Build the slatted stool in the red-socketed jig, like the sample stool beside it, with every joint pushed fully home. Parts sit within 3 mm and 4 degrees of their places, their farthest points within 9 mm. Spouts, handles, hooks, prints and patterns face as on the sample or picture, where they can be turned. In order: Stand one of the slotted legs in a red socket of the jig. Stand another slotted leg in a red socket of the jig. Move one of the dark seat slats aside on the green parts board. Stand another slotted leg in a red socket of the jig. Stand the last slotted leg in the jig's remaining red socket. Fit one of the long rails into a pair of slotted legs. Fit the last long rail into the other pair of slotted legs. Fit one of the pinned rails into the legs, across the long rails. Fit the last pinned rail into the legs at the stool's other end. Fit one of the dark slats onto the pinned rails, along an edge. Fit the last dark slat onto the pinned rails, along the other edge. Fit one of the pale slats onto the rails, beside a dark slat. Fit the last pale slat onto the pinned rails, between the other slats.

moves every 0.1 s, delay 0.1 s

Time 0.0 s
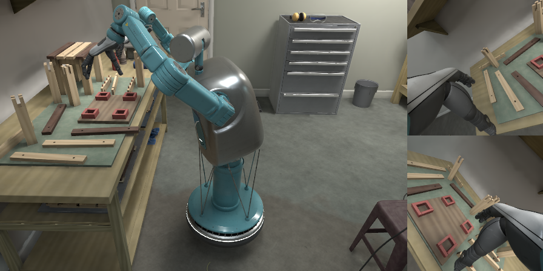C531 R406619639500600500404500474096t515488623i521606624m504606625e452618697 L411599518500600500596500526096t515512623i521394624m504394625e477586477

hold
R501498500 L501498500
R501493500e498497499 L502493500e495500501
R502486500e497492498 L502486501e493498502
R502481500500500501500e498486498 L502480501500500501500e494492504
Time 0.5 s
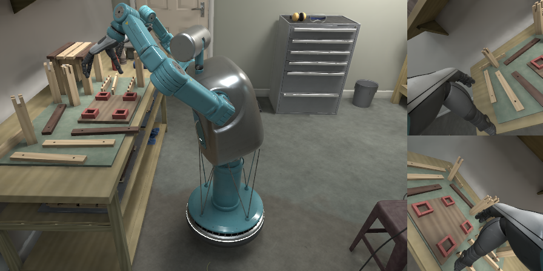C531 R407617639500600500404500474096t515488623i521606624m504606625e452617696 L411596518500600500596500526096t515512623i521394624m504394625e477586477

R501477501e499482497 L502476501e496488506
R501473501e497479495 L501473500e497485509
R500475500e498480496 L500476500e499485508
R500479500e500481497 L499479500e500484507
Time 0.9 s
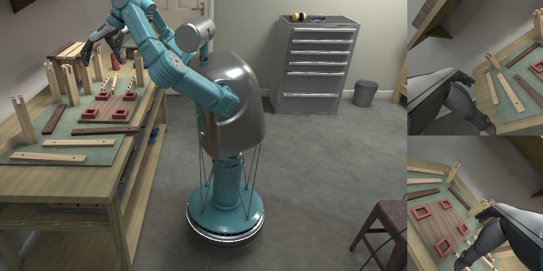C531 R408606639499600500404499474096t515488623i521606624m504606625e451610695 L412585519499600500596501526096t515512623i521394624m504394625e475582480

R500478500e501481497 L500478500e501483507
R500479500e501481498 L500479500e501484506
R500480500e502481498 L500480500e501484506
R500481500e501482498 L500481500e502484505
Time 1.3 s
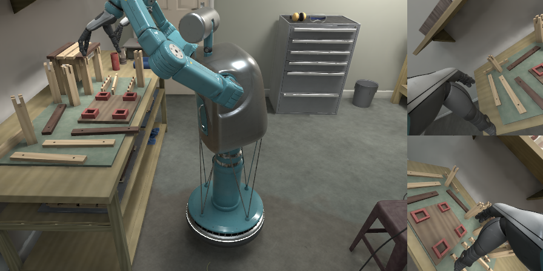C531 R408597639499600500404499474096t515488623i521606624m504606625e451601693 L412576519499600500596501526096t515512623i521394624m504394625e475574483

R500480500e501482498 L500480500e502484506
R499481500e501482498 L499481500e501484506
R499480499e501481497 L499480500e501483506
R499478499e501480497 L499478500e501482507
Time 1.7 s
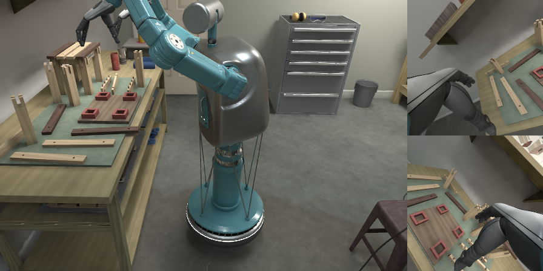C531 R407588639499600500404499474096t515488623i521606624m504606625e451593692 L412568519499600500596501526096t515512623i521394624m504394625e476568486

R500478500e501480497 L499479500e501482507
R499479500e500481497 L499480500e501483507
R499481500e499483496 L499481499e500485507
R499483500e498485496 L499482499e499486507
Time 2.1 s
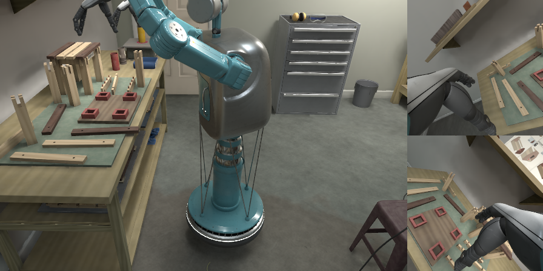C531 R407579639499600500404499474096t515488623i521606624m504606625e451585691 L412559519499600500596501526096t515512623i521394624m504394625e476560489

R499485500500500499500e499486496 L498485500e499488506
R499489499e500489498 L499490500500500499500e498491504
R499495499e498496498 L499496500e496499503
R499499500
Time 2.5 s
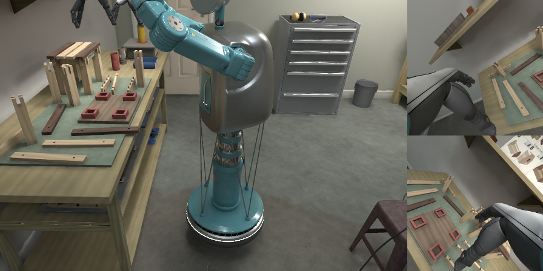C531 R407573639500600500404500474096t515488623i521606624m504606625e451579690 L411553518500600500596500526096t515512623i521394624m504394625e476555491

hold
hold
hold
R501504507500495500500t500501500i500499500m500499500
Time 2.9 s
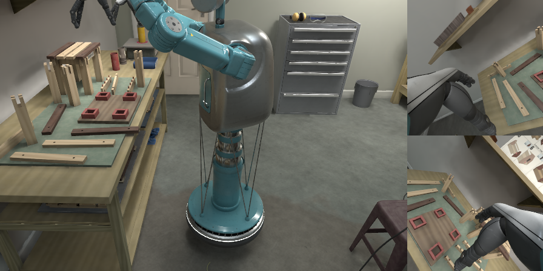C531 R406574639500600500404500474096t515488623i521606624m504606625e451579689 L411554518500600500596500526096t515512623i521394624m504394625e475556491

R500511515500490500500t500506501i500494501m500493500e518505518
R499518523500485500500t500511501i500489501m500488500e527507525 L499499500
R500521528500482500500t500515501i500486501m500488500e531511524 L500499500
R500523530500481500500t500512500i500488500m500488500
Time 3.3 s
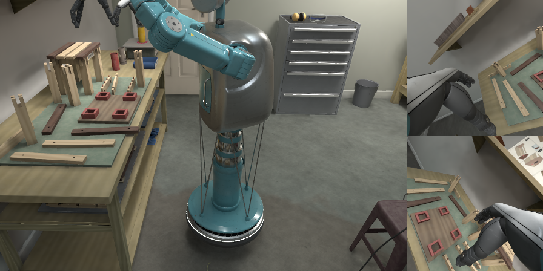C531 R406579646500600500409500458085t515497624i521596626m504597625e457581696 L411553518500600500596500526096t515512623i521394624m504394625e475555492

R500522529500481500500t500504500i500498500m500499500
R500523529500481500500t500516500i500491500m500494500
R500523530500481500500t500502500i500500499m500499500
R500523530500481500500t500511500i500494500m500495500
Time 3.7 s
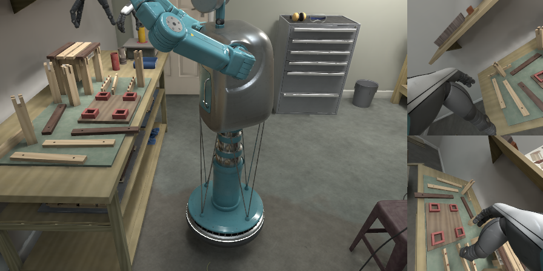C531 R406589659500600500425500434061t515511625i521585626m504589625e469585704 L411553518500600500596500526096t515512623i521394624m504394625e475555491

R499522529500481500500t500495500i500502500m500499500
R499523529500480500500t500495500m500499500
R500523529500480500500
R500523529501481501500
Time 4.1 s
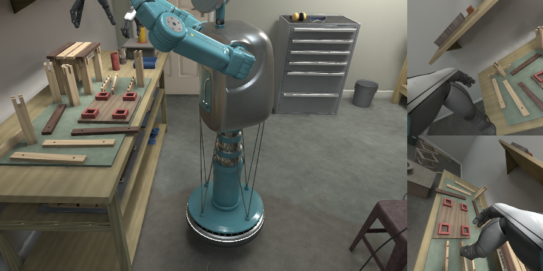C531 R406599671500600499446500416063t515509625i521586626m504587625e475586707 L411553518500600500596500526096t515512623i521394624m504394625e475555491

R500523529501481500500
R500523529501480500500
R499523529501480500500
R499523529500481500500
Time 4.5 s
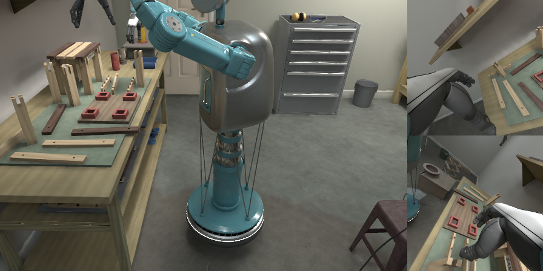C531 R406609684500600500473500404065t515507625i521587625m504587625e474587706 L411553518500600500596500526096t515512623i521394624m504394625e475555491

R500522527500482500500
R500517522501485500500
R500512516501489500500
R500506508501494500500
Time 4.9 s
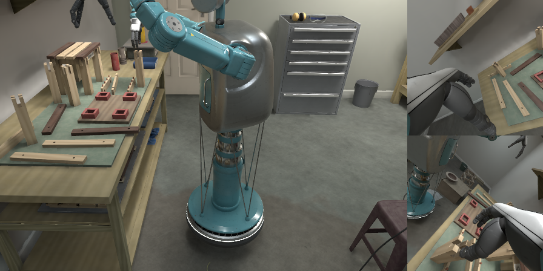C531 R405617694500600499496499400065t515507625i521587625m504587625e467590703 L411553518500600500596500526096t515512623i521394624m504394625e475555491

hold
R500500500
hold
R500501500t500502500i500498500m500497500
R498509501t500504500i500495500m500495500
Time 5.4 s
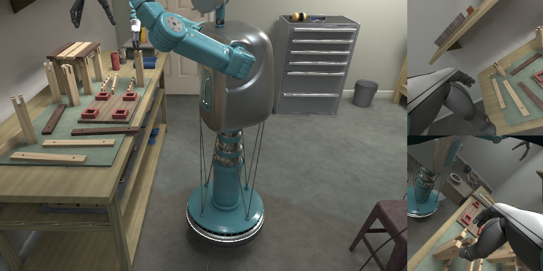C531 R405618696500600500500500400065t515507625i521587625m504587625e465590702 L411553518500600500596500526096t515512623i521394624m504394625e475555492

R497517502m500495500
R497526502t500504500i500495500m500495500
R497530502t500504500i500495500m500495500
R498532501t500504500i500495500m500495500
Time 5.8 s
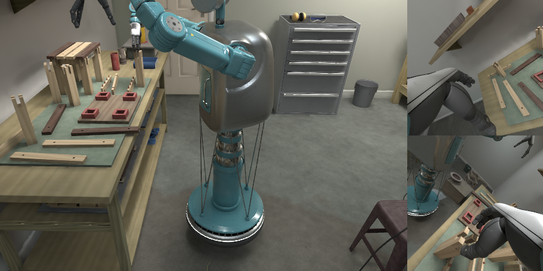C531 R404625696500600500500500400055t515511625i521581625m504581625e466592702 L411553518500600500596500526096t515512623i521394624m504394625e475555492

R499531501t500504500i500495500m500495500
R500525500t500504500i500495500m500495500
R500518500t500504500i500495500m500495500
R500509500t500504500i500495500m500495500
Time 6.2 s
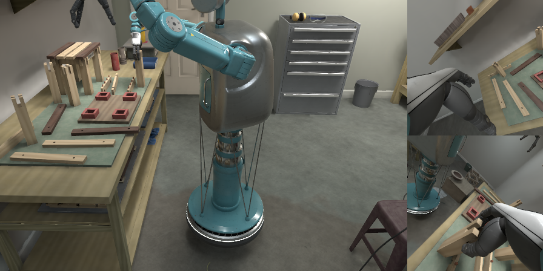C531 R404637697500600500499500400044t515516625i521575626m504575625e467595702 L411553518500600500596500526096t515512623i521394624m504394625e475555492

R500503500t500505500i500495500m500495500
Rt500500499i500494500m500495500
Rt500504499i500498499m500499499
Rt500509499i500497499m500499499
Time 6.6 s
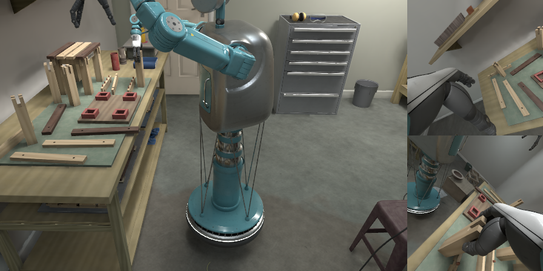C531 R404640696500600500500500400038t515517625i521569626m504570626e467595702 L411553518500600500596500526096t515512623i521394624m504394625e475555492

Rt501514498i500496499m500499499
R500498500t500512498i500494499m500497499
R500488498i500492498m500495499
R500477493
R500472479
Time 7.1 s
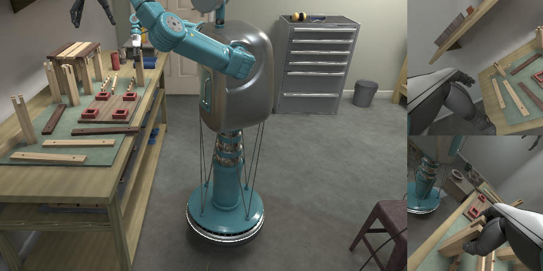C531 R404638696500600500499500400036t515520624i521570625m504571625e467595702 L411553518500600500596500526096t515512623i521394624m504394625e475555492

R499474464
R497479454
R497484450500500500500e499496500
R496489448
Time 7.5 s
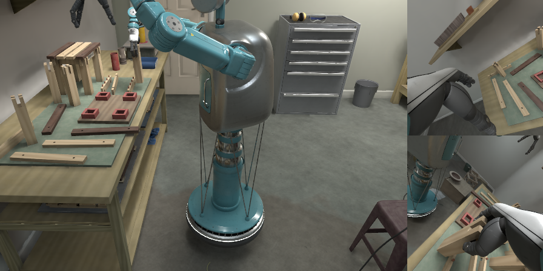C531 R403628683500600501499501400036t515519624i521570625m504570625e468593703 L411553518500600500596500526096t515512623i521394624m504394625e475555492

R495493448
R494496448
R493496449
R493496450t501512499i499493499
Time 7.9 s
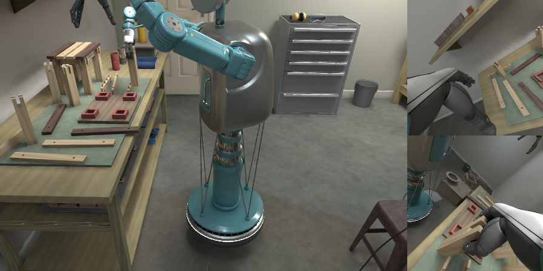C531 R402625661500600501500501400036t515519624i521570625m504570625e464593701 L411553518500600500596500526096t515512623i521394624m504394625e475555492

R494498452
R495504465
R497508479
R499507491
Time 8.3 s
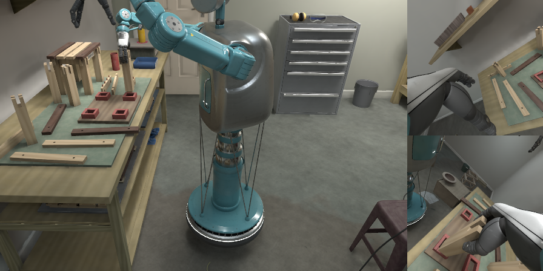C531 R399625642500600501499501400036t515519625i521570626m504570625e457596695 L411553518500600500596500526096t515512623i521394624m504394625e475555492

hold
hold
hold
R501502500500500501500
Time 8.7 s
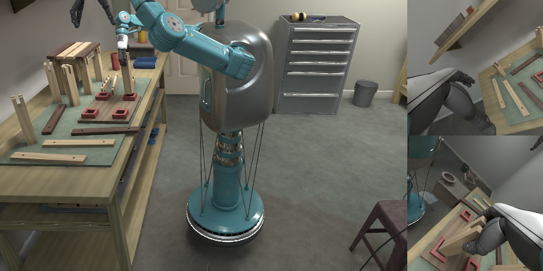C531 R399627639500600500499500400036t515519625i521570626m504570626e456597695 L411553518500600500596500526096t515512623i521394624m504394625e475555492

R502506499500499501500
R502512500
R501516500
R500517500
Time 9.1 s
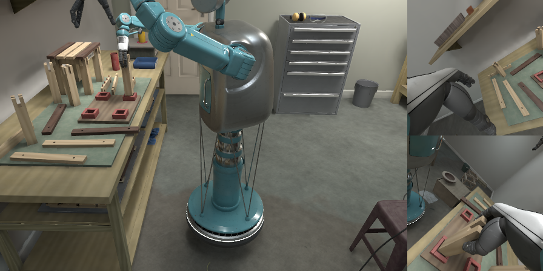C531 R399629639499600500500500400036t515519625i521570626m504570626e457598695 L411553518500600500596500526096t515512623i521394624m504394625e475555492

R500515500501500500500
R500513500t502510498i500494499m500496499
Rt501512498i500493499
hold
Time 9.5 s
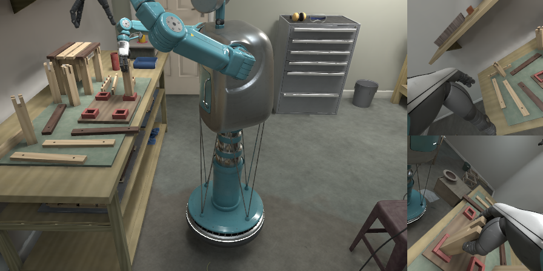C531 R399635639499600501500501400036t515519625i521570626m504570625e458599696 L411553518500600500596500526096t515512623i521394624m504394625e475555492

hold
Rt500509498i500494498m500497499 L507505490501498501500t500498501i500502501m500503500e506502484
R500499500t500503500i500498500m500499500 L514510478502495502500t500492501i500508501m500508500e515505467
Rt500499500i500501500m500501500 L522516466504493502500t500489501i500511501m500512500e524507455
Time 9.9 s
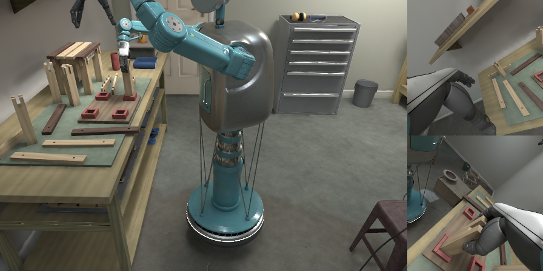C531 R399635639499600501500501400036t516519625i521570626m504570626e458599696 L412554517500600500596500527096t515512623i521395624m504394625e476556489

Rt500499500i500501500m500501500 L526519460505491502500t500488500i500512500m500512500e534507450
Rt500499500i500502500m500502500 L527520457506490502500t500491500i500507500m500506500e541507451
R500498500t500498500i500503500m500503500 L528520457506491502500t500491501i500505501m500503500e543510456
R500488500t500495500i500507500m500506500 L528521457505491501500t500497500i500502500m500502500e540516462
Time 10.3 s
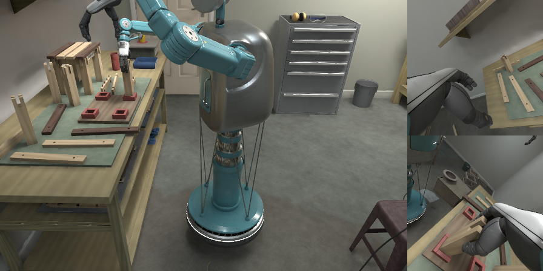C531 R399635639499600501500501400040t515517625i521572626m504572626e458599696 L422562501495600506592502539074t515498624i521409625m504408625e490559469

R500476500t500491500i500511500m500511500 L528521457505490501500t500496500m500501500
R501465499499501500500i500511499m500510499 L528520457505490502500t500484499i500509500m500505500
R501460499498503500500t500496499i500506499 L528520457505491502500t499500500i500501500m500502500
R502462499496507501500m500503500 L528520457505491502500t500497500i500504500m500504500
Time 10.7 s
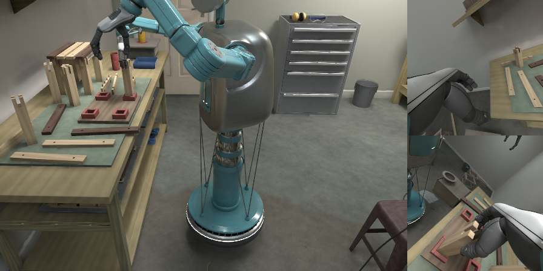C531 R400626639499600500500500400058t515509625i521583626m504582626e457597695 L434570483490599513585501552062t515489625i521413626m504410625e507567455

R503469499493511501500 L528520457505490503500t500508500i500497500m500501500
R504477499491514501500 L528520458504490503500
R504483498490515501500 L528520458504490503500
R504486498490515502500 L528521458504491504500
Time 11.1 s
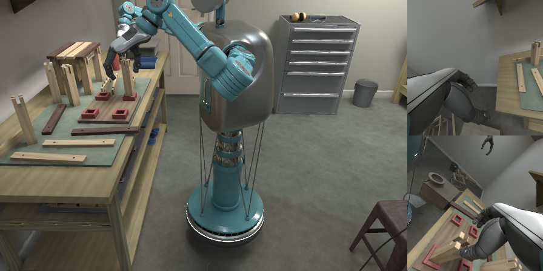C531 R401612638497600492485491401062t515508624i521585625m504585625e460594698 L446579465484597518577501564063t515491625i521414626m504413625e525577447

R504487498491515502500 L529521458504491504500
R505487498491514503500 L529520458504490504500
R505487498490514504500 L528520458503490504500
R504487498491515504500 L528521457503490504500
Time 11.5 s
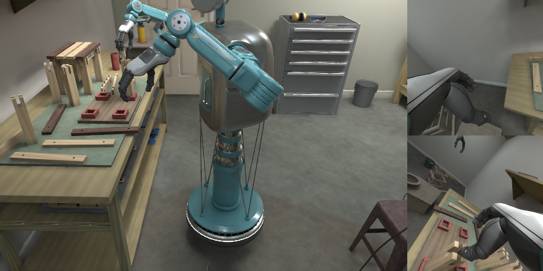C531 R402606637491597479465477409062t515508624i521585625m504585626e469591704 L458588448475594522567501574065t515493625i521413626m504413625e547584446

R504488498492514504500 L528521457504490504500
R504490498493511503500 L528521458504490504500e535508511
R502494499495508502500 L528521458503490504500e529509511
R501497500 L528521458502491504500
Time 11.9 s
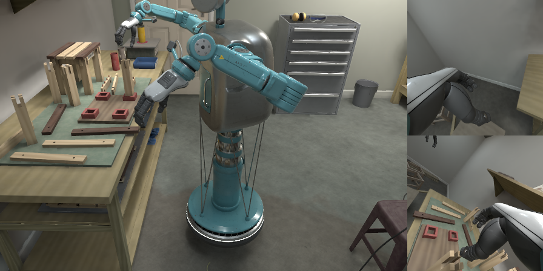C531 R404601636480594471449465421062t515508624i521585625m504585626e479586708 L470597430466591522556500583065t515493625i521413626m504413625e564587450

R500499500499501501500 L528521458502491505500
L529521458502490505500
R500500500 L529520458502490505500
L528520459502490505500e513506508
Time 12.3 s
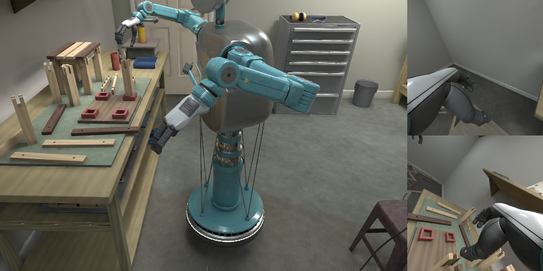C531 R404600636478593469447462424062t515508624i521585625m504585626e482585709 L482606412457588520544501590065t515493625i521413626m504413625e574590455

L528521459502490505500e509508506
L528521458502490505500
L528521458501490505500
L528521459501490505500
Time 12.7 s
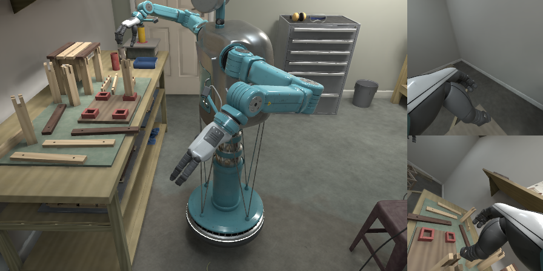C531 R404600635478593469447462424062t515508624i521585625m504585626e482585709 L494614394448584517531500595065t515493625i521413626m504413625e578592458

L527520462501490505500
L521516469501492504500
L515511478501495503500
L508505488500497501500
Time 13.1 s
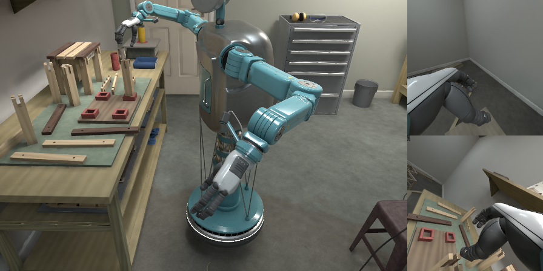C531 R404600635478593469447462424062t515508624i521585625m504585626e481585709 L505622378440579511518500598065t515493625i521413626m504413625e577594457

hold
L500500500
hold
hold
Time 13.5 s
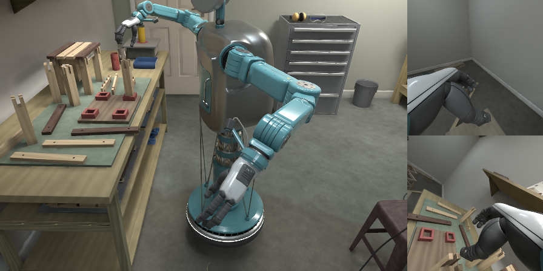C531 R404600636478593469447462424062t515508624i521585625m504585626e481585709 L507624375439579509515500599065t515493625i521413626m504413625e576594457

B502498494
B507493484
B512488473
B516484463
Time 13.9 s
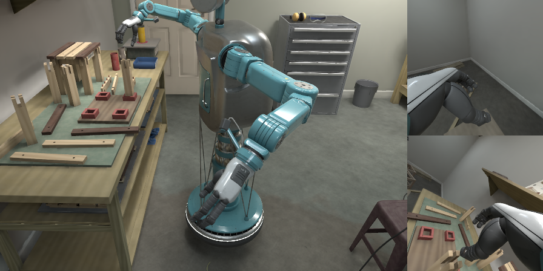C531 R404600639477593470446462425062t515508624i521585625m504585626e483585711 L501624376439579510517500599065t515493625i521413626m504413625e572594457

B519479453
B522475444
B525472437
B527470431
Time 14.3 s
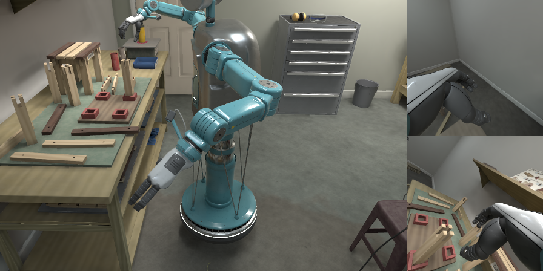C531 R403600663473593473436462433062t515508624i521585625m504585626e491585724 L463624390441579519531500595065t515493625i521413626m504413625e544594460

B529468427
B530466424
B531465423
B530466423
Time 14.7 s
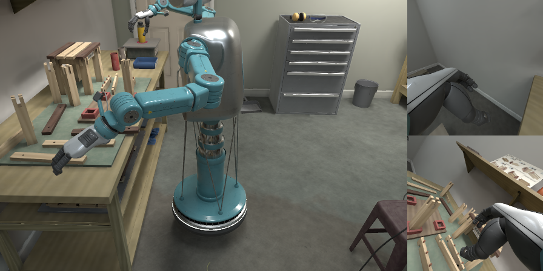C531 R408600702468593480423462449062t515508624i521585625m504585626e508585741 L406624422447579531551500586065t515493625i521413626m504413625e501594472

B529467425
B528468429
B526471435
B523474442
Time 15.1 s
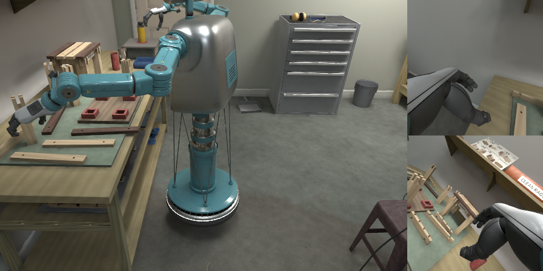C531 R423600740464592487413462468062t515508624i521585625m504585626e529585756 L356624468456579543569500572065t515493625i521413626m504413625e461594495

B520478449
B517482458
B513487468
B509491479
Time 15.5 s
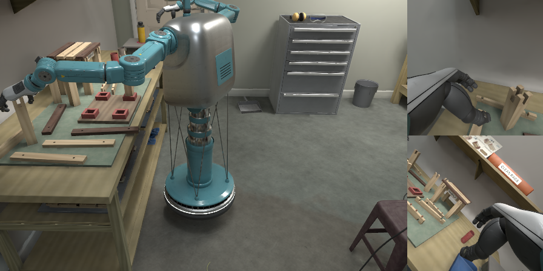C531 R438600765463592493409462483062t515508624i521585625m504585626e545585762 L329624506463579549580500560065t515493625i521413626m504413625e437594516

B504496490
hold
hold
hold
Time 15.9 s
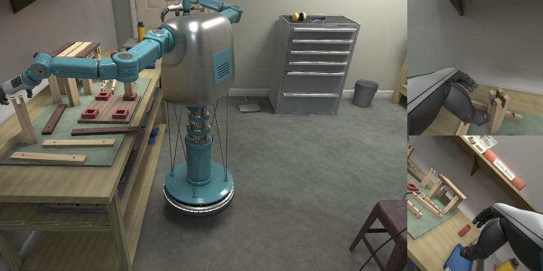C531 R443600770462593495408462486062t515508624i521585625m504585626e549585763 L323624516465579550582500557065t515493625i521413626m504413625e431594522

hold
hold
hold
L494499505
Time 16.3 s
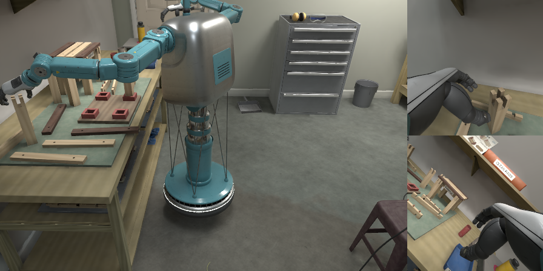C531 R443600770462593495408462486062t515508624i521585625m504585626e549585763 L323624516465579551582500557065t515493625i521413626m504413625e431594521

L489497510500501500500
L492498508
hold
hold
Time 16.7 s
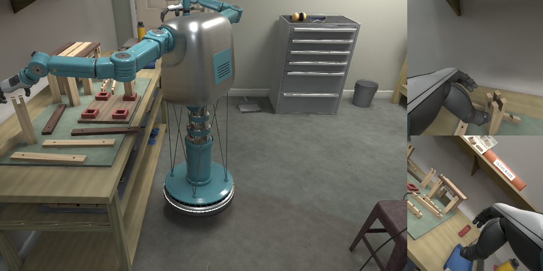C531 R442600770462593495408462486062t515508624i521585625m504585626e549585763 L320623519465579551583500556065t515493625i521413626m504413625e428593522

hold
L499500500
L498503502t500495500i500503500m500505500
L496510506
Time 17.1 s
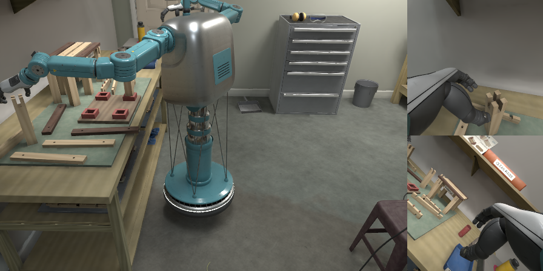C531 R443600770462593495408462486062t515508624i521585625m504585626e549585763 L320623519465579551583500556065t515493625i521413626m504413625e428593522

L493517511t500495500m500505500
L490522515t500496500i500503500m500505500
L489525516t500496500i500503500m500505500
L490525516t500496500i500503500m500505500
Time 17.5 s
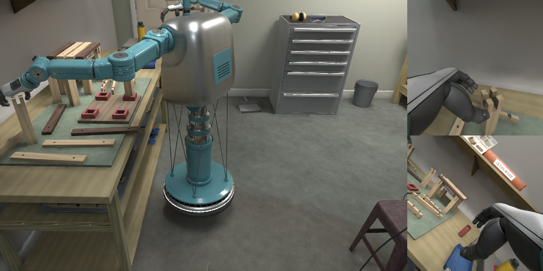C531 R443600770462593495408462486062t515508624i521585625m504585626e549585763 L318629523465579551583500556055t515488625i521416626m504419625e427593523

L491522514t500496500i500504500m500505500
L493517511t500496500i500505500m500505500
L495510507t500496500i500505500m500505500
L498504503t500496500i500506500m500505500
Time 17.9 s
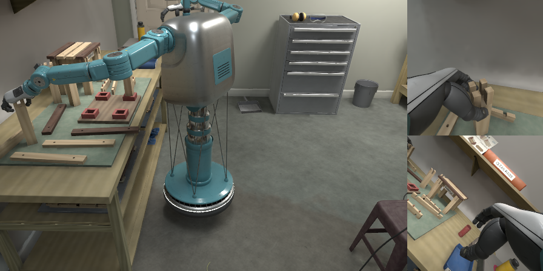C531 R443600770462593495408462486062t515508624i521585625m504585626e549585763 L314639529465579551583500556044t516483625i521421626m504426625e423593524

Lt500496500i500507500m500505500
Lt500501500i500507500m499500500
Li500507500m500499500
Lt500496499i500503499m500502499
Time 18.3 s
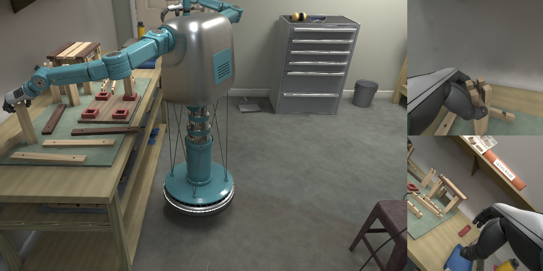C531 R443600770462593495408462486062t515508624i521585625m504585626e549585763 L313640530465579551583500556038t516482625i521429626m504429626e422593524

Lt500490498i500504498m500504499
Lt500486498i500506498m500505499
L500498500i500507498
L502487501500501500500
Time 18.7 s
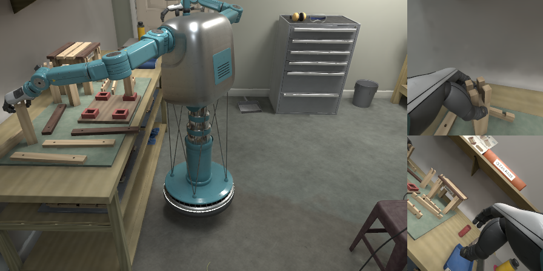C531 R443600770462593495408462486062t515508624i521585625m504585626e549585763 L313640529465579551583500556036t516481624i521430625m504430625e422593524

L505477503500504500500
L512478509500510500500t502488498
L520485514500515500500
L524492515500518500500
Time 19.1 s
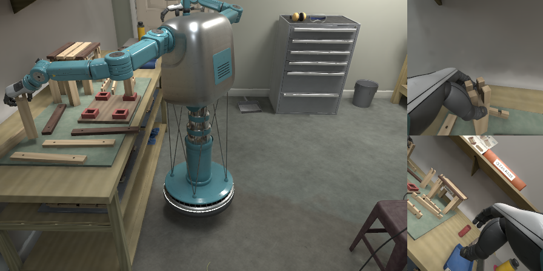C531 R443600770462593495408462486062t515508624i521585625m504585626e549585763 L317633532471579554588500548036t515481624i521430625m504429626e424593524

L525495516501519500500e511510498
L524496517501520500500e508512499
L524496517500520500500
L525496517500519500500
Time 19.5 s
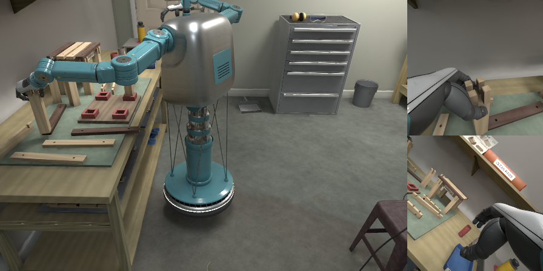C531 R443600770462593495408462486062t515508624i521585625m504585626e549586764 L328631539486579560598500522036t515481624i521430625m504430626e430597522

L525497517500519500500
L524497517500519500500
L524497517501519499500
L525497517501519499500
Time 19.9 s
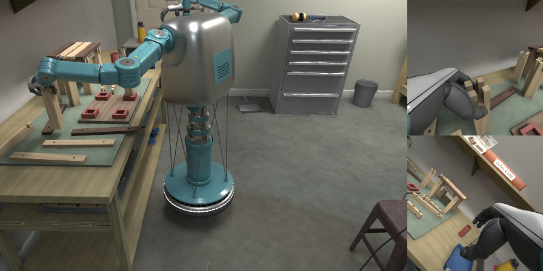C531 R443600770462593495408462486062t515508624i521585625m504585626e549585763 L339630547503579561600501494036t515481624i521430625m504430626e432599522

L524496517500519500500
L524496517500519500500
L524496518500519499500
L525497518500519499500
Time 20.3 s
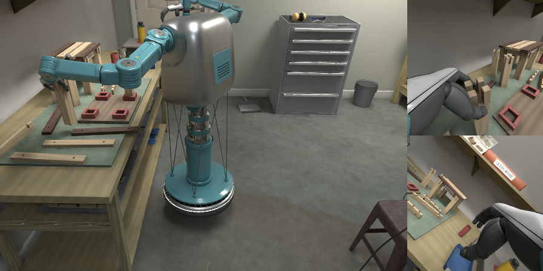C531 R443600770462593495408462486062t515508624i521585625m504585626e549585763 L350628554520579558594500466036t515481624i521430625m504430626e433600522

L524497518500519500500
L524497518501519500500
L524496518500519499500e498502501
L525496518500519499500e498502501
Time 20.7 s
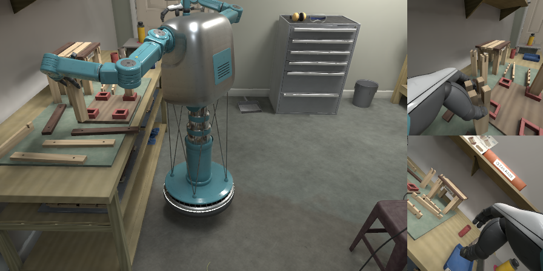C531 R443600770462593495408462486062t515508624i521585625m504585626e549585763 L361627562536579550581500442036t515481624i521430625m504430626e433600522

L525496518500519500500e498502501
L525497519500519500500
L525497519500519499500
L524497518500519499500
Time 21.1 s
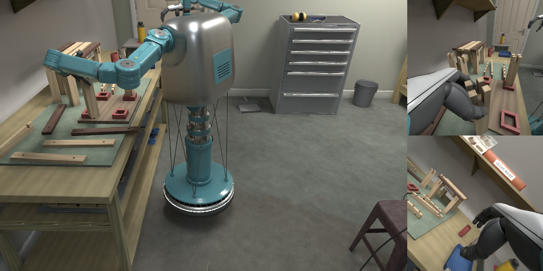C531 R443600770462593495408462486062t515508624i521585625m504585626e549585763 L372626569548579538562500421036t515481624i521430625m504430626e432600522

L525496518501519500500t503488498i499507499m500505498
L525496519501519500500
L526497519500519500500
L525497519500519499500
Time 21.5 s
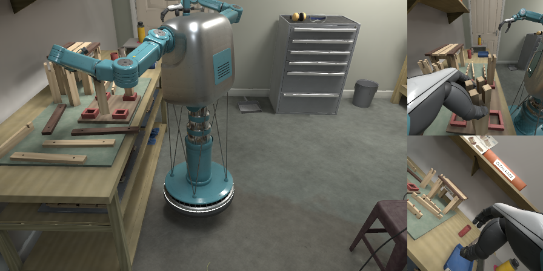C531 R443600770462593495408462486062t515508624i521585625m504585626e549585763 L383625577557579523537500407036t517481625i521430626m504430625e430599522

L525497519500519499500
L525497519500518500500e491500503
L524498517500517500500t500488498
L518503513500513500500
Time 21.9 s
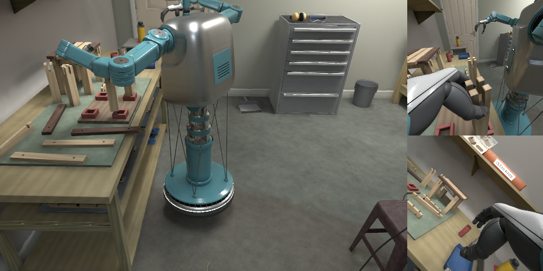C531 R443600770463593495408462486062t515508624i521585625m504585626e549585763 L394624584561579506511500401036t517481625i520430626m504430625e427598523

L511508508500508499500
L505506504
L502502501501501500500
hold
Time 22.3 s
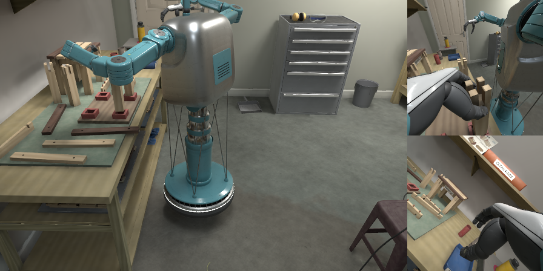C531 R443600770462593495408462486062t515508624i521585625m504585626e549585763 L399626587562579500500500400036t516481624i520430626m504430625e424598524

hold
L499500501500501500500
L498502501500502501500
L498505501500503501500
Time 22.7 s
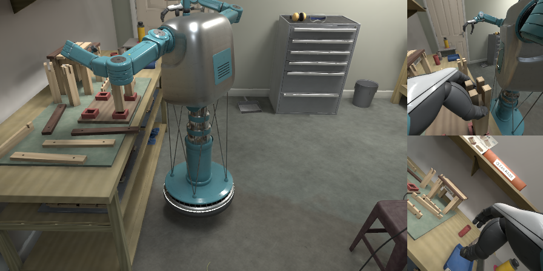C531 R443600770462593495408462486062t515508624i521585625m504585626e549585763 L399626587561579499499500400036t516481624i520430626m504430625e424598524

L499508501500503501500
L500512501
L500516500
L500516500
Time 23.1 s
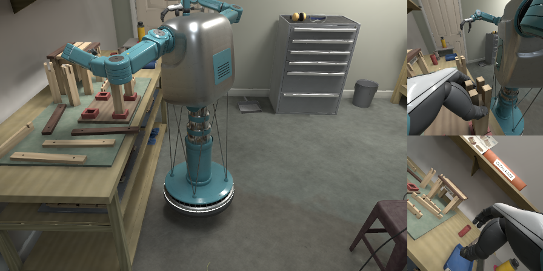C531 R443600770462593495408462486062t515508624i521585625m504585626e549585763 L398631588560580497495500400036t516481624i520430626m504430625e423597524

L500513500
L500508500
Lt500488498
hold
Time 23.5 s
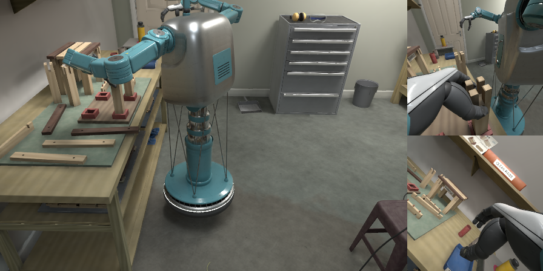C531 R443600770462593495408462486062t515508624i521585625m504585626e549585763 L398635588561580498495501400036t517481624i521430626m504430625e423597524

hold
Lt499494499i500503499m500502499
L500500500t500501500i500501500m500501500
Li500499500m500499500
Lt500501500i500498500m500498500
Lt500501500i500497500m500497500
L499499500t500502500i500497500m500497500
L492490500t499507500i500491500m500491500
L484480501t499511500i500487500m500487500
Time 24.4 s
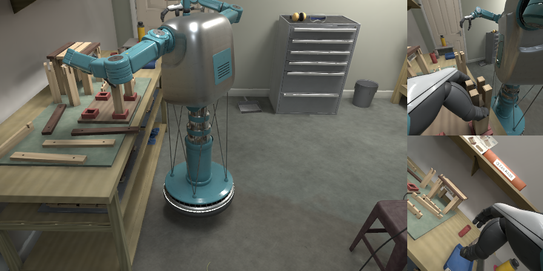C531 R443600770462593495408462486062t515508624i521585625m504585626e549585763 L398635587560580498496500400043t516484625i521426626m504426625e423597524

L475473501500498501500t499508500
L470473501499496502500
L469485500499491503500m500498500
L471499499499486505500
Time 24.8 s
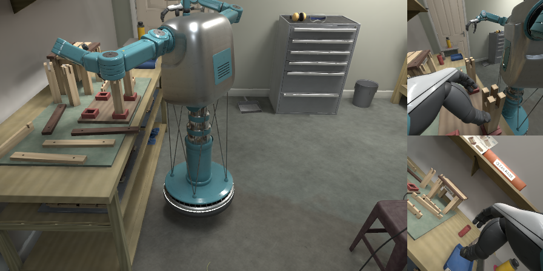C531 R443600770462593495408462486062t515508624i521585625m504585626e549585763 L387624588559581500500500400064t515493625i521414626m504414625e416594527

L473510497498483506500
L475515497498482506500t500499500e507506498
L477516498499483507500
L477516498499483507500
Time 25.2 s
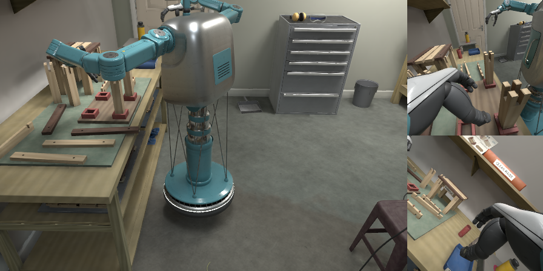C531 R443600770462593495408462486062t515508624i521585625m504585626e549585763 L375629587551585511525498403064t515493625i521414626m504414625e417594527

L477517497498482507500
L477516498498482507500
L477516498497483506500
L477516499497483506500
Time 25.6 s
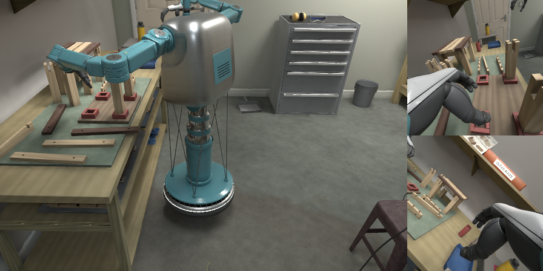C531 R443600770462593495408462486062t515508624i521585625m504585626e549585763 L365636587538590520549499413064t515493625i521414626m504414625e420596525

L477516499496482506500
L477516499495482505500
L477516498495483504500
L477516499495483505500
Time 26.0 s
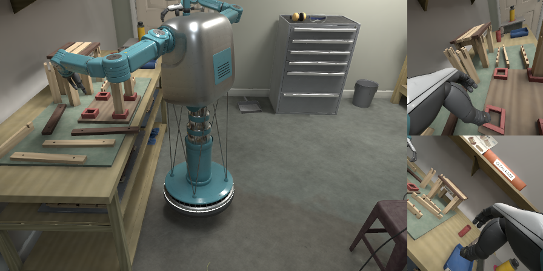C531 R443600770462593495408462486062t515508624i521585625m504585626e549585763 L354643586526594523569498428064t515493625i521414626m504414625e421596525

L477517499495482505500e497501502
L477516500495482505500
L476516500495483505500
L476517500495483504500
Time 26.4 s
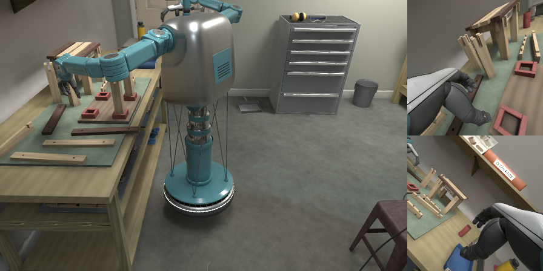C531 R443600770462593495408462486062t515508624i521585625m504585626e549585763 L344650585514597521586499449064t515493625i521414626m504414625e419595526

L477517499494483503500
L477516499494482502500
L476516500494482502500
L475516500493482502500
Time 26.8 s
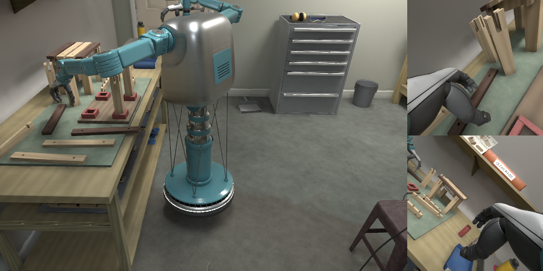C531 R443600770462593495408462486062t515508624i521585625m504585626e549585763 L333657585506599515596498472064t515493625i521414626m504414625e413593529

L475516500493482501500
L476516499494482501500
L477517499494483501500
L477516500494483501500
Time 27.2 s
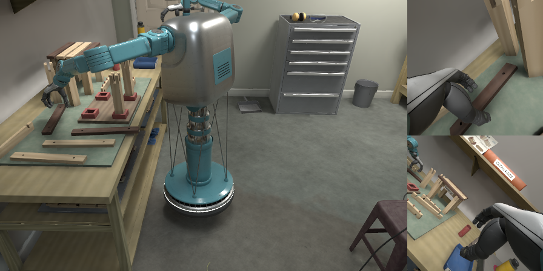C531 R443600770462593495408462486062t515508624i521585625m504585626e549585763 L323665584502600507600498498064t515493625i521414626m504414625e402591536

L481512500495486501500
L487508500496490501500
L493504500498495501500
hold
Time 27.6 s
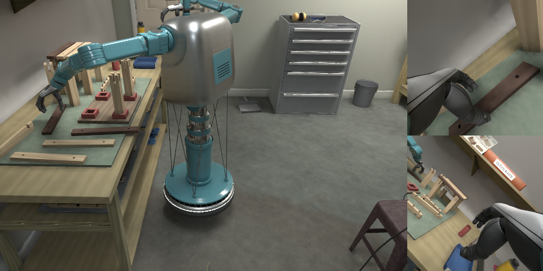C531 R443600770462593495408462486062t515508624i521585625m504585626e549585763 L316669584501600500599499516064t515493625i521414626m504414625e393591545

hold
hold
L501507500t500496500i500504500m500505500
L501513501
L500517501t500496500i500504500m500505500
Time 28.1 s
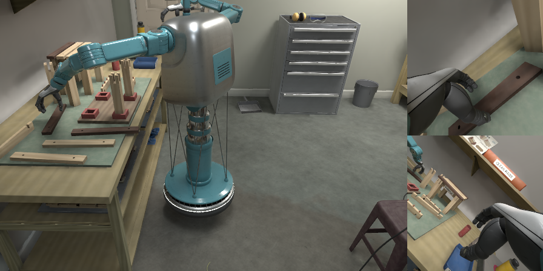C531 R443600770462593495408462486062t515508624i521585625m504585626e549585763 L315670584500600500599500516062t515492625i521414626m504415625e392591546

L500517500t500496500i500505500m500505500e494503507
L500516500t500496500i500505500m500505500e495500507
L500512500t500496500i500505500m500505500e496503505
L501508500t500496500i500505500m500505500e498502503
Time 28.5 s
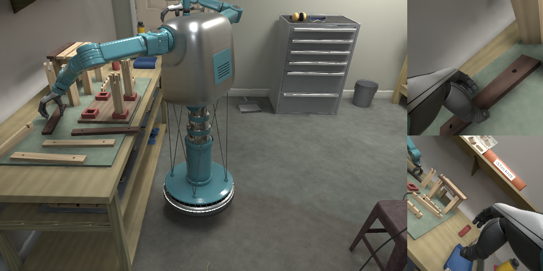C531 R443600770462593495408462486062t515508624i521585625m504585626e549585763 L315677584500600500599500516050t515487625i521421626m504422625e390593549

Lt500496500i500505500m500505500
Lt500496500i500506500m500505500
Lt500495500i500506500m500505500
Lt500495500i500506500m500502500
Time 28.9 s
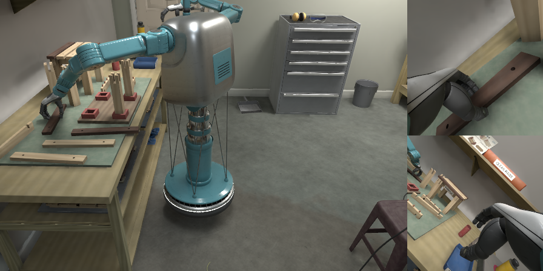C531 R443600770462593495408462486062t515508624i521585625m504585626e549585763 L316679584500600500599500516040t516482625i521427626m504428625e389593549

Lt500498500i500501500
Lt500494499i500503499m500501499
Lt500490498i500506498m500503499
L500498500t500489498i500507498
L500488500t500488498i500508498m500505499
L500477498500501501500
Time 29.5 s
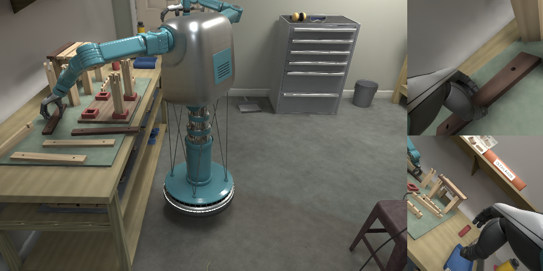C531 R443600770462593495408462486062t515508624i521585625m504585626e549585763 L316679584500600500599500516036t515481624i521430625m504429625e389593549

L503477487500506501500t501488498
L506483474500511500500
L508493465500515500500
L508501463500517500500
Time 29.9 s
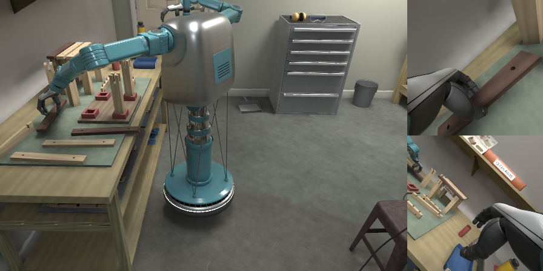C531 R443600770462593495409462486062t515508624i521585625m504585626e549585763 L317670577499600500600501505036t515481625i521430625m504430625e396591542

L508509463500517499500
L507514467500515500500
L504518480500509500500
L502519493
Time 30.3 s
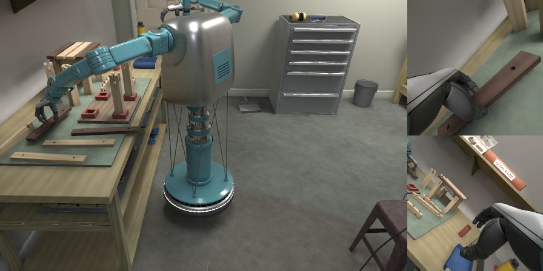C531 R443600770462593495408462486062t515508624i521585625m504585626e549585763 L321675562500600500598501483036t515481625i521430625m504430625e404592535

L500513500
hold
hold
hold
Lt501491499i500505499m500503499
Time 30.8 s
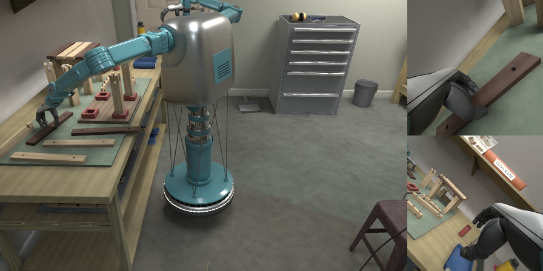C531 R443600770462593495408462486062t515508624i521585625m504585626e549585763 L321679562500600500598500481036t515481625i521430625m504430625e402593536

L500499500t500497500i500502500m500501500
Lt500501500i500499500m500499500
Lt500501500i500499500m500499500
Lt500502500i500498500m500498500
L500497501t500502500i500498500m500497500
L499487503500501501500t500505500i500493500m500493500
L498474506t500509500i500488500m500488500
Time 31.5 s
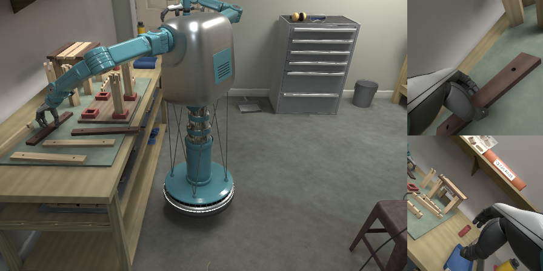C531 R443600770462593495408462486062t515508624i521585625m504585626e549585763 L321679562500600500598500481041t515484625i521427625m504427625e402593536

L495464515500502500500t500509500i500488500m500488500
L491458524500504499500i500492500
L489456530500505499500
L488455532500506500500m501499500
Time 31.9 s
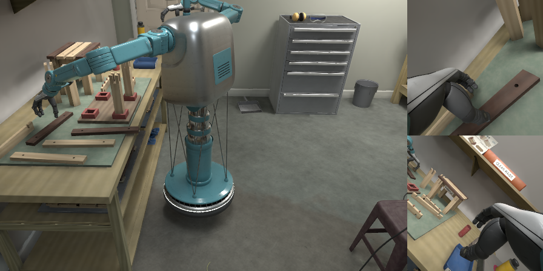C531 R443600770462593495408462486062t515508624i521585625m504585626e549585763 L319665568500600500598500478064t515493625i521414626m503414625e404592534

L489456533500506500500
L490457535500506500500
L492462540500507500500
L495468545500509500500t500499500
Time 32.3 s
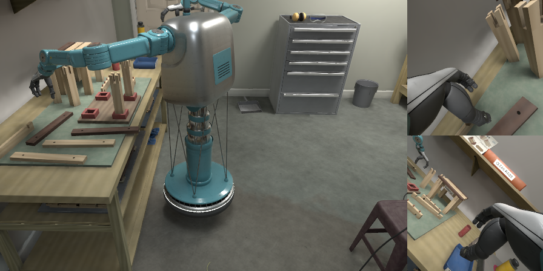C531 R443600770462593495408462486062t515508624i521585625m504585626e549585763 L314646582500600500595500470066t515494625i521413626m504413625e399589538

L500476549500510500500
L505479551500511500500e484489518
L512479550500510500500e487488517
L518475547500509500500
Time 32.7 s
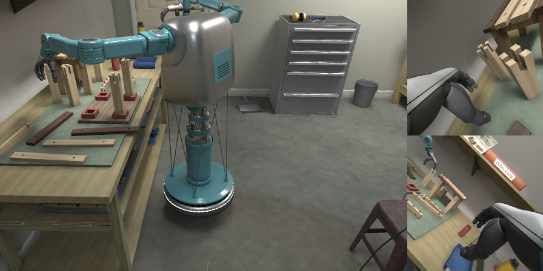C531 R443600770463593495408462486062t515508624i521585625m504585626e549585763 L313634602500600500590500456065t515494625i521413626m504413625e392585546

L522473544500509500500
L522473540500508500500
L519478532500506500500
L514484522500505500500
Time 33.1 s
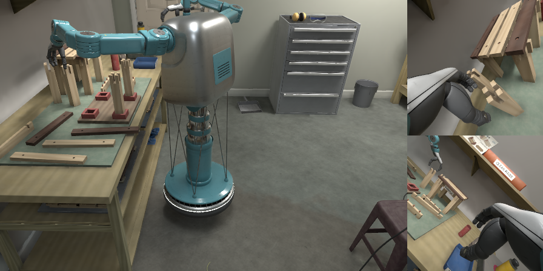C531 R443600770462593495408462486062t515508624i521585625m504585626e549585763 L322623621500600499584500445065t515493625i521413626m504413625e388580552

L507492511
L502497504
hold
hold
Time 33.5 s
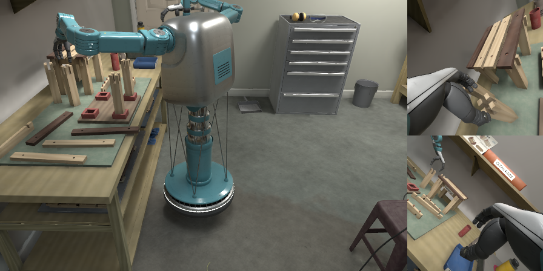C531 R443600770462593495408462486062t515508624i521585625m504585626e549585763 L325619627499600499581500441065t515493625i521413626m504413625e387579554

L500509499t500499500i500502500m500503500
L499518499501500499500t500497500i500504500m500505500
L499526499i500504500m500505500e500505497
L499530500t500497500i500504500m500505500e500504499
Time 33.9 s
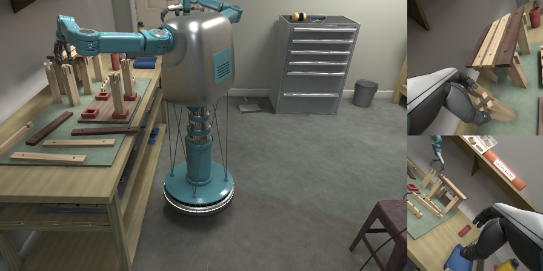C531 R443600770462593495408462486062t515508624i521585625m504585626e549585763 L325622627500600500581500441062t515493625i521415626m504416625e387580554

L500531500t500497500i500505500m500505500
L500530500t500496500i500505500m500505500
L500525499i500505500m500505500
L500518500t500496500i500505500m500505500
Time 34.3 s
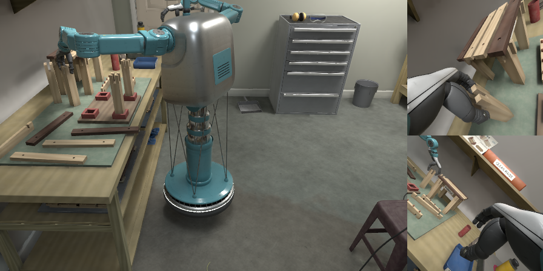C531 R443600770462593495408462486062t515508624i521585625m504585626e549585763 L325635627500600500581500441052t515489625i521421626m504422626e386583554

L500509500t500496500i500505500m500505500
L500503500t500496500i500506500m500505500
Lt500495500i500506500m500505500
Lt500495500i500506500m500506500
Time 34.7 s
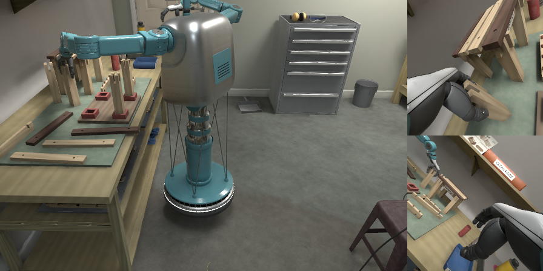C531 R443600770462593495408462486062t515508624i521585625m504585626e549585763 L325640627500600500581500441041t515484625i521428626m505428626e386584554

Lt500499500i500501500m500501500
Lt500495499i500503499m500501499
L500498500t500490498i500505498m500502498
L501488499500501500500t500488498i500507498m500504498
L503477497500503500500
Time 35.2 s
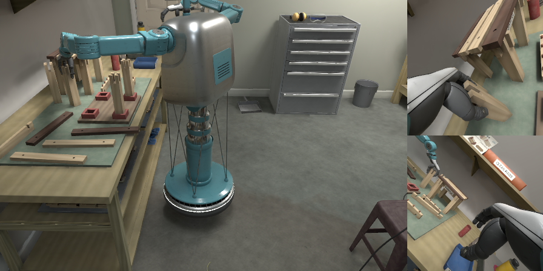C531 R443600770462593495408462486062t515508624i521585625m504585626e549585763 L325640627500600500581500442037t515482625i521431625m505430625e386584554

L510472489501508500500t501489498i500508499m500505499
L518473480500513500500
L522476475500516500500
L523481474500518500500
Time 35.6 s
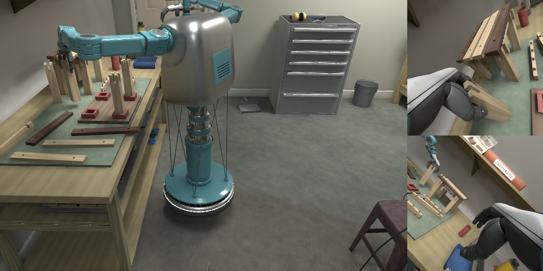C531 R443600770462593495408462486062t515508624i521585625m504585626e549585763 L329630623500600501574500433036t515482624i522431626m505431625e390583548

L523486474500518500500
L523490474500518500500
L524494475500518500500
L523497474500518499500
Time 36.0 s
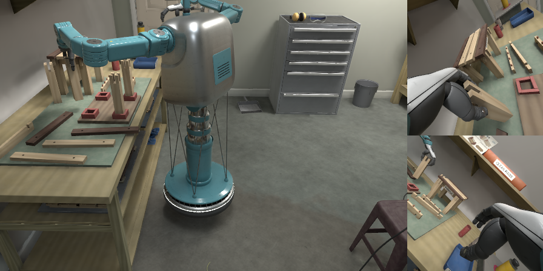C531 R443600770462593495408462486062t515508624i521585625m504585626e549585763 L339624612500600501554501416036t515482624i522431626m505431625e399586538

L523500474500518499500
L523500474500517500500
L524500474500517500500
L523499474500518499500
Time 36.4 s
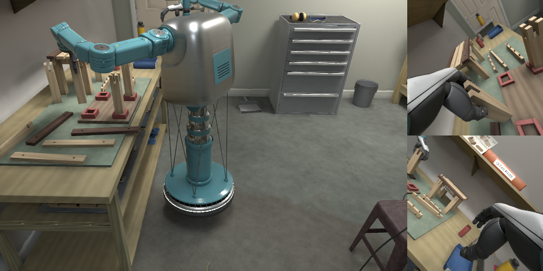C531 R443600770462593495408462486062t515508624i521585625m504585626e549585763 L349623601500600501531501405036t515482624i522431626m505431625e408589532

L522500475499518499500e514508492
L520502477499516500500e513509494
L515506483500511500500e511508496
L510508490500507499500
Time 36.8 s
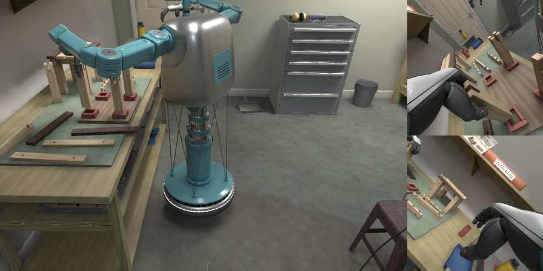C531 R443600770462593495408462486062t515508624i521585625m504585626e549586764 L359624590500600501506501400036t515482624i522431626m505431625e414593528

L505506495
hold
hold
hold
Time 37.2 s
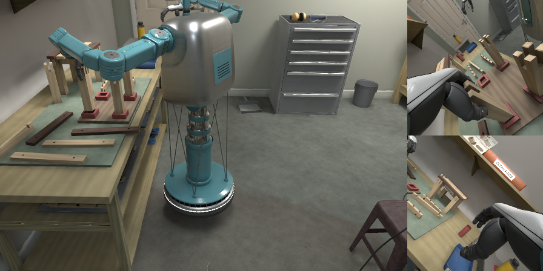C531 R443600770463593495408462486062t515508624i521585625m504585626e549585763 L361626587501600501500501400036t515482624i522431626m505431625e417594527

L499503501499501500500
L498507502
L499513502
L500517500500500501500
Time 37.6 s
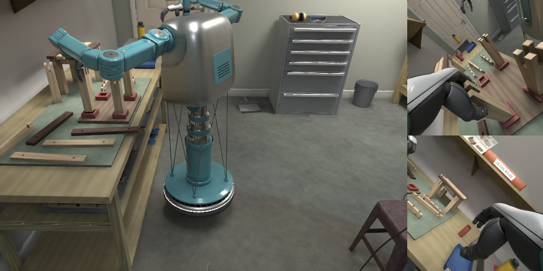C531 R443600770462593495408462486062t515508624i521585625m504585626e549585763 L361628588501600500499500400036t515482624i522431626m505431625e416594527

L500517500
L500515500
L500509500
hold
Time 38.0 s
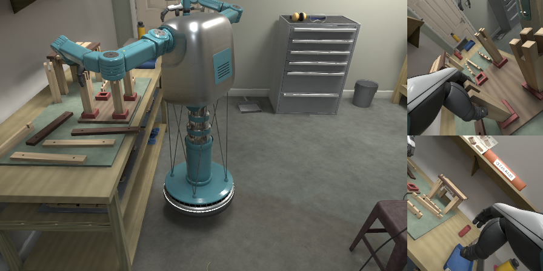C531 R443600770462593495408462486062t515508624i521585625m504585626e549585763 L361635588500600500499500400036t515482624i522431626m505431625e417594527

hold
Lt501494499i499504499m500502499
Lt500499500i500500501m500501500
Lt500501500i500499500m500499500
Lt500501500i500498500m500498500
Lt500502500i500498499m500497500
L500498500t500503500i500497500m500497500
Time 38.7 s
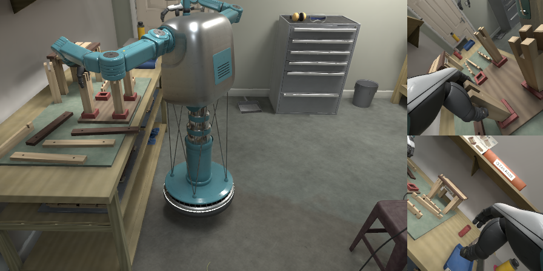C531 R443600770462593495408462486062t515508624i521585625m504585626e549585763 L361636588500600500499500400040t516484624i521429626m505429625e417594527

L500486500t500507500i500489500m500490500
L499473501t500511500i500484500m500485500
L495463504500499500500t500508500
L490461508500498500500t500503500
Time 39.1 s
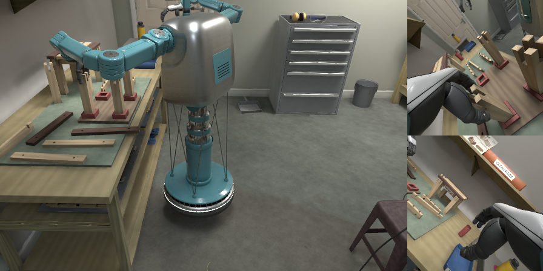C531 R443600770462593495408462486062t515508624i521585625m504585626e549585763 L361628588500600500499500400062t515493624i521416626m504417626e416593527

L478470518500495500500t500499500
L465483527500493500500
L458494533500491500500
L456500535500491500500
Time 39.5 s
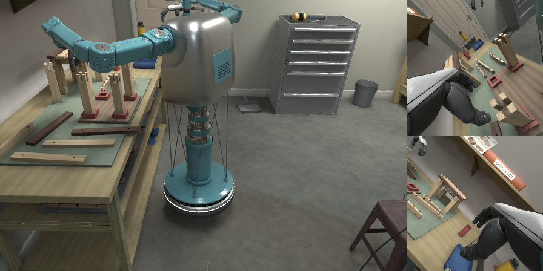C531 R443600770462593495408462486062t515508624i521585625m504585626e549585763 L349617597500600500507500400066t515494624i521413626m504413625e406588533

L456502535500491500500e467485531
Re501499500 L456503534500490501500e470484535
L455502534500490501500
L455502534500490501500
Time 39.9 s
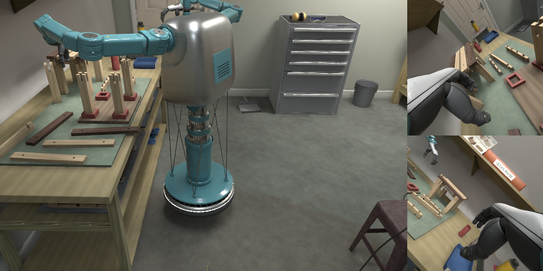C531 R443600770462593495409462486062t515508624i521585625m504585626e549585763 L331618611501600500521500402065t515493624i521413626m504413625e392582546

L455503535500490501500
L455502534500490501500
L457502533499491501500
L459502531499492502500
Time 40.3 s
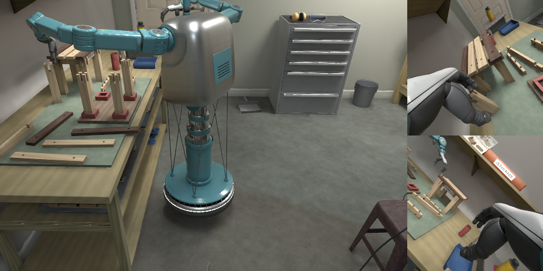C531 R443600770462593495408462486062t515508624i521585625m504585626e549585763 L312618626501600500534500406065t515493624i521413626m504413625e380579566

L468502524500493502500
L477501516500495501500
L484501511500496501500
L492501507
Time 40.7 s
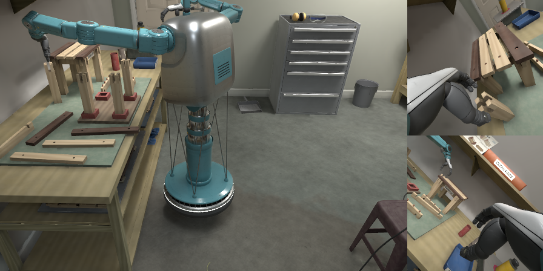C531 R443600770463593495408462486062t515508624i521585625m504585626e549585763 L300619635501600500542500409065t515493624i521413626m504413625e375579592

L497501502
L499500499
hold
L499501500t500497500i500502500m500503500
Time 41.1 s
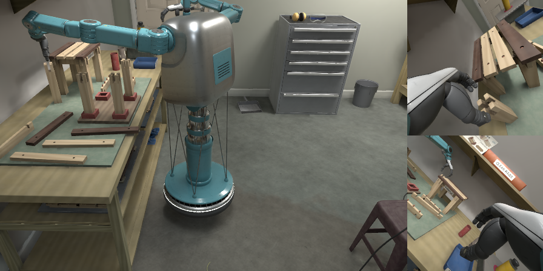C531 R443600769462593495408462486062t515508624i521585625m504585626e549585763 L298619636500600500543500410065t515493624i521413626m504413625e375579600

L499508500t500495500i500504500m500505500
L498517500t500495500m500505500
L498525499t500495500i500504500m500505500e497512490
L499530500t500496500i500504500m500505500
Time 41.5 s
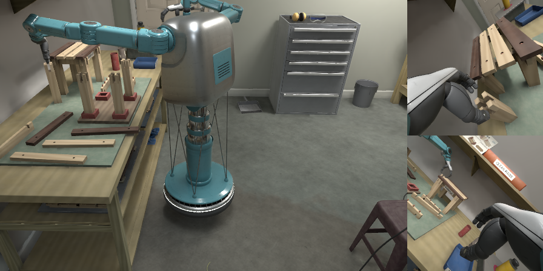C531 R443600770462593495408462486062t515508624i521585625m504585626e549585763 L298624636500600500544500410057t515489624i521416626m505418625e375581601

L500532499t500496500i500505500m500505500
L500529500t500496500i500505500m500505500
L499524499t500496500i500505500m500505500
L499518500t500496500i500506500m500505500
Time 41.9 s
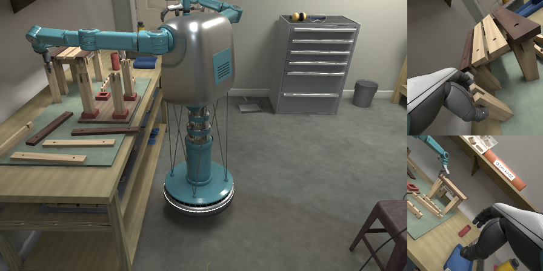C531 R443600770462593495408462486062t515508624i521585625m504585626e549585763 L298637636500600500543500410046t516484624i521422626m505424625e374587596

L500510501t500496500i500506500m500505500
Lt500496500i500506500m500505500
Lt500501500i500506500m500501500
Lt500499500i500502500m500501500
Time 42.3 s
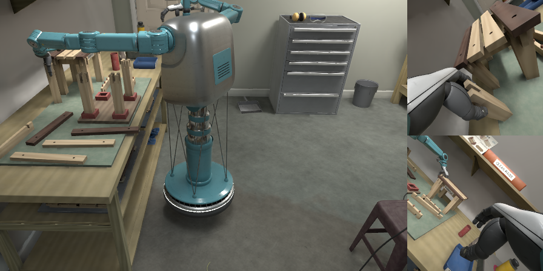C531 R443600770462593495408462486062t515508624i521585625m504585626e549585763 L297640636500600500544500410038t516482625i521429626m505429626e374590596

Lt500494499i500503499m500502499
Lt501488498i500505498m500503498
L501498499t501487498i499506498m500504499
L503486500t501489498
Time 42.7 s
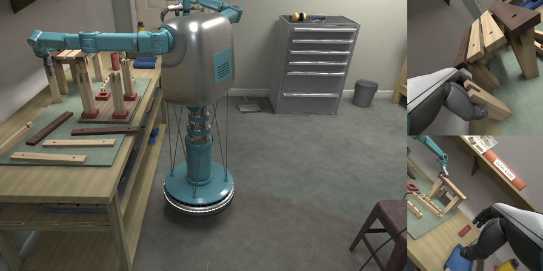C531 R443600770462593495408462486062t515508624i521585625m504585626e549585763 L298640636500600500543500410036t515481624i521430625m505429625e374590596

L507474501500501500500t501489498i500507499m500505499
L518472502500504500500i500507499e502481468
L529476502500506500500e506480457
L537480501500508499500
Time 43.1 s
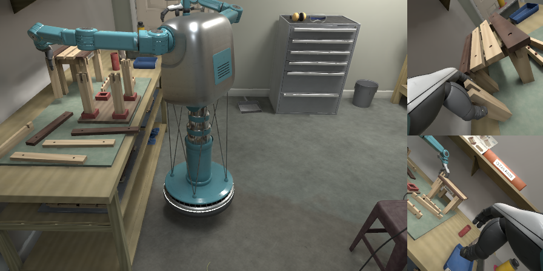C531 R443600770462593495408462486062t515508624i521585625m504585626e549585763 L303631636499600499540500408036t516481624i521429626m504429625e374585587

L545483502500510499500
L553486502500511500500
L557491501501512500500
L558496499501512499500e515498464
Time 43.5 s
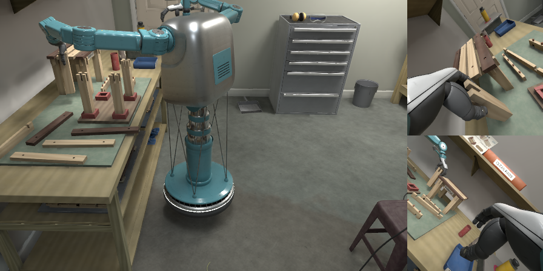C531 R443600770462593495408462486062t515508624i521585625m504585626e549585763 L323625637499600499527499404036t516481624i521429626m504429625e379579569

L557498501500512499500
L557498504500512499500
L556498507500512499500
L551499507500511499500
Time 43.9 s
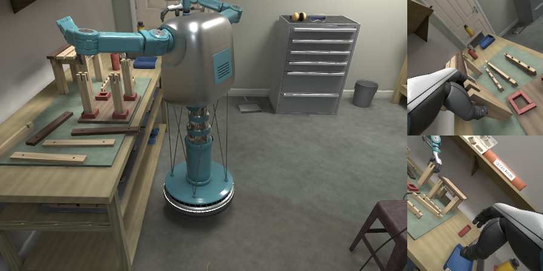C531 R443600770462593495408462486062t515508624i521585625m504585626e549586764 L347624638499600500510500401036t516481624i521429626m504429625e386580556

L537504506500509499500
L522507504500505499500
L510506503
hold
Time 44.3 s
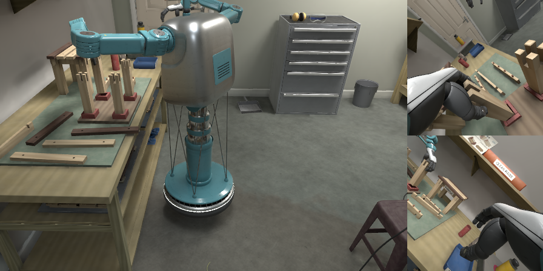C531 R443600770462593495408462486062t515508624i521585625m504585626e549586764 L361626640500600500500500400036t516481624i521429626m504429625e388581552

hold
L500499500500501500500
hold
Lt499489498
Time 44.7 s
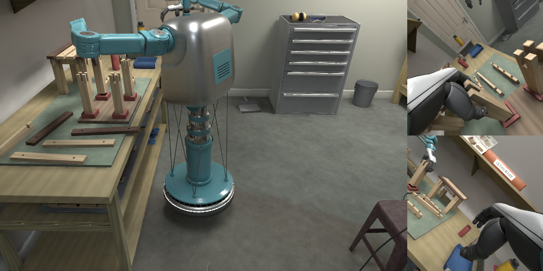C531 R443600770462593495408462486062t515508624i521585625m504585626e549586764 L361626640500600500499500400036t516481624i521429626m504429625e388581552

L500500500
L500504500501501500500
L500508500501502500500
L500514500
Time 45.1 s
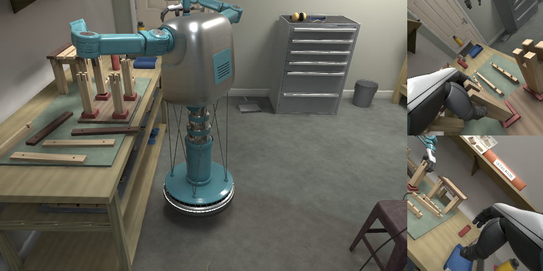C531 R443600770462593495408462486062t515508624i521585625m504585626e549586764 L361628641500600500498500400036t515481624i521430626m504429625e388581552

L500517501
L500517500e499501501
L500514500
L500507500
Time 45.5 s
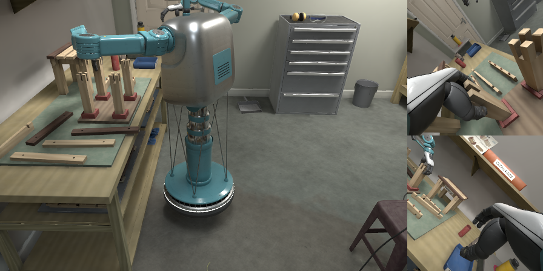C531 R443600770462593495408462486062t515508624i521585625m504585626e549586764 L361634641500600500497500400036t515481624i521430626m504429625e388583552

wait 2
Lt501493499i500505499m500503499
Lt500498500i500501500m500501500
Lt500501500i500499500m500499500
Lt500501500i500498500m500498500
Lt500502500i500498500m500498500
L500498500t500502500i500497500m500497500
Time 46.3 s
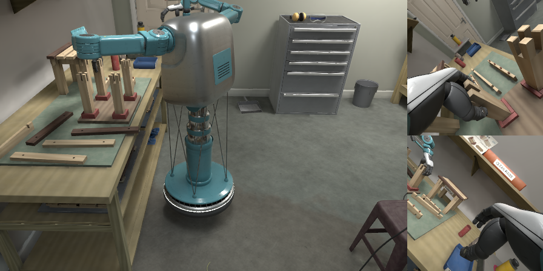C531 R443600770462593495408462486062t515508624i521585625m504585626e549586764 L361636641500600500497500400040t515483624i521428626m504428626e388583552

L500486500t500506500i500492500m500492500
L500473500t500510500i500488500m500488500
L500463500t500507500
L500458500
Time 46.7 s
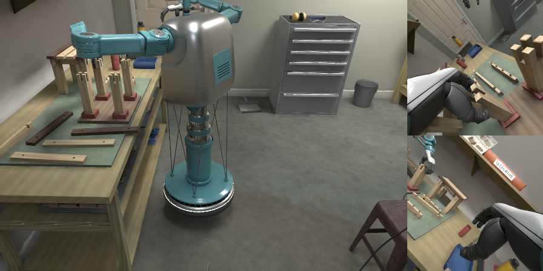C531 R443600770462593495408462486062t515508624i521585625m504585626e549586764 L361628641500600501497500400057t515490624i521418626m504418626e388582552

L500462500
L501471500
L500484500
L500494500
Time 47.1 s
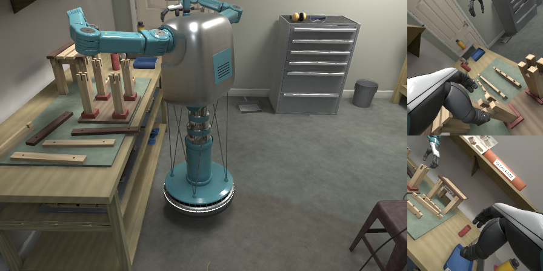C531 R443600770462593495408462486062t515508624i521585625m504585626e549586764 L361613641500600500497500400062t515492624i521415626m504415626e388578553

hold
hold
L500501508500496500500t500494500i500505500m500506500e499493504
L500502516500490500500t500488500i500510500m500511500e497492507
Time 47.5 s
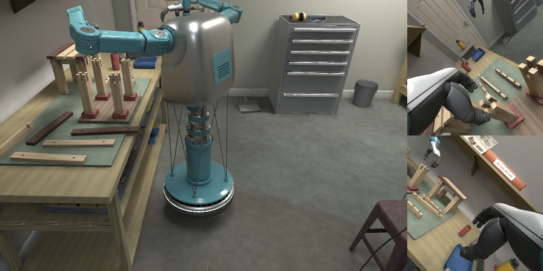C531 R443600770462593495408462486062t515508624i521585625m504585626e549586764 L361613641500600500498500400062t515492624i521415626m504415626e388578553

L501503523500485500500t500487500i500511500m500512500
L501506527500482500500t500499500i500501500m500501500
L501509530500480500500t501495499i500504499m500502499
L501511530500480500500t500498500i500505500m500504500
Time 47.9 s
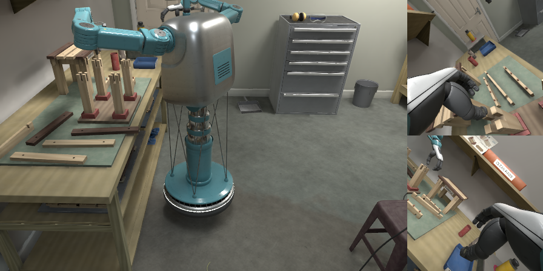C531 R443600770463593495408462486062t515508624i521585625m504585626e549585763 L361615651500600500521500402043t515482624i521424626m504424626e385574558

L502513530500480500500t500496500i500505500m500505500
L502514529501480500500t500499500i500501500m500501500
L503515529501480500500t500494499i500504499m500502499
L502515529500480500500t500499500i500502500m500501500e492491533
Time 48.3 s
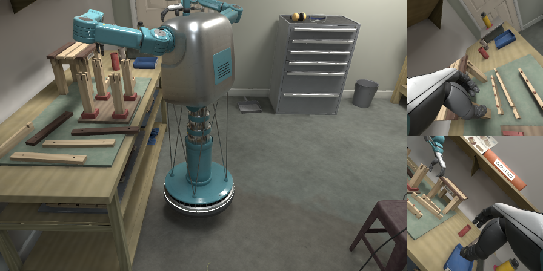C531 R443600770463593495408462486062t515508624i521585625m504585626e549585763 L362621664500600500548500412034t515478624i521429625m504428625e381571568

L502516528500480500500t500497500i500503500m500502500e493492535
L502516526501480501500t500502500i500498500m500499500e494496535
L502520522500480500500i500498500m500499500e495499534
L501523518500480500500t500502500
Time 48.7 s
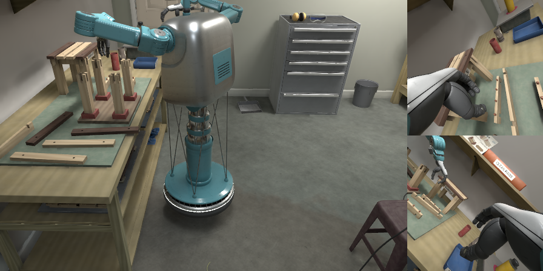C531 R443600770462593495408462486062t515508624i521585625m504585626e549585763 L362627675499600500571500430031t515476624i521430625m504429625e378568583

L500527515500480500500
L500528513501480500500
L501528512501480500500
L501528512500480500500
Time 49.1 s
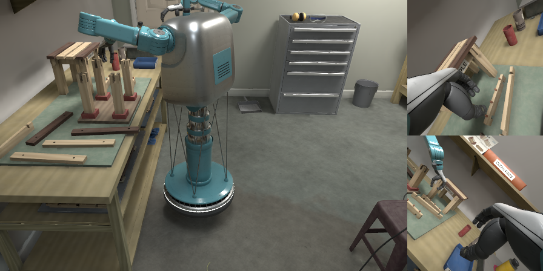C531 R443600770463593495408462486062t515508624i521585625m504585626e549585763 L362639681500600500589500454033t515477624i521429625m504429625e376571597

L501528513500480500500e503511535
L500528513500481501500e504514533
L501528512500481501500e505519532
L501528512500480500500e507520532
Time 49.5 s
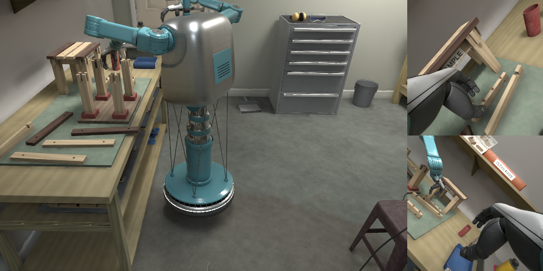C531 R443600770463593495408462486062t515508624i521585625m504585626e549585763 L363651687500600500598500481033t515477624i521429625m504429625e377577612

L500527512500480500500e509520532
L501526512500482500500e510521529
L501521510500485500500e510518524
L500515507500489500500
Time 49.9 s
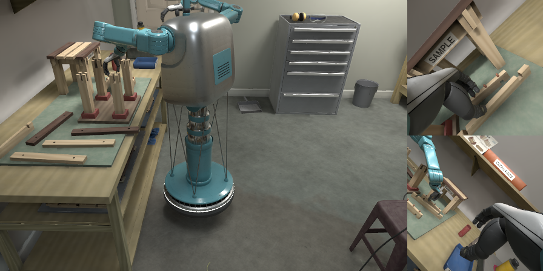C531 R443600770462593495408462486062t515508624i521585625m504585626e549586764 L363662692500600500600500509033t515477624i521429625m504429625e380586625

L500508503
hold
hold
L500507500501499501500t500498500i500502500m500502500
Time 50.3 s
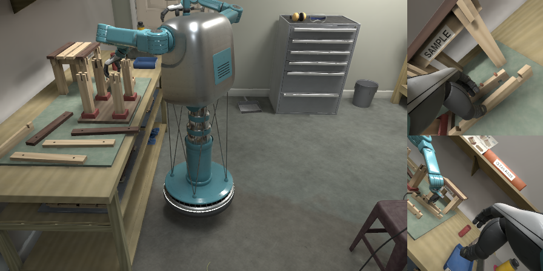C531 R443600770462593495408462486062t515508624i521585625m504585626e549585763 L363665693500600500599500516033t515477624i521429625m504429625e382590630

L500514501t500496500i500504500m500505500
L500519501i500505500
L500519501t500497500i500505500m500505500
L500517500t500497500i500505500m500505500
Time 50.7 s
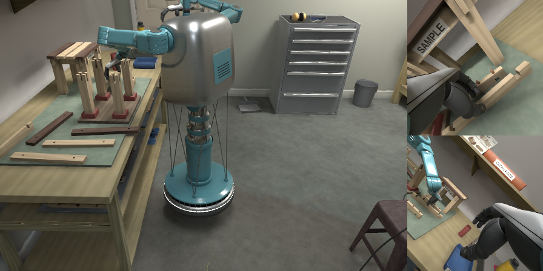C531 R443600770462593495408462486062t515508624i521585625m504585626e549585763 L363671694499600501599500517025t515474624i521434625m504434625e383593630

L500514500i500505500m500505500
L500508500t500497500i500505500m500505500
Lt500497500i500505500m500505500
L500500500t500497500i500505500m500505500
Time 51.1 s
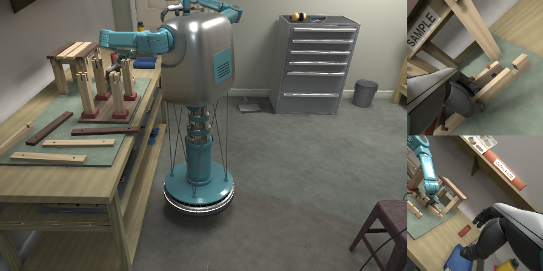C531 R443600770462593495408462486062t515508624i521585625m504585626e549585763 L363676694499600501599501517016t515471624i521440625m504440625e384597631

Lt500496500i500505500m500505500
Lt500496500i500505500m500505500
Lt500501500i500504500m499500500
Lt500496499i500502499m500501499
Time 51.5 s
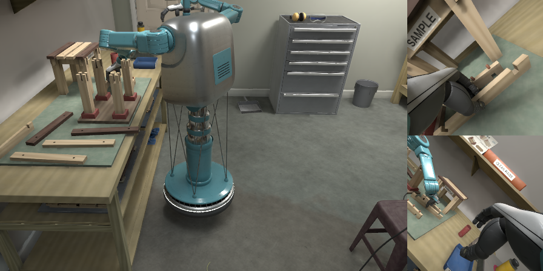C531 R443600770462593495408462486062t515508624i521585625m504585626e549585763 L363676694499600501599501517009t515469625i521445626m504445626e384597631

Lt500492498i499504498m500502499
L500498500t501487496i499506497m500503498
L500487500t501487496i499507497m500504498
L501473500t501487496i500509497m500505498e497481497
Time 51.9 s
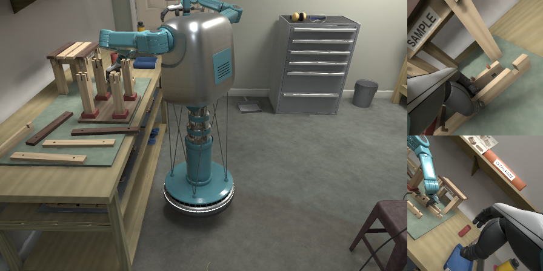C531 R443600770462593495408462486062t515508624i521585625m504585626e549585763 L363675693499600500599500517008t515468624i521445625m504444625e384597631

L506463502500502500500e497474497
L513458504500503500500e498473498
L523458508500505500500e501474501
L532460511500507500500
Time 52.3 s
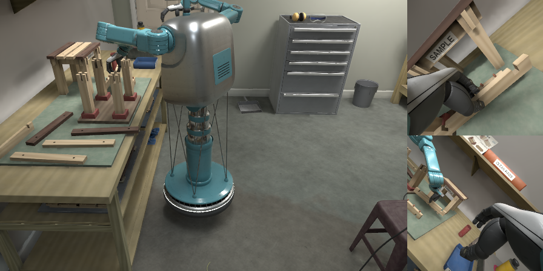C531 R443600770462593495408462486062t515508624i521585625m504585626e549585763 L367660695499600501599501514007t515467624i522445626m504445625e383587630

L537462512499508500500
L537463512499509500500
L537463513500509500500
L538463513500508500500e512478511
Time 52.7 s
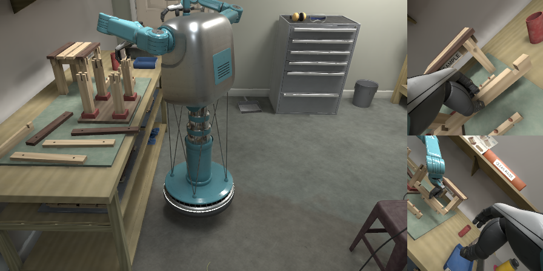C531 R443600770462593495408462486062t515508624i521585625m504585626e549585764 L382643700499600501600501501007t515468624i522445626m504445625e385578632

L538463513500508500500e515476513
L538463513500509499500e514478511
L537462512500509499500e516479511
L537463512500509500500
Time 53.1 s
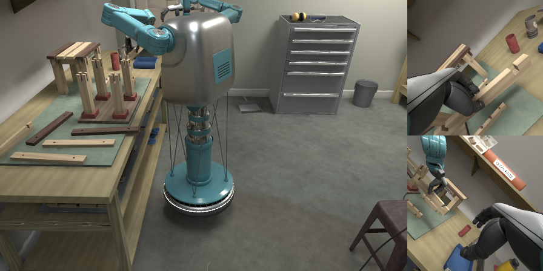C531 R443600770462593495408462486062t515508624i521585625m504585626e549585763 L398627706499600501599501489007t515468624i522445626m504445625e390568637

L537464512500508500500
L535464512500508500500
L529472510500507500500
L520480507500505500500
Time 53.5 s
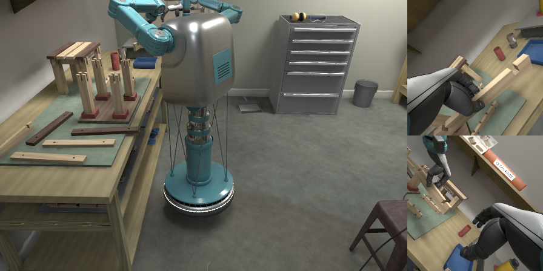C531 R443600770462593495408462486062t515508624i521585625m504585626e549586764 L413612711499600501597501477007t515468624i522445626m504445625e398560642

L510490504
hold
L500500500
hold
B500501500
B497506503
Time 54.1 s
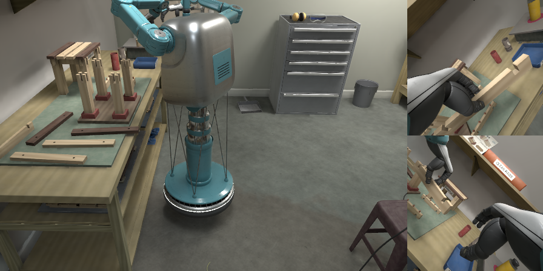C531 R443600770462593495408462486062t515508624i521585625m504585626e549586764 L417608712499600501596501474007t515468624i522445626m504445625e402558644

B493515508
B489526514
B485536520
B481544524
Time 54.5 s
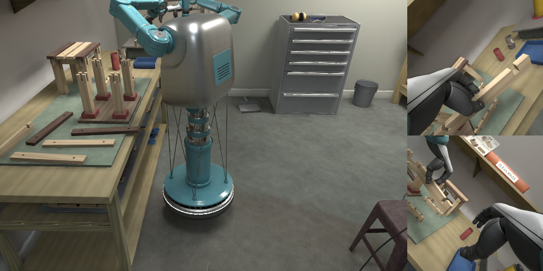C531 R439601762462592494409462484062t515508624i521585625m504585626e545586758 L415608704499600501597501476007t515468624i522445626m504445625e401558635

B478551527
B475556530
B474558532
B474558532
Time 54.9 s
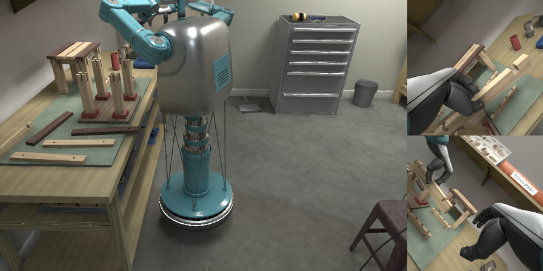C531 R426600733463593491410462477062t515508624i521585625m504585626e532586738 L406608673499600501599501484007t515468624i522445626m504445625e398558604

B475557531
B476554530
Lt502487496i498509496m501505497 B478549527
B482542523
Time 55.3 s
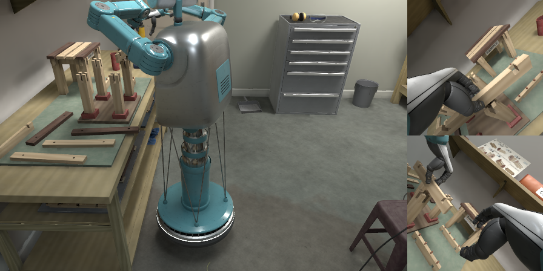C531 R413600698464593487413462468062t515508624i521585625m504585626e519586714 L400608637499600501600501494007t515468624i522445626m504445625e398558567

B486533518
B490523512
L500500502499500500500 B495512507
hold
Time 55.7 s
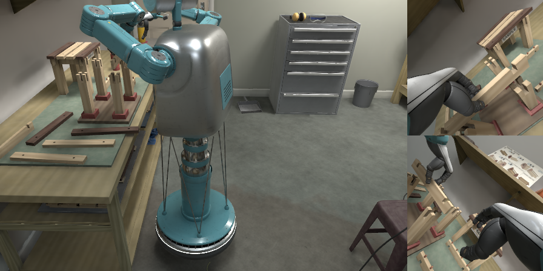C531 R408600676465593486415462463062t515508624i521585625m504585626e513586698 L398608614499600501600501499007t516468624i520445625m505445625e401558545

hold
hold
hold
hold
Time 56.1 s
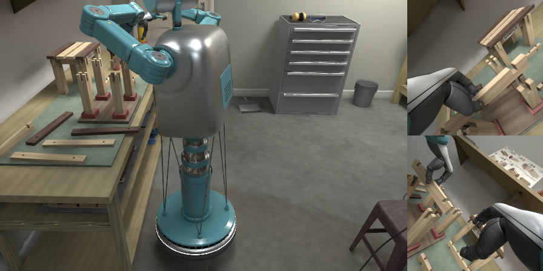C531 R408600676465593485415462463062t515508624i521585625m504585626e512586698 L398608614499600500600501500007t516468624i520445625m505445625e401558544

hold
hold
L500504501501502500500
L500508501502504500500
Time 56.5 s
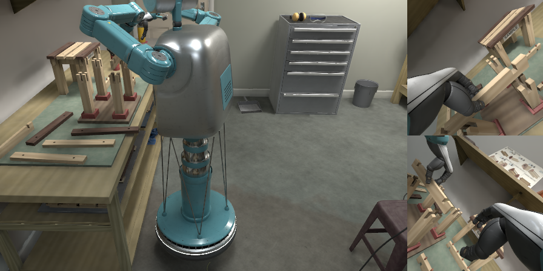C531 R408600676465593485415462463062t515508624i521585625m504585626e512586698 L398608614499600500600501500007t516468624i520445625m505445625e401558544

L499511501
L499511500500501500500
L500507500
hold
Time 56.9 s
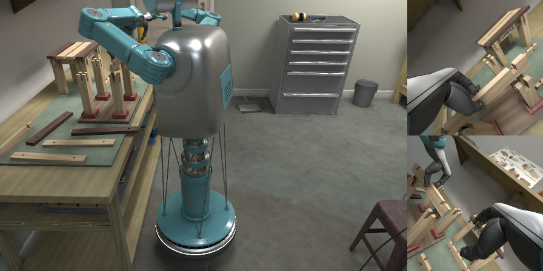C531 R408600676465593485415462463062t515508624i521585625m504585626e512586698 L398612614499600502600501496007t516468624i520445625m505445625e399560543

Lt501487496m500504499
L500500500
hold
L500503501
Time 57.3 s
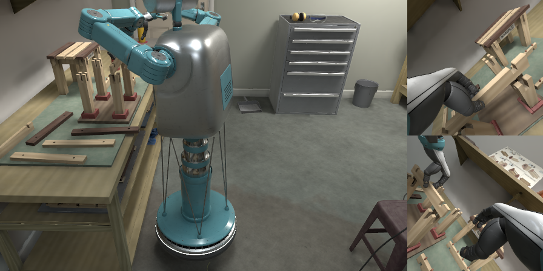C531 R408600676465593485415462463062t515508624i521585625m504585626e512586698 L398613614499600502600501496007t516468624i520445625m504445625e399560543

L500505501500501500500
L500507500
L499507500
L500507500
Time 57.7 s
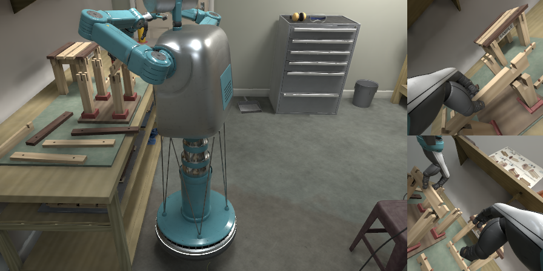C531 R408600676465593485415462463062t515508624i521585625m504585626e512586698 L398615614499600502600501495007t516468624i520445625m504445625e399561543

L500506500
hold
L500502500
hold
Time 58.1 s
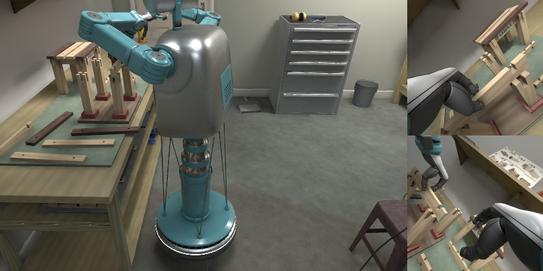C531 R408600676465593485415462463062t515508624i521585625m504585626e512586698 L398617614499600502600501495007t516468624i520445625m504445625e398562543

hold
L500505500t501482494i500512495m500506497
L500508500t501481494
L500511500
L500512500500500500500
L500512500
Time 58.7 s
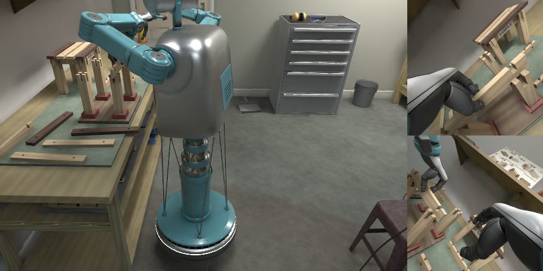C531 R408600676465593485415462463062t515508624i521585625m504585626e512586698 L398619614498600502600502495007t516467624i522446625m504446625e398563544

L500511500
L500508500
hold
hold
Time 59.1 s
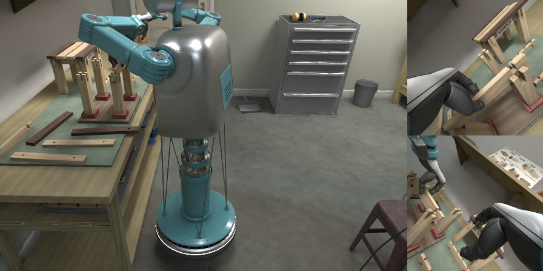C531 R408600676465593485415462463062t515508624i521585625m504585626e512586698 L398622614498600502600502495007t516467624i522446625m504446625e398565544

hold
L500505499
L500507499
L500508499
L500509500499500500500
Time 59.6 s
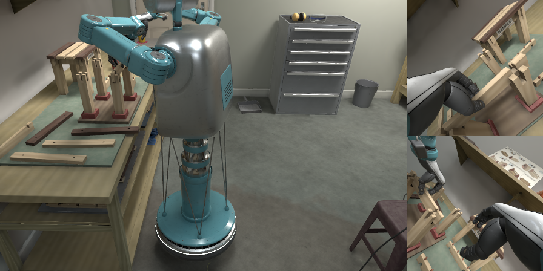C531 R408600676465593485415462463062t515508624i521585625m504585626e512586698 L398623614498600502600502495007t516467624i522446625m504446625e397565544

L500509500e497511502
L500509499e496512501
L500509499e497510500
L500509500
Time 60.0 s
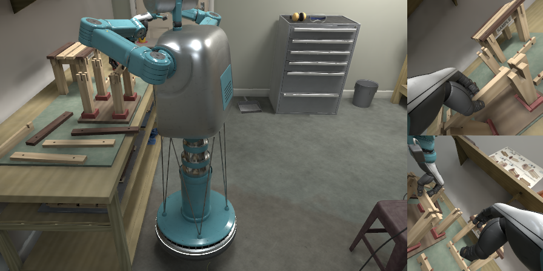C531 R408600676465593485415462463062t515508624i521585625m504585626e512586698 L398625614498600502600502495007t516467624i522446625m504446625e397568544

L500508500
L500509500
L499510500
L499500500500500500500
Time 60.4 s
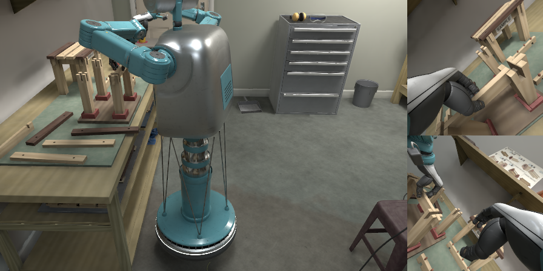C531 R408600675465593485415462463062t515508624i521585625m504585626e512586698 L398626614498600502600502496006t516467624i522446625m504446625e396570545

L500500500499500499500
hold
hold
hold
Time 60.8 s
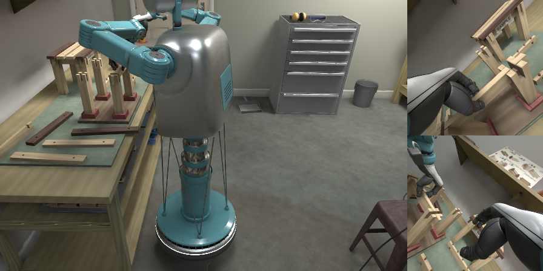C531 R407600676465593485415462463062t515508624i521585625m504585626e512586698 L398626614499600501600501496007t516468624i522446625m504446625e396570545

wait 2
L500501500t500491498i499506498m500503499
L500500500t500501500i500499500m500499500
hold
L500498500t500501500i500498500m500498500
L499488498t500502500i500498500m500498500
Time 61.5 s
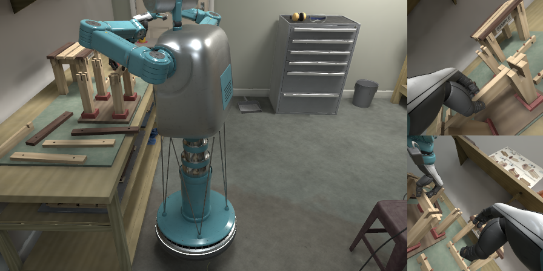C531 R408600676465593485415462463062t515508624i521585625m504585626e512586698 L398626614499600501600501496010t516470624i522444625m504444625e396570545

L495476495t500503500i500497500m500497500
L484475483t500509500i500489500m500489500
L472480470t500510499i500487500m500487500
L465487462500501499500t500505500e484493454
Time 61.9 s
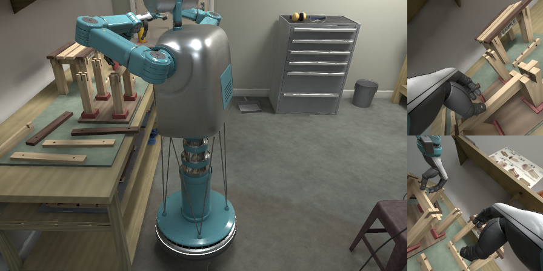C531 R408600676465592485415462463062t515508624i521585625m504585626e512586698 L393618609499600501600502495024t516476625i522437625m504437625e395566540

L463491459t499500500m500495500
L462495459
L462499459499500500500
L462504459t500499500
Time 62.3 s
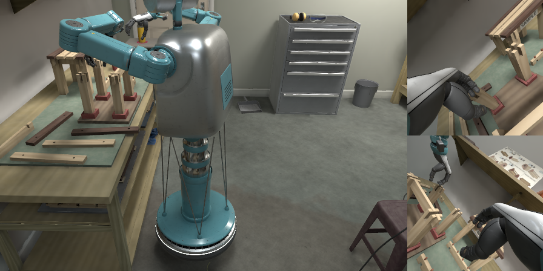C531 R408600676465593485415462463062t515508624i521585625m504585626e512585697 L378614592499600502600501495033t515478624i522429625m504429625e389565520

L462509460e497507455
L463515461
L463518463
L463521463499501500500
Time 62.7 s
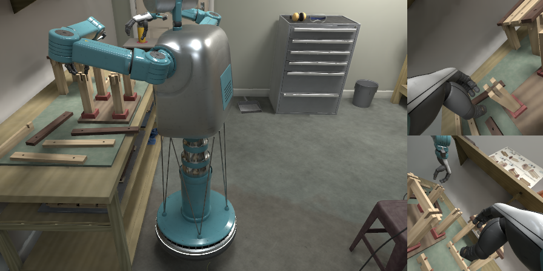C531 R408600676465592485415462463062t515508624i521585625m504585626e512586698 L362619574500600501600501494033t515477624i522429625m504429625e388569501

L463521463
L463522463
L463523465e505514475
L462526468500500500500e504513482
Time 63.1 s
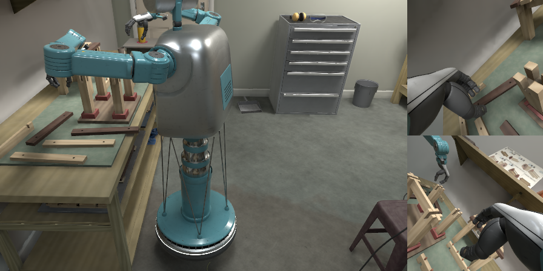C531 R408600676465592485415462463062t515508624i521585625m504585626e512586698 L346628558500600500600500493033t515477624i522429625m504429625e389577486

L461527471e503516486
L461530474e501515493
L460531475
L460531476
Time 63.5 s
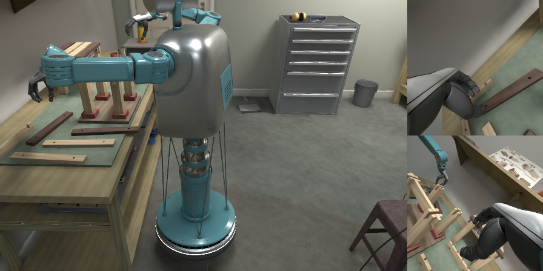C531 R408600676465593485415462463062t515508624i521585625m504585626e512586698 L329640546500600500600500493033t515477624i522429625m504429625e390583480

L460531476
L460531477
L461531477500501500500
L461531477
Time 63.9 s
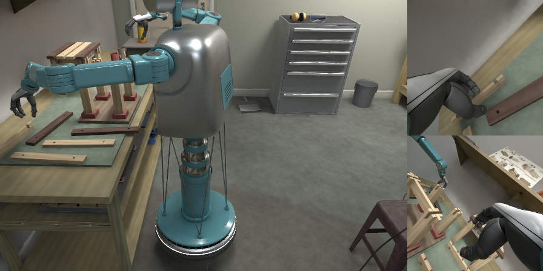C531 R408600676465593485415462463062t515508624i521585625m504585626e512585698 L313653535501600500600499493033t515477624i522429625m504429625e389590483

L462529479
L469524483
L478517488
L488509495
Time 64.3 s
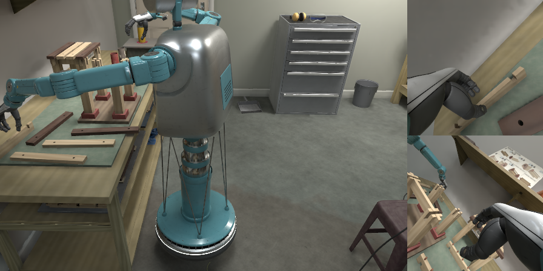C531 R407600676465593485415462463062t515508624i521585625m504585626e512585698 L298665526501600500600499492033t515477624i522429625m504429625e387599493

hold
hold
hold
L500506499500500501500t500497500i499503500m500503500
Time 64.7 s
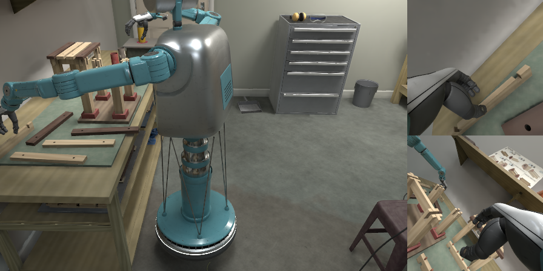C531 R408600676465593485415462463062t515508624i521585625m504585626e512585698 L296666526501600500600499492033t515477624i522429625m504429625e386602497

L500513499t500495500i499505500m500505500
L501517499t500495500i500505500
L501517500t500496500i500505500m500505500
L500516500500499501500t500496500i500505500m500505500
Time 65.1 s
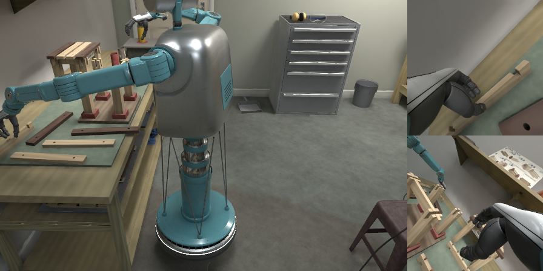C531 R408600676465593485415462463062t515508624i521585625m504585626e512585698 L297672525500600500600500492023t515472624i521434625m504434625e387604498

L500513500t500496500i500505500m500505500
L500508500500500500500t500496500i500505500m500505500
Lt500496500i500505500m500505500
Lt500496500i500505500m500505500
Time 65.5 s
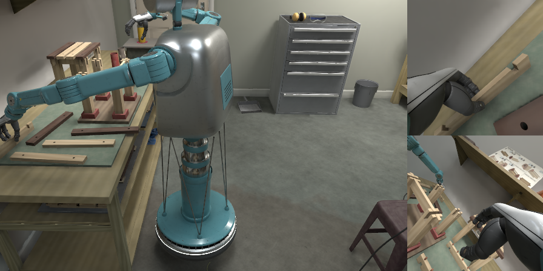C531 R408600676465593485415462463062t515508624i521585625m504585626e512585698 L297676525499600500600501493012t515468624i521440626m504440625e387607500

Lt500495500i500506500m500505500
Lt500497499i500502499m500501499
Lt500493498i500503498m500501499
Lt501489496i499505497m500502498
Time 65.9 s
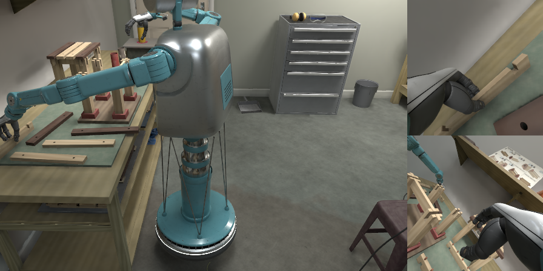C531 R408600676465593485415462463062t515508624i521585625m504585626e512585698 L297676525499600500600501493009t515467625i521443626m504443625e387607501

Li499507497
L500498500t501489496m501504498
L500486500t501488496i500508497
L500473501
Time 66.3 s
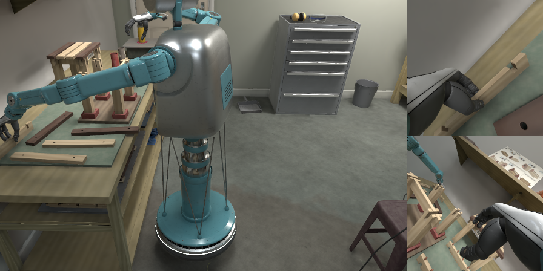C531 R408600676465593485415462463062t515508624i521585625m504585626e512585698 L297675525499600500600500493008t515465624i521443625m504443625e387607500

L503463507e497475484
L507460516e497472488
L510461527500499500500
L513464535
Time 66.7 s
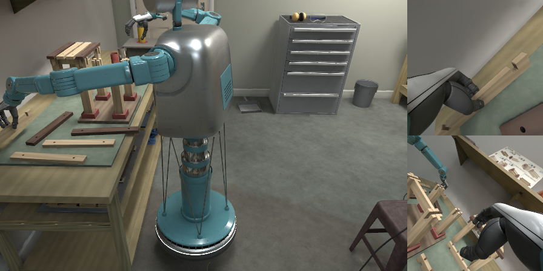C531 R408600676465593485415462463062t515508624i521585625m504585626e512586698 L298660530499600500600501493007t515465624i521443625m505443625e386598495

L515467540
L516468541
L516469542500499499500
L517470542e498481520
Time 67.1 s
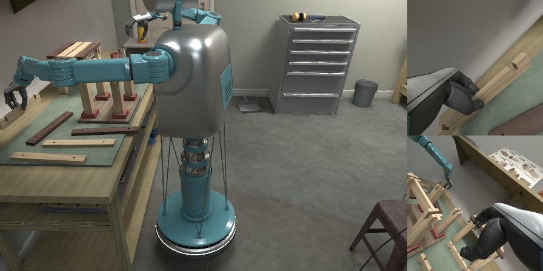C531 R408600676465593485415462463062t515508624i521585625m504585626e512585698 L305646546499600500600501494007t515465624i521443625m505443625e385590497

L520472543500499500500e499481520
L523476543500499500500e500484521
L526480543e501488521
L529483542500499500500e501488523
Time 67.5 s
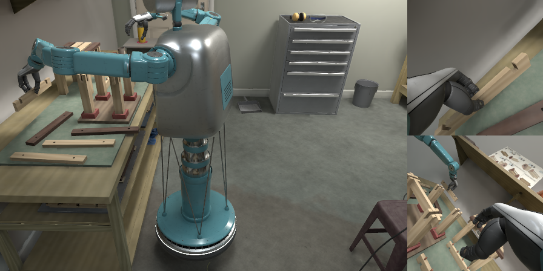C531 R408600676465593485415462463062t515508624i521585625m504585626e512586698 L313635565499600500600501496007t515465624i521443625m505443625e385583506

L531486542e502490523
L531485542500499500500e504489524
L533485541e504490527
L534483539500499499500e506488527
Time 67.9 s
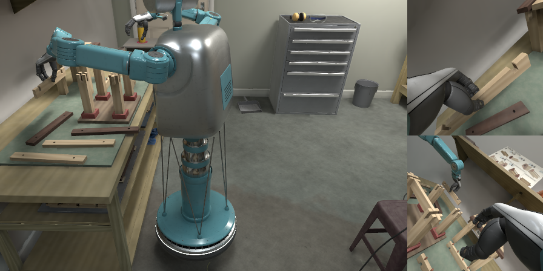C531 R408600676465593485415462463062t515508624i521585625m504585626e512586698 L326628583499600500600501497007t515465624i521443625m505443625e385578515

L536482536
L537480534500499500500
L538480533
L539479532500499500500
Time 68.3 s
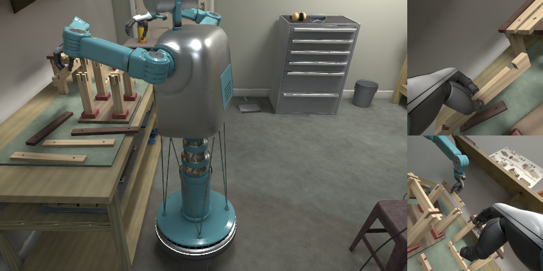C531 R408600676465593485415462463062t515508624i521585625m504585626e512586698 L342620599499600500600501499007t515465624i521443625m505443625e388573526

L538480531e513485525
L536483529e512490526
L527491522e509501520
L517500515500499500500e505506514
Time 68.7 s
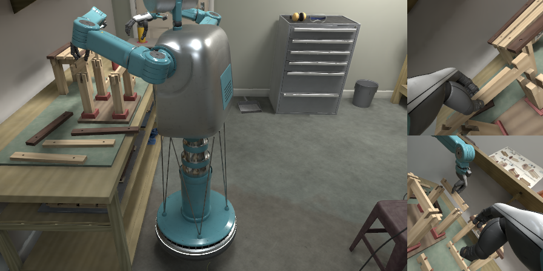C531 R408600676465593485415462463062t515508624i521585625m504585626e512586698 L357613612499600500600501499007t515465624i521443625m505443625e393568537

L507503507
L503502502
hold
hold
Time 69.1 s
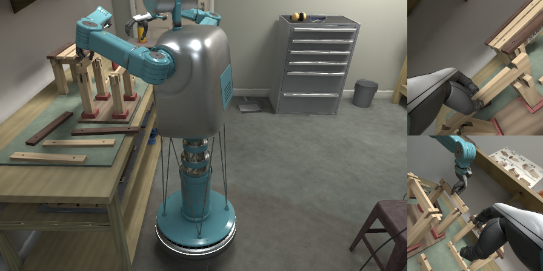C531 R408600676465593485415462463062t515508624i521585625m504585626e512586698 L360613614499600500600501500007t515465624i521443625m505443625e394570541

L500502499
L500505499
L500506499499500501500
L500506499
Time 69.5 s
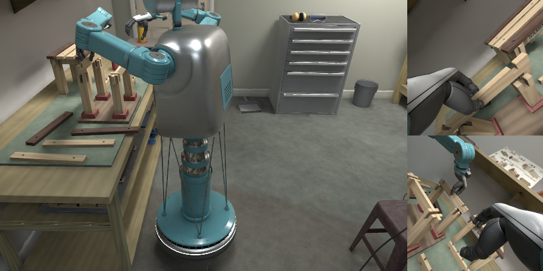C531 R408600676465593485415462463062t515508624i521585625m504585626e512586698 L360615614499600500600501500007t515465624i521443625m505443625e394570541

L500507500
L500506500
L500504500
hold
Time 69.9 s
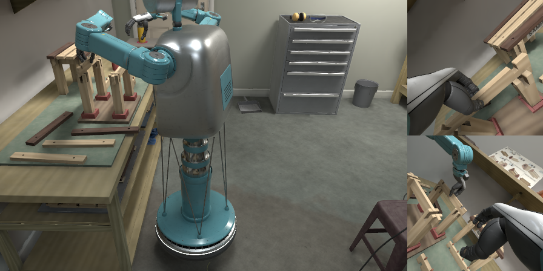C531 R408600676465593485415462463062t515508624i521585625m504585626e512586698 L360617614498600499600502500007t515465624i521443625m505443625e394571541

hold
hold
L500504500t503483494i499511496m500506497
L500508500t503482494
L500510500i499512495m500507497
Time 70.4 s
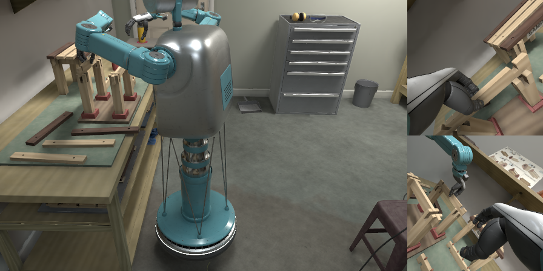C531 R408600676465593485415462463062t515508624i521585625m504585626e512586698 L360618614498600499600502500007t516465624i521443625m505443625e394572541

L500510500i499512496
L500510500
L500510500
hold
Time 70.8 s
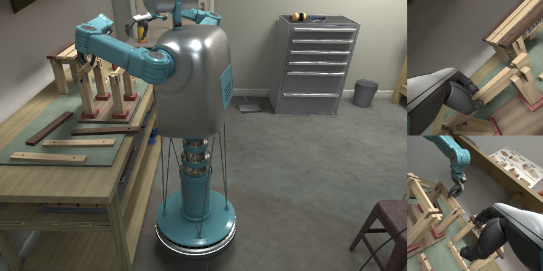C531 R408600676465593485415462463062t515508624i521585625m504585626e512586698 L360621614498600499600502500007t516465624i521444625m504443625e393573541

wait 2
L500502500
L500504501501500500500
L500506501502500499500
L500508500e497510499
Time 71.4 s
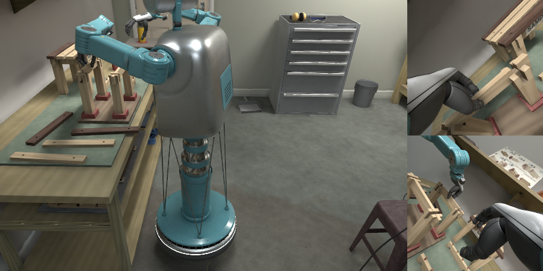C531 R408600676465593485415462463062t515508624i521585625m504585626e512586698 L360622614498600499600502500007t516465624i521444625m504443625e393574541

L500508500e497514499
L500508500e498510500
L500508500
L500508500
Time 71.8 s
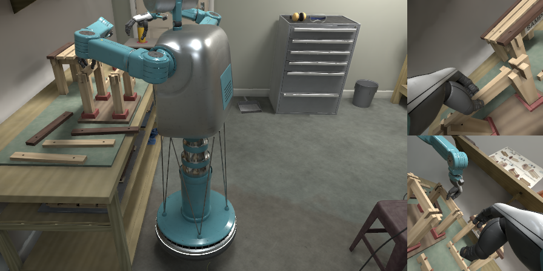C531 R408600676465593485415462463062t515508624i521585625m504585626e512586698 L360625614499600501600501500007t516465624i521444625m504443625e392578540

L500508500
L500508500
L500509500
L499511500
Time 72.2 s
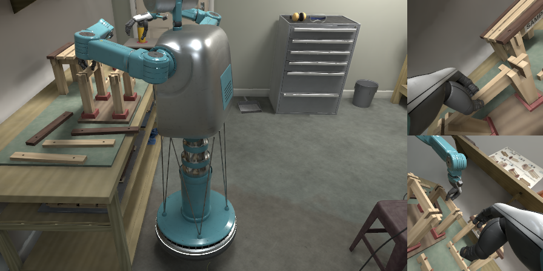C531 R408600675465593485415462463062t515508624i521585625m504585626e512586698 L360626614498600501600502500007t516465624i521444625m504443625e392579540

L499500500500500500500
L500500500t502482493i499512495m500505498
hold
hold
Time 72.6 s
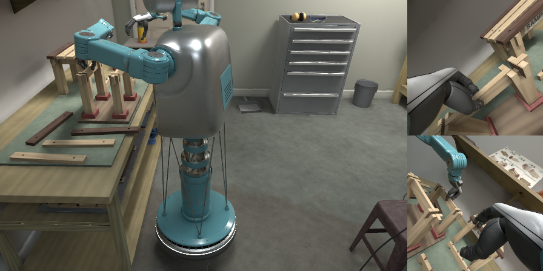C531 R407601676465593485415462463062t515508624i521585625m504585626e512586698 L360626614498600501600502500007t516465624i521444625m504443625e392579540

hold
hold
R492509502501501499500t500503500i500498500m500498499 Lt501484495i500510496
R483519504501503497500t500509500i500492500m500493499 L500500500t501493498i500504498m500502499
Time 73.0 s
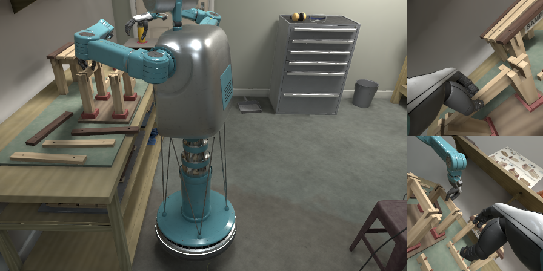C531 R407600676465593485415462463062t515508624i521585625m504585625e512586698 L360626614498600501600502500007t515465624i521444625m504443625e392579540

R474529505501505495500t500513500i500487500m500488500 Lt500501500i499500500m500499500
R469534506502506494500t500511500i500489500m500488500 L500498500t500501500i499499500m500499500
R466537507502506494500t500502500i500499500m500500501 L500487498500501500500t500501500i500498500m500498500
R466538507502507494500i500499500m500499500 L500475493500502501500t500502500i500498500m500498500
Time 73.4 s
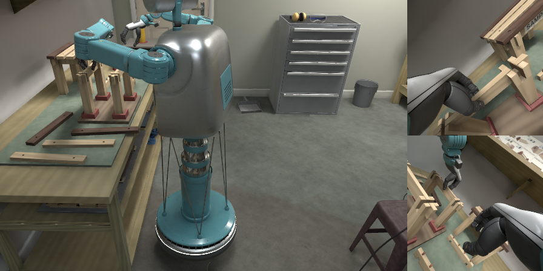C531 R396613678471595490410470468037t515521624i521572625m504573625e502591699 L360625614498600501600502500011t515467624i520442626m504441625e392579540

R466538507502507494500t500499500i500501500 L500473477500506502500t500504500i500495500m500495500
R466537507503506494500t500503500i500497500m500497500 L501479459500511504500t500510500i500489500m500490500
R466537507503506494500t500501500i500499500 L499486447501514505500t500508500i500490500m500490500e485491434
R466537507502507494500t500501500 L499489443501516505500e490495426
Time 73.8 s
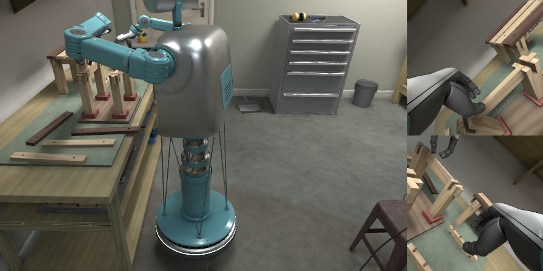C531 R382629681480598494405479476037t515520624i521572625m504573625e486600699 L360616602493600502599507489025t515474624i521434625m504434625e388574528

R466538508502507494500t500505500i500497500m500498500 L500490443501516505500e497499427
R466538508502507494500t499500500i500501500m500499500 L500490443501516505500i501499500e504503427
R466537508502506494500t500504500i500497500m500498500e460511484 L499491442501516505500e512505425
R466537508501506494500t500500501i500500501m500499500e459509481 L499492442502516504500e520509425
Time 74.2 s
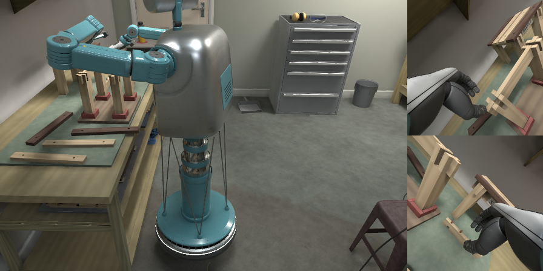C531 R368646685489599498402489485034t515522624i521571625m504571625e470607694 L360611578486599506593515466032t515477624i521430625m504429625e387573497

R466535508501506494500t500501500i500499500 L499491443502516504500e528512427
R468535508501506494500t500499500i500501500 L499492443502516505500e536514431
R474528506501505496500 L499491443503515505500
R482519504501504498500 L499491442503515504500
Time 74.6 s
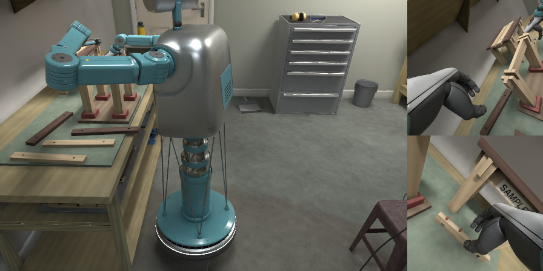C531 R354661687499600499400499493032t515523624i521571625m504571625e452610683 L360607554481597513581524446033t515477624i521429625m504429625e399578466

R491509503501502499500 L499492442503516503500
R497503502 L498491442504516503500
L497491443504515504500
L498492445503515504500
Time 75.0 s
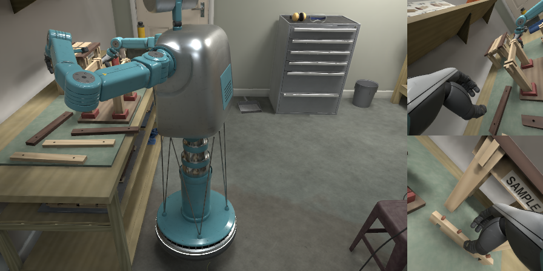C531 R351665688500600500400500496033t515523624i521571625m504571625e445611677 L360603529480595524565531431033t515477624i521429625m504429625e420585444

L499493455503512503500
L499495468502509502500
L499497484501505501500
L500499495500502501500
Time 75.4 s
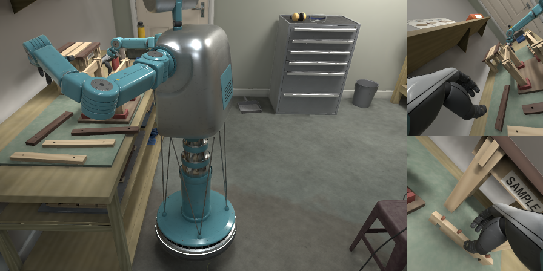C531 R351665688500600500400500496033t515523624i521571625m504571625e445611678 L359600513480593531552537423033t515477624i521429625m504429625e434587438

hold
hold
R499508500t500503500i500497500m500497500
R498515500t500505500i500495500m500495500
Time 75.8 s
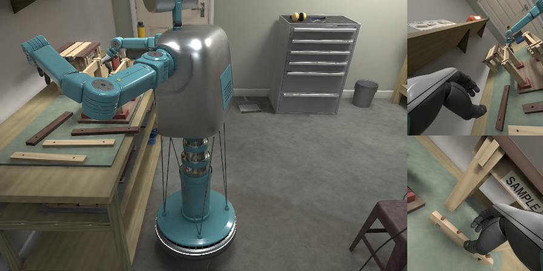C531 R351665688500600500400500496033t515523624i521571625m504570625e445611678 L359600512479593531551537423033t515477624i521429625m504429625e434587437

R499520500t500505500i500495500m500495500
R499520500t500505500i500494500m500495500
R500518500t500505500i500494500m500495500
R500515500t500504500i500494500m500495500
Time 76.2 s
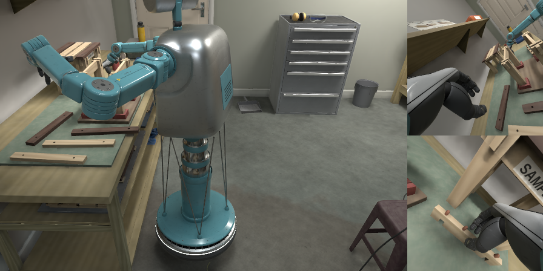C531 R350673688500600500400500496020t515529624i521564626m504564625e443614674 L359600512479593531551537423033t515477624i521429625m504429625e434587438

R500509500t500504500i500494500m500495500
Rt500505500i500494500m500495500
Rt500505500i500494500m500494500
Rt499500500i500499500m500494500
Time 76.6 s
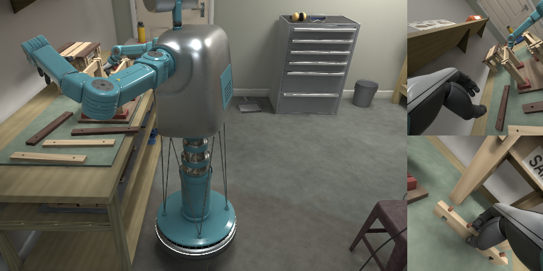C531 R350676688500600500400500496010t515533625i521558626m504558626e442615673 L359600512479593531551537423033t515477624i521429625m504429625e434587438

Rt500504499i500497499m500499499
Rt501510497i499495498m500499498
Rt501514496i499493497m500499498
Rm500497498
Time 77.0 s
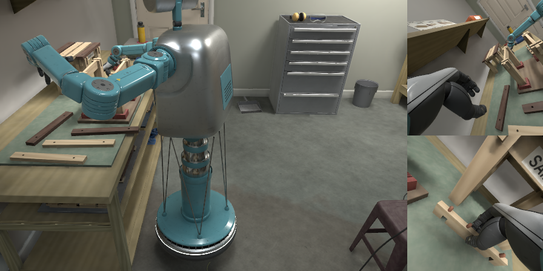C531 R350676688500600500400500496008t515533625i521556626m504557625e442615673 L359600512479593531551537423033t515477624i521429625m504429625e434587438

R500498500i500491497
R501487500t501513496m501495498
R502474499500498500500
R509466497500492500500i499491496
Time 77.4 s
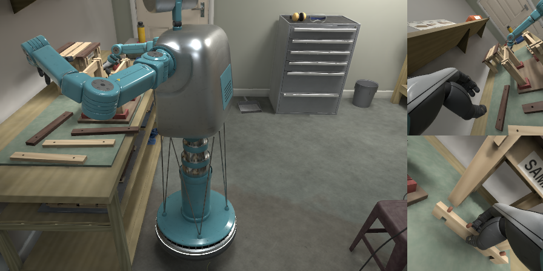C531 R350673688500600500400500496007t515534625i522556626m504557625e443615674 L359601512479593531551537423033t515477624i521429625m504429625e434587438

R516465495500486500500
R520467494500483500500t502514495
R520469493499482500500
R520470492499481500500
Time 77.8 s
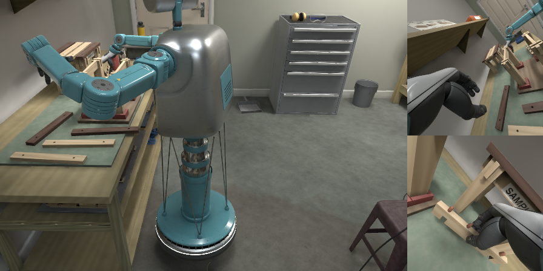C531 R357658686500600501403500476007t515534624i521556625m505557625e450611682 L359600512479593531551537423033t515477624i521429625m504429625e434587438

R520471492499481500500
R521471493500481500500e510487511
R521471493500481500500
R521471493500481499500
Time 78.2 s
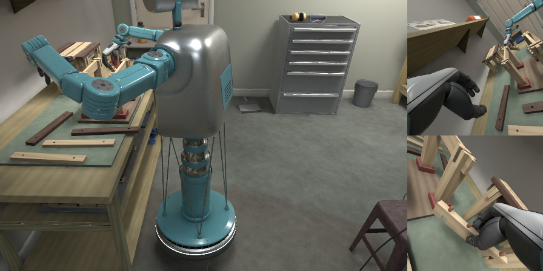C531 R366646683499600501413499450007t515534624i521556625m505557625e455607687 L359601512479593531551537423033t515477624i521429625m504429625e434587438

R520471492499481499500
R520471490499481500500
R520473488500481500500
R519474485500481499500
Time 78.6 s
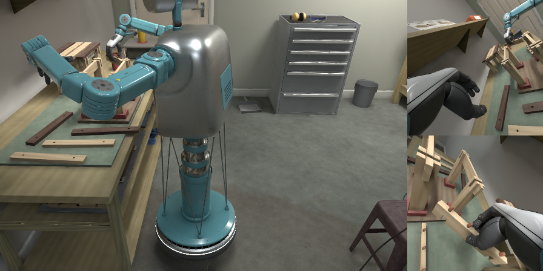C531 R375634680499600500431499428007t515534624i521556625m505557625e458602689 L359600512479593531551537423033t515477624i521429625m504429625e434587438

R518475481500482499500
R517476479500482499500
R517476478499482500500
R515477475499481500500
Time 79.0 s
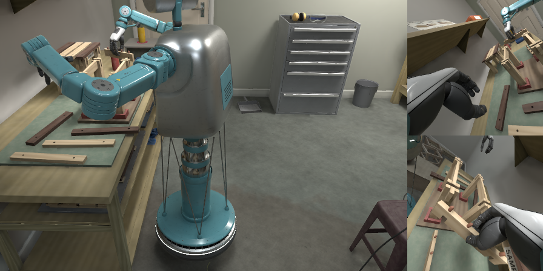C531 R383623672499600501453500412007t515534624i521556625m505557625e458599690 L359600512479593531551537423033t515477624i521429625m504429625e434587438

R510478471500481499500
R501481463500482499500e480490489
R492484456500483500500
R486488452500483500500
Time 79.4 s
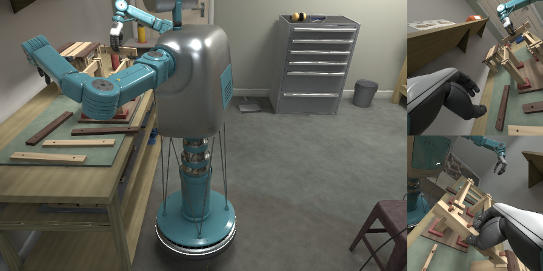C531 R386614658499600500478500402007t515534624i521556625m505557625e453596687 L359600512479593531551537423033t515477624i521429625m504429625e434587438

R484492454500485499500
R488499465500489499500
R493505478499493500500
R497505491
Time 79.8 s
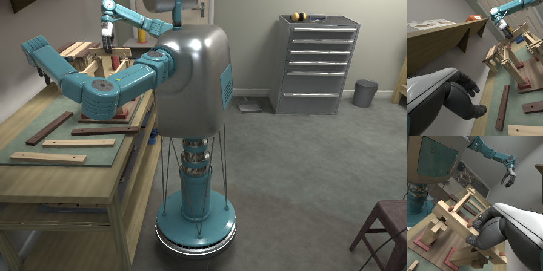C531 R380612641500600500498500400007t515534624i521556625m505557625e440593677 L359601512479593531551537423033t515477624i521429625m504429625e434587438

hold
R500500500
hold
hold
R501502501500500501500
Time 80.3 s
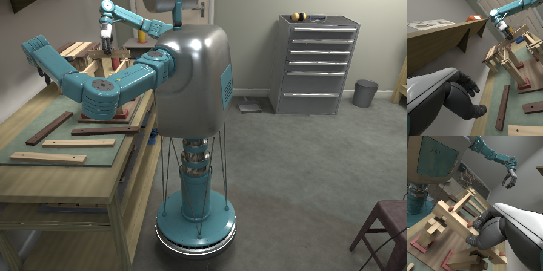C531 R380613639500600500499500400007t515534624i521556625m505557625e439594676 L359600512479593531551537423033t515477624i521429625m504429625e434587438

R502505501
R502507501500500501500
R501507500
R500506500
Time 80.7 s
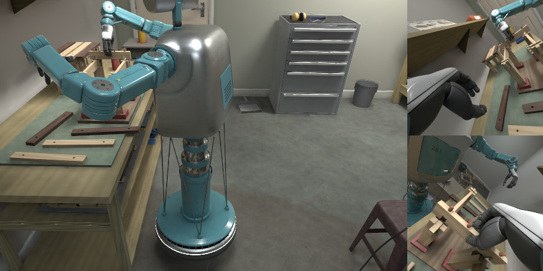C531 R380615640498600500499500400007t515534624i521556625m505557625e440595677 L359600512479593531551537423033t515477624i521429625m504429625e434587438

R500506500
R500504500
hold
R500501500
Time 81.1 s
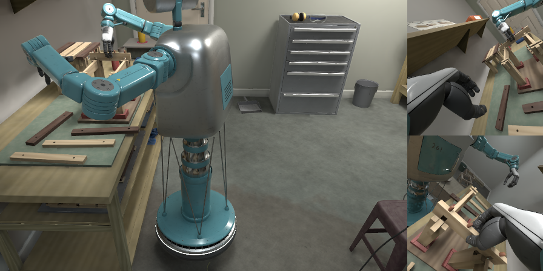C531 R380617640498600499499499400007t515534624i521556625m505557625e441597678 L359600512479593531551537423033t515477624i521429625m504429625e434587438

hold
R500502500t503516495i499490497
R500505500t503519493i499488495m500494497
R500508500i499487495m500493497
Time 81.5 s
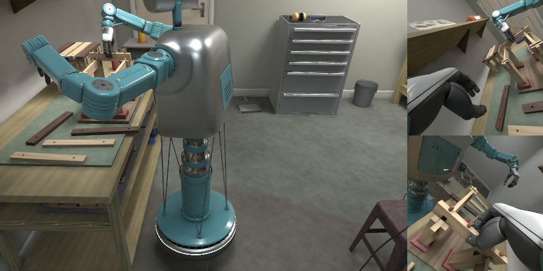C531 R380617639498600499499499400007t516535624i521556626m505557625e441597678 L359600512479593531551537423033t515477624i521429625m504429625e434587438

R500510501t503519493
R499511501
R499510500500501501500
R500510500
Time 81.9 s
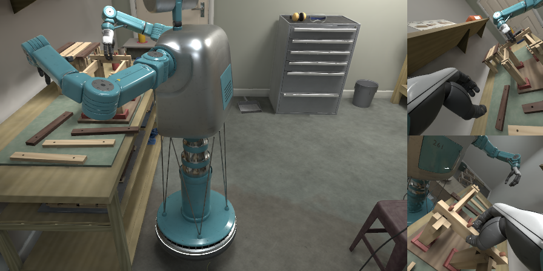C531 R380621640498600499499499400007t516535624i521556625m504557625e441599678 L359600512479593531551537423033t515477624i521429625m504429625e434587438

R500507500
Re501498502
hold
hold
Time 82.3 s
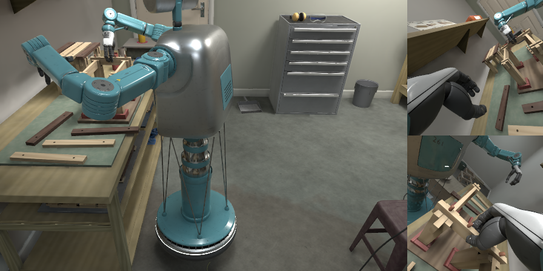C531 R380623640498600499498499400007t516535624i521556625m504557625e442599679 L359601512479593531551537423033t515477624i521429625m504429625e434587438

hold
R500503500
R500505500500500501500
R500507501
R499507501
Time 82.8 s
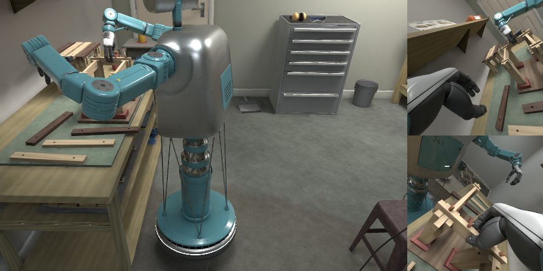C531 R381623640497600500499499400007t516535624i521556625m504557625e443600679 L359600512479593531551537423033t515477624i521429625m504429625e434588438

R500507500
R500507500
R500508501
R500507501
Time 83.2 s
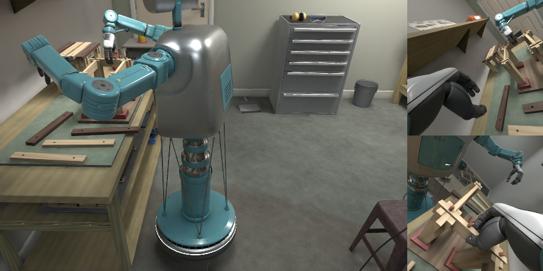C531 R380626640497600499499499400007t516535624i521556625m504557625e443601679 L359600512479593531551537423033t515477624i521429625m504429625e434588438

R500507501500500499500
R499509501
R499511501
R500500501
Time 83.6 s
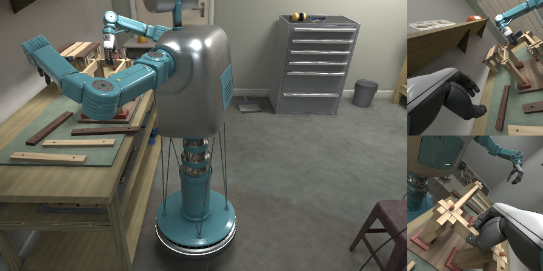C531 R380626640497600499499499400006t516535624i521556625m504557625e443601679 L359600512479593531551537423033t515477624i521429625m504429625e434588438

Rt502519493i499487495
R499501501500500500500
hold
hold
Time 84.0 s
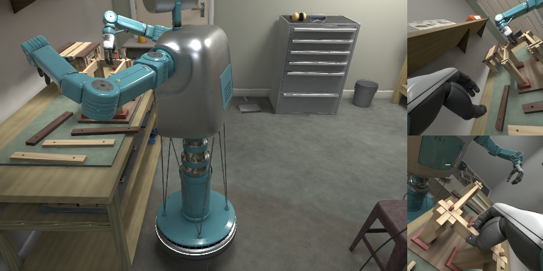C531 R380626640497600499499499400007t516535624i521556625m504557625e443601679 L359601512479593531551537423033t515477624i521429625m504429625e434588438

hold
Rt501510497i500493497m500497498
R500500500t499500500i500499500m500499500
Rt500499500i500501500m500501500
R500498501t500499500i500502500m500502500
R501488501t500498500i500502500m500502500
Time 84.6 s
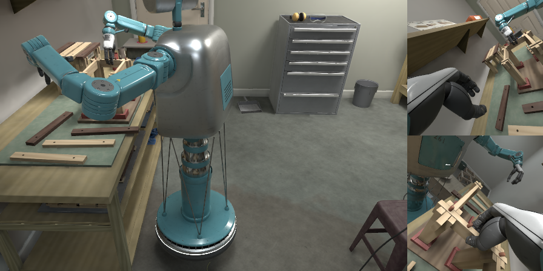C531 R380626640497600499499499400010t515533624i521558626m504558626e443601679 L359600512479593531551537423033t515477624i521429625m504429625e434588438

R504476501500501500500t500498500i500502500m500503500
R516470505501506500500t500492500i499510500m500509500
R529471510500511500500t500491500i500512500m500511500
R533479514500514500500i500509500
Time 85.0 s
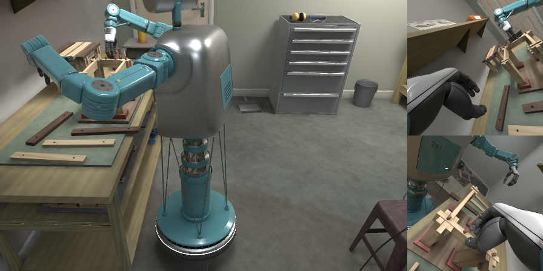C531 R385616641497600500493500400022t515528624i521565626m504565626e444598681 L359601512479593531551537423033t515477624i521429625m504429625e434588438

R529488515500517499500
R518496515499518499500
R510501515499518499500
R506505515500518499500e523498511
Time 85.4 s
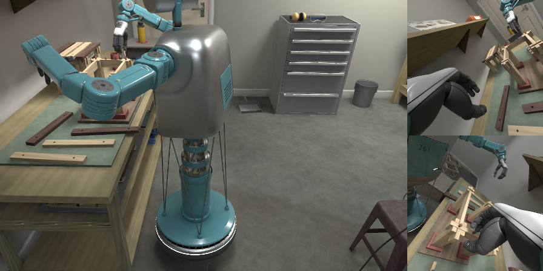C531 R395612648498600500468500405033t515523624i521571626m504571626e458597691 L359600512479593531551537423033t515477624i521429625m504429625e434588438

R504506515500518500500e523498510
R503507515500518500500e523498509
R502510516500518500500e521501507
R500517517500518500500
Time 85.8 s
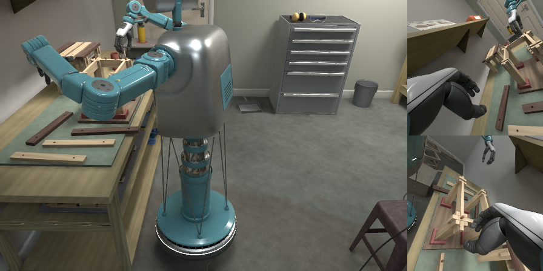C531 R397615654498600501444500417033t515523624i521571626m504571626e468597695 L359600512479593531551537423033t515477624i521429625m504429625e434588438

R499523518500518500500
R497530519500518500500
R496535520500518500500
R495538520500518500500
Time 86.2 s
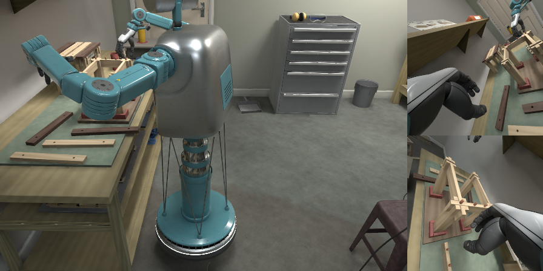C531 R396625662499600501424500435033t515523624i521571626m504571626e477599697 L359600512479593531551537423033t515477624i521429625m504429625e434587438

R495538520500518500500
R495538520500518500500
R496538521500519500500
R496538520500519500500
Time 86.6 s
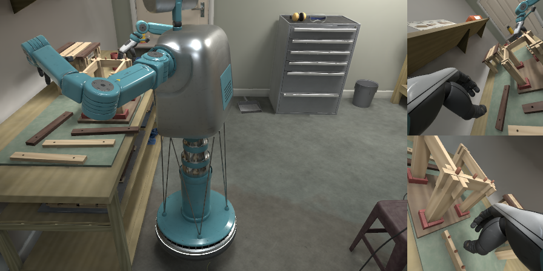C531 R394642671500600501409500458033t515523624i521571626m504571626e483602698 L359600512479593531551537423033t515477624i521429625m504429625e434587438

R495537520500518500500
R495537520500517500500
R495535519500517500500
R497529515500514500500e499505499
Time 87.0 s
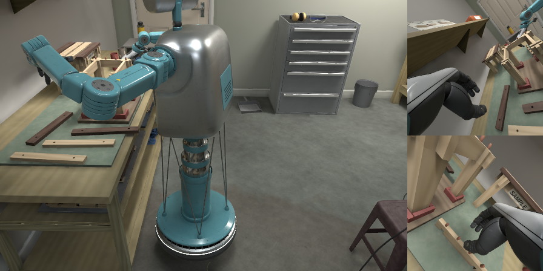C531 R392658679500600500401500483033t515523624i521571626m504571626e486606698 L359600512479593531551537423033t515477624i521429625m504429625e434587438

R498521510500510500500
R498510506
hold
R500500500
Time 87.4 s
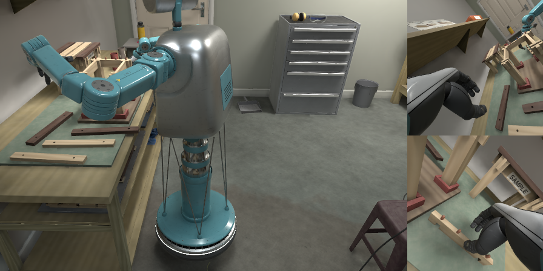C531 R391665683501600500400501495033t515523624i521571626m504571626e485608697 L359600512479593531551537423033t515477624i521429625m504429625e434588438

hold
R500501500t500504500i500495500m500497500
R500507500500501501500t500506500i500493500m500494500
R500514499i500493500
R500518499t500505500i500493500m500494500
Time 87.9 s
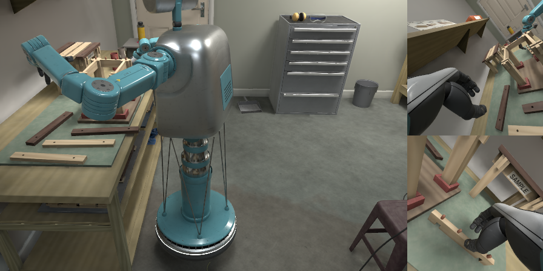C531 R391667683500600500400500496024t515527624i521566626m504567626e485609697 L359600512479593531551537423033t515477624i521429625m504429625e434588438

R500519500t500504500i500493500m500494500
R501518500t500504500i500493499m500494499
R500515500t500504500i500492499m500494499
R500509500t500504500i500494500m500495500
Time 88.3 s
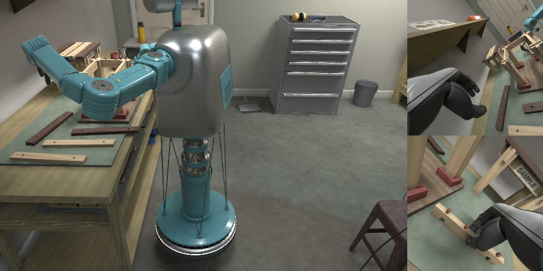C531 R391675683500600500400500496012t515532624i521557626m504560625e485612696 L359600512479593531551537423033t515477624i521429625m504429625e434588438

Rt500499500i500500499m500496500
Ri500501499m500495500
Rt500504499i500495499m500500499
Rt501510498i500492499m500500499
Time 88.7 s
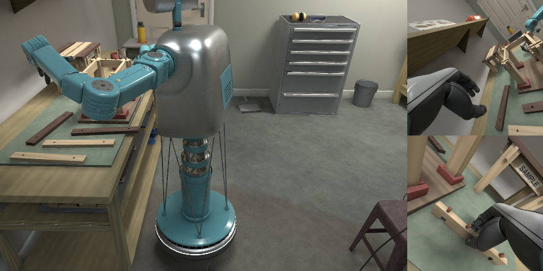C531 R390676683500600500400500496010t515530625i521556625m504555626e485612696 L359600512479593531551537423033t515477624i521429625m504429625e434588438

Rt501514497i499491498m500499499
Rt501514496i499491497m500497499
Rt501512496
R500499500t501513496i499489496
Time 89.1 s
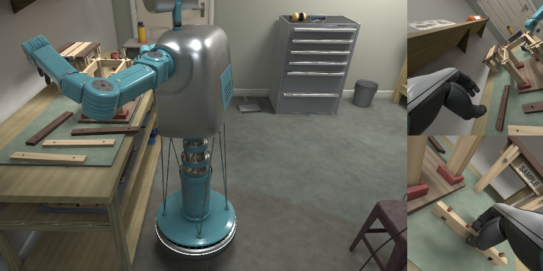C531 R391676683500600500400500496007t515533625i521555626m504556625e485612696 L359600512479593531551537423033t515477624i521429625m504429625e434588438

R500487500t501514495i499488495m500496498
R499473500
R499461499500498500500
R500455497500494500500t502515496i499490496
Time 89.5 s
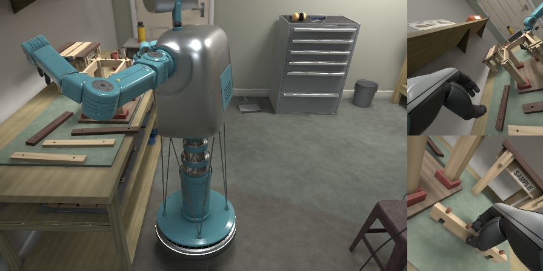C531 R391669683500600500400500496007t514532624i522554626m504556625e485610697 L359600512479593531551537423033t515477624i521429625m504429625e434588438

R500450496500489500500
R499448495500485500500
R498446494500483500500
R498446493500482500500
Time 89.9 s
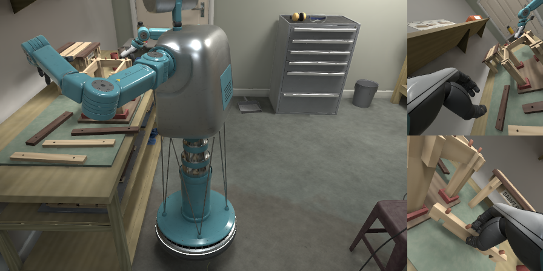C531 R390647681499600501402499479007t514532625i522554626m504556625e485604698 L359600512479593531551537423033t515477624i521429625m504429625e434588438

R498446493500481500500
R499447494500481499500e479487498
R499447493500481499500e477484497
R498449490500481500500
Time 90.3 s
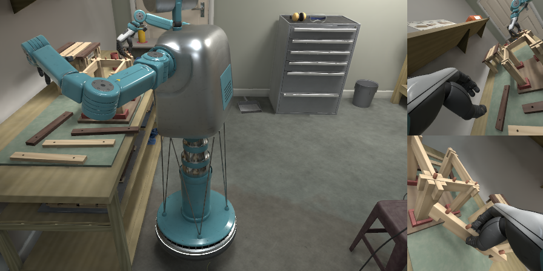C531 R390624678499600501412500452007t514532625i522554626m504556625e479599698 L359600512479593531551537423033t515477624i521429625m504429625e434588438

R497459479500482500500
R496471467500482500500
R495485456500483499500t503515496i498489496m500497499
R495494449500484499500
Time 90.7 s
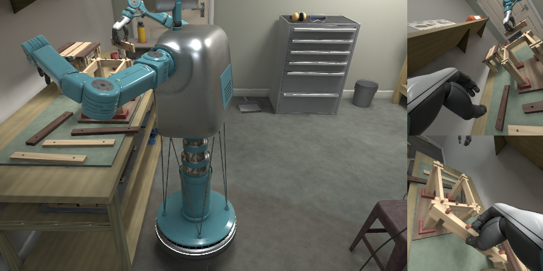C531 R389608668499600501428500430007t514532625i522554626m504556625e468594695 L359601512479593531551537423033t515477624i521429625m504429625e434587438

R495499446500484500500
R494500446500484500500e474500487
R494500446499484500500e471498484
R494499446499484500500
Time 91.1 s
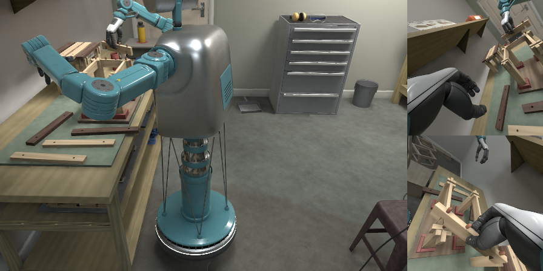C531 R387608645500600501447501415007t514533625i520555626m504556625e456594690 L359601512479593531551537423033t515477624i521429625m504429625e434588438

R495498446500484500500
R495499446500485500500
R495500446499485500500
R495500446499484500500
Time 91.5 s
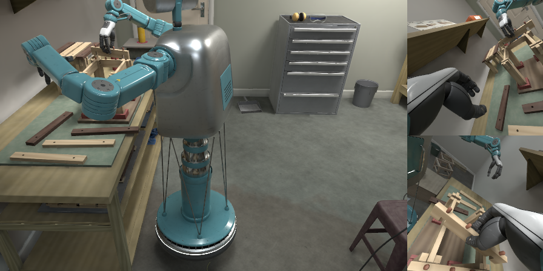C531 R385607622500600501468501405007t514533625i520555626m504556625e443594680 L359600512479593531551537423033t515477624i521429625m504429625e434588438

R495499446500484500500
R494499446500485500500e473491465
R492503448500487500500e476492464
R490507453500489501500e479498463
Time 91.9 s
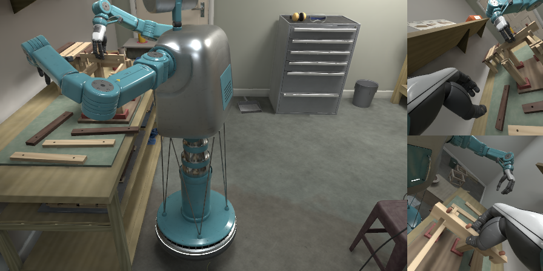C531 R383607599500600501490501400007t514533625i520555626m504556625e430592666 L359601512479593531551537423033t515477624i521429625m504429625e434588438

R491513467
R493517483499498500500
R496512494
hold
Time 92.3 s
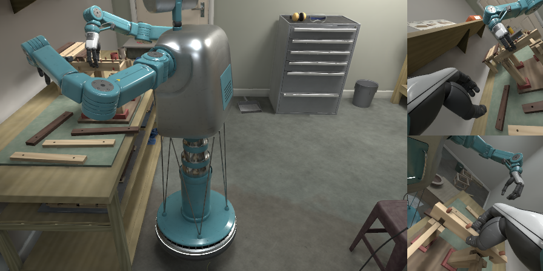C531 R379613586500600500498500400007t514533625i520555626m504556625e424593654 L359601512479593531551537423033t515477624i521429625m504429625e434587438

R500500500
hold
hold
R501501501499501500500
R503503500498502500500
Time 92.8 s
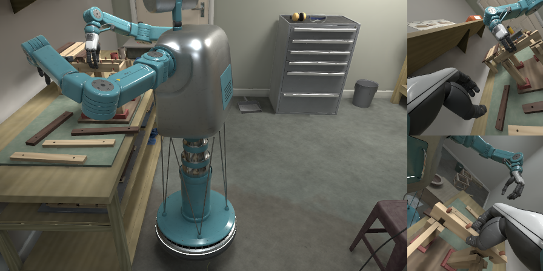C531 R379613586500600500498500400007t514533625i520555626m504556625e424594654 L359600512479593531551537423033t515477624i521429625m504429625e434587438

R503505500498503500500i500487495
R502506500498502500500
R501507500
R500507500
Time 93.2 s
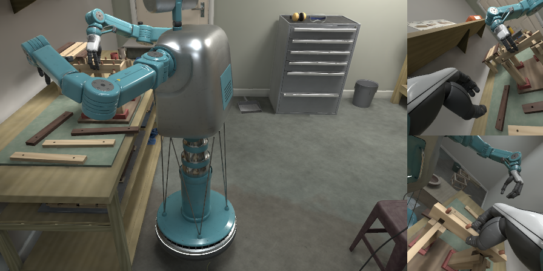C531 R380615586500600497495497400007t515533625i522554626m504556625e426596656 L359600512479593531551537423033t515477624i521429625m504429625e434587438

hold
R500505501
hold
hold
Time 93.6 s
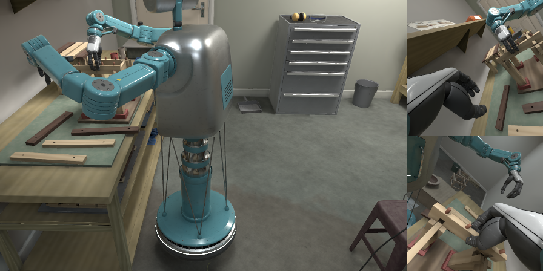C531 R380616586499600496495496400007t515533625i522554626m504556625e426597656 L359600512479593531551537423033t515477624i521429625m504429625e434587438

R500502500
R500500500
R500498500501501500500
R500498500501502500500
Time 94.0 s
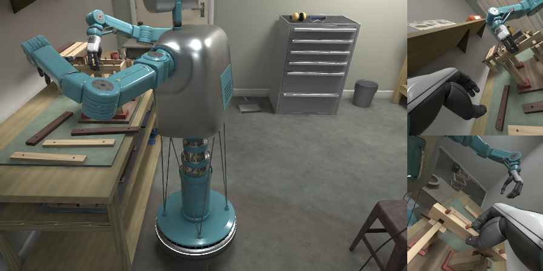C531 R380616586500600497495497400007t515533625i522554626m504556625e426597656 L359601512479593531551537423033t515477624i521429625m504429625e434587438

R500499500500503500500
R500502500500503500500
R499505500t504515496m501497499
R499506500
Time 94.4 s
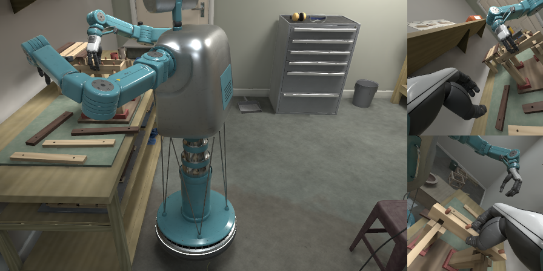C531 R380616586499600497491497400007t515533625i522554626m504556625e426597657 L359600512479593531551537423033t515477624i521429625m504429625e434587438

R500505500
hold
hold
hold
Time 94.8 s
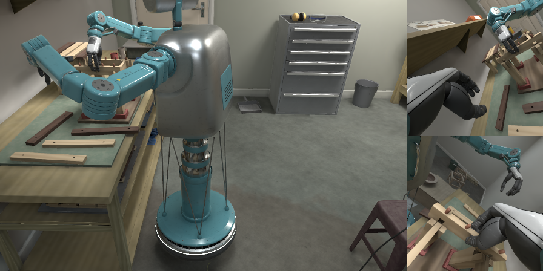C531 R380617586499600497491497400007t515533625i522554626m505556625e426598657 L359600512479593531551537423033t515477624i521429625m504429625e434587438

R500506500t504520493i497484493m500496498
R500509500t504521492i497483492m500495498
R500512500
R500512500t507521493i502484493
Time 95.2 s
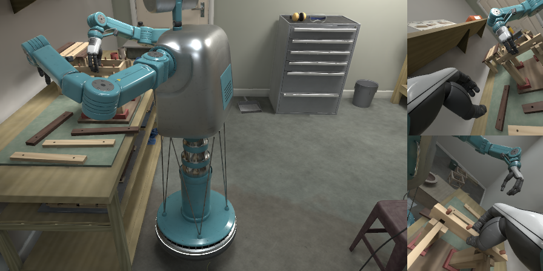C531 R380618586499600497491497400007t513533625i516553625m504556625e426598657 L359600512479593531551537423033t515477624i521429625m504429625e434587438

R499513501
R499513501
R500510501
hold
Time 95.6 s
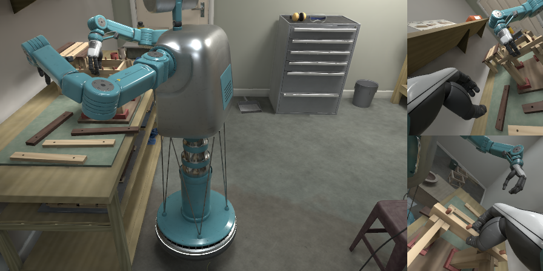C531 R380621586499600497491497400007t514533625i520553626m504556625e427600657 L359600512479593531551537423033t515477624i521429625m504429625e434587438

hold
R500510501
R500512501
R500512501
hold
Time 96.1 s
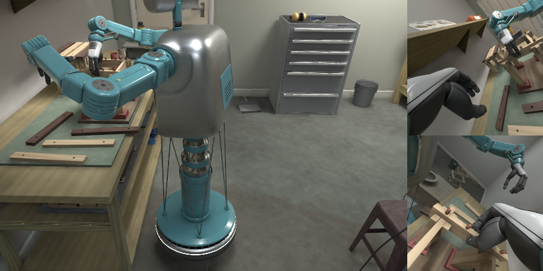C531 R380623586499600497491497400007t514533625i520553626m504556625e427601658 L359600512479593531551537423033t515477624i521429625m504429625e434587438

hold
hold
hold
R500505501500500499500
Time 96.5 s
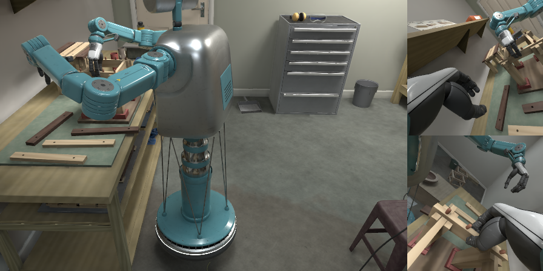C531 R380624586499600497491497400007t514533625i520553626m504556625e427602658 L359600512479593531551537423033t515477624i521429625m504429625e434587438

R500507501501500498500
R500508501
R500509501
R500509501
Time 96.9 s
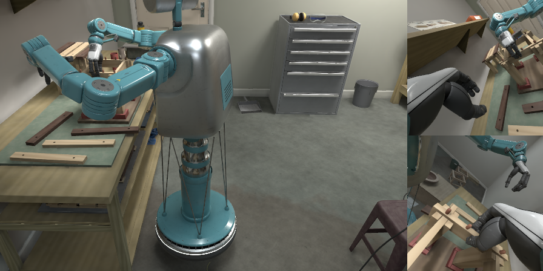C531 R380625586501600498491498400007t514533625i520554626m504556625e427602657 L359600512479593531551537423033t515477624i521429625m504429625e434587438

R500509501500500499500
R500510501
R501510501
R500500500500500500500
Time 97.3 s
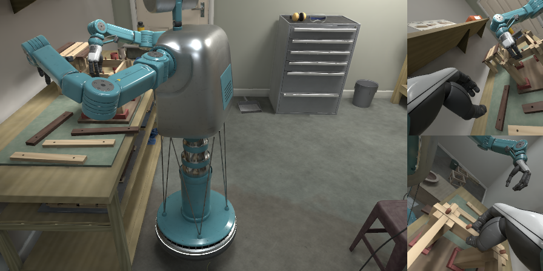C531 R380626586501600498491498400007t514533625i520553626m504556625e427603657 L359600512479593531551537423033t515477624i521429625m504429625e434587438

R500500501
hold
R500501501
hold
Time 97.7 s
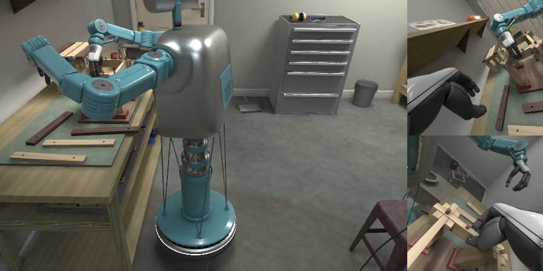C531 R380626586501600498491498400007t515533625i520554626m504556625e427603657 L359600512479593531551537423033t515477624i521429625m504429625e434587438

hold
R500500501501500499500t505518494i500486494m500496498 L494510508499497499500t500502500i500498500m500498500
Rt502507498i500494498m500498499 L489521516497493498500t500508500i500492500m500492500
Rt500499500i499500500m500501500 L483531523496490497500t500513500i500487500m500487500
R500498501t500499500i499501500 L480536528496488496500t500513500i500487500m500487500
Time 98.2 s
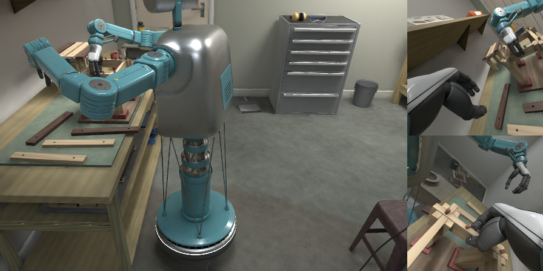C531 R380626586502600499491499400007t515533625i521554626m504556625e427603657 L357605515479594528556535424038t515480624i521426626m504426625e432587439

R500488502t500498500i499501500m500502500 L479539530496487496500
R501477506499502500500t500498500i500501500m500502500 L478540531495486496500
R505473520498507501500t500496500i500504499m500504499 L478540531495486496500
R510475536496512502500t501492500i500512498m500510499 L478540531496486496500
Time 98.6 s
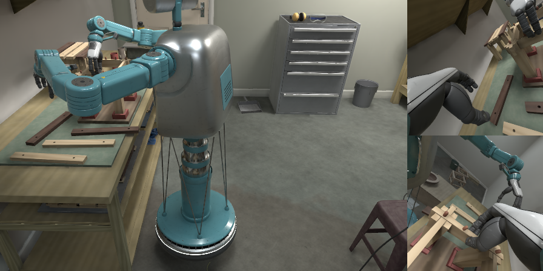C531 R380621587502600498490498401014t514530625i520558627m504560626e427600657 L348621527481597518571526434063t515492624i522414626m504414625e418589445

R513480546495515502500t501491500i501514499m500511500 L478540531496486495500e464508533
R514484549494516501500t501495500i501510500 L477541530496486495500e465509537
R515486550494517501500t500499500m500503500 L477540529497486495500e467512541
R516487551495517502500 L477541529497486495500e470515544
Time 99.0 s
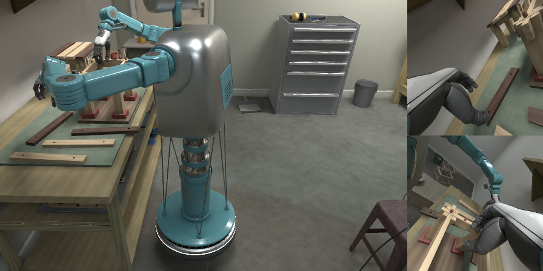C531 R385612605498600491470491405033t515522625i521570625m504571626e437600674 L339638539486599509584517448064t515492624i522414626m504413625e403592459

R517489551496517503500 L477540530497486495500
R518490550495517503500 L477541529497487495500
R519492549495517503500e553498529 L478540529498487495500
R520492550496517503500e555494525 L479538527498487495500
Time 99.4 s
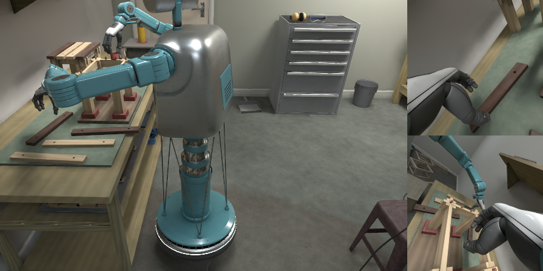C531 R392607626490598485447482417034t515522625i521571625m504571625e456601689 L329655552493600503594508465064t515492624i522414626m504413625e391599478

R520492550496517503500e556493520 L483531522498489496500
R518493550496517504500e558492515 L487522515498492497500
R517494550496517504500 L493512508
R517494550497517505500
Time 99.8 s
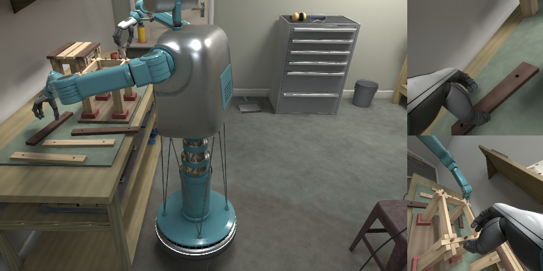C531 R399604647481597482429474434034t515522625i521571625m504571625e481598698 L322668561500600500598500480064t515492624i522414626m504413625e387605496

R516495549497517505500
R515495546498516504500
R512496538498513503500
R508497527499510503500
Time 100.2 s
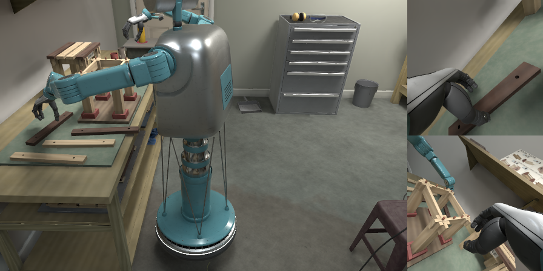C531 R405601668470594484418466455034t515522625i521571625m504571625e504590699 L321669562500600500598500481064t515492624i522414626m504413625e387606498

R504499514
R502500505
hold
hold
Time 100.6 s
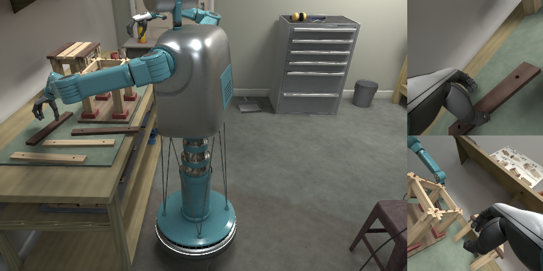C531 R407600676466593486415463462034t515522625i521571625m504571625e511585698 L321669562500600500598500481064t515492624i522414626m504413625e387606498

L499506500t500496500i500502500m500503500
L498513500501499500500t500494500i500505500m500505500
L499518501t500494500
L500518501t500495500i500505500m500505500
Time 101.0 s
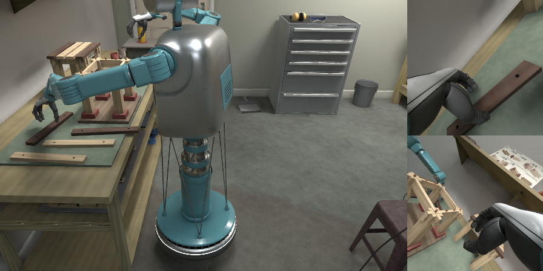C531 R408600676466593486415464462034t515522625i521571625m504571625e511585698 L321672562500600500598500482058t515489624i521416626m504416625e387607499

L500516500t500496500i500505500m500505500
L500513500t500496500i500505500m500505500
L500508500t500497500i500505500m500505500
Lt500496500i500505500m500505500
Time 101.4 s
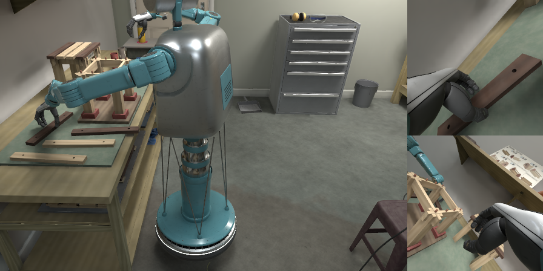C531 R407600676466593486415464462034t515522625i521571625m504571625e511585698 L321679562500600501598500482047t515484624i521422626m504422625e388611500

Li500506500m500505500
Lt500502500i500506500m500505500
Li500506500m500505500
Lt500496500i500501500m500499500
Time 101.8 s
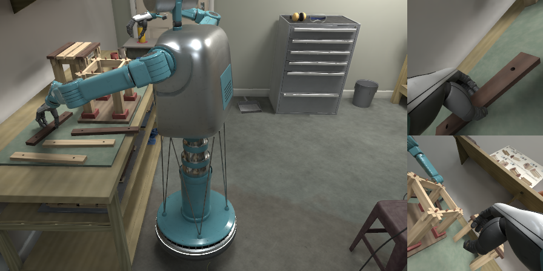C531 R407600676466593486415464462034t515522625i521571625m504571625e511585698 L321679562500600501598500482039t515482624i521428626m504428625e388611501

Lt501490499i499502499m500499500
Lt501485498i499503499m500501499
L500498500t501489498i500505498
L499486500t501489498i500508498m500505499
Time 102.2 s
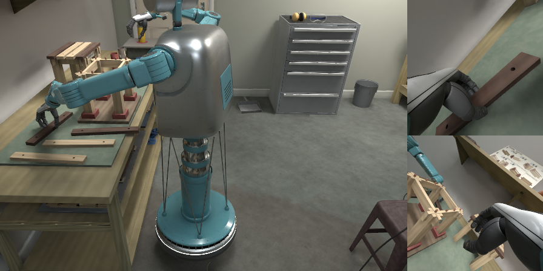C531 R407600676466593486415464462034t515522625i521571625m504571625e511585698 L321679562500600501598500482037t515480624i521429626m504428625e388611501

L499472500e496483495
R500500500 L500459500
L501452500
L501447501500499499500
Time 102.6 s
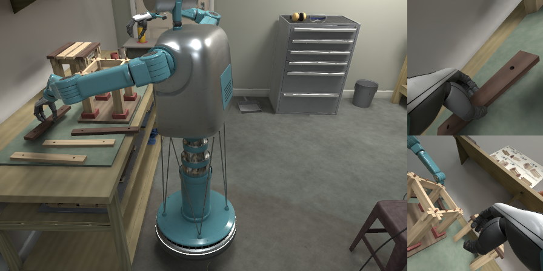C531 R407600676466593486415464462034t515522625i521571625m504571625e511585698 L321669562499600501598501482036t515480624i521429625m504429625e387606498

L501445501
L501444502e497472498
L501444502499499500500e498471500
L501444502e499473502
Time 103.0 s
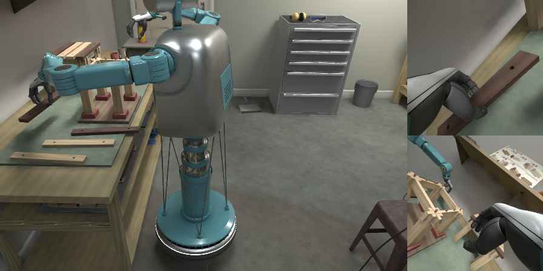C531 R407600676466593486415464462034t515522625i521571625m504571625e511585698 L321646562500600501599500483036t515480624i521429625m504429625e386595496

L502445502500499500500e500474503
L503445504e500472507
L506448509500499500500
L515459522500498500500
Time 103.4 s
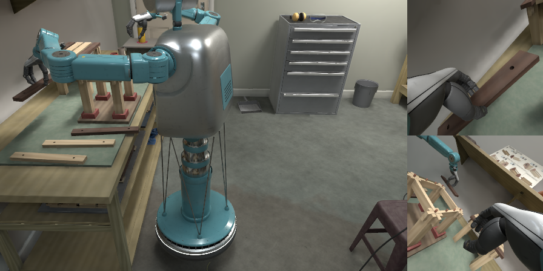C531 R407600676466593486415464462034t515522625i521571625m504571625e511585698 L322623563500600501599500484036t515480624i521429625m504429625e385584497

L525472533500497500500t500490499
L530486541500496500500
L532495544500496500500
L533500545500497500500e503492534
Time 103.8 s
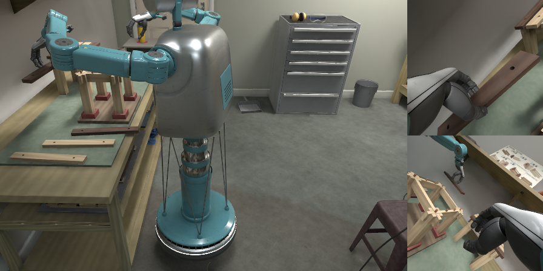C531 R407600676466593486415464462034t515522625i521571625m504571625e511585698 L331610576500600501599500489036t515480625i521429625m504429625e385577507

L533500545500497500500
L533499544500497500500
L533500544500496500500
L533500544500496500500t500489498i500507499
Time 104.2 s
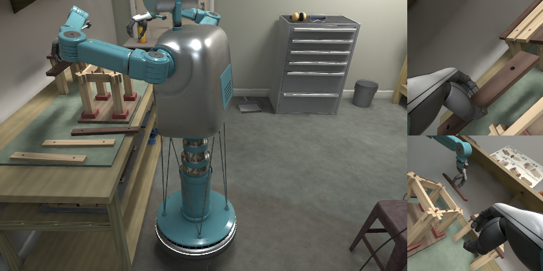C531 R407600676466593486415464462034t515522625i521571625m504571625e511585698 L345610595500600501600500493036t515480625i521429625m504429625e387574523

L531501541500496500500
L523505531e513495530
L514509519501498500500e509494517
L506507508e504496507
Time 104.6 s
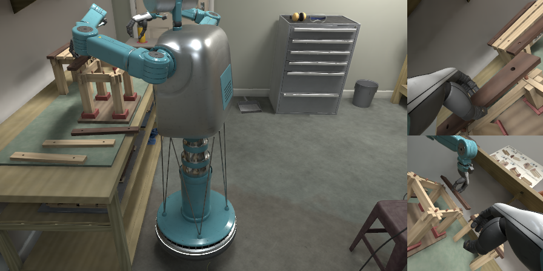C531 R408600676466593486415464462034t515522625i521571625m504571625e511586698 L357611612500600500600500499036t515480625i521429625m504429625e393573539

Le501498502
hold
hold
L500502500499500499500
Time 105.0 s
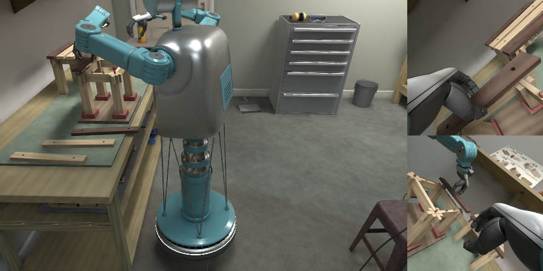C531 R407600676466593486415464462034t515522625i521571625m504571625e511586698 L359613614500600501600500500036t515480625i521429625m504429625e394572541

L501504500498500499500
L501506500498500499500
L501506500
L500506500
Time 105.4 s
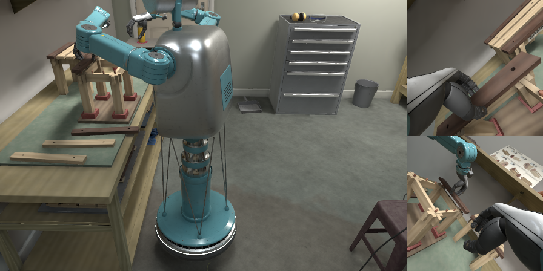C531 R407600676466593486415464462034t515522625i521571625m504571625e511586698 L359614614501600499600499500036t515480625i521429625m504429625e394573542

L500505500
L500503500
hold
hold
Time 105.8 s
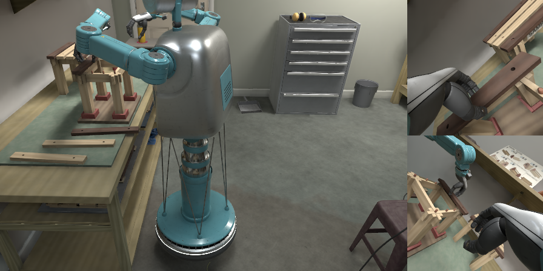C531 R407600676466593486415464462034t515522625i521571625m504571625e511586698 L359616614501600499600499500036t515480625i521429625m504429625e394574542

L500504500t500486497i499508498
L500507500t501478495i499513497m501507498
L500509499t502476493i499515496m501508497
L500508499t502475493i500516496m500509497
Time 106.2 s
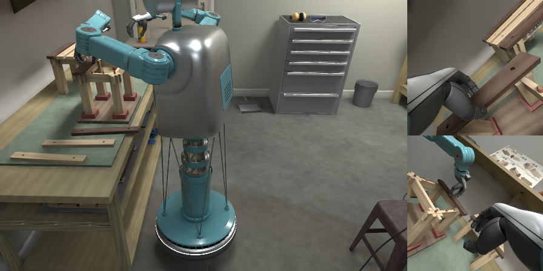C531 R407600676466593486415464462034t515522625i521571625m504571625e511586698 L359618614501600499600499500035t515480624i521430625m504429625e393575542

L500505500
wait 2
Lt501487498i499508499m500505499
L500503500t500499500i499500500m501500500
Lt500501500i500499500m500499500
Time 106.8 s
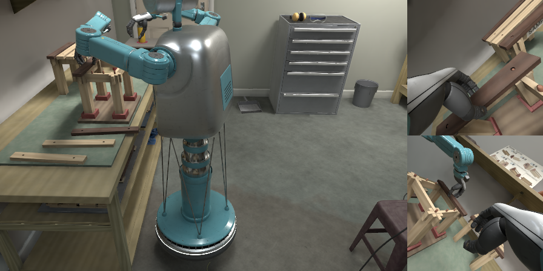C531 R408600676466593486415464462034t515522625i521571625m504571625e511586698 L359619614501600499600499500036t515480624i521429626m504429625e393576542

Lt500501500i501498500m500498500
Lt500501500i501498500m500498500
L500498499t500502500i500498500m500497500
L499488497499501500500t500508500i500491500m500492500
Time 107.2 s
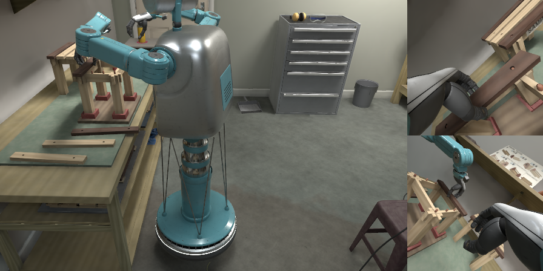C531 R407600676466593486415464462034t515522625i521571625m504571625e511586698 L359620614501600499600499500040t514482624i522427626m504426625e393576542

L498478492499502500500t500512500i499487500m500488500
L496478476500506500500t501509500m500490500e491486471
L495484459501510500500e484488449
L496490448500512500500
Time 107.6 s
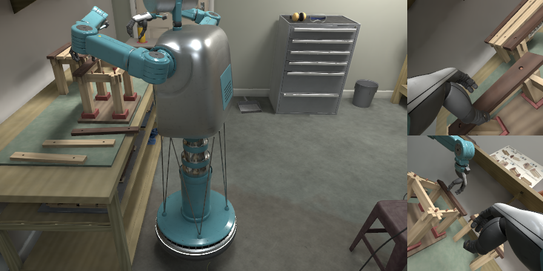C531 R407600676466593486415463462034t515522625i521571625m504571625e511586698 L358612607501600498600499494063t515492624i521414626m504415625e391572536

L499496446500514499500
L503500447500516499500
L507501447500517499500
L509502447500517500500
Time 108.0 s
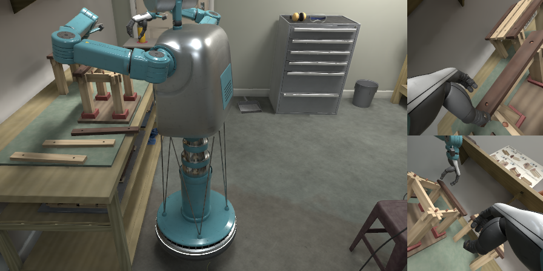C531 R407600676466593486415463462034t515522625i521571625m504571625e511585698 L359611584500600499596499472064t515493624i521414626m504414625e386572509

L508504448500517500500e510510438
L506511454499518499500e514512443
L504520461499519499500e516517450
L501532473500519499500e514522462
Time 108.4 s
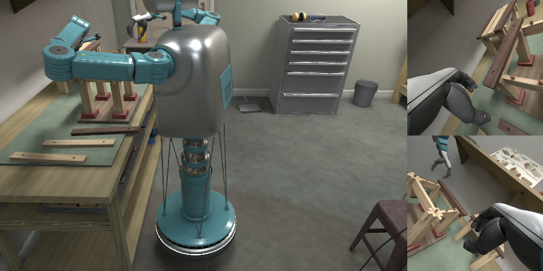C531 R407600676466593486415463462034t515522625i521571625m504571625e511585698 L362614564500600499585499448064t515493624i521414626m504414625e390577482

L499543482500518499500e511525473
L496547488500518500500e510524479
L496545490500517500500
L497537492500514500500
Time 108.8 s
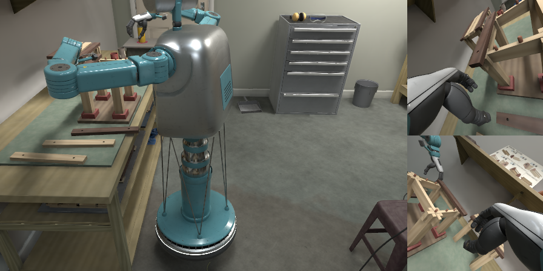C531 R407600676466593486415464462034t515522625i521571625m504571625e511585698 L361632556500600499568499427064t515493624i521414626m504414625e396587469

L498527494500510500500
L499514497500505500500
hold
L500500500
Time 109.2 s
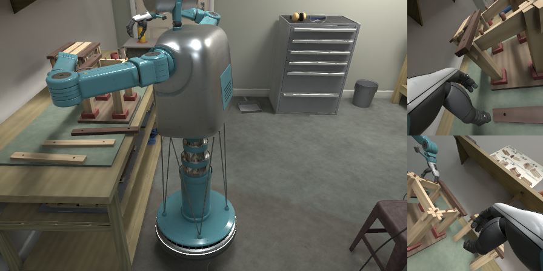C531 R407600676466593486415464462034t515522625i521571625m504571625e511585698 L361641554500600499559499419064t515493624i521414626m504414625e398592466

hold
B500500501
B500496509
B501490523
B502483539
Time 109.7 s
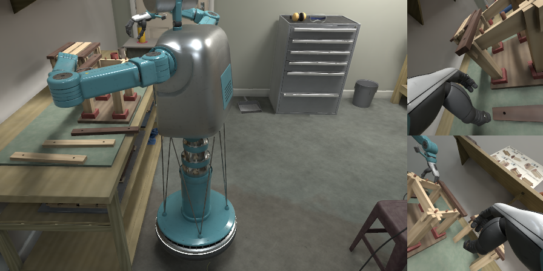C531 R405600675467593485416464461034t515522625i521571625m504571625e510585698 L361641552500600499560499420064t515493624i521414626m504414625e399592465

B502477552
B502473561
B503471567
B503470568
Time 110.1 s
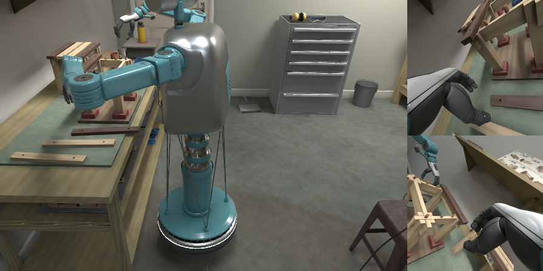C531 R390600669470593480423464447034t515522625i521571625m504571625e491585709 L366641541500600499573499431064t515493624i521414626m504414625e416592461

B503471565
B503475558
B502480547
B501486532
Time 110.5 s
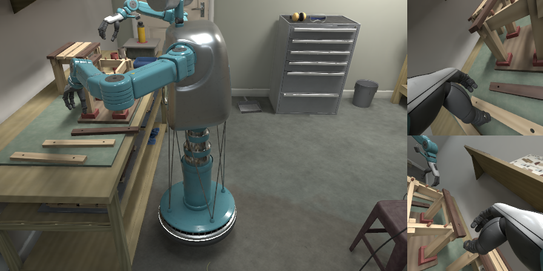C531 R373600660474593474435464434034t515522625i521571625m504571625e464585718 L374641529500600499585499447064t515493624i521414626m504414625e439592461

B501493516
hold
hold
hold
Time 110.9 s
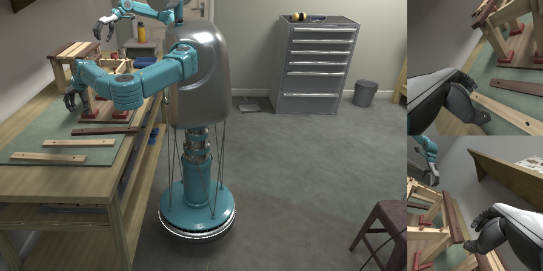C531 R369600657475593473438464431034t515522625i521571625m504571625e455585719 L376641527500600499587499450064t515493624i521414626m504414625e446592461

hold
hold
hold
L500501501500501500500
L502505504500504500500
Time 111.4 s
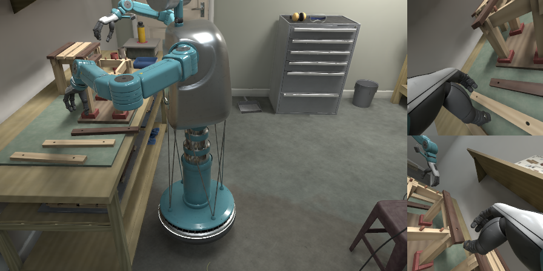C531 R369600657475593473438464431034t515522625i521571625m504571625e455585719 L376641527500600499587499450064t515493624i521414626m504414625e446592461

L505509509500509500500
L507514514500513500500
L508517517500516500500
L509519518501518500500
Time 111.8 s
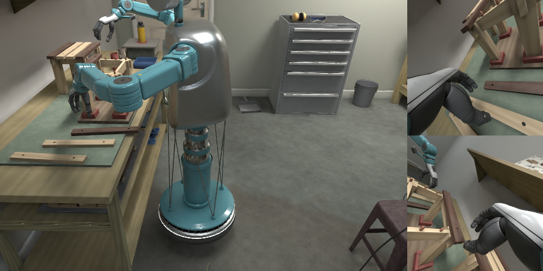C531 R369600657475593473438464431034t515522625i521571625m504571625e455585719 L378646531500600499578499438064t515493624i521414626m504414625e445594462

L509519518501518500500
L509519518500518500500
L509519518500518500500
L509519519500518500500
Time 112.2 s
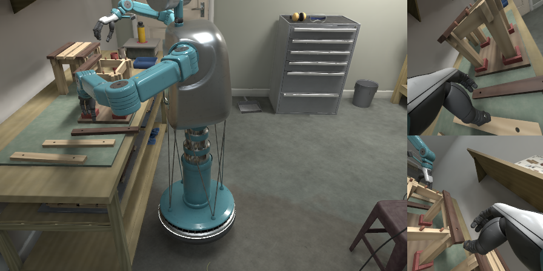C531 R369600657475593473438464431034t515522625i521571625m504571625e455585719 L382654539500600499559499419064t515493624i521414626m504414625e442598464

L509518519501518500500
L509519518501518500500
L509519518500518500500e488508512
L508519518500518500500
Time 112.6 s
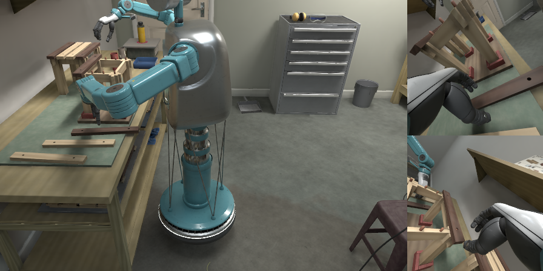C531 R369600657475593473438464431034t515522625i521571625m504571625e455585719 L386662547500600500536500407064t515493624i521414626m504414625e438603468

L508517517500517500500
L507514514500513500500
L505510510500509500500
L503505505500505500500
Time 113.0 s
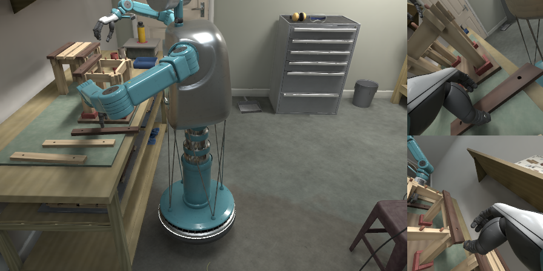C531 R369600657475593473438464431034t515522625i521571625m504571625e455585719 L389669554500600500514500401064t515493624i521414626m504414625e433607474

hold
hold
L500506500t500496500i500502500m500503500
L499513500t500494500i500504500m500505500
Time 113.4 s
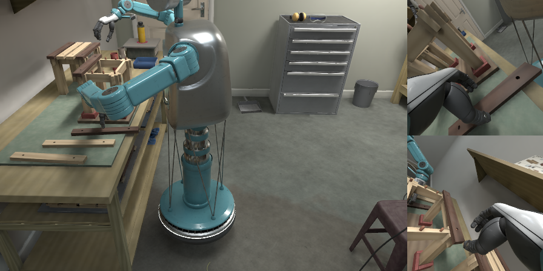C531 R369600657475593473438464431034t515522625i521571625m504571625e455585719 L389670554500600500511500401064t515493624i521414626m504414625e432608475

L500517500m500505500
L500518499t500495500i500504500m500505500
L500516500t500496500i500504500m500505500
L500513500t500496500i500504500m500505500
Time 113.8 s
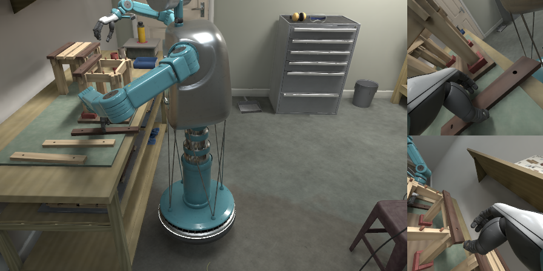C531 R369600657475593473438464431034t515522625i521571625m504571625e455585719 L389677554500600500511500401052t516487624i521418626m504420625e432611476

L500508500t500496500i500505500m500505500
Lt500496500i500505500m500505500
Lt500496500i500506500m500505500
Lt499496500i500506500m500505500
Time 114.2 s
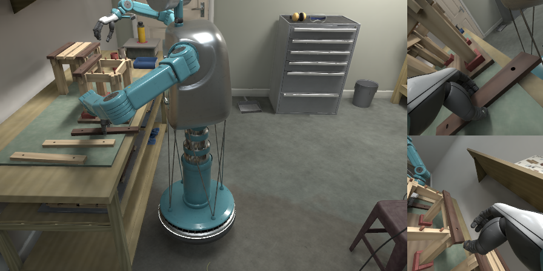C531 R369600657475593473438464431034t515522625i521571625m504571625e455585719 L389679554500600500511500401042t516482625i521424626m504427625e432613477

Lt499500500i500506500m500502500
Li500506500m500499500
Lt500496499i500502499m500501499
Lt501490499i500503499m500503499
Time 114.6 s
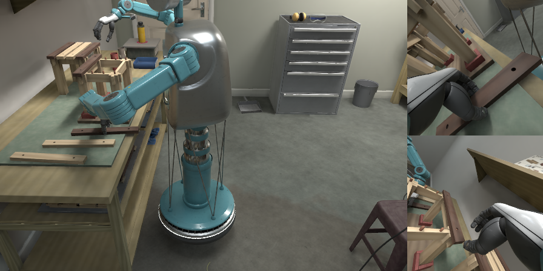C531 R369600657475593473438464431034t515522625i521571625m504571625e455585719 L389679554500600500511500401039t515483625i521430626m504428625e432613477

L500498500t501486498i500505498m500504499
L500486500t501488498i500507498
L500472500501499500500i500508498m500505499e499484495
L499459500501496500500e499477492
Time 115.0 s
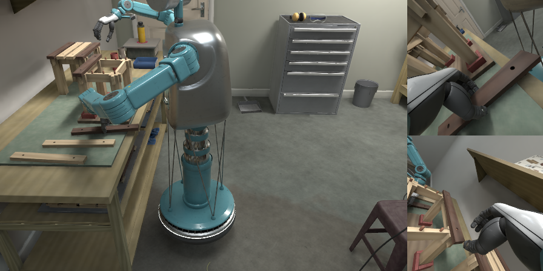C531 R369600657475593473438464431034t515522625i521571625m504571625e455585719 L389676554500600500511500401036t515480624i521429625m504428625e432612476

L500452501500491499500e500474491
L500447502500487499500
L500445502500485500500
L501444501500483500500
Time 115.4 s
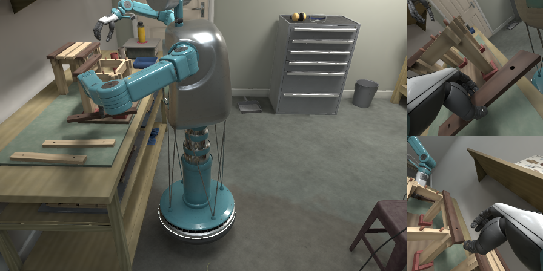C531 R369600657475593473438464431034t515522625i521571625m504571625e455585719 L389655555500600501526500403036t515480624i521429625m504429625e433602472

L500444502500483500500
L500445502500483500500e500469499
L500445502500483500500e499467502
L501445503500483499500e499468503
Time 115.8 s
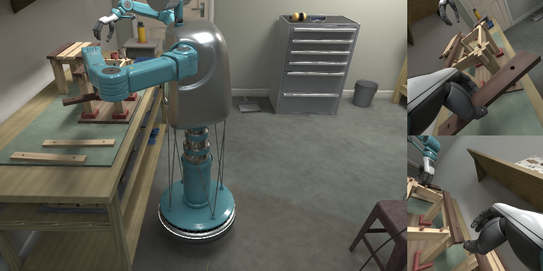C531 R369600657475593473438464431034t515522625i521571625m504571625e455585719 L389631555500600500549500413036t515480624i521429625m504429625e434590470

L501448506500483499500e497469507
L502460516500482500500
L504473526500481500500
L506487536500481500500
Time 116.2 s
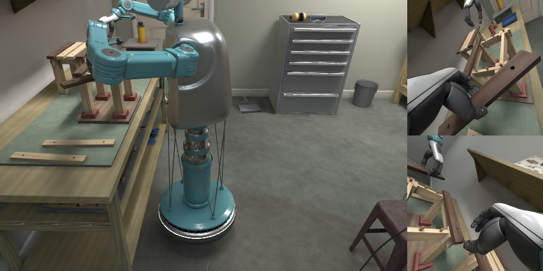C531 R369600657475593473438464431034t515522625i521571625m504571625e455585719 L390612560500600500570500428036t515480624i521429625m504429625e432576473

L507495542500481500500
L508499544500481500500
L508499545501480500500e480479550
L508500545501480500500e484478556
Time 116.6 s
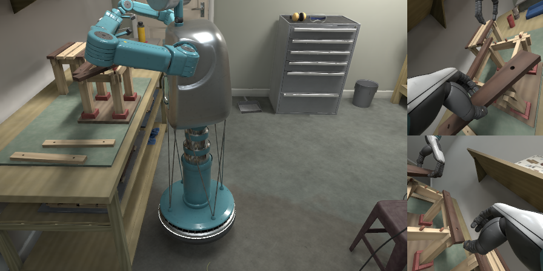C531 R369600657475593474438464431034t515522625i521571625m504571625e455585719 L393610578500600500587500451036t515480624i521429625m504429625e422568490

L508500545500481500500e488480558
L508499545500481500500
L508500544500481500500
L508500544501481500500
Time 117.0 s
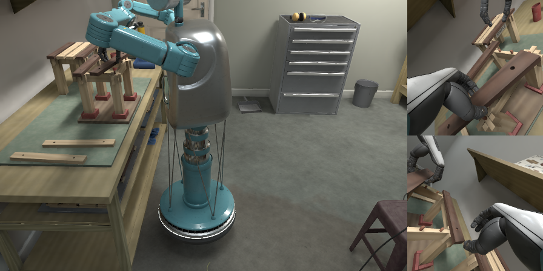C531 R369600657475593474438464431034t515522625i521571625m504571625e455585719 L396610597500600500597500477036t515480624i521429625m504429625e417559514

L508500543501483500500
L507505532500488500500
L504510520500494500500
L501508508
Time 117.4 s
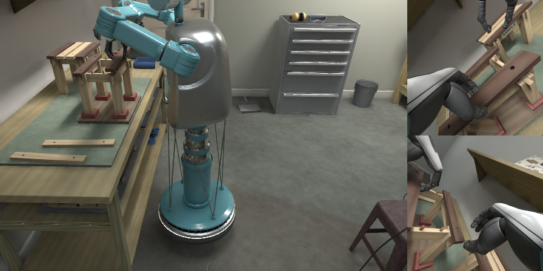C531 R369600657475593473438464431034t515522625i521571625m504571625e455585719 L399611613501600499600499499036t516480624i521429625m504429625e417558538

hold
hold
hold
L500501501498500500500
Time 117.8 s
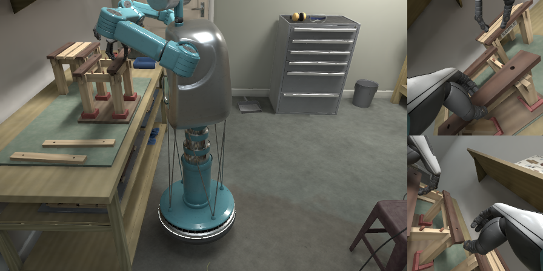C531 R369600657475593473438464431034t515522625i521571625m504571625e455585719 L399613614500600500600500499036t515480624i521429625m504429625e417559540

L500503501497500500500
L500505501497500500500
L500506501498500500500
L501507500
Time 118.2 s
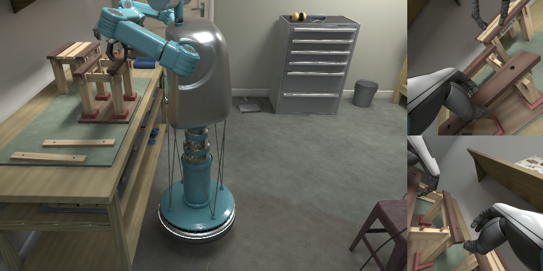C531 R369600657475593473438464431034t515522625i521571625m504571625e455585719 L399614614501600496600499499036t515480624i521429625m504429625e418559542

L501507500499500500500e501500503
L500505500e501499501
hold
hold
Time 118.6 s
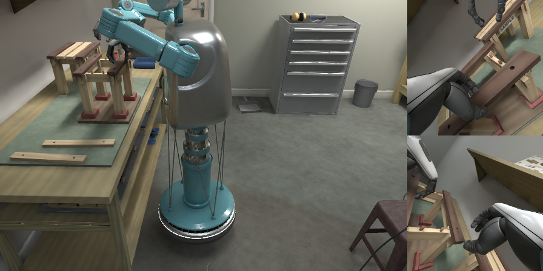C531 R369600657475593473438464431034t515522625i521571625m504571625e455585719 L399617614501600495600499499036t515480624i521429625m504429625e418560543

L500499500
L500500500t501486497i499508498m500506498
L500503500t501478495i499513497m500508497
L500507500t502476494i499515497m501509497
L500509500t502476494
L500508500i500515496
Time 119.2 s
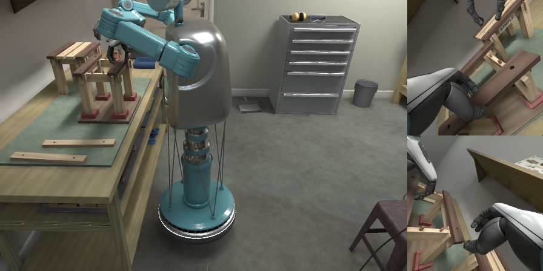C531 R369600657475593473438464431034t515522625i521571625m504571625e455585719 L399618614501600495600499499035t515480624i520430625m504429625e417560543

L500505500
hold
hold
R502500510500502500500 Lt501487498i500507499m500504499
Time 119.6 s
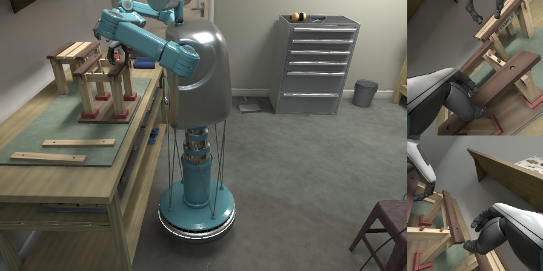C531 R369600657475593473438464431034t515522625i521571625m504571625e455585719 L399619614500600495600500500035t516480624i521430625m505430625e417561544

R506500521500504500500 L500504500t500499500i500500501m500500501
R509501531500506500500 Lt500501500i500499500m500499500
R511501537499507500500 Lt500501500i500499500m500498500
R511500540499508500500 Lt500502500i500498500
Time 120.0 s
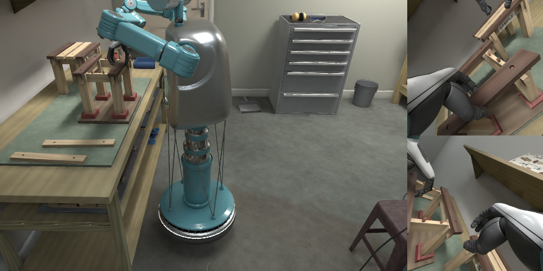C531 R372601667473593475433463435034t515522625i521571625m504571625e463580720 L399620614501600495600499500038t515482624i521429626m505428625e417561544

R511500538499508500500 L500498500t500502500i500497500m500497500
R509501530500506500500 L499487499t500508500i500490500m500491500
R506501521500504500500 L497476496t500511500i500487500m500487500
R503500510 L491474481500503500500t500508500
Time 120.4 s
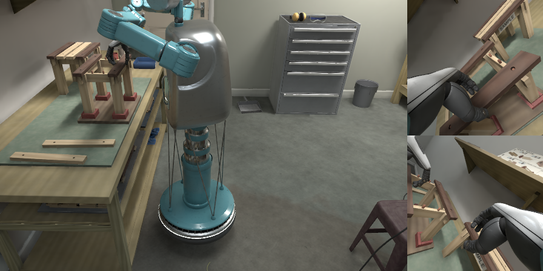C531 R376601681470593476427462443034t515522625i521571625m504571625e475574719 L399617614501600495600499499051t515487625i521421626m505422625e417560543

R501500503 L485480465500507500500
L482490454501513500500e496496441
L484499450501517500500e498504434
L485503450500518500500
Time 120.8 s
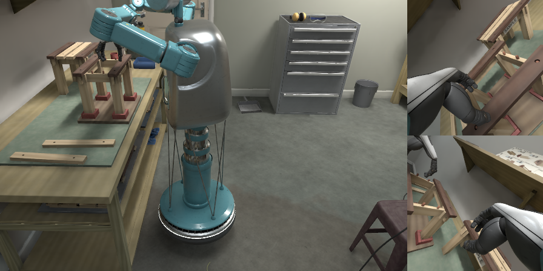C531 R376601683470593477427462443034t515522625i521571625m504571625e476574719 L393610598500600496599500486064t515493625i521414626m505414625e417557527

L485504451500519499500
L485504451500519499500
L485505450500519500500
L485505450500519500500e521521445
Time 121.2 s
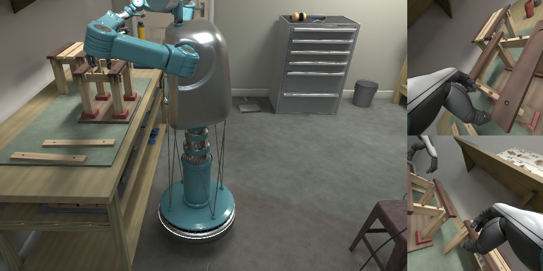C531 R376601683470593477427462443034t515522625i521571625m504571625e476574719 L387612577499600497591500459064t515493625i521414626m505414625e419564499

L486506452500519500500e524520451
L486513456500518500500e522521461
L487521462500518500500
L488532468500519499500
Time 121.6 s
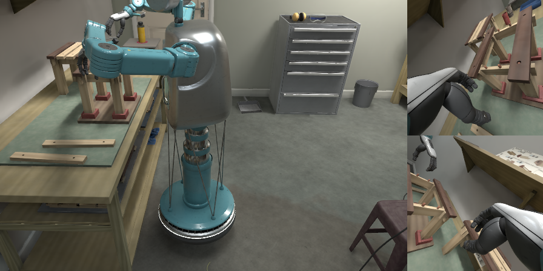C531 R376601683470593477427462443034t515522625i521571625m504571625e476574719 L381616558498600498577500436064t515493625i521414626m505414625e428573478

L488539474500519499500
L489544476500519500500
L490544477500519500500
L490544476500519500500
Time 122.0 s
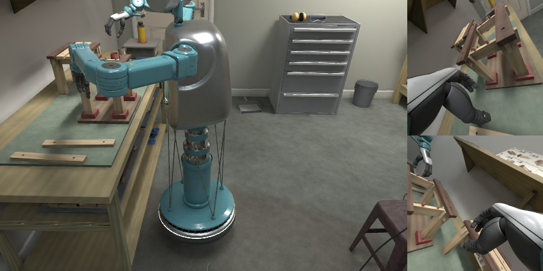C531 R376601683470593477427462443034t515522625i521571625m504571625e476574719 L376633546499600499556500417064t515493625i521414626m505414625e433586470

L490544477500520500500
L490544477500520500500e498522504
L490544477500519500500
L489543477500519500500
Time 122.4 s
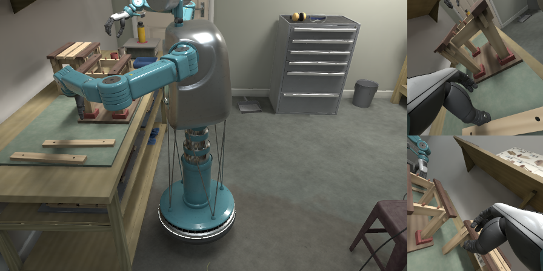C531 R376601683470593477427462443034t515522625i521571625m504571625e476574719 L372651536499600500531500405064t515493625i521414626m505414625e434597470

L490541478500518500500
L492534483500515500500
L495524488499511501500
L497512493499506501500
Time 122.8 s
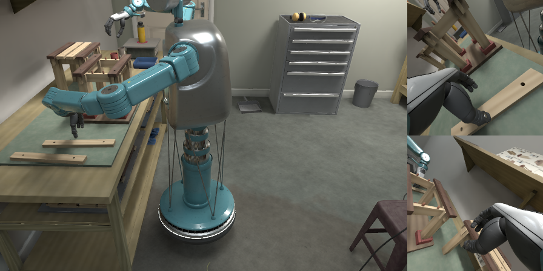C531 R376601683470593477427462443034t515522625i521571625m504571625e476574719 L368667528500600501507501400064t515493625i521414626m505414625e431607475

hold
hold
hold
L500507500t500495500i500503500m500505500
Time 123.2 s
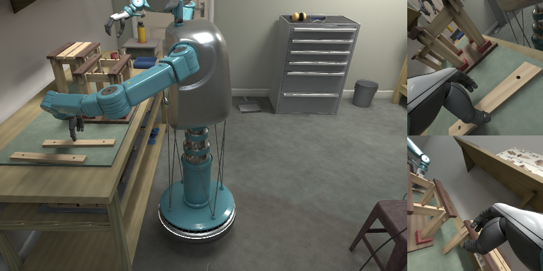C531 R376601683470593477427462443034t515522625i521571625m504571625e476574719 L368669527500600500504500400064t515493625i521414626m505414625e430608477

L500514500
L501517500t500495500i500503500m500505500
L501517500t500496500i500504500m500505500
L500516500t500496500m500505500
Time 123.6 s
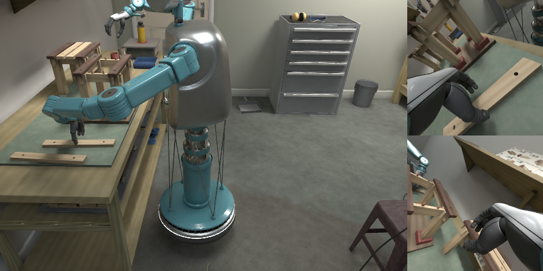C531 R376601683470593477427462443034t515522625i521571625m504571625e476574719 L368675527500600500504500400055t515488625i521417626m505419625e430611478

L500514500t500496500i500504500m500505500e498503504
Lt500496500i500505500m499505500
L500502500t500496500i500505500m499505500
Lt499496500i500506500m500505500
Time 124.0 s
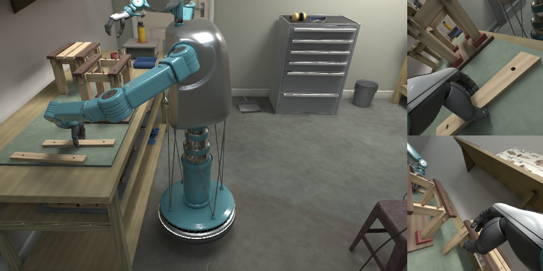C531 R376601683470593477427462443034t515522625i521571625m504571625e476574719 L368679527500600500504500400044t516483625i521423626m504426625e430612479

Lt499496500i500506500m500505500
Lt500501500i500507500m501500500
Li500507500m500499500
Lt500497499i500502499m500501499
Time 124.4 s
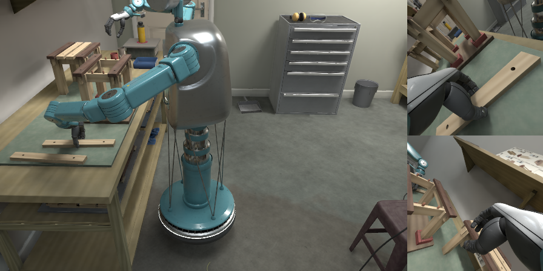C531 R376601683470593477427462443034t515522625i521571625m504571625e476574719 L368679527500600500504500400039t515483625i521430626m504429625e430612479

Lt500490499i500503499m500503500
L500498500t501486498i500505498m500504499
L500486500i500507498m500504499
L500472501500498500500t501488498i500508498m500505499
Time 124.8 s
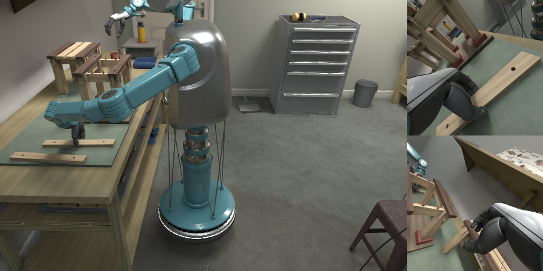C531 R376601683470593477427462443034t515522625i521571625m504571625e476574719 L368679527500600500504500400036t515481624i521430626m504429625e430612479

L500460502500495500500
L500452503500491500500
L501448505500487499500e507473485
L501446507500484499500e507471486
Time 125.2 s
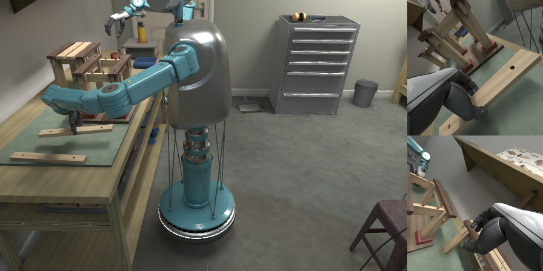C531 R376601683470593477427462443034t515522625i521571625m504571625e476574719 L368661528499600500514500401036t515481624i521430625m504430626e432605475

L501445507500483500500e507471488
L501445507500483500500e506472491
L501445507501483500500e506473493
L502446507501482500500e504473496
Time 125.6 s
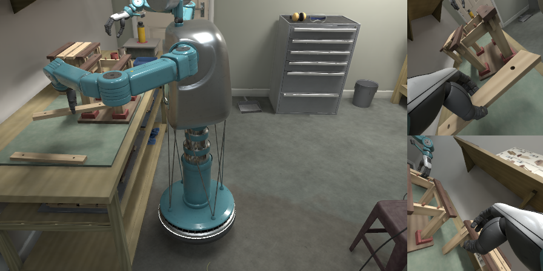C531 R376601683470593477427462443034t515522625i521571625m504571625e476574719 L369638531500600499538500407036t515481624i521430625m504430626e435593469

L502446508500482500500e504472498
L502449512500482500500e501472502
L504459522500482500500
L507472533500482499500
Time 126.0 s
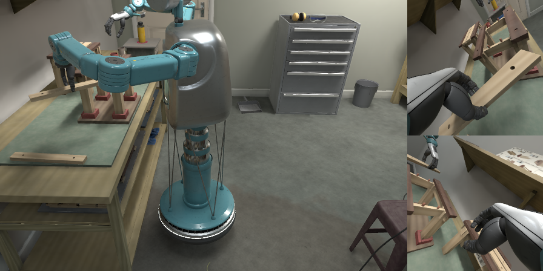C531 R376601683470593477427462443034t515522625i521571625m504571625e476574719 L370616535499600499561500421036t515481624i521430625m504430626e436581469

L509486544500482500500
L511496551501482500500
L511500554501482500500e479480532
L511501554500482500500e478477539
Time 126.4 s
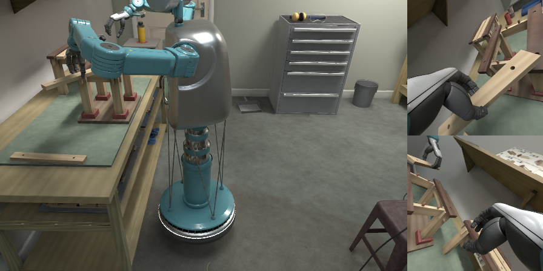C531 R376601683470593477427462443034t515522625i521571625m504571625e476574719 L373611554500600499579500439036t515481624i521430625m504430626e431573476

L511500554500482500500
L512500554501482500500
L511501554501482500500
L511501554501482500500
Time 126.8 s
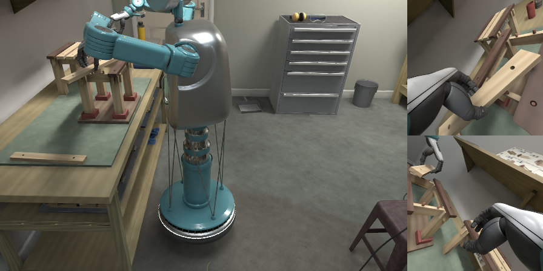C531 R376601683470593477427463443034t515522625i521571625m504571625e476574719 L378611577500600499592500462036t515481624i521430625m504430626e421564494

L512500554500482500500e490486564
L512500554500483501500e496487565
L512500553500483501500e501492565
L511500549501484500500e505496562
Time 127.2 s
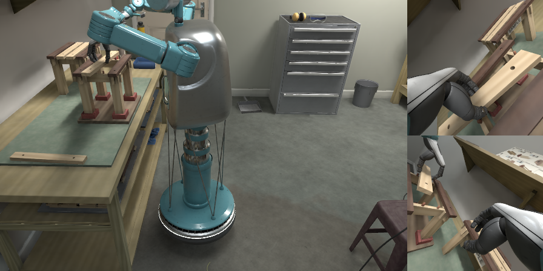C531 R376601683470593477427462443034t515522625i521571625m504571625e476574719 L382611601500600499599500487036t515481624i521430625m504430626e416558521

L509503536501490500500
L506506521
L503505509500499500500
hold
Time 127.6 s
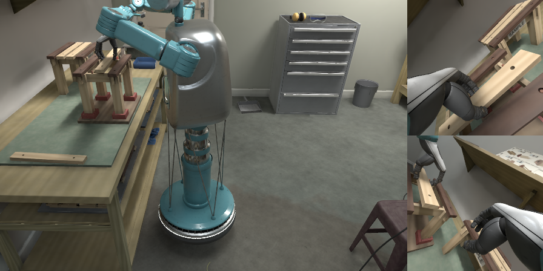C531 R376601683470593477427462443034t515522625i521571625m504571625e476574719 L386613614500600499600500499036t515481624i521430625m504430626e418558540

hold
hold
L499501499499500500500i499507499m500505498
L499503499498501500500
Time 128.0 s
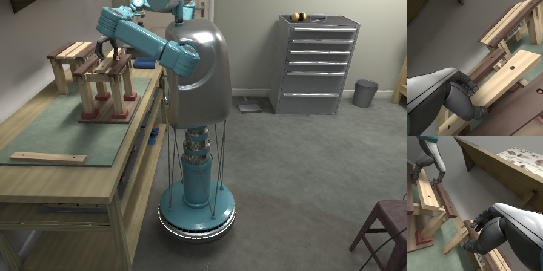C531 R376601683470593477427462443034t515522625i521571625m504571625e476574719 L386613614500600499600500500036t515481624i521430625m504430626e418559541

L500505500497501500500
L500506500e497509503
L500507500499500499500e495513502
L500507500e496510500
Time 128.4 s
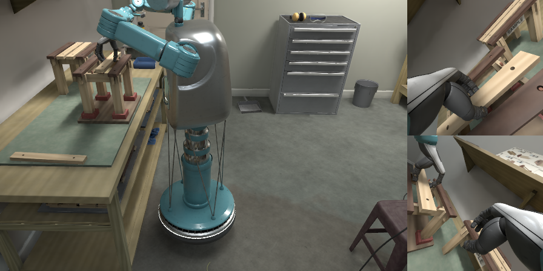C531 R376601683470593477427462443034t515522625i521571625m504571625e476574719 L386616614500600496600500499036t515481624i521430626m504430625e417560542

L500503500e498504500
hold
hold
hold
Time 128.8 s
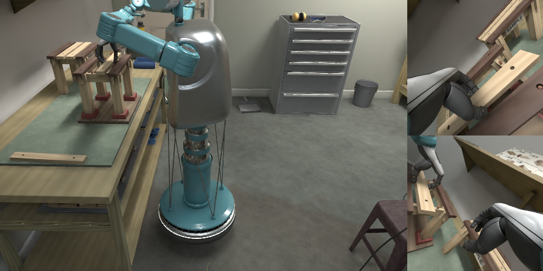C531 R376601683470593477427462443034t515522625i521571625m504571625e476574719 L386617614501600496600499499036t515481624i521430626m504430625e416563542

L500501500t500491499i500505499m500504499
Lt500497500i500502500m500501500
Lt500501500i500499500m500499500
Lt500501500i500499500m500499500
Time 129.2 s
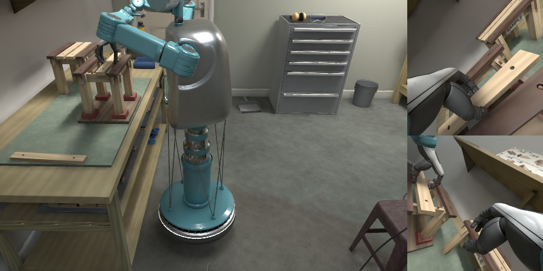C531 R376601683470593477427462443034t515522625i521571625m504571625e476574719 L385617614501600496600499499037t515482625i521430626m504429625e416563542

Lt500502500i500498500m500498500
L500499500t500503500i500498500m500498500
L500493500t500504500i500497500m500497500
L502488500t500504500
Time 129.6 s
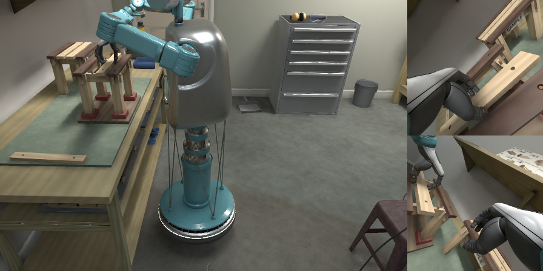C531 R376601683470593477427462443034t515522625i521571625m504571625e476574719 L385617614501600495600499499041t515483625i521427626m504427626e416563542

L506488499501500498500t500501500i500497500m500498500
L510491499502500496500t500498500
L513496500503499495500t500497500
L514500500503499494500
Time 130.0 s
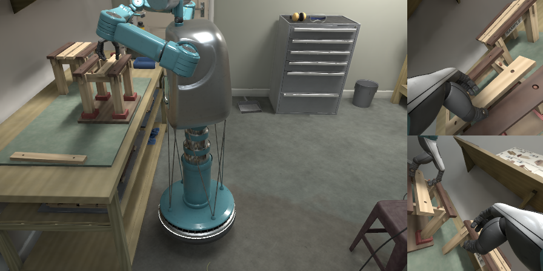C531 R376601683470593477427462443034t515522625i521571625m504571625e476574719 L389612614504600498600496499045t515484625i521424626m504425626e416561541

L511506500502500495500
L506510499
L503512499500500498500
L501511500
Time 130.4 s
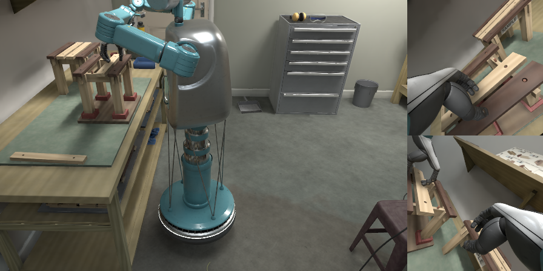C531 R376601683470593477427462443034t515522625i521571625m504571625e476574719 L393615614510600500600490499044t516483625i521424626m504424626e416563540

hold
L501508500i500499500m500499500
hold
hold
L500496495t500502500i501496500m501496500
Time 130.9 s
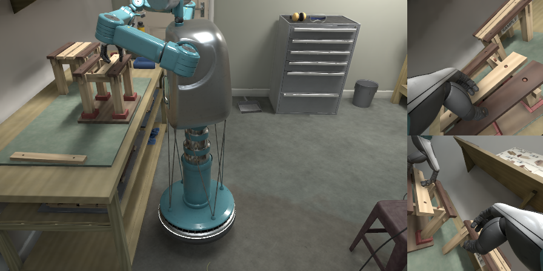C531 R376601683470593477427462443034t515522625i521571625m504571625e476574719 L393615614509600501600491499043t516483625i521425625m504425625e415564540

L498486488499499498500t500508500i501489500m501489500
L495485471500495499500t500510500i500488500m500488500
L494492455500492499500i500493500m500493500e499492461
L492498446500491500500e500494455
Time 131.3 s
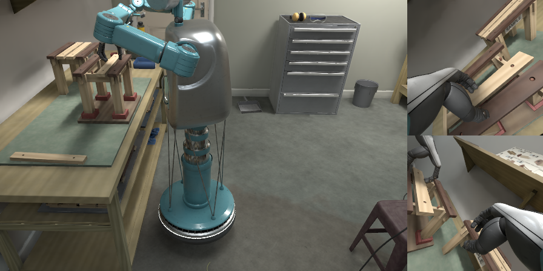C531 R376601683470593477427462443034t515522625i521571625m504571625e476574719 L392612608510599501599490502059t515489625i522415625m505415625e415562534

L492501444499491500500i500501500
L491502445499489500500
L490503445499487501500
L487504446499484501500
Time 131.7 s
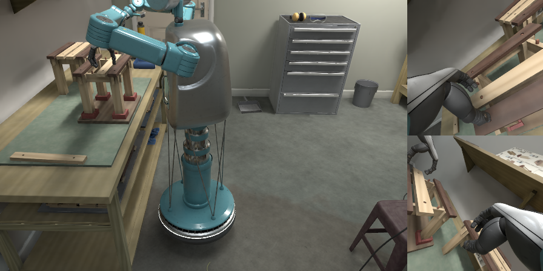C531 R376601683470593477427462443034t515522625i521571625m504571625e476574719 L389611585510599502598490517065t515493625i521413625m504413625e416561515

L485504446499482501500e510501464
L484505447499481501500e511500469
L484505448499481501500
L484506448499481501500
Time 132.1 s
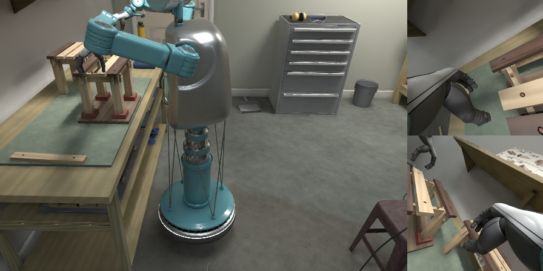C531 R376601683470593477427462443034t515522625i521571625m504571625e476574719 L383613562507600504591492541065t515493625i521414625m504413625e420562499

L483509449499481501500
L481518454499481501500
L479528460498481501500
L477536465498482501500
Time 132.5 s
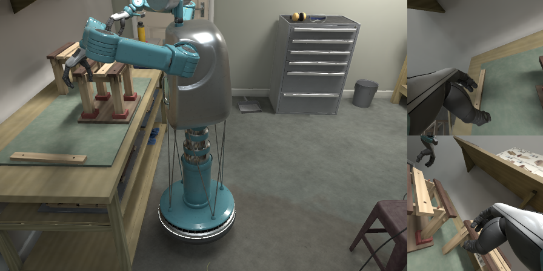C531 R376601683470593477427462443034t515522625i521571625m504571625e476574719 L376618540505600505576493565065t515493625i521414625m504413625e424566488

L477539469498483501500e496519497
L477540470499483501500e494518502
L477540470499483501500
L477540470498483501500
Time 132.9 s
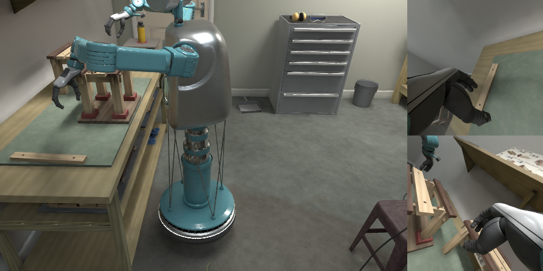C531 R376601683470593477427462443034t515522625i521571625m504571625e476574719 L366634526503600504556495582065t515493625i521414625m504413625e422574487

L477541470498483501500
L476541470499483501500
L477540470499483502500
L477539470498483502500
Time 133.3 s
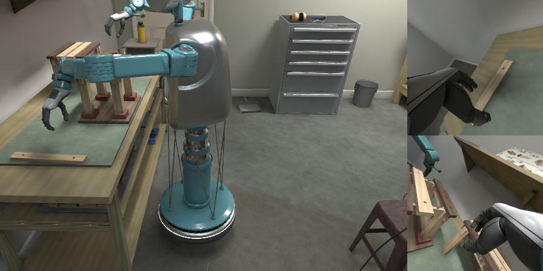C531 R376601683470593477427462443034t515522625i521571625m504571625e476574719 L356651513502600503534497594065t515493625i521414625m504413625e419585490

L478538472498484501500
L482531478499487501500
L487522484499490501500
L493511492
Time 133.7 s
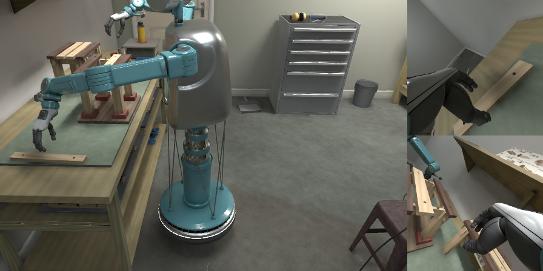C531 R376601683470593477427462443034t515522625i521571625m504571625e476574719 L347667501501600501511499599065t515493625i521414625m504413625e415597499

L497504498500499501500
hold
hold
L501505500t500498500i500503500m500503500
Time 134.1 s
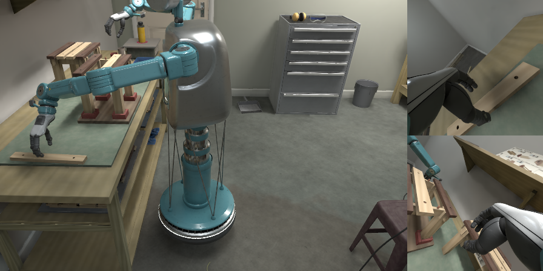C531 R376601683470593477427462443034t515522625i521571625m504571625e476574719 L345670498500600500507500600065t515493625i521414625m504413625e414600502

L501512499t500496500i500505500m500505500e499503503
L501516499i500505500
L501516500t500496500i500505500m500505500
L501515499t500496500i500505500m500505500
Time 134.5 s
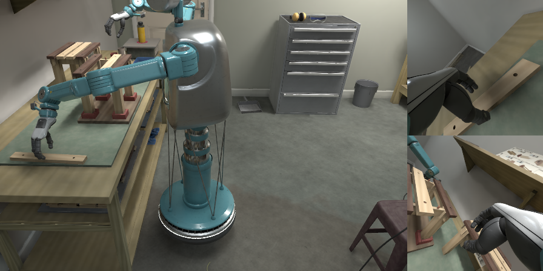C531 R376601683470593477427462443034t515522625i521571625m504571625e476574719 L346674498500600500507500600057t516490625i521418625m505417625e414601503

L500513500t499496500i500505500m500505500
L500507500t499496500i500505500m500505500
L500503501t500496500i500505500m500505500
Lt500496500i500505500m500505500
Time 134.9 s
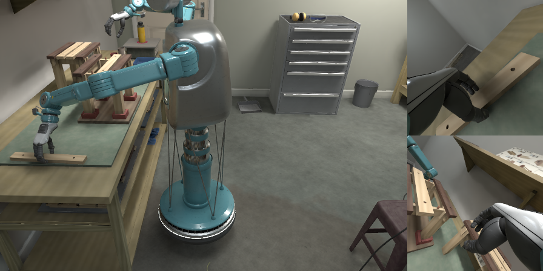C531 R376601683470593477427462443034t515522625i521571625m504571625e476574719 L346679498500600500507500600047t515486625i521424625m505423625e414605505

L500500500t500496500i500505500m500505500
Lt500495500i500505500m500505500
Lt500499500i499500500m499505500
Lt500497500i500501500m499500500
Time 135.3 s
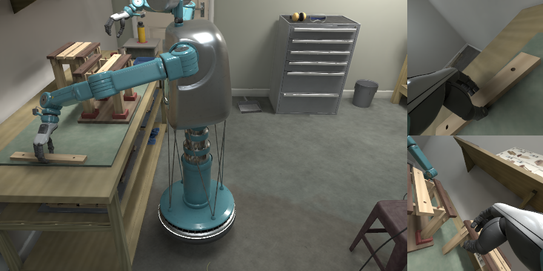C531 R376601683470593477427462443034t515522625i521571625m504571625e476574719 L346679498500600500507500600038t515482625i521430626m505429626e414605505

Lt501492499i500504499m500501499
L500498500t501488498i500507499m500502499
L500487500
L500473502t500488498i500508499m500505499
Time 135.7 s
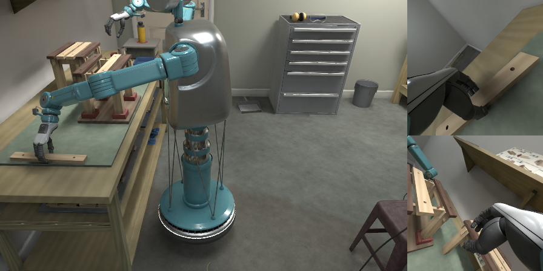C531 R376601683470593477427462443034t515522625i521571625m504571625e476574719 L346679498500600500507500600036t515481625i521429626m504429625e414605505

L502462509499505500500i500509498
L504456516500511500500
L506454523500516500500e505466481
L507454527500518500500e504468486
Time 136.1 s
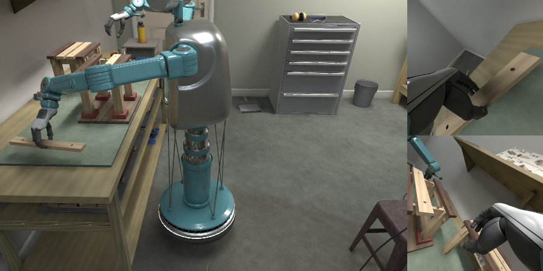C531 R376601683470593477427462443034t515522625i521571625m504571625e476574719 L347662503499600500517500598036t515481625i521430626m504430626e415596498

L507455529500518499500e505471490
L507456529500518499500e506473492
L507456528500519500500e506472494
L507456528500519500500e506474496
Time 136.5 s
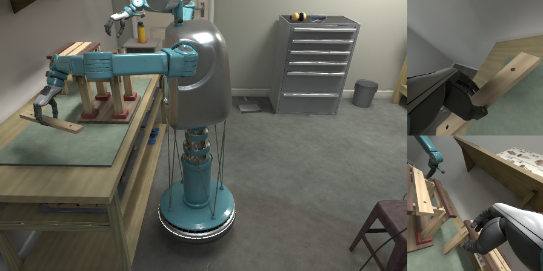C531 R376601683470593477427462443034t515522625i521571625m504571625e476574719 L350643515499600499543501590036t515481625i521430626m504430626e417583493

L507455529501519499500e506475498
L507456529501519499500e505477500
L507456528500519500500e505478503
L507458530500518500500e504479505
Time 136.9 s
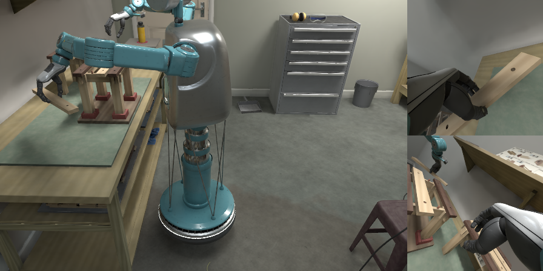C531 R376601683471593477427462443034t515522625i521571625m504571625e476574719 L353624527499600500567500574036t515481625i521430626m504430626e420572492

L508463536500518500500e502480510
L510472543500518500500
L512484548500516500500
L512494551500514499500
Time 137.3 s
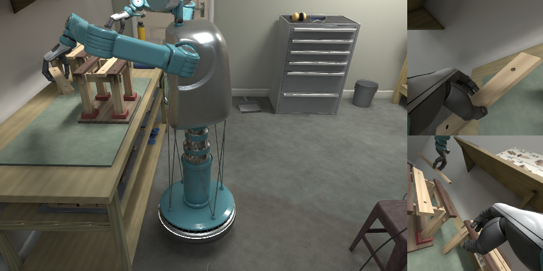C531 R376601683471593477427462443034t515522625i521571625m504571625e476574719 L357610544499600500584501554036t515481625i521430626m504430626e421564496

L513499553500513499500
L513500554501513500500e493496528
L513500553501513500500e494495531
L513500552500513500500
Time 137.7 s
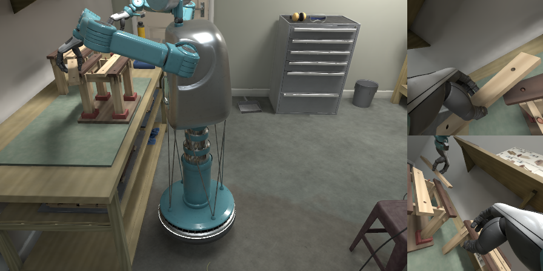C531 R376601683470593477427462443034t515522625i521571625m504571625e476574719 L362610566500600500593500536036t515481625i521430626m504430626e417562507

L512499553500514500500
L512499553500514500500
L513500553501513500500
L513500553501513500500e500500537
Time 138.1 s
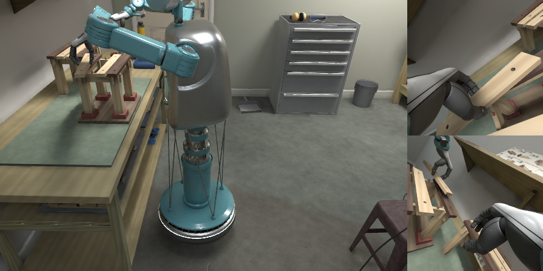C531 R376601683470593477427462443034t515522625i521571625m504571625e476574719 L367610589500600499599500517036t515481625i521430626m504430626e415562521

L513500552500512500500e503499538
L512501549500511501500
L509506536501507500500
L505509521501503500500t502488498i499508498m501505498
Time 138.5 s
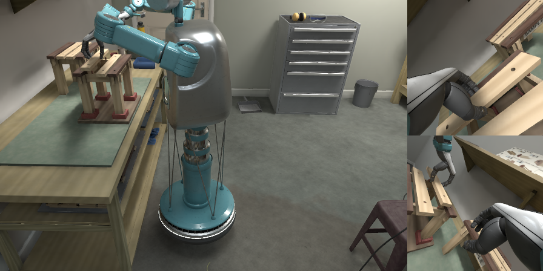C531 R376601683470593477427462443034t515522625i521571625m504571625e476574719 L372610610500600499600500500036t515481625i521430626m504430626e415563537

L502507508
L500503502
hold
hold
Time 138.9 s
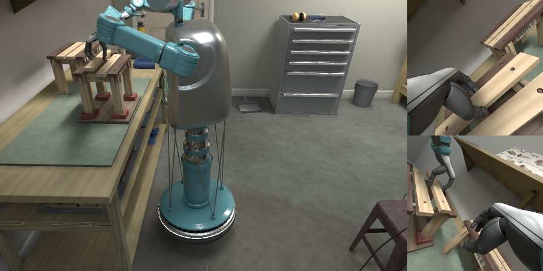C531 R376601683470593477427462443034t515522625i521571625m504571625e476574719 L373613614500600500600500499036t516481625i521430625m505430625e415565542

L499502500501501500500
L499504500501501499500
L499505500501501499500
L499506500500501499500
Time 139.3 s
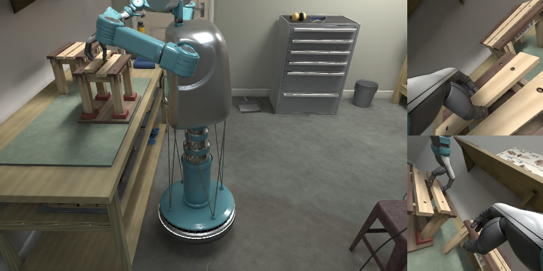C531 R376601683470593477427462443034t515522625i521571625m504571625e476574719 L372614614501600501600499498036t516481625i521430625m505430625e415566541

L500506500
L500505500
L500503500
hold
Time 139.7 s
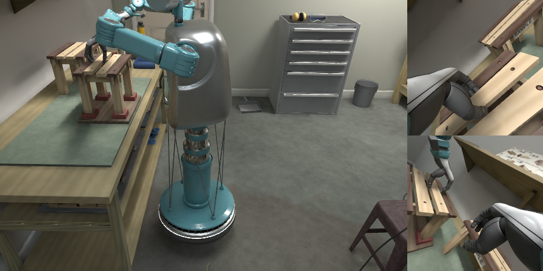C531 R376601683470593477427462443034t515522625i521571625m504571625e476574719 L372617614501600501600499497036t516481625i521430625m505430625e414567541

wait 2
L500500500t500494499i500504499m500502499
L500501500t499500500i500501500m500501500
Lt500501500i500499500m500499500
Lt500501500i500498500m500498500
Lt500502500i500498500m500497500
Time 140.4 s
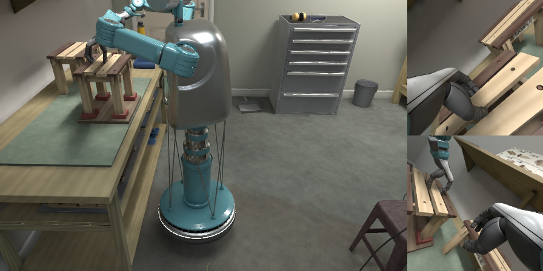C531 R376601683470593477427462443034t515522625i521571625m504571625e476574719 L372617614501600501600499497038t516482625i521429626m505429625e414567541

L500499500t500503500i500497500m500496500
L500494500t500505500i500497500m500496500
L501488500i500497500m500496500
L506488500500499498500t500502500i500497500m500497500
L511492500500499496500t500498500m500499500
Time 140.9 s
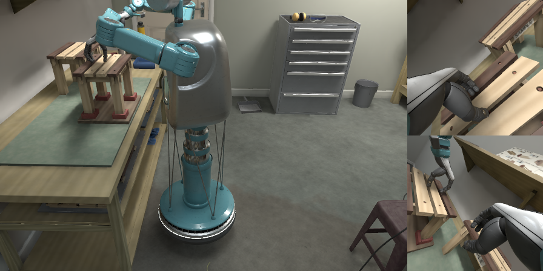C531 R376601683470593477427462443034t515522625i521571625m504571625e476574719 L372614614501600501600499497045t516486625i521425626m505425625e415566541

L515497500499499494500t500497500i500499500
L515500500499499494500
L511506500499499496500t499498500e501498502
L506511500
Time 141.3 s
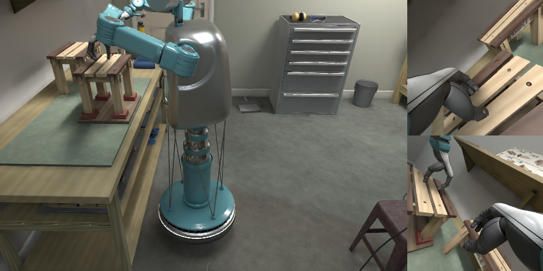C531 R376601683470593477427462443034t515522625i521571625m504571625e476574719 L378612614508600500600492499045t516484625i521424626m505424625e415565542

L502512500500500498500
L500510500500500498500
L500508500
hold
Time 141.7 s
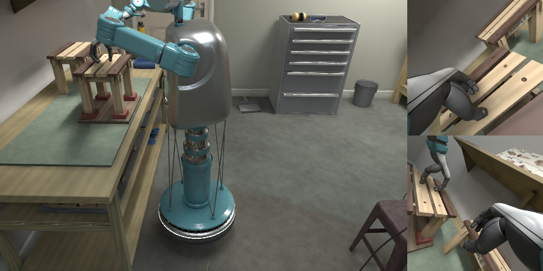C531 R376601683470593477427462443034t515522625i521571625m504571625e476574719 L380615614510599501599490499043t515483625i521425625m505424625e415566542

hold
L501496500t500505500i500492501m499493501
L502483498t500511499i500484500m499486500
L505471492t500515500i500482500m500484500
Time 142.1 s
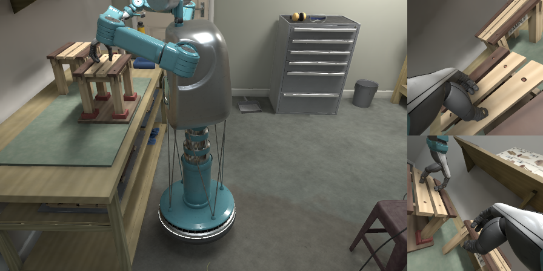C531 R376601683471593477427462443034t515522625i521571625m504571625e476574719 L380614614511599500599489499050t515485625i521420626m504420625e415566542

L511467484i500490500m500490500
L515469478i500498500m500496500e508472479
L517473476e510471476
L515479479e508479478
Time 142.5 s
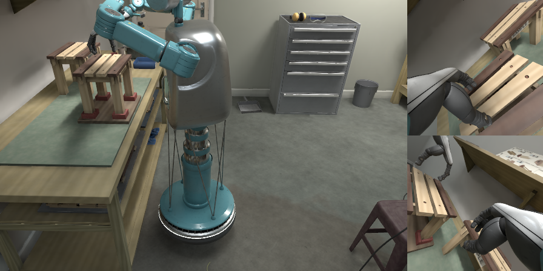C531 R376601683470593477427462443034t515522625i521571625m504571625e476574719 L385601607511599500599489499076t515498625i521408626m504408625e417558536

L512485483e507484485
L506491491
L502497497
hold
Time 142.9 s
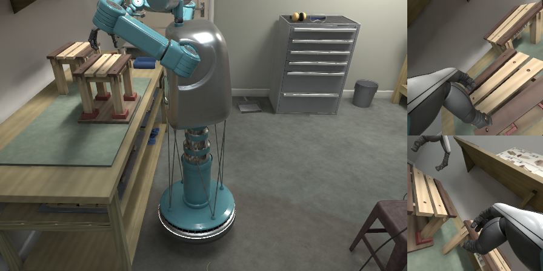C531 R376601683470593477427462443034t515522625i521571625m504571625e476574719 L389595601511599500599489499076t515499625i521408626m504408625e420550529

hold
hold
hold
hold
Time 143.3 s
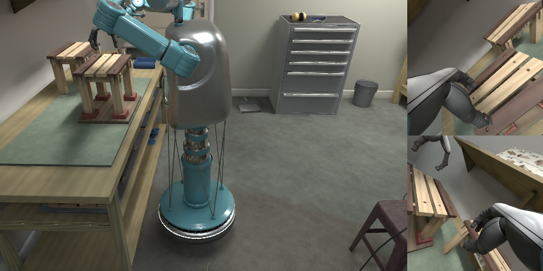C531 R376601683470593477427462443034t515522625i521571625m504571625e476574719 L389595601511599500599489499076t515499625i521408626m504408625e420550529

hold
hold
hold
hold
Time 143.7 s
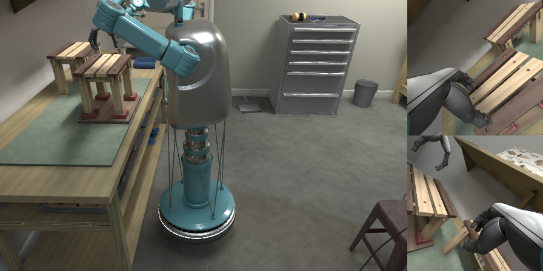C531 R376601683470593477427462443034t515522625i521571625m504571625e476574719 L389595601511599500599489499076t515499625i521408626m504408625e420550529

done
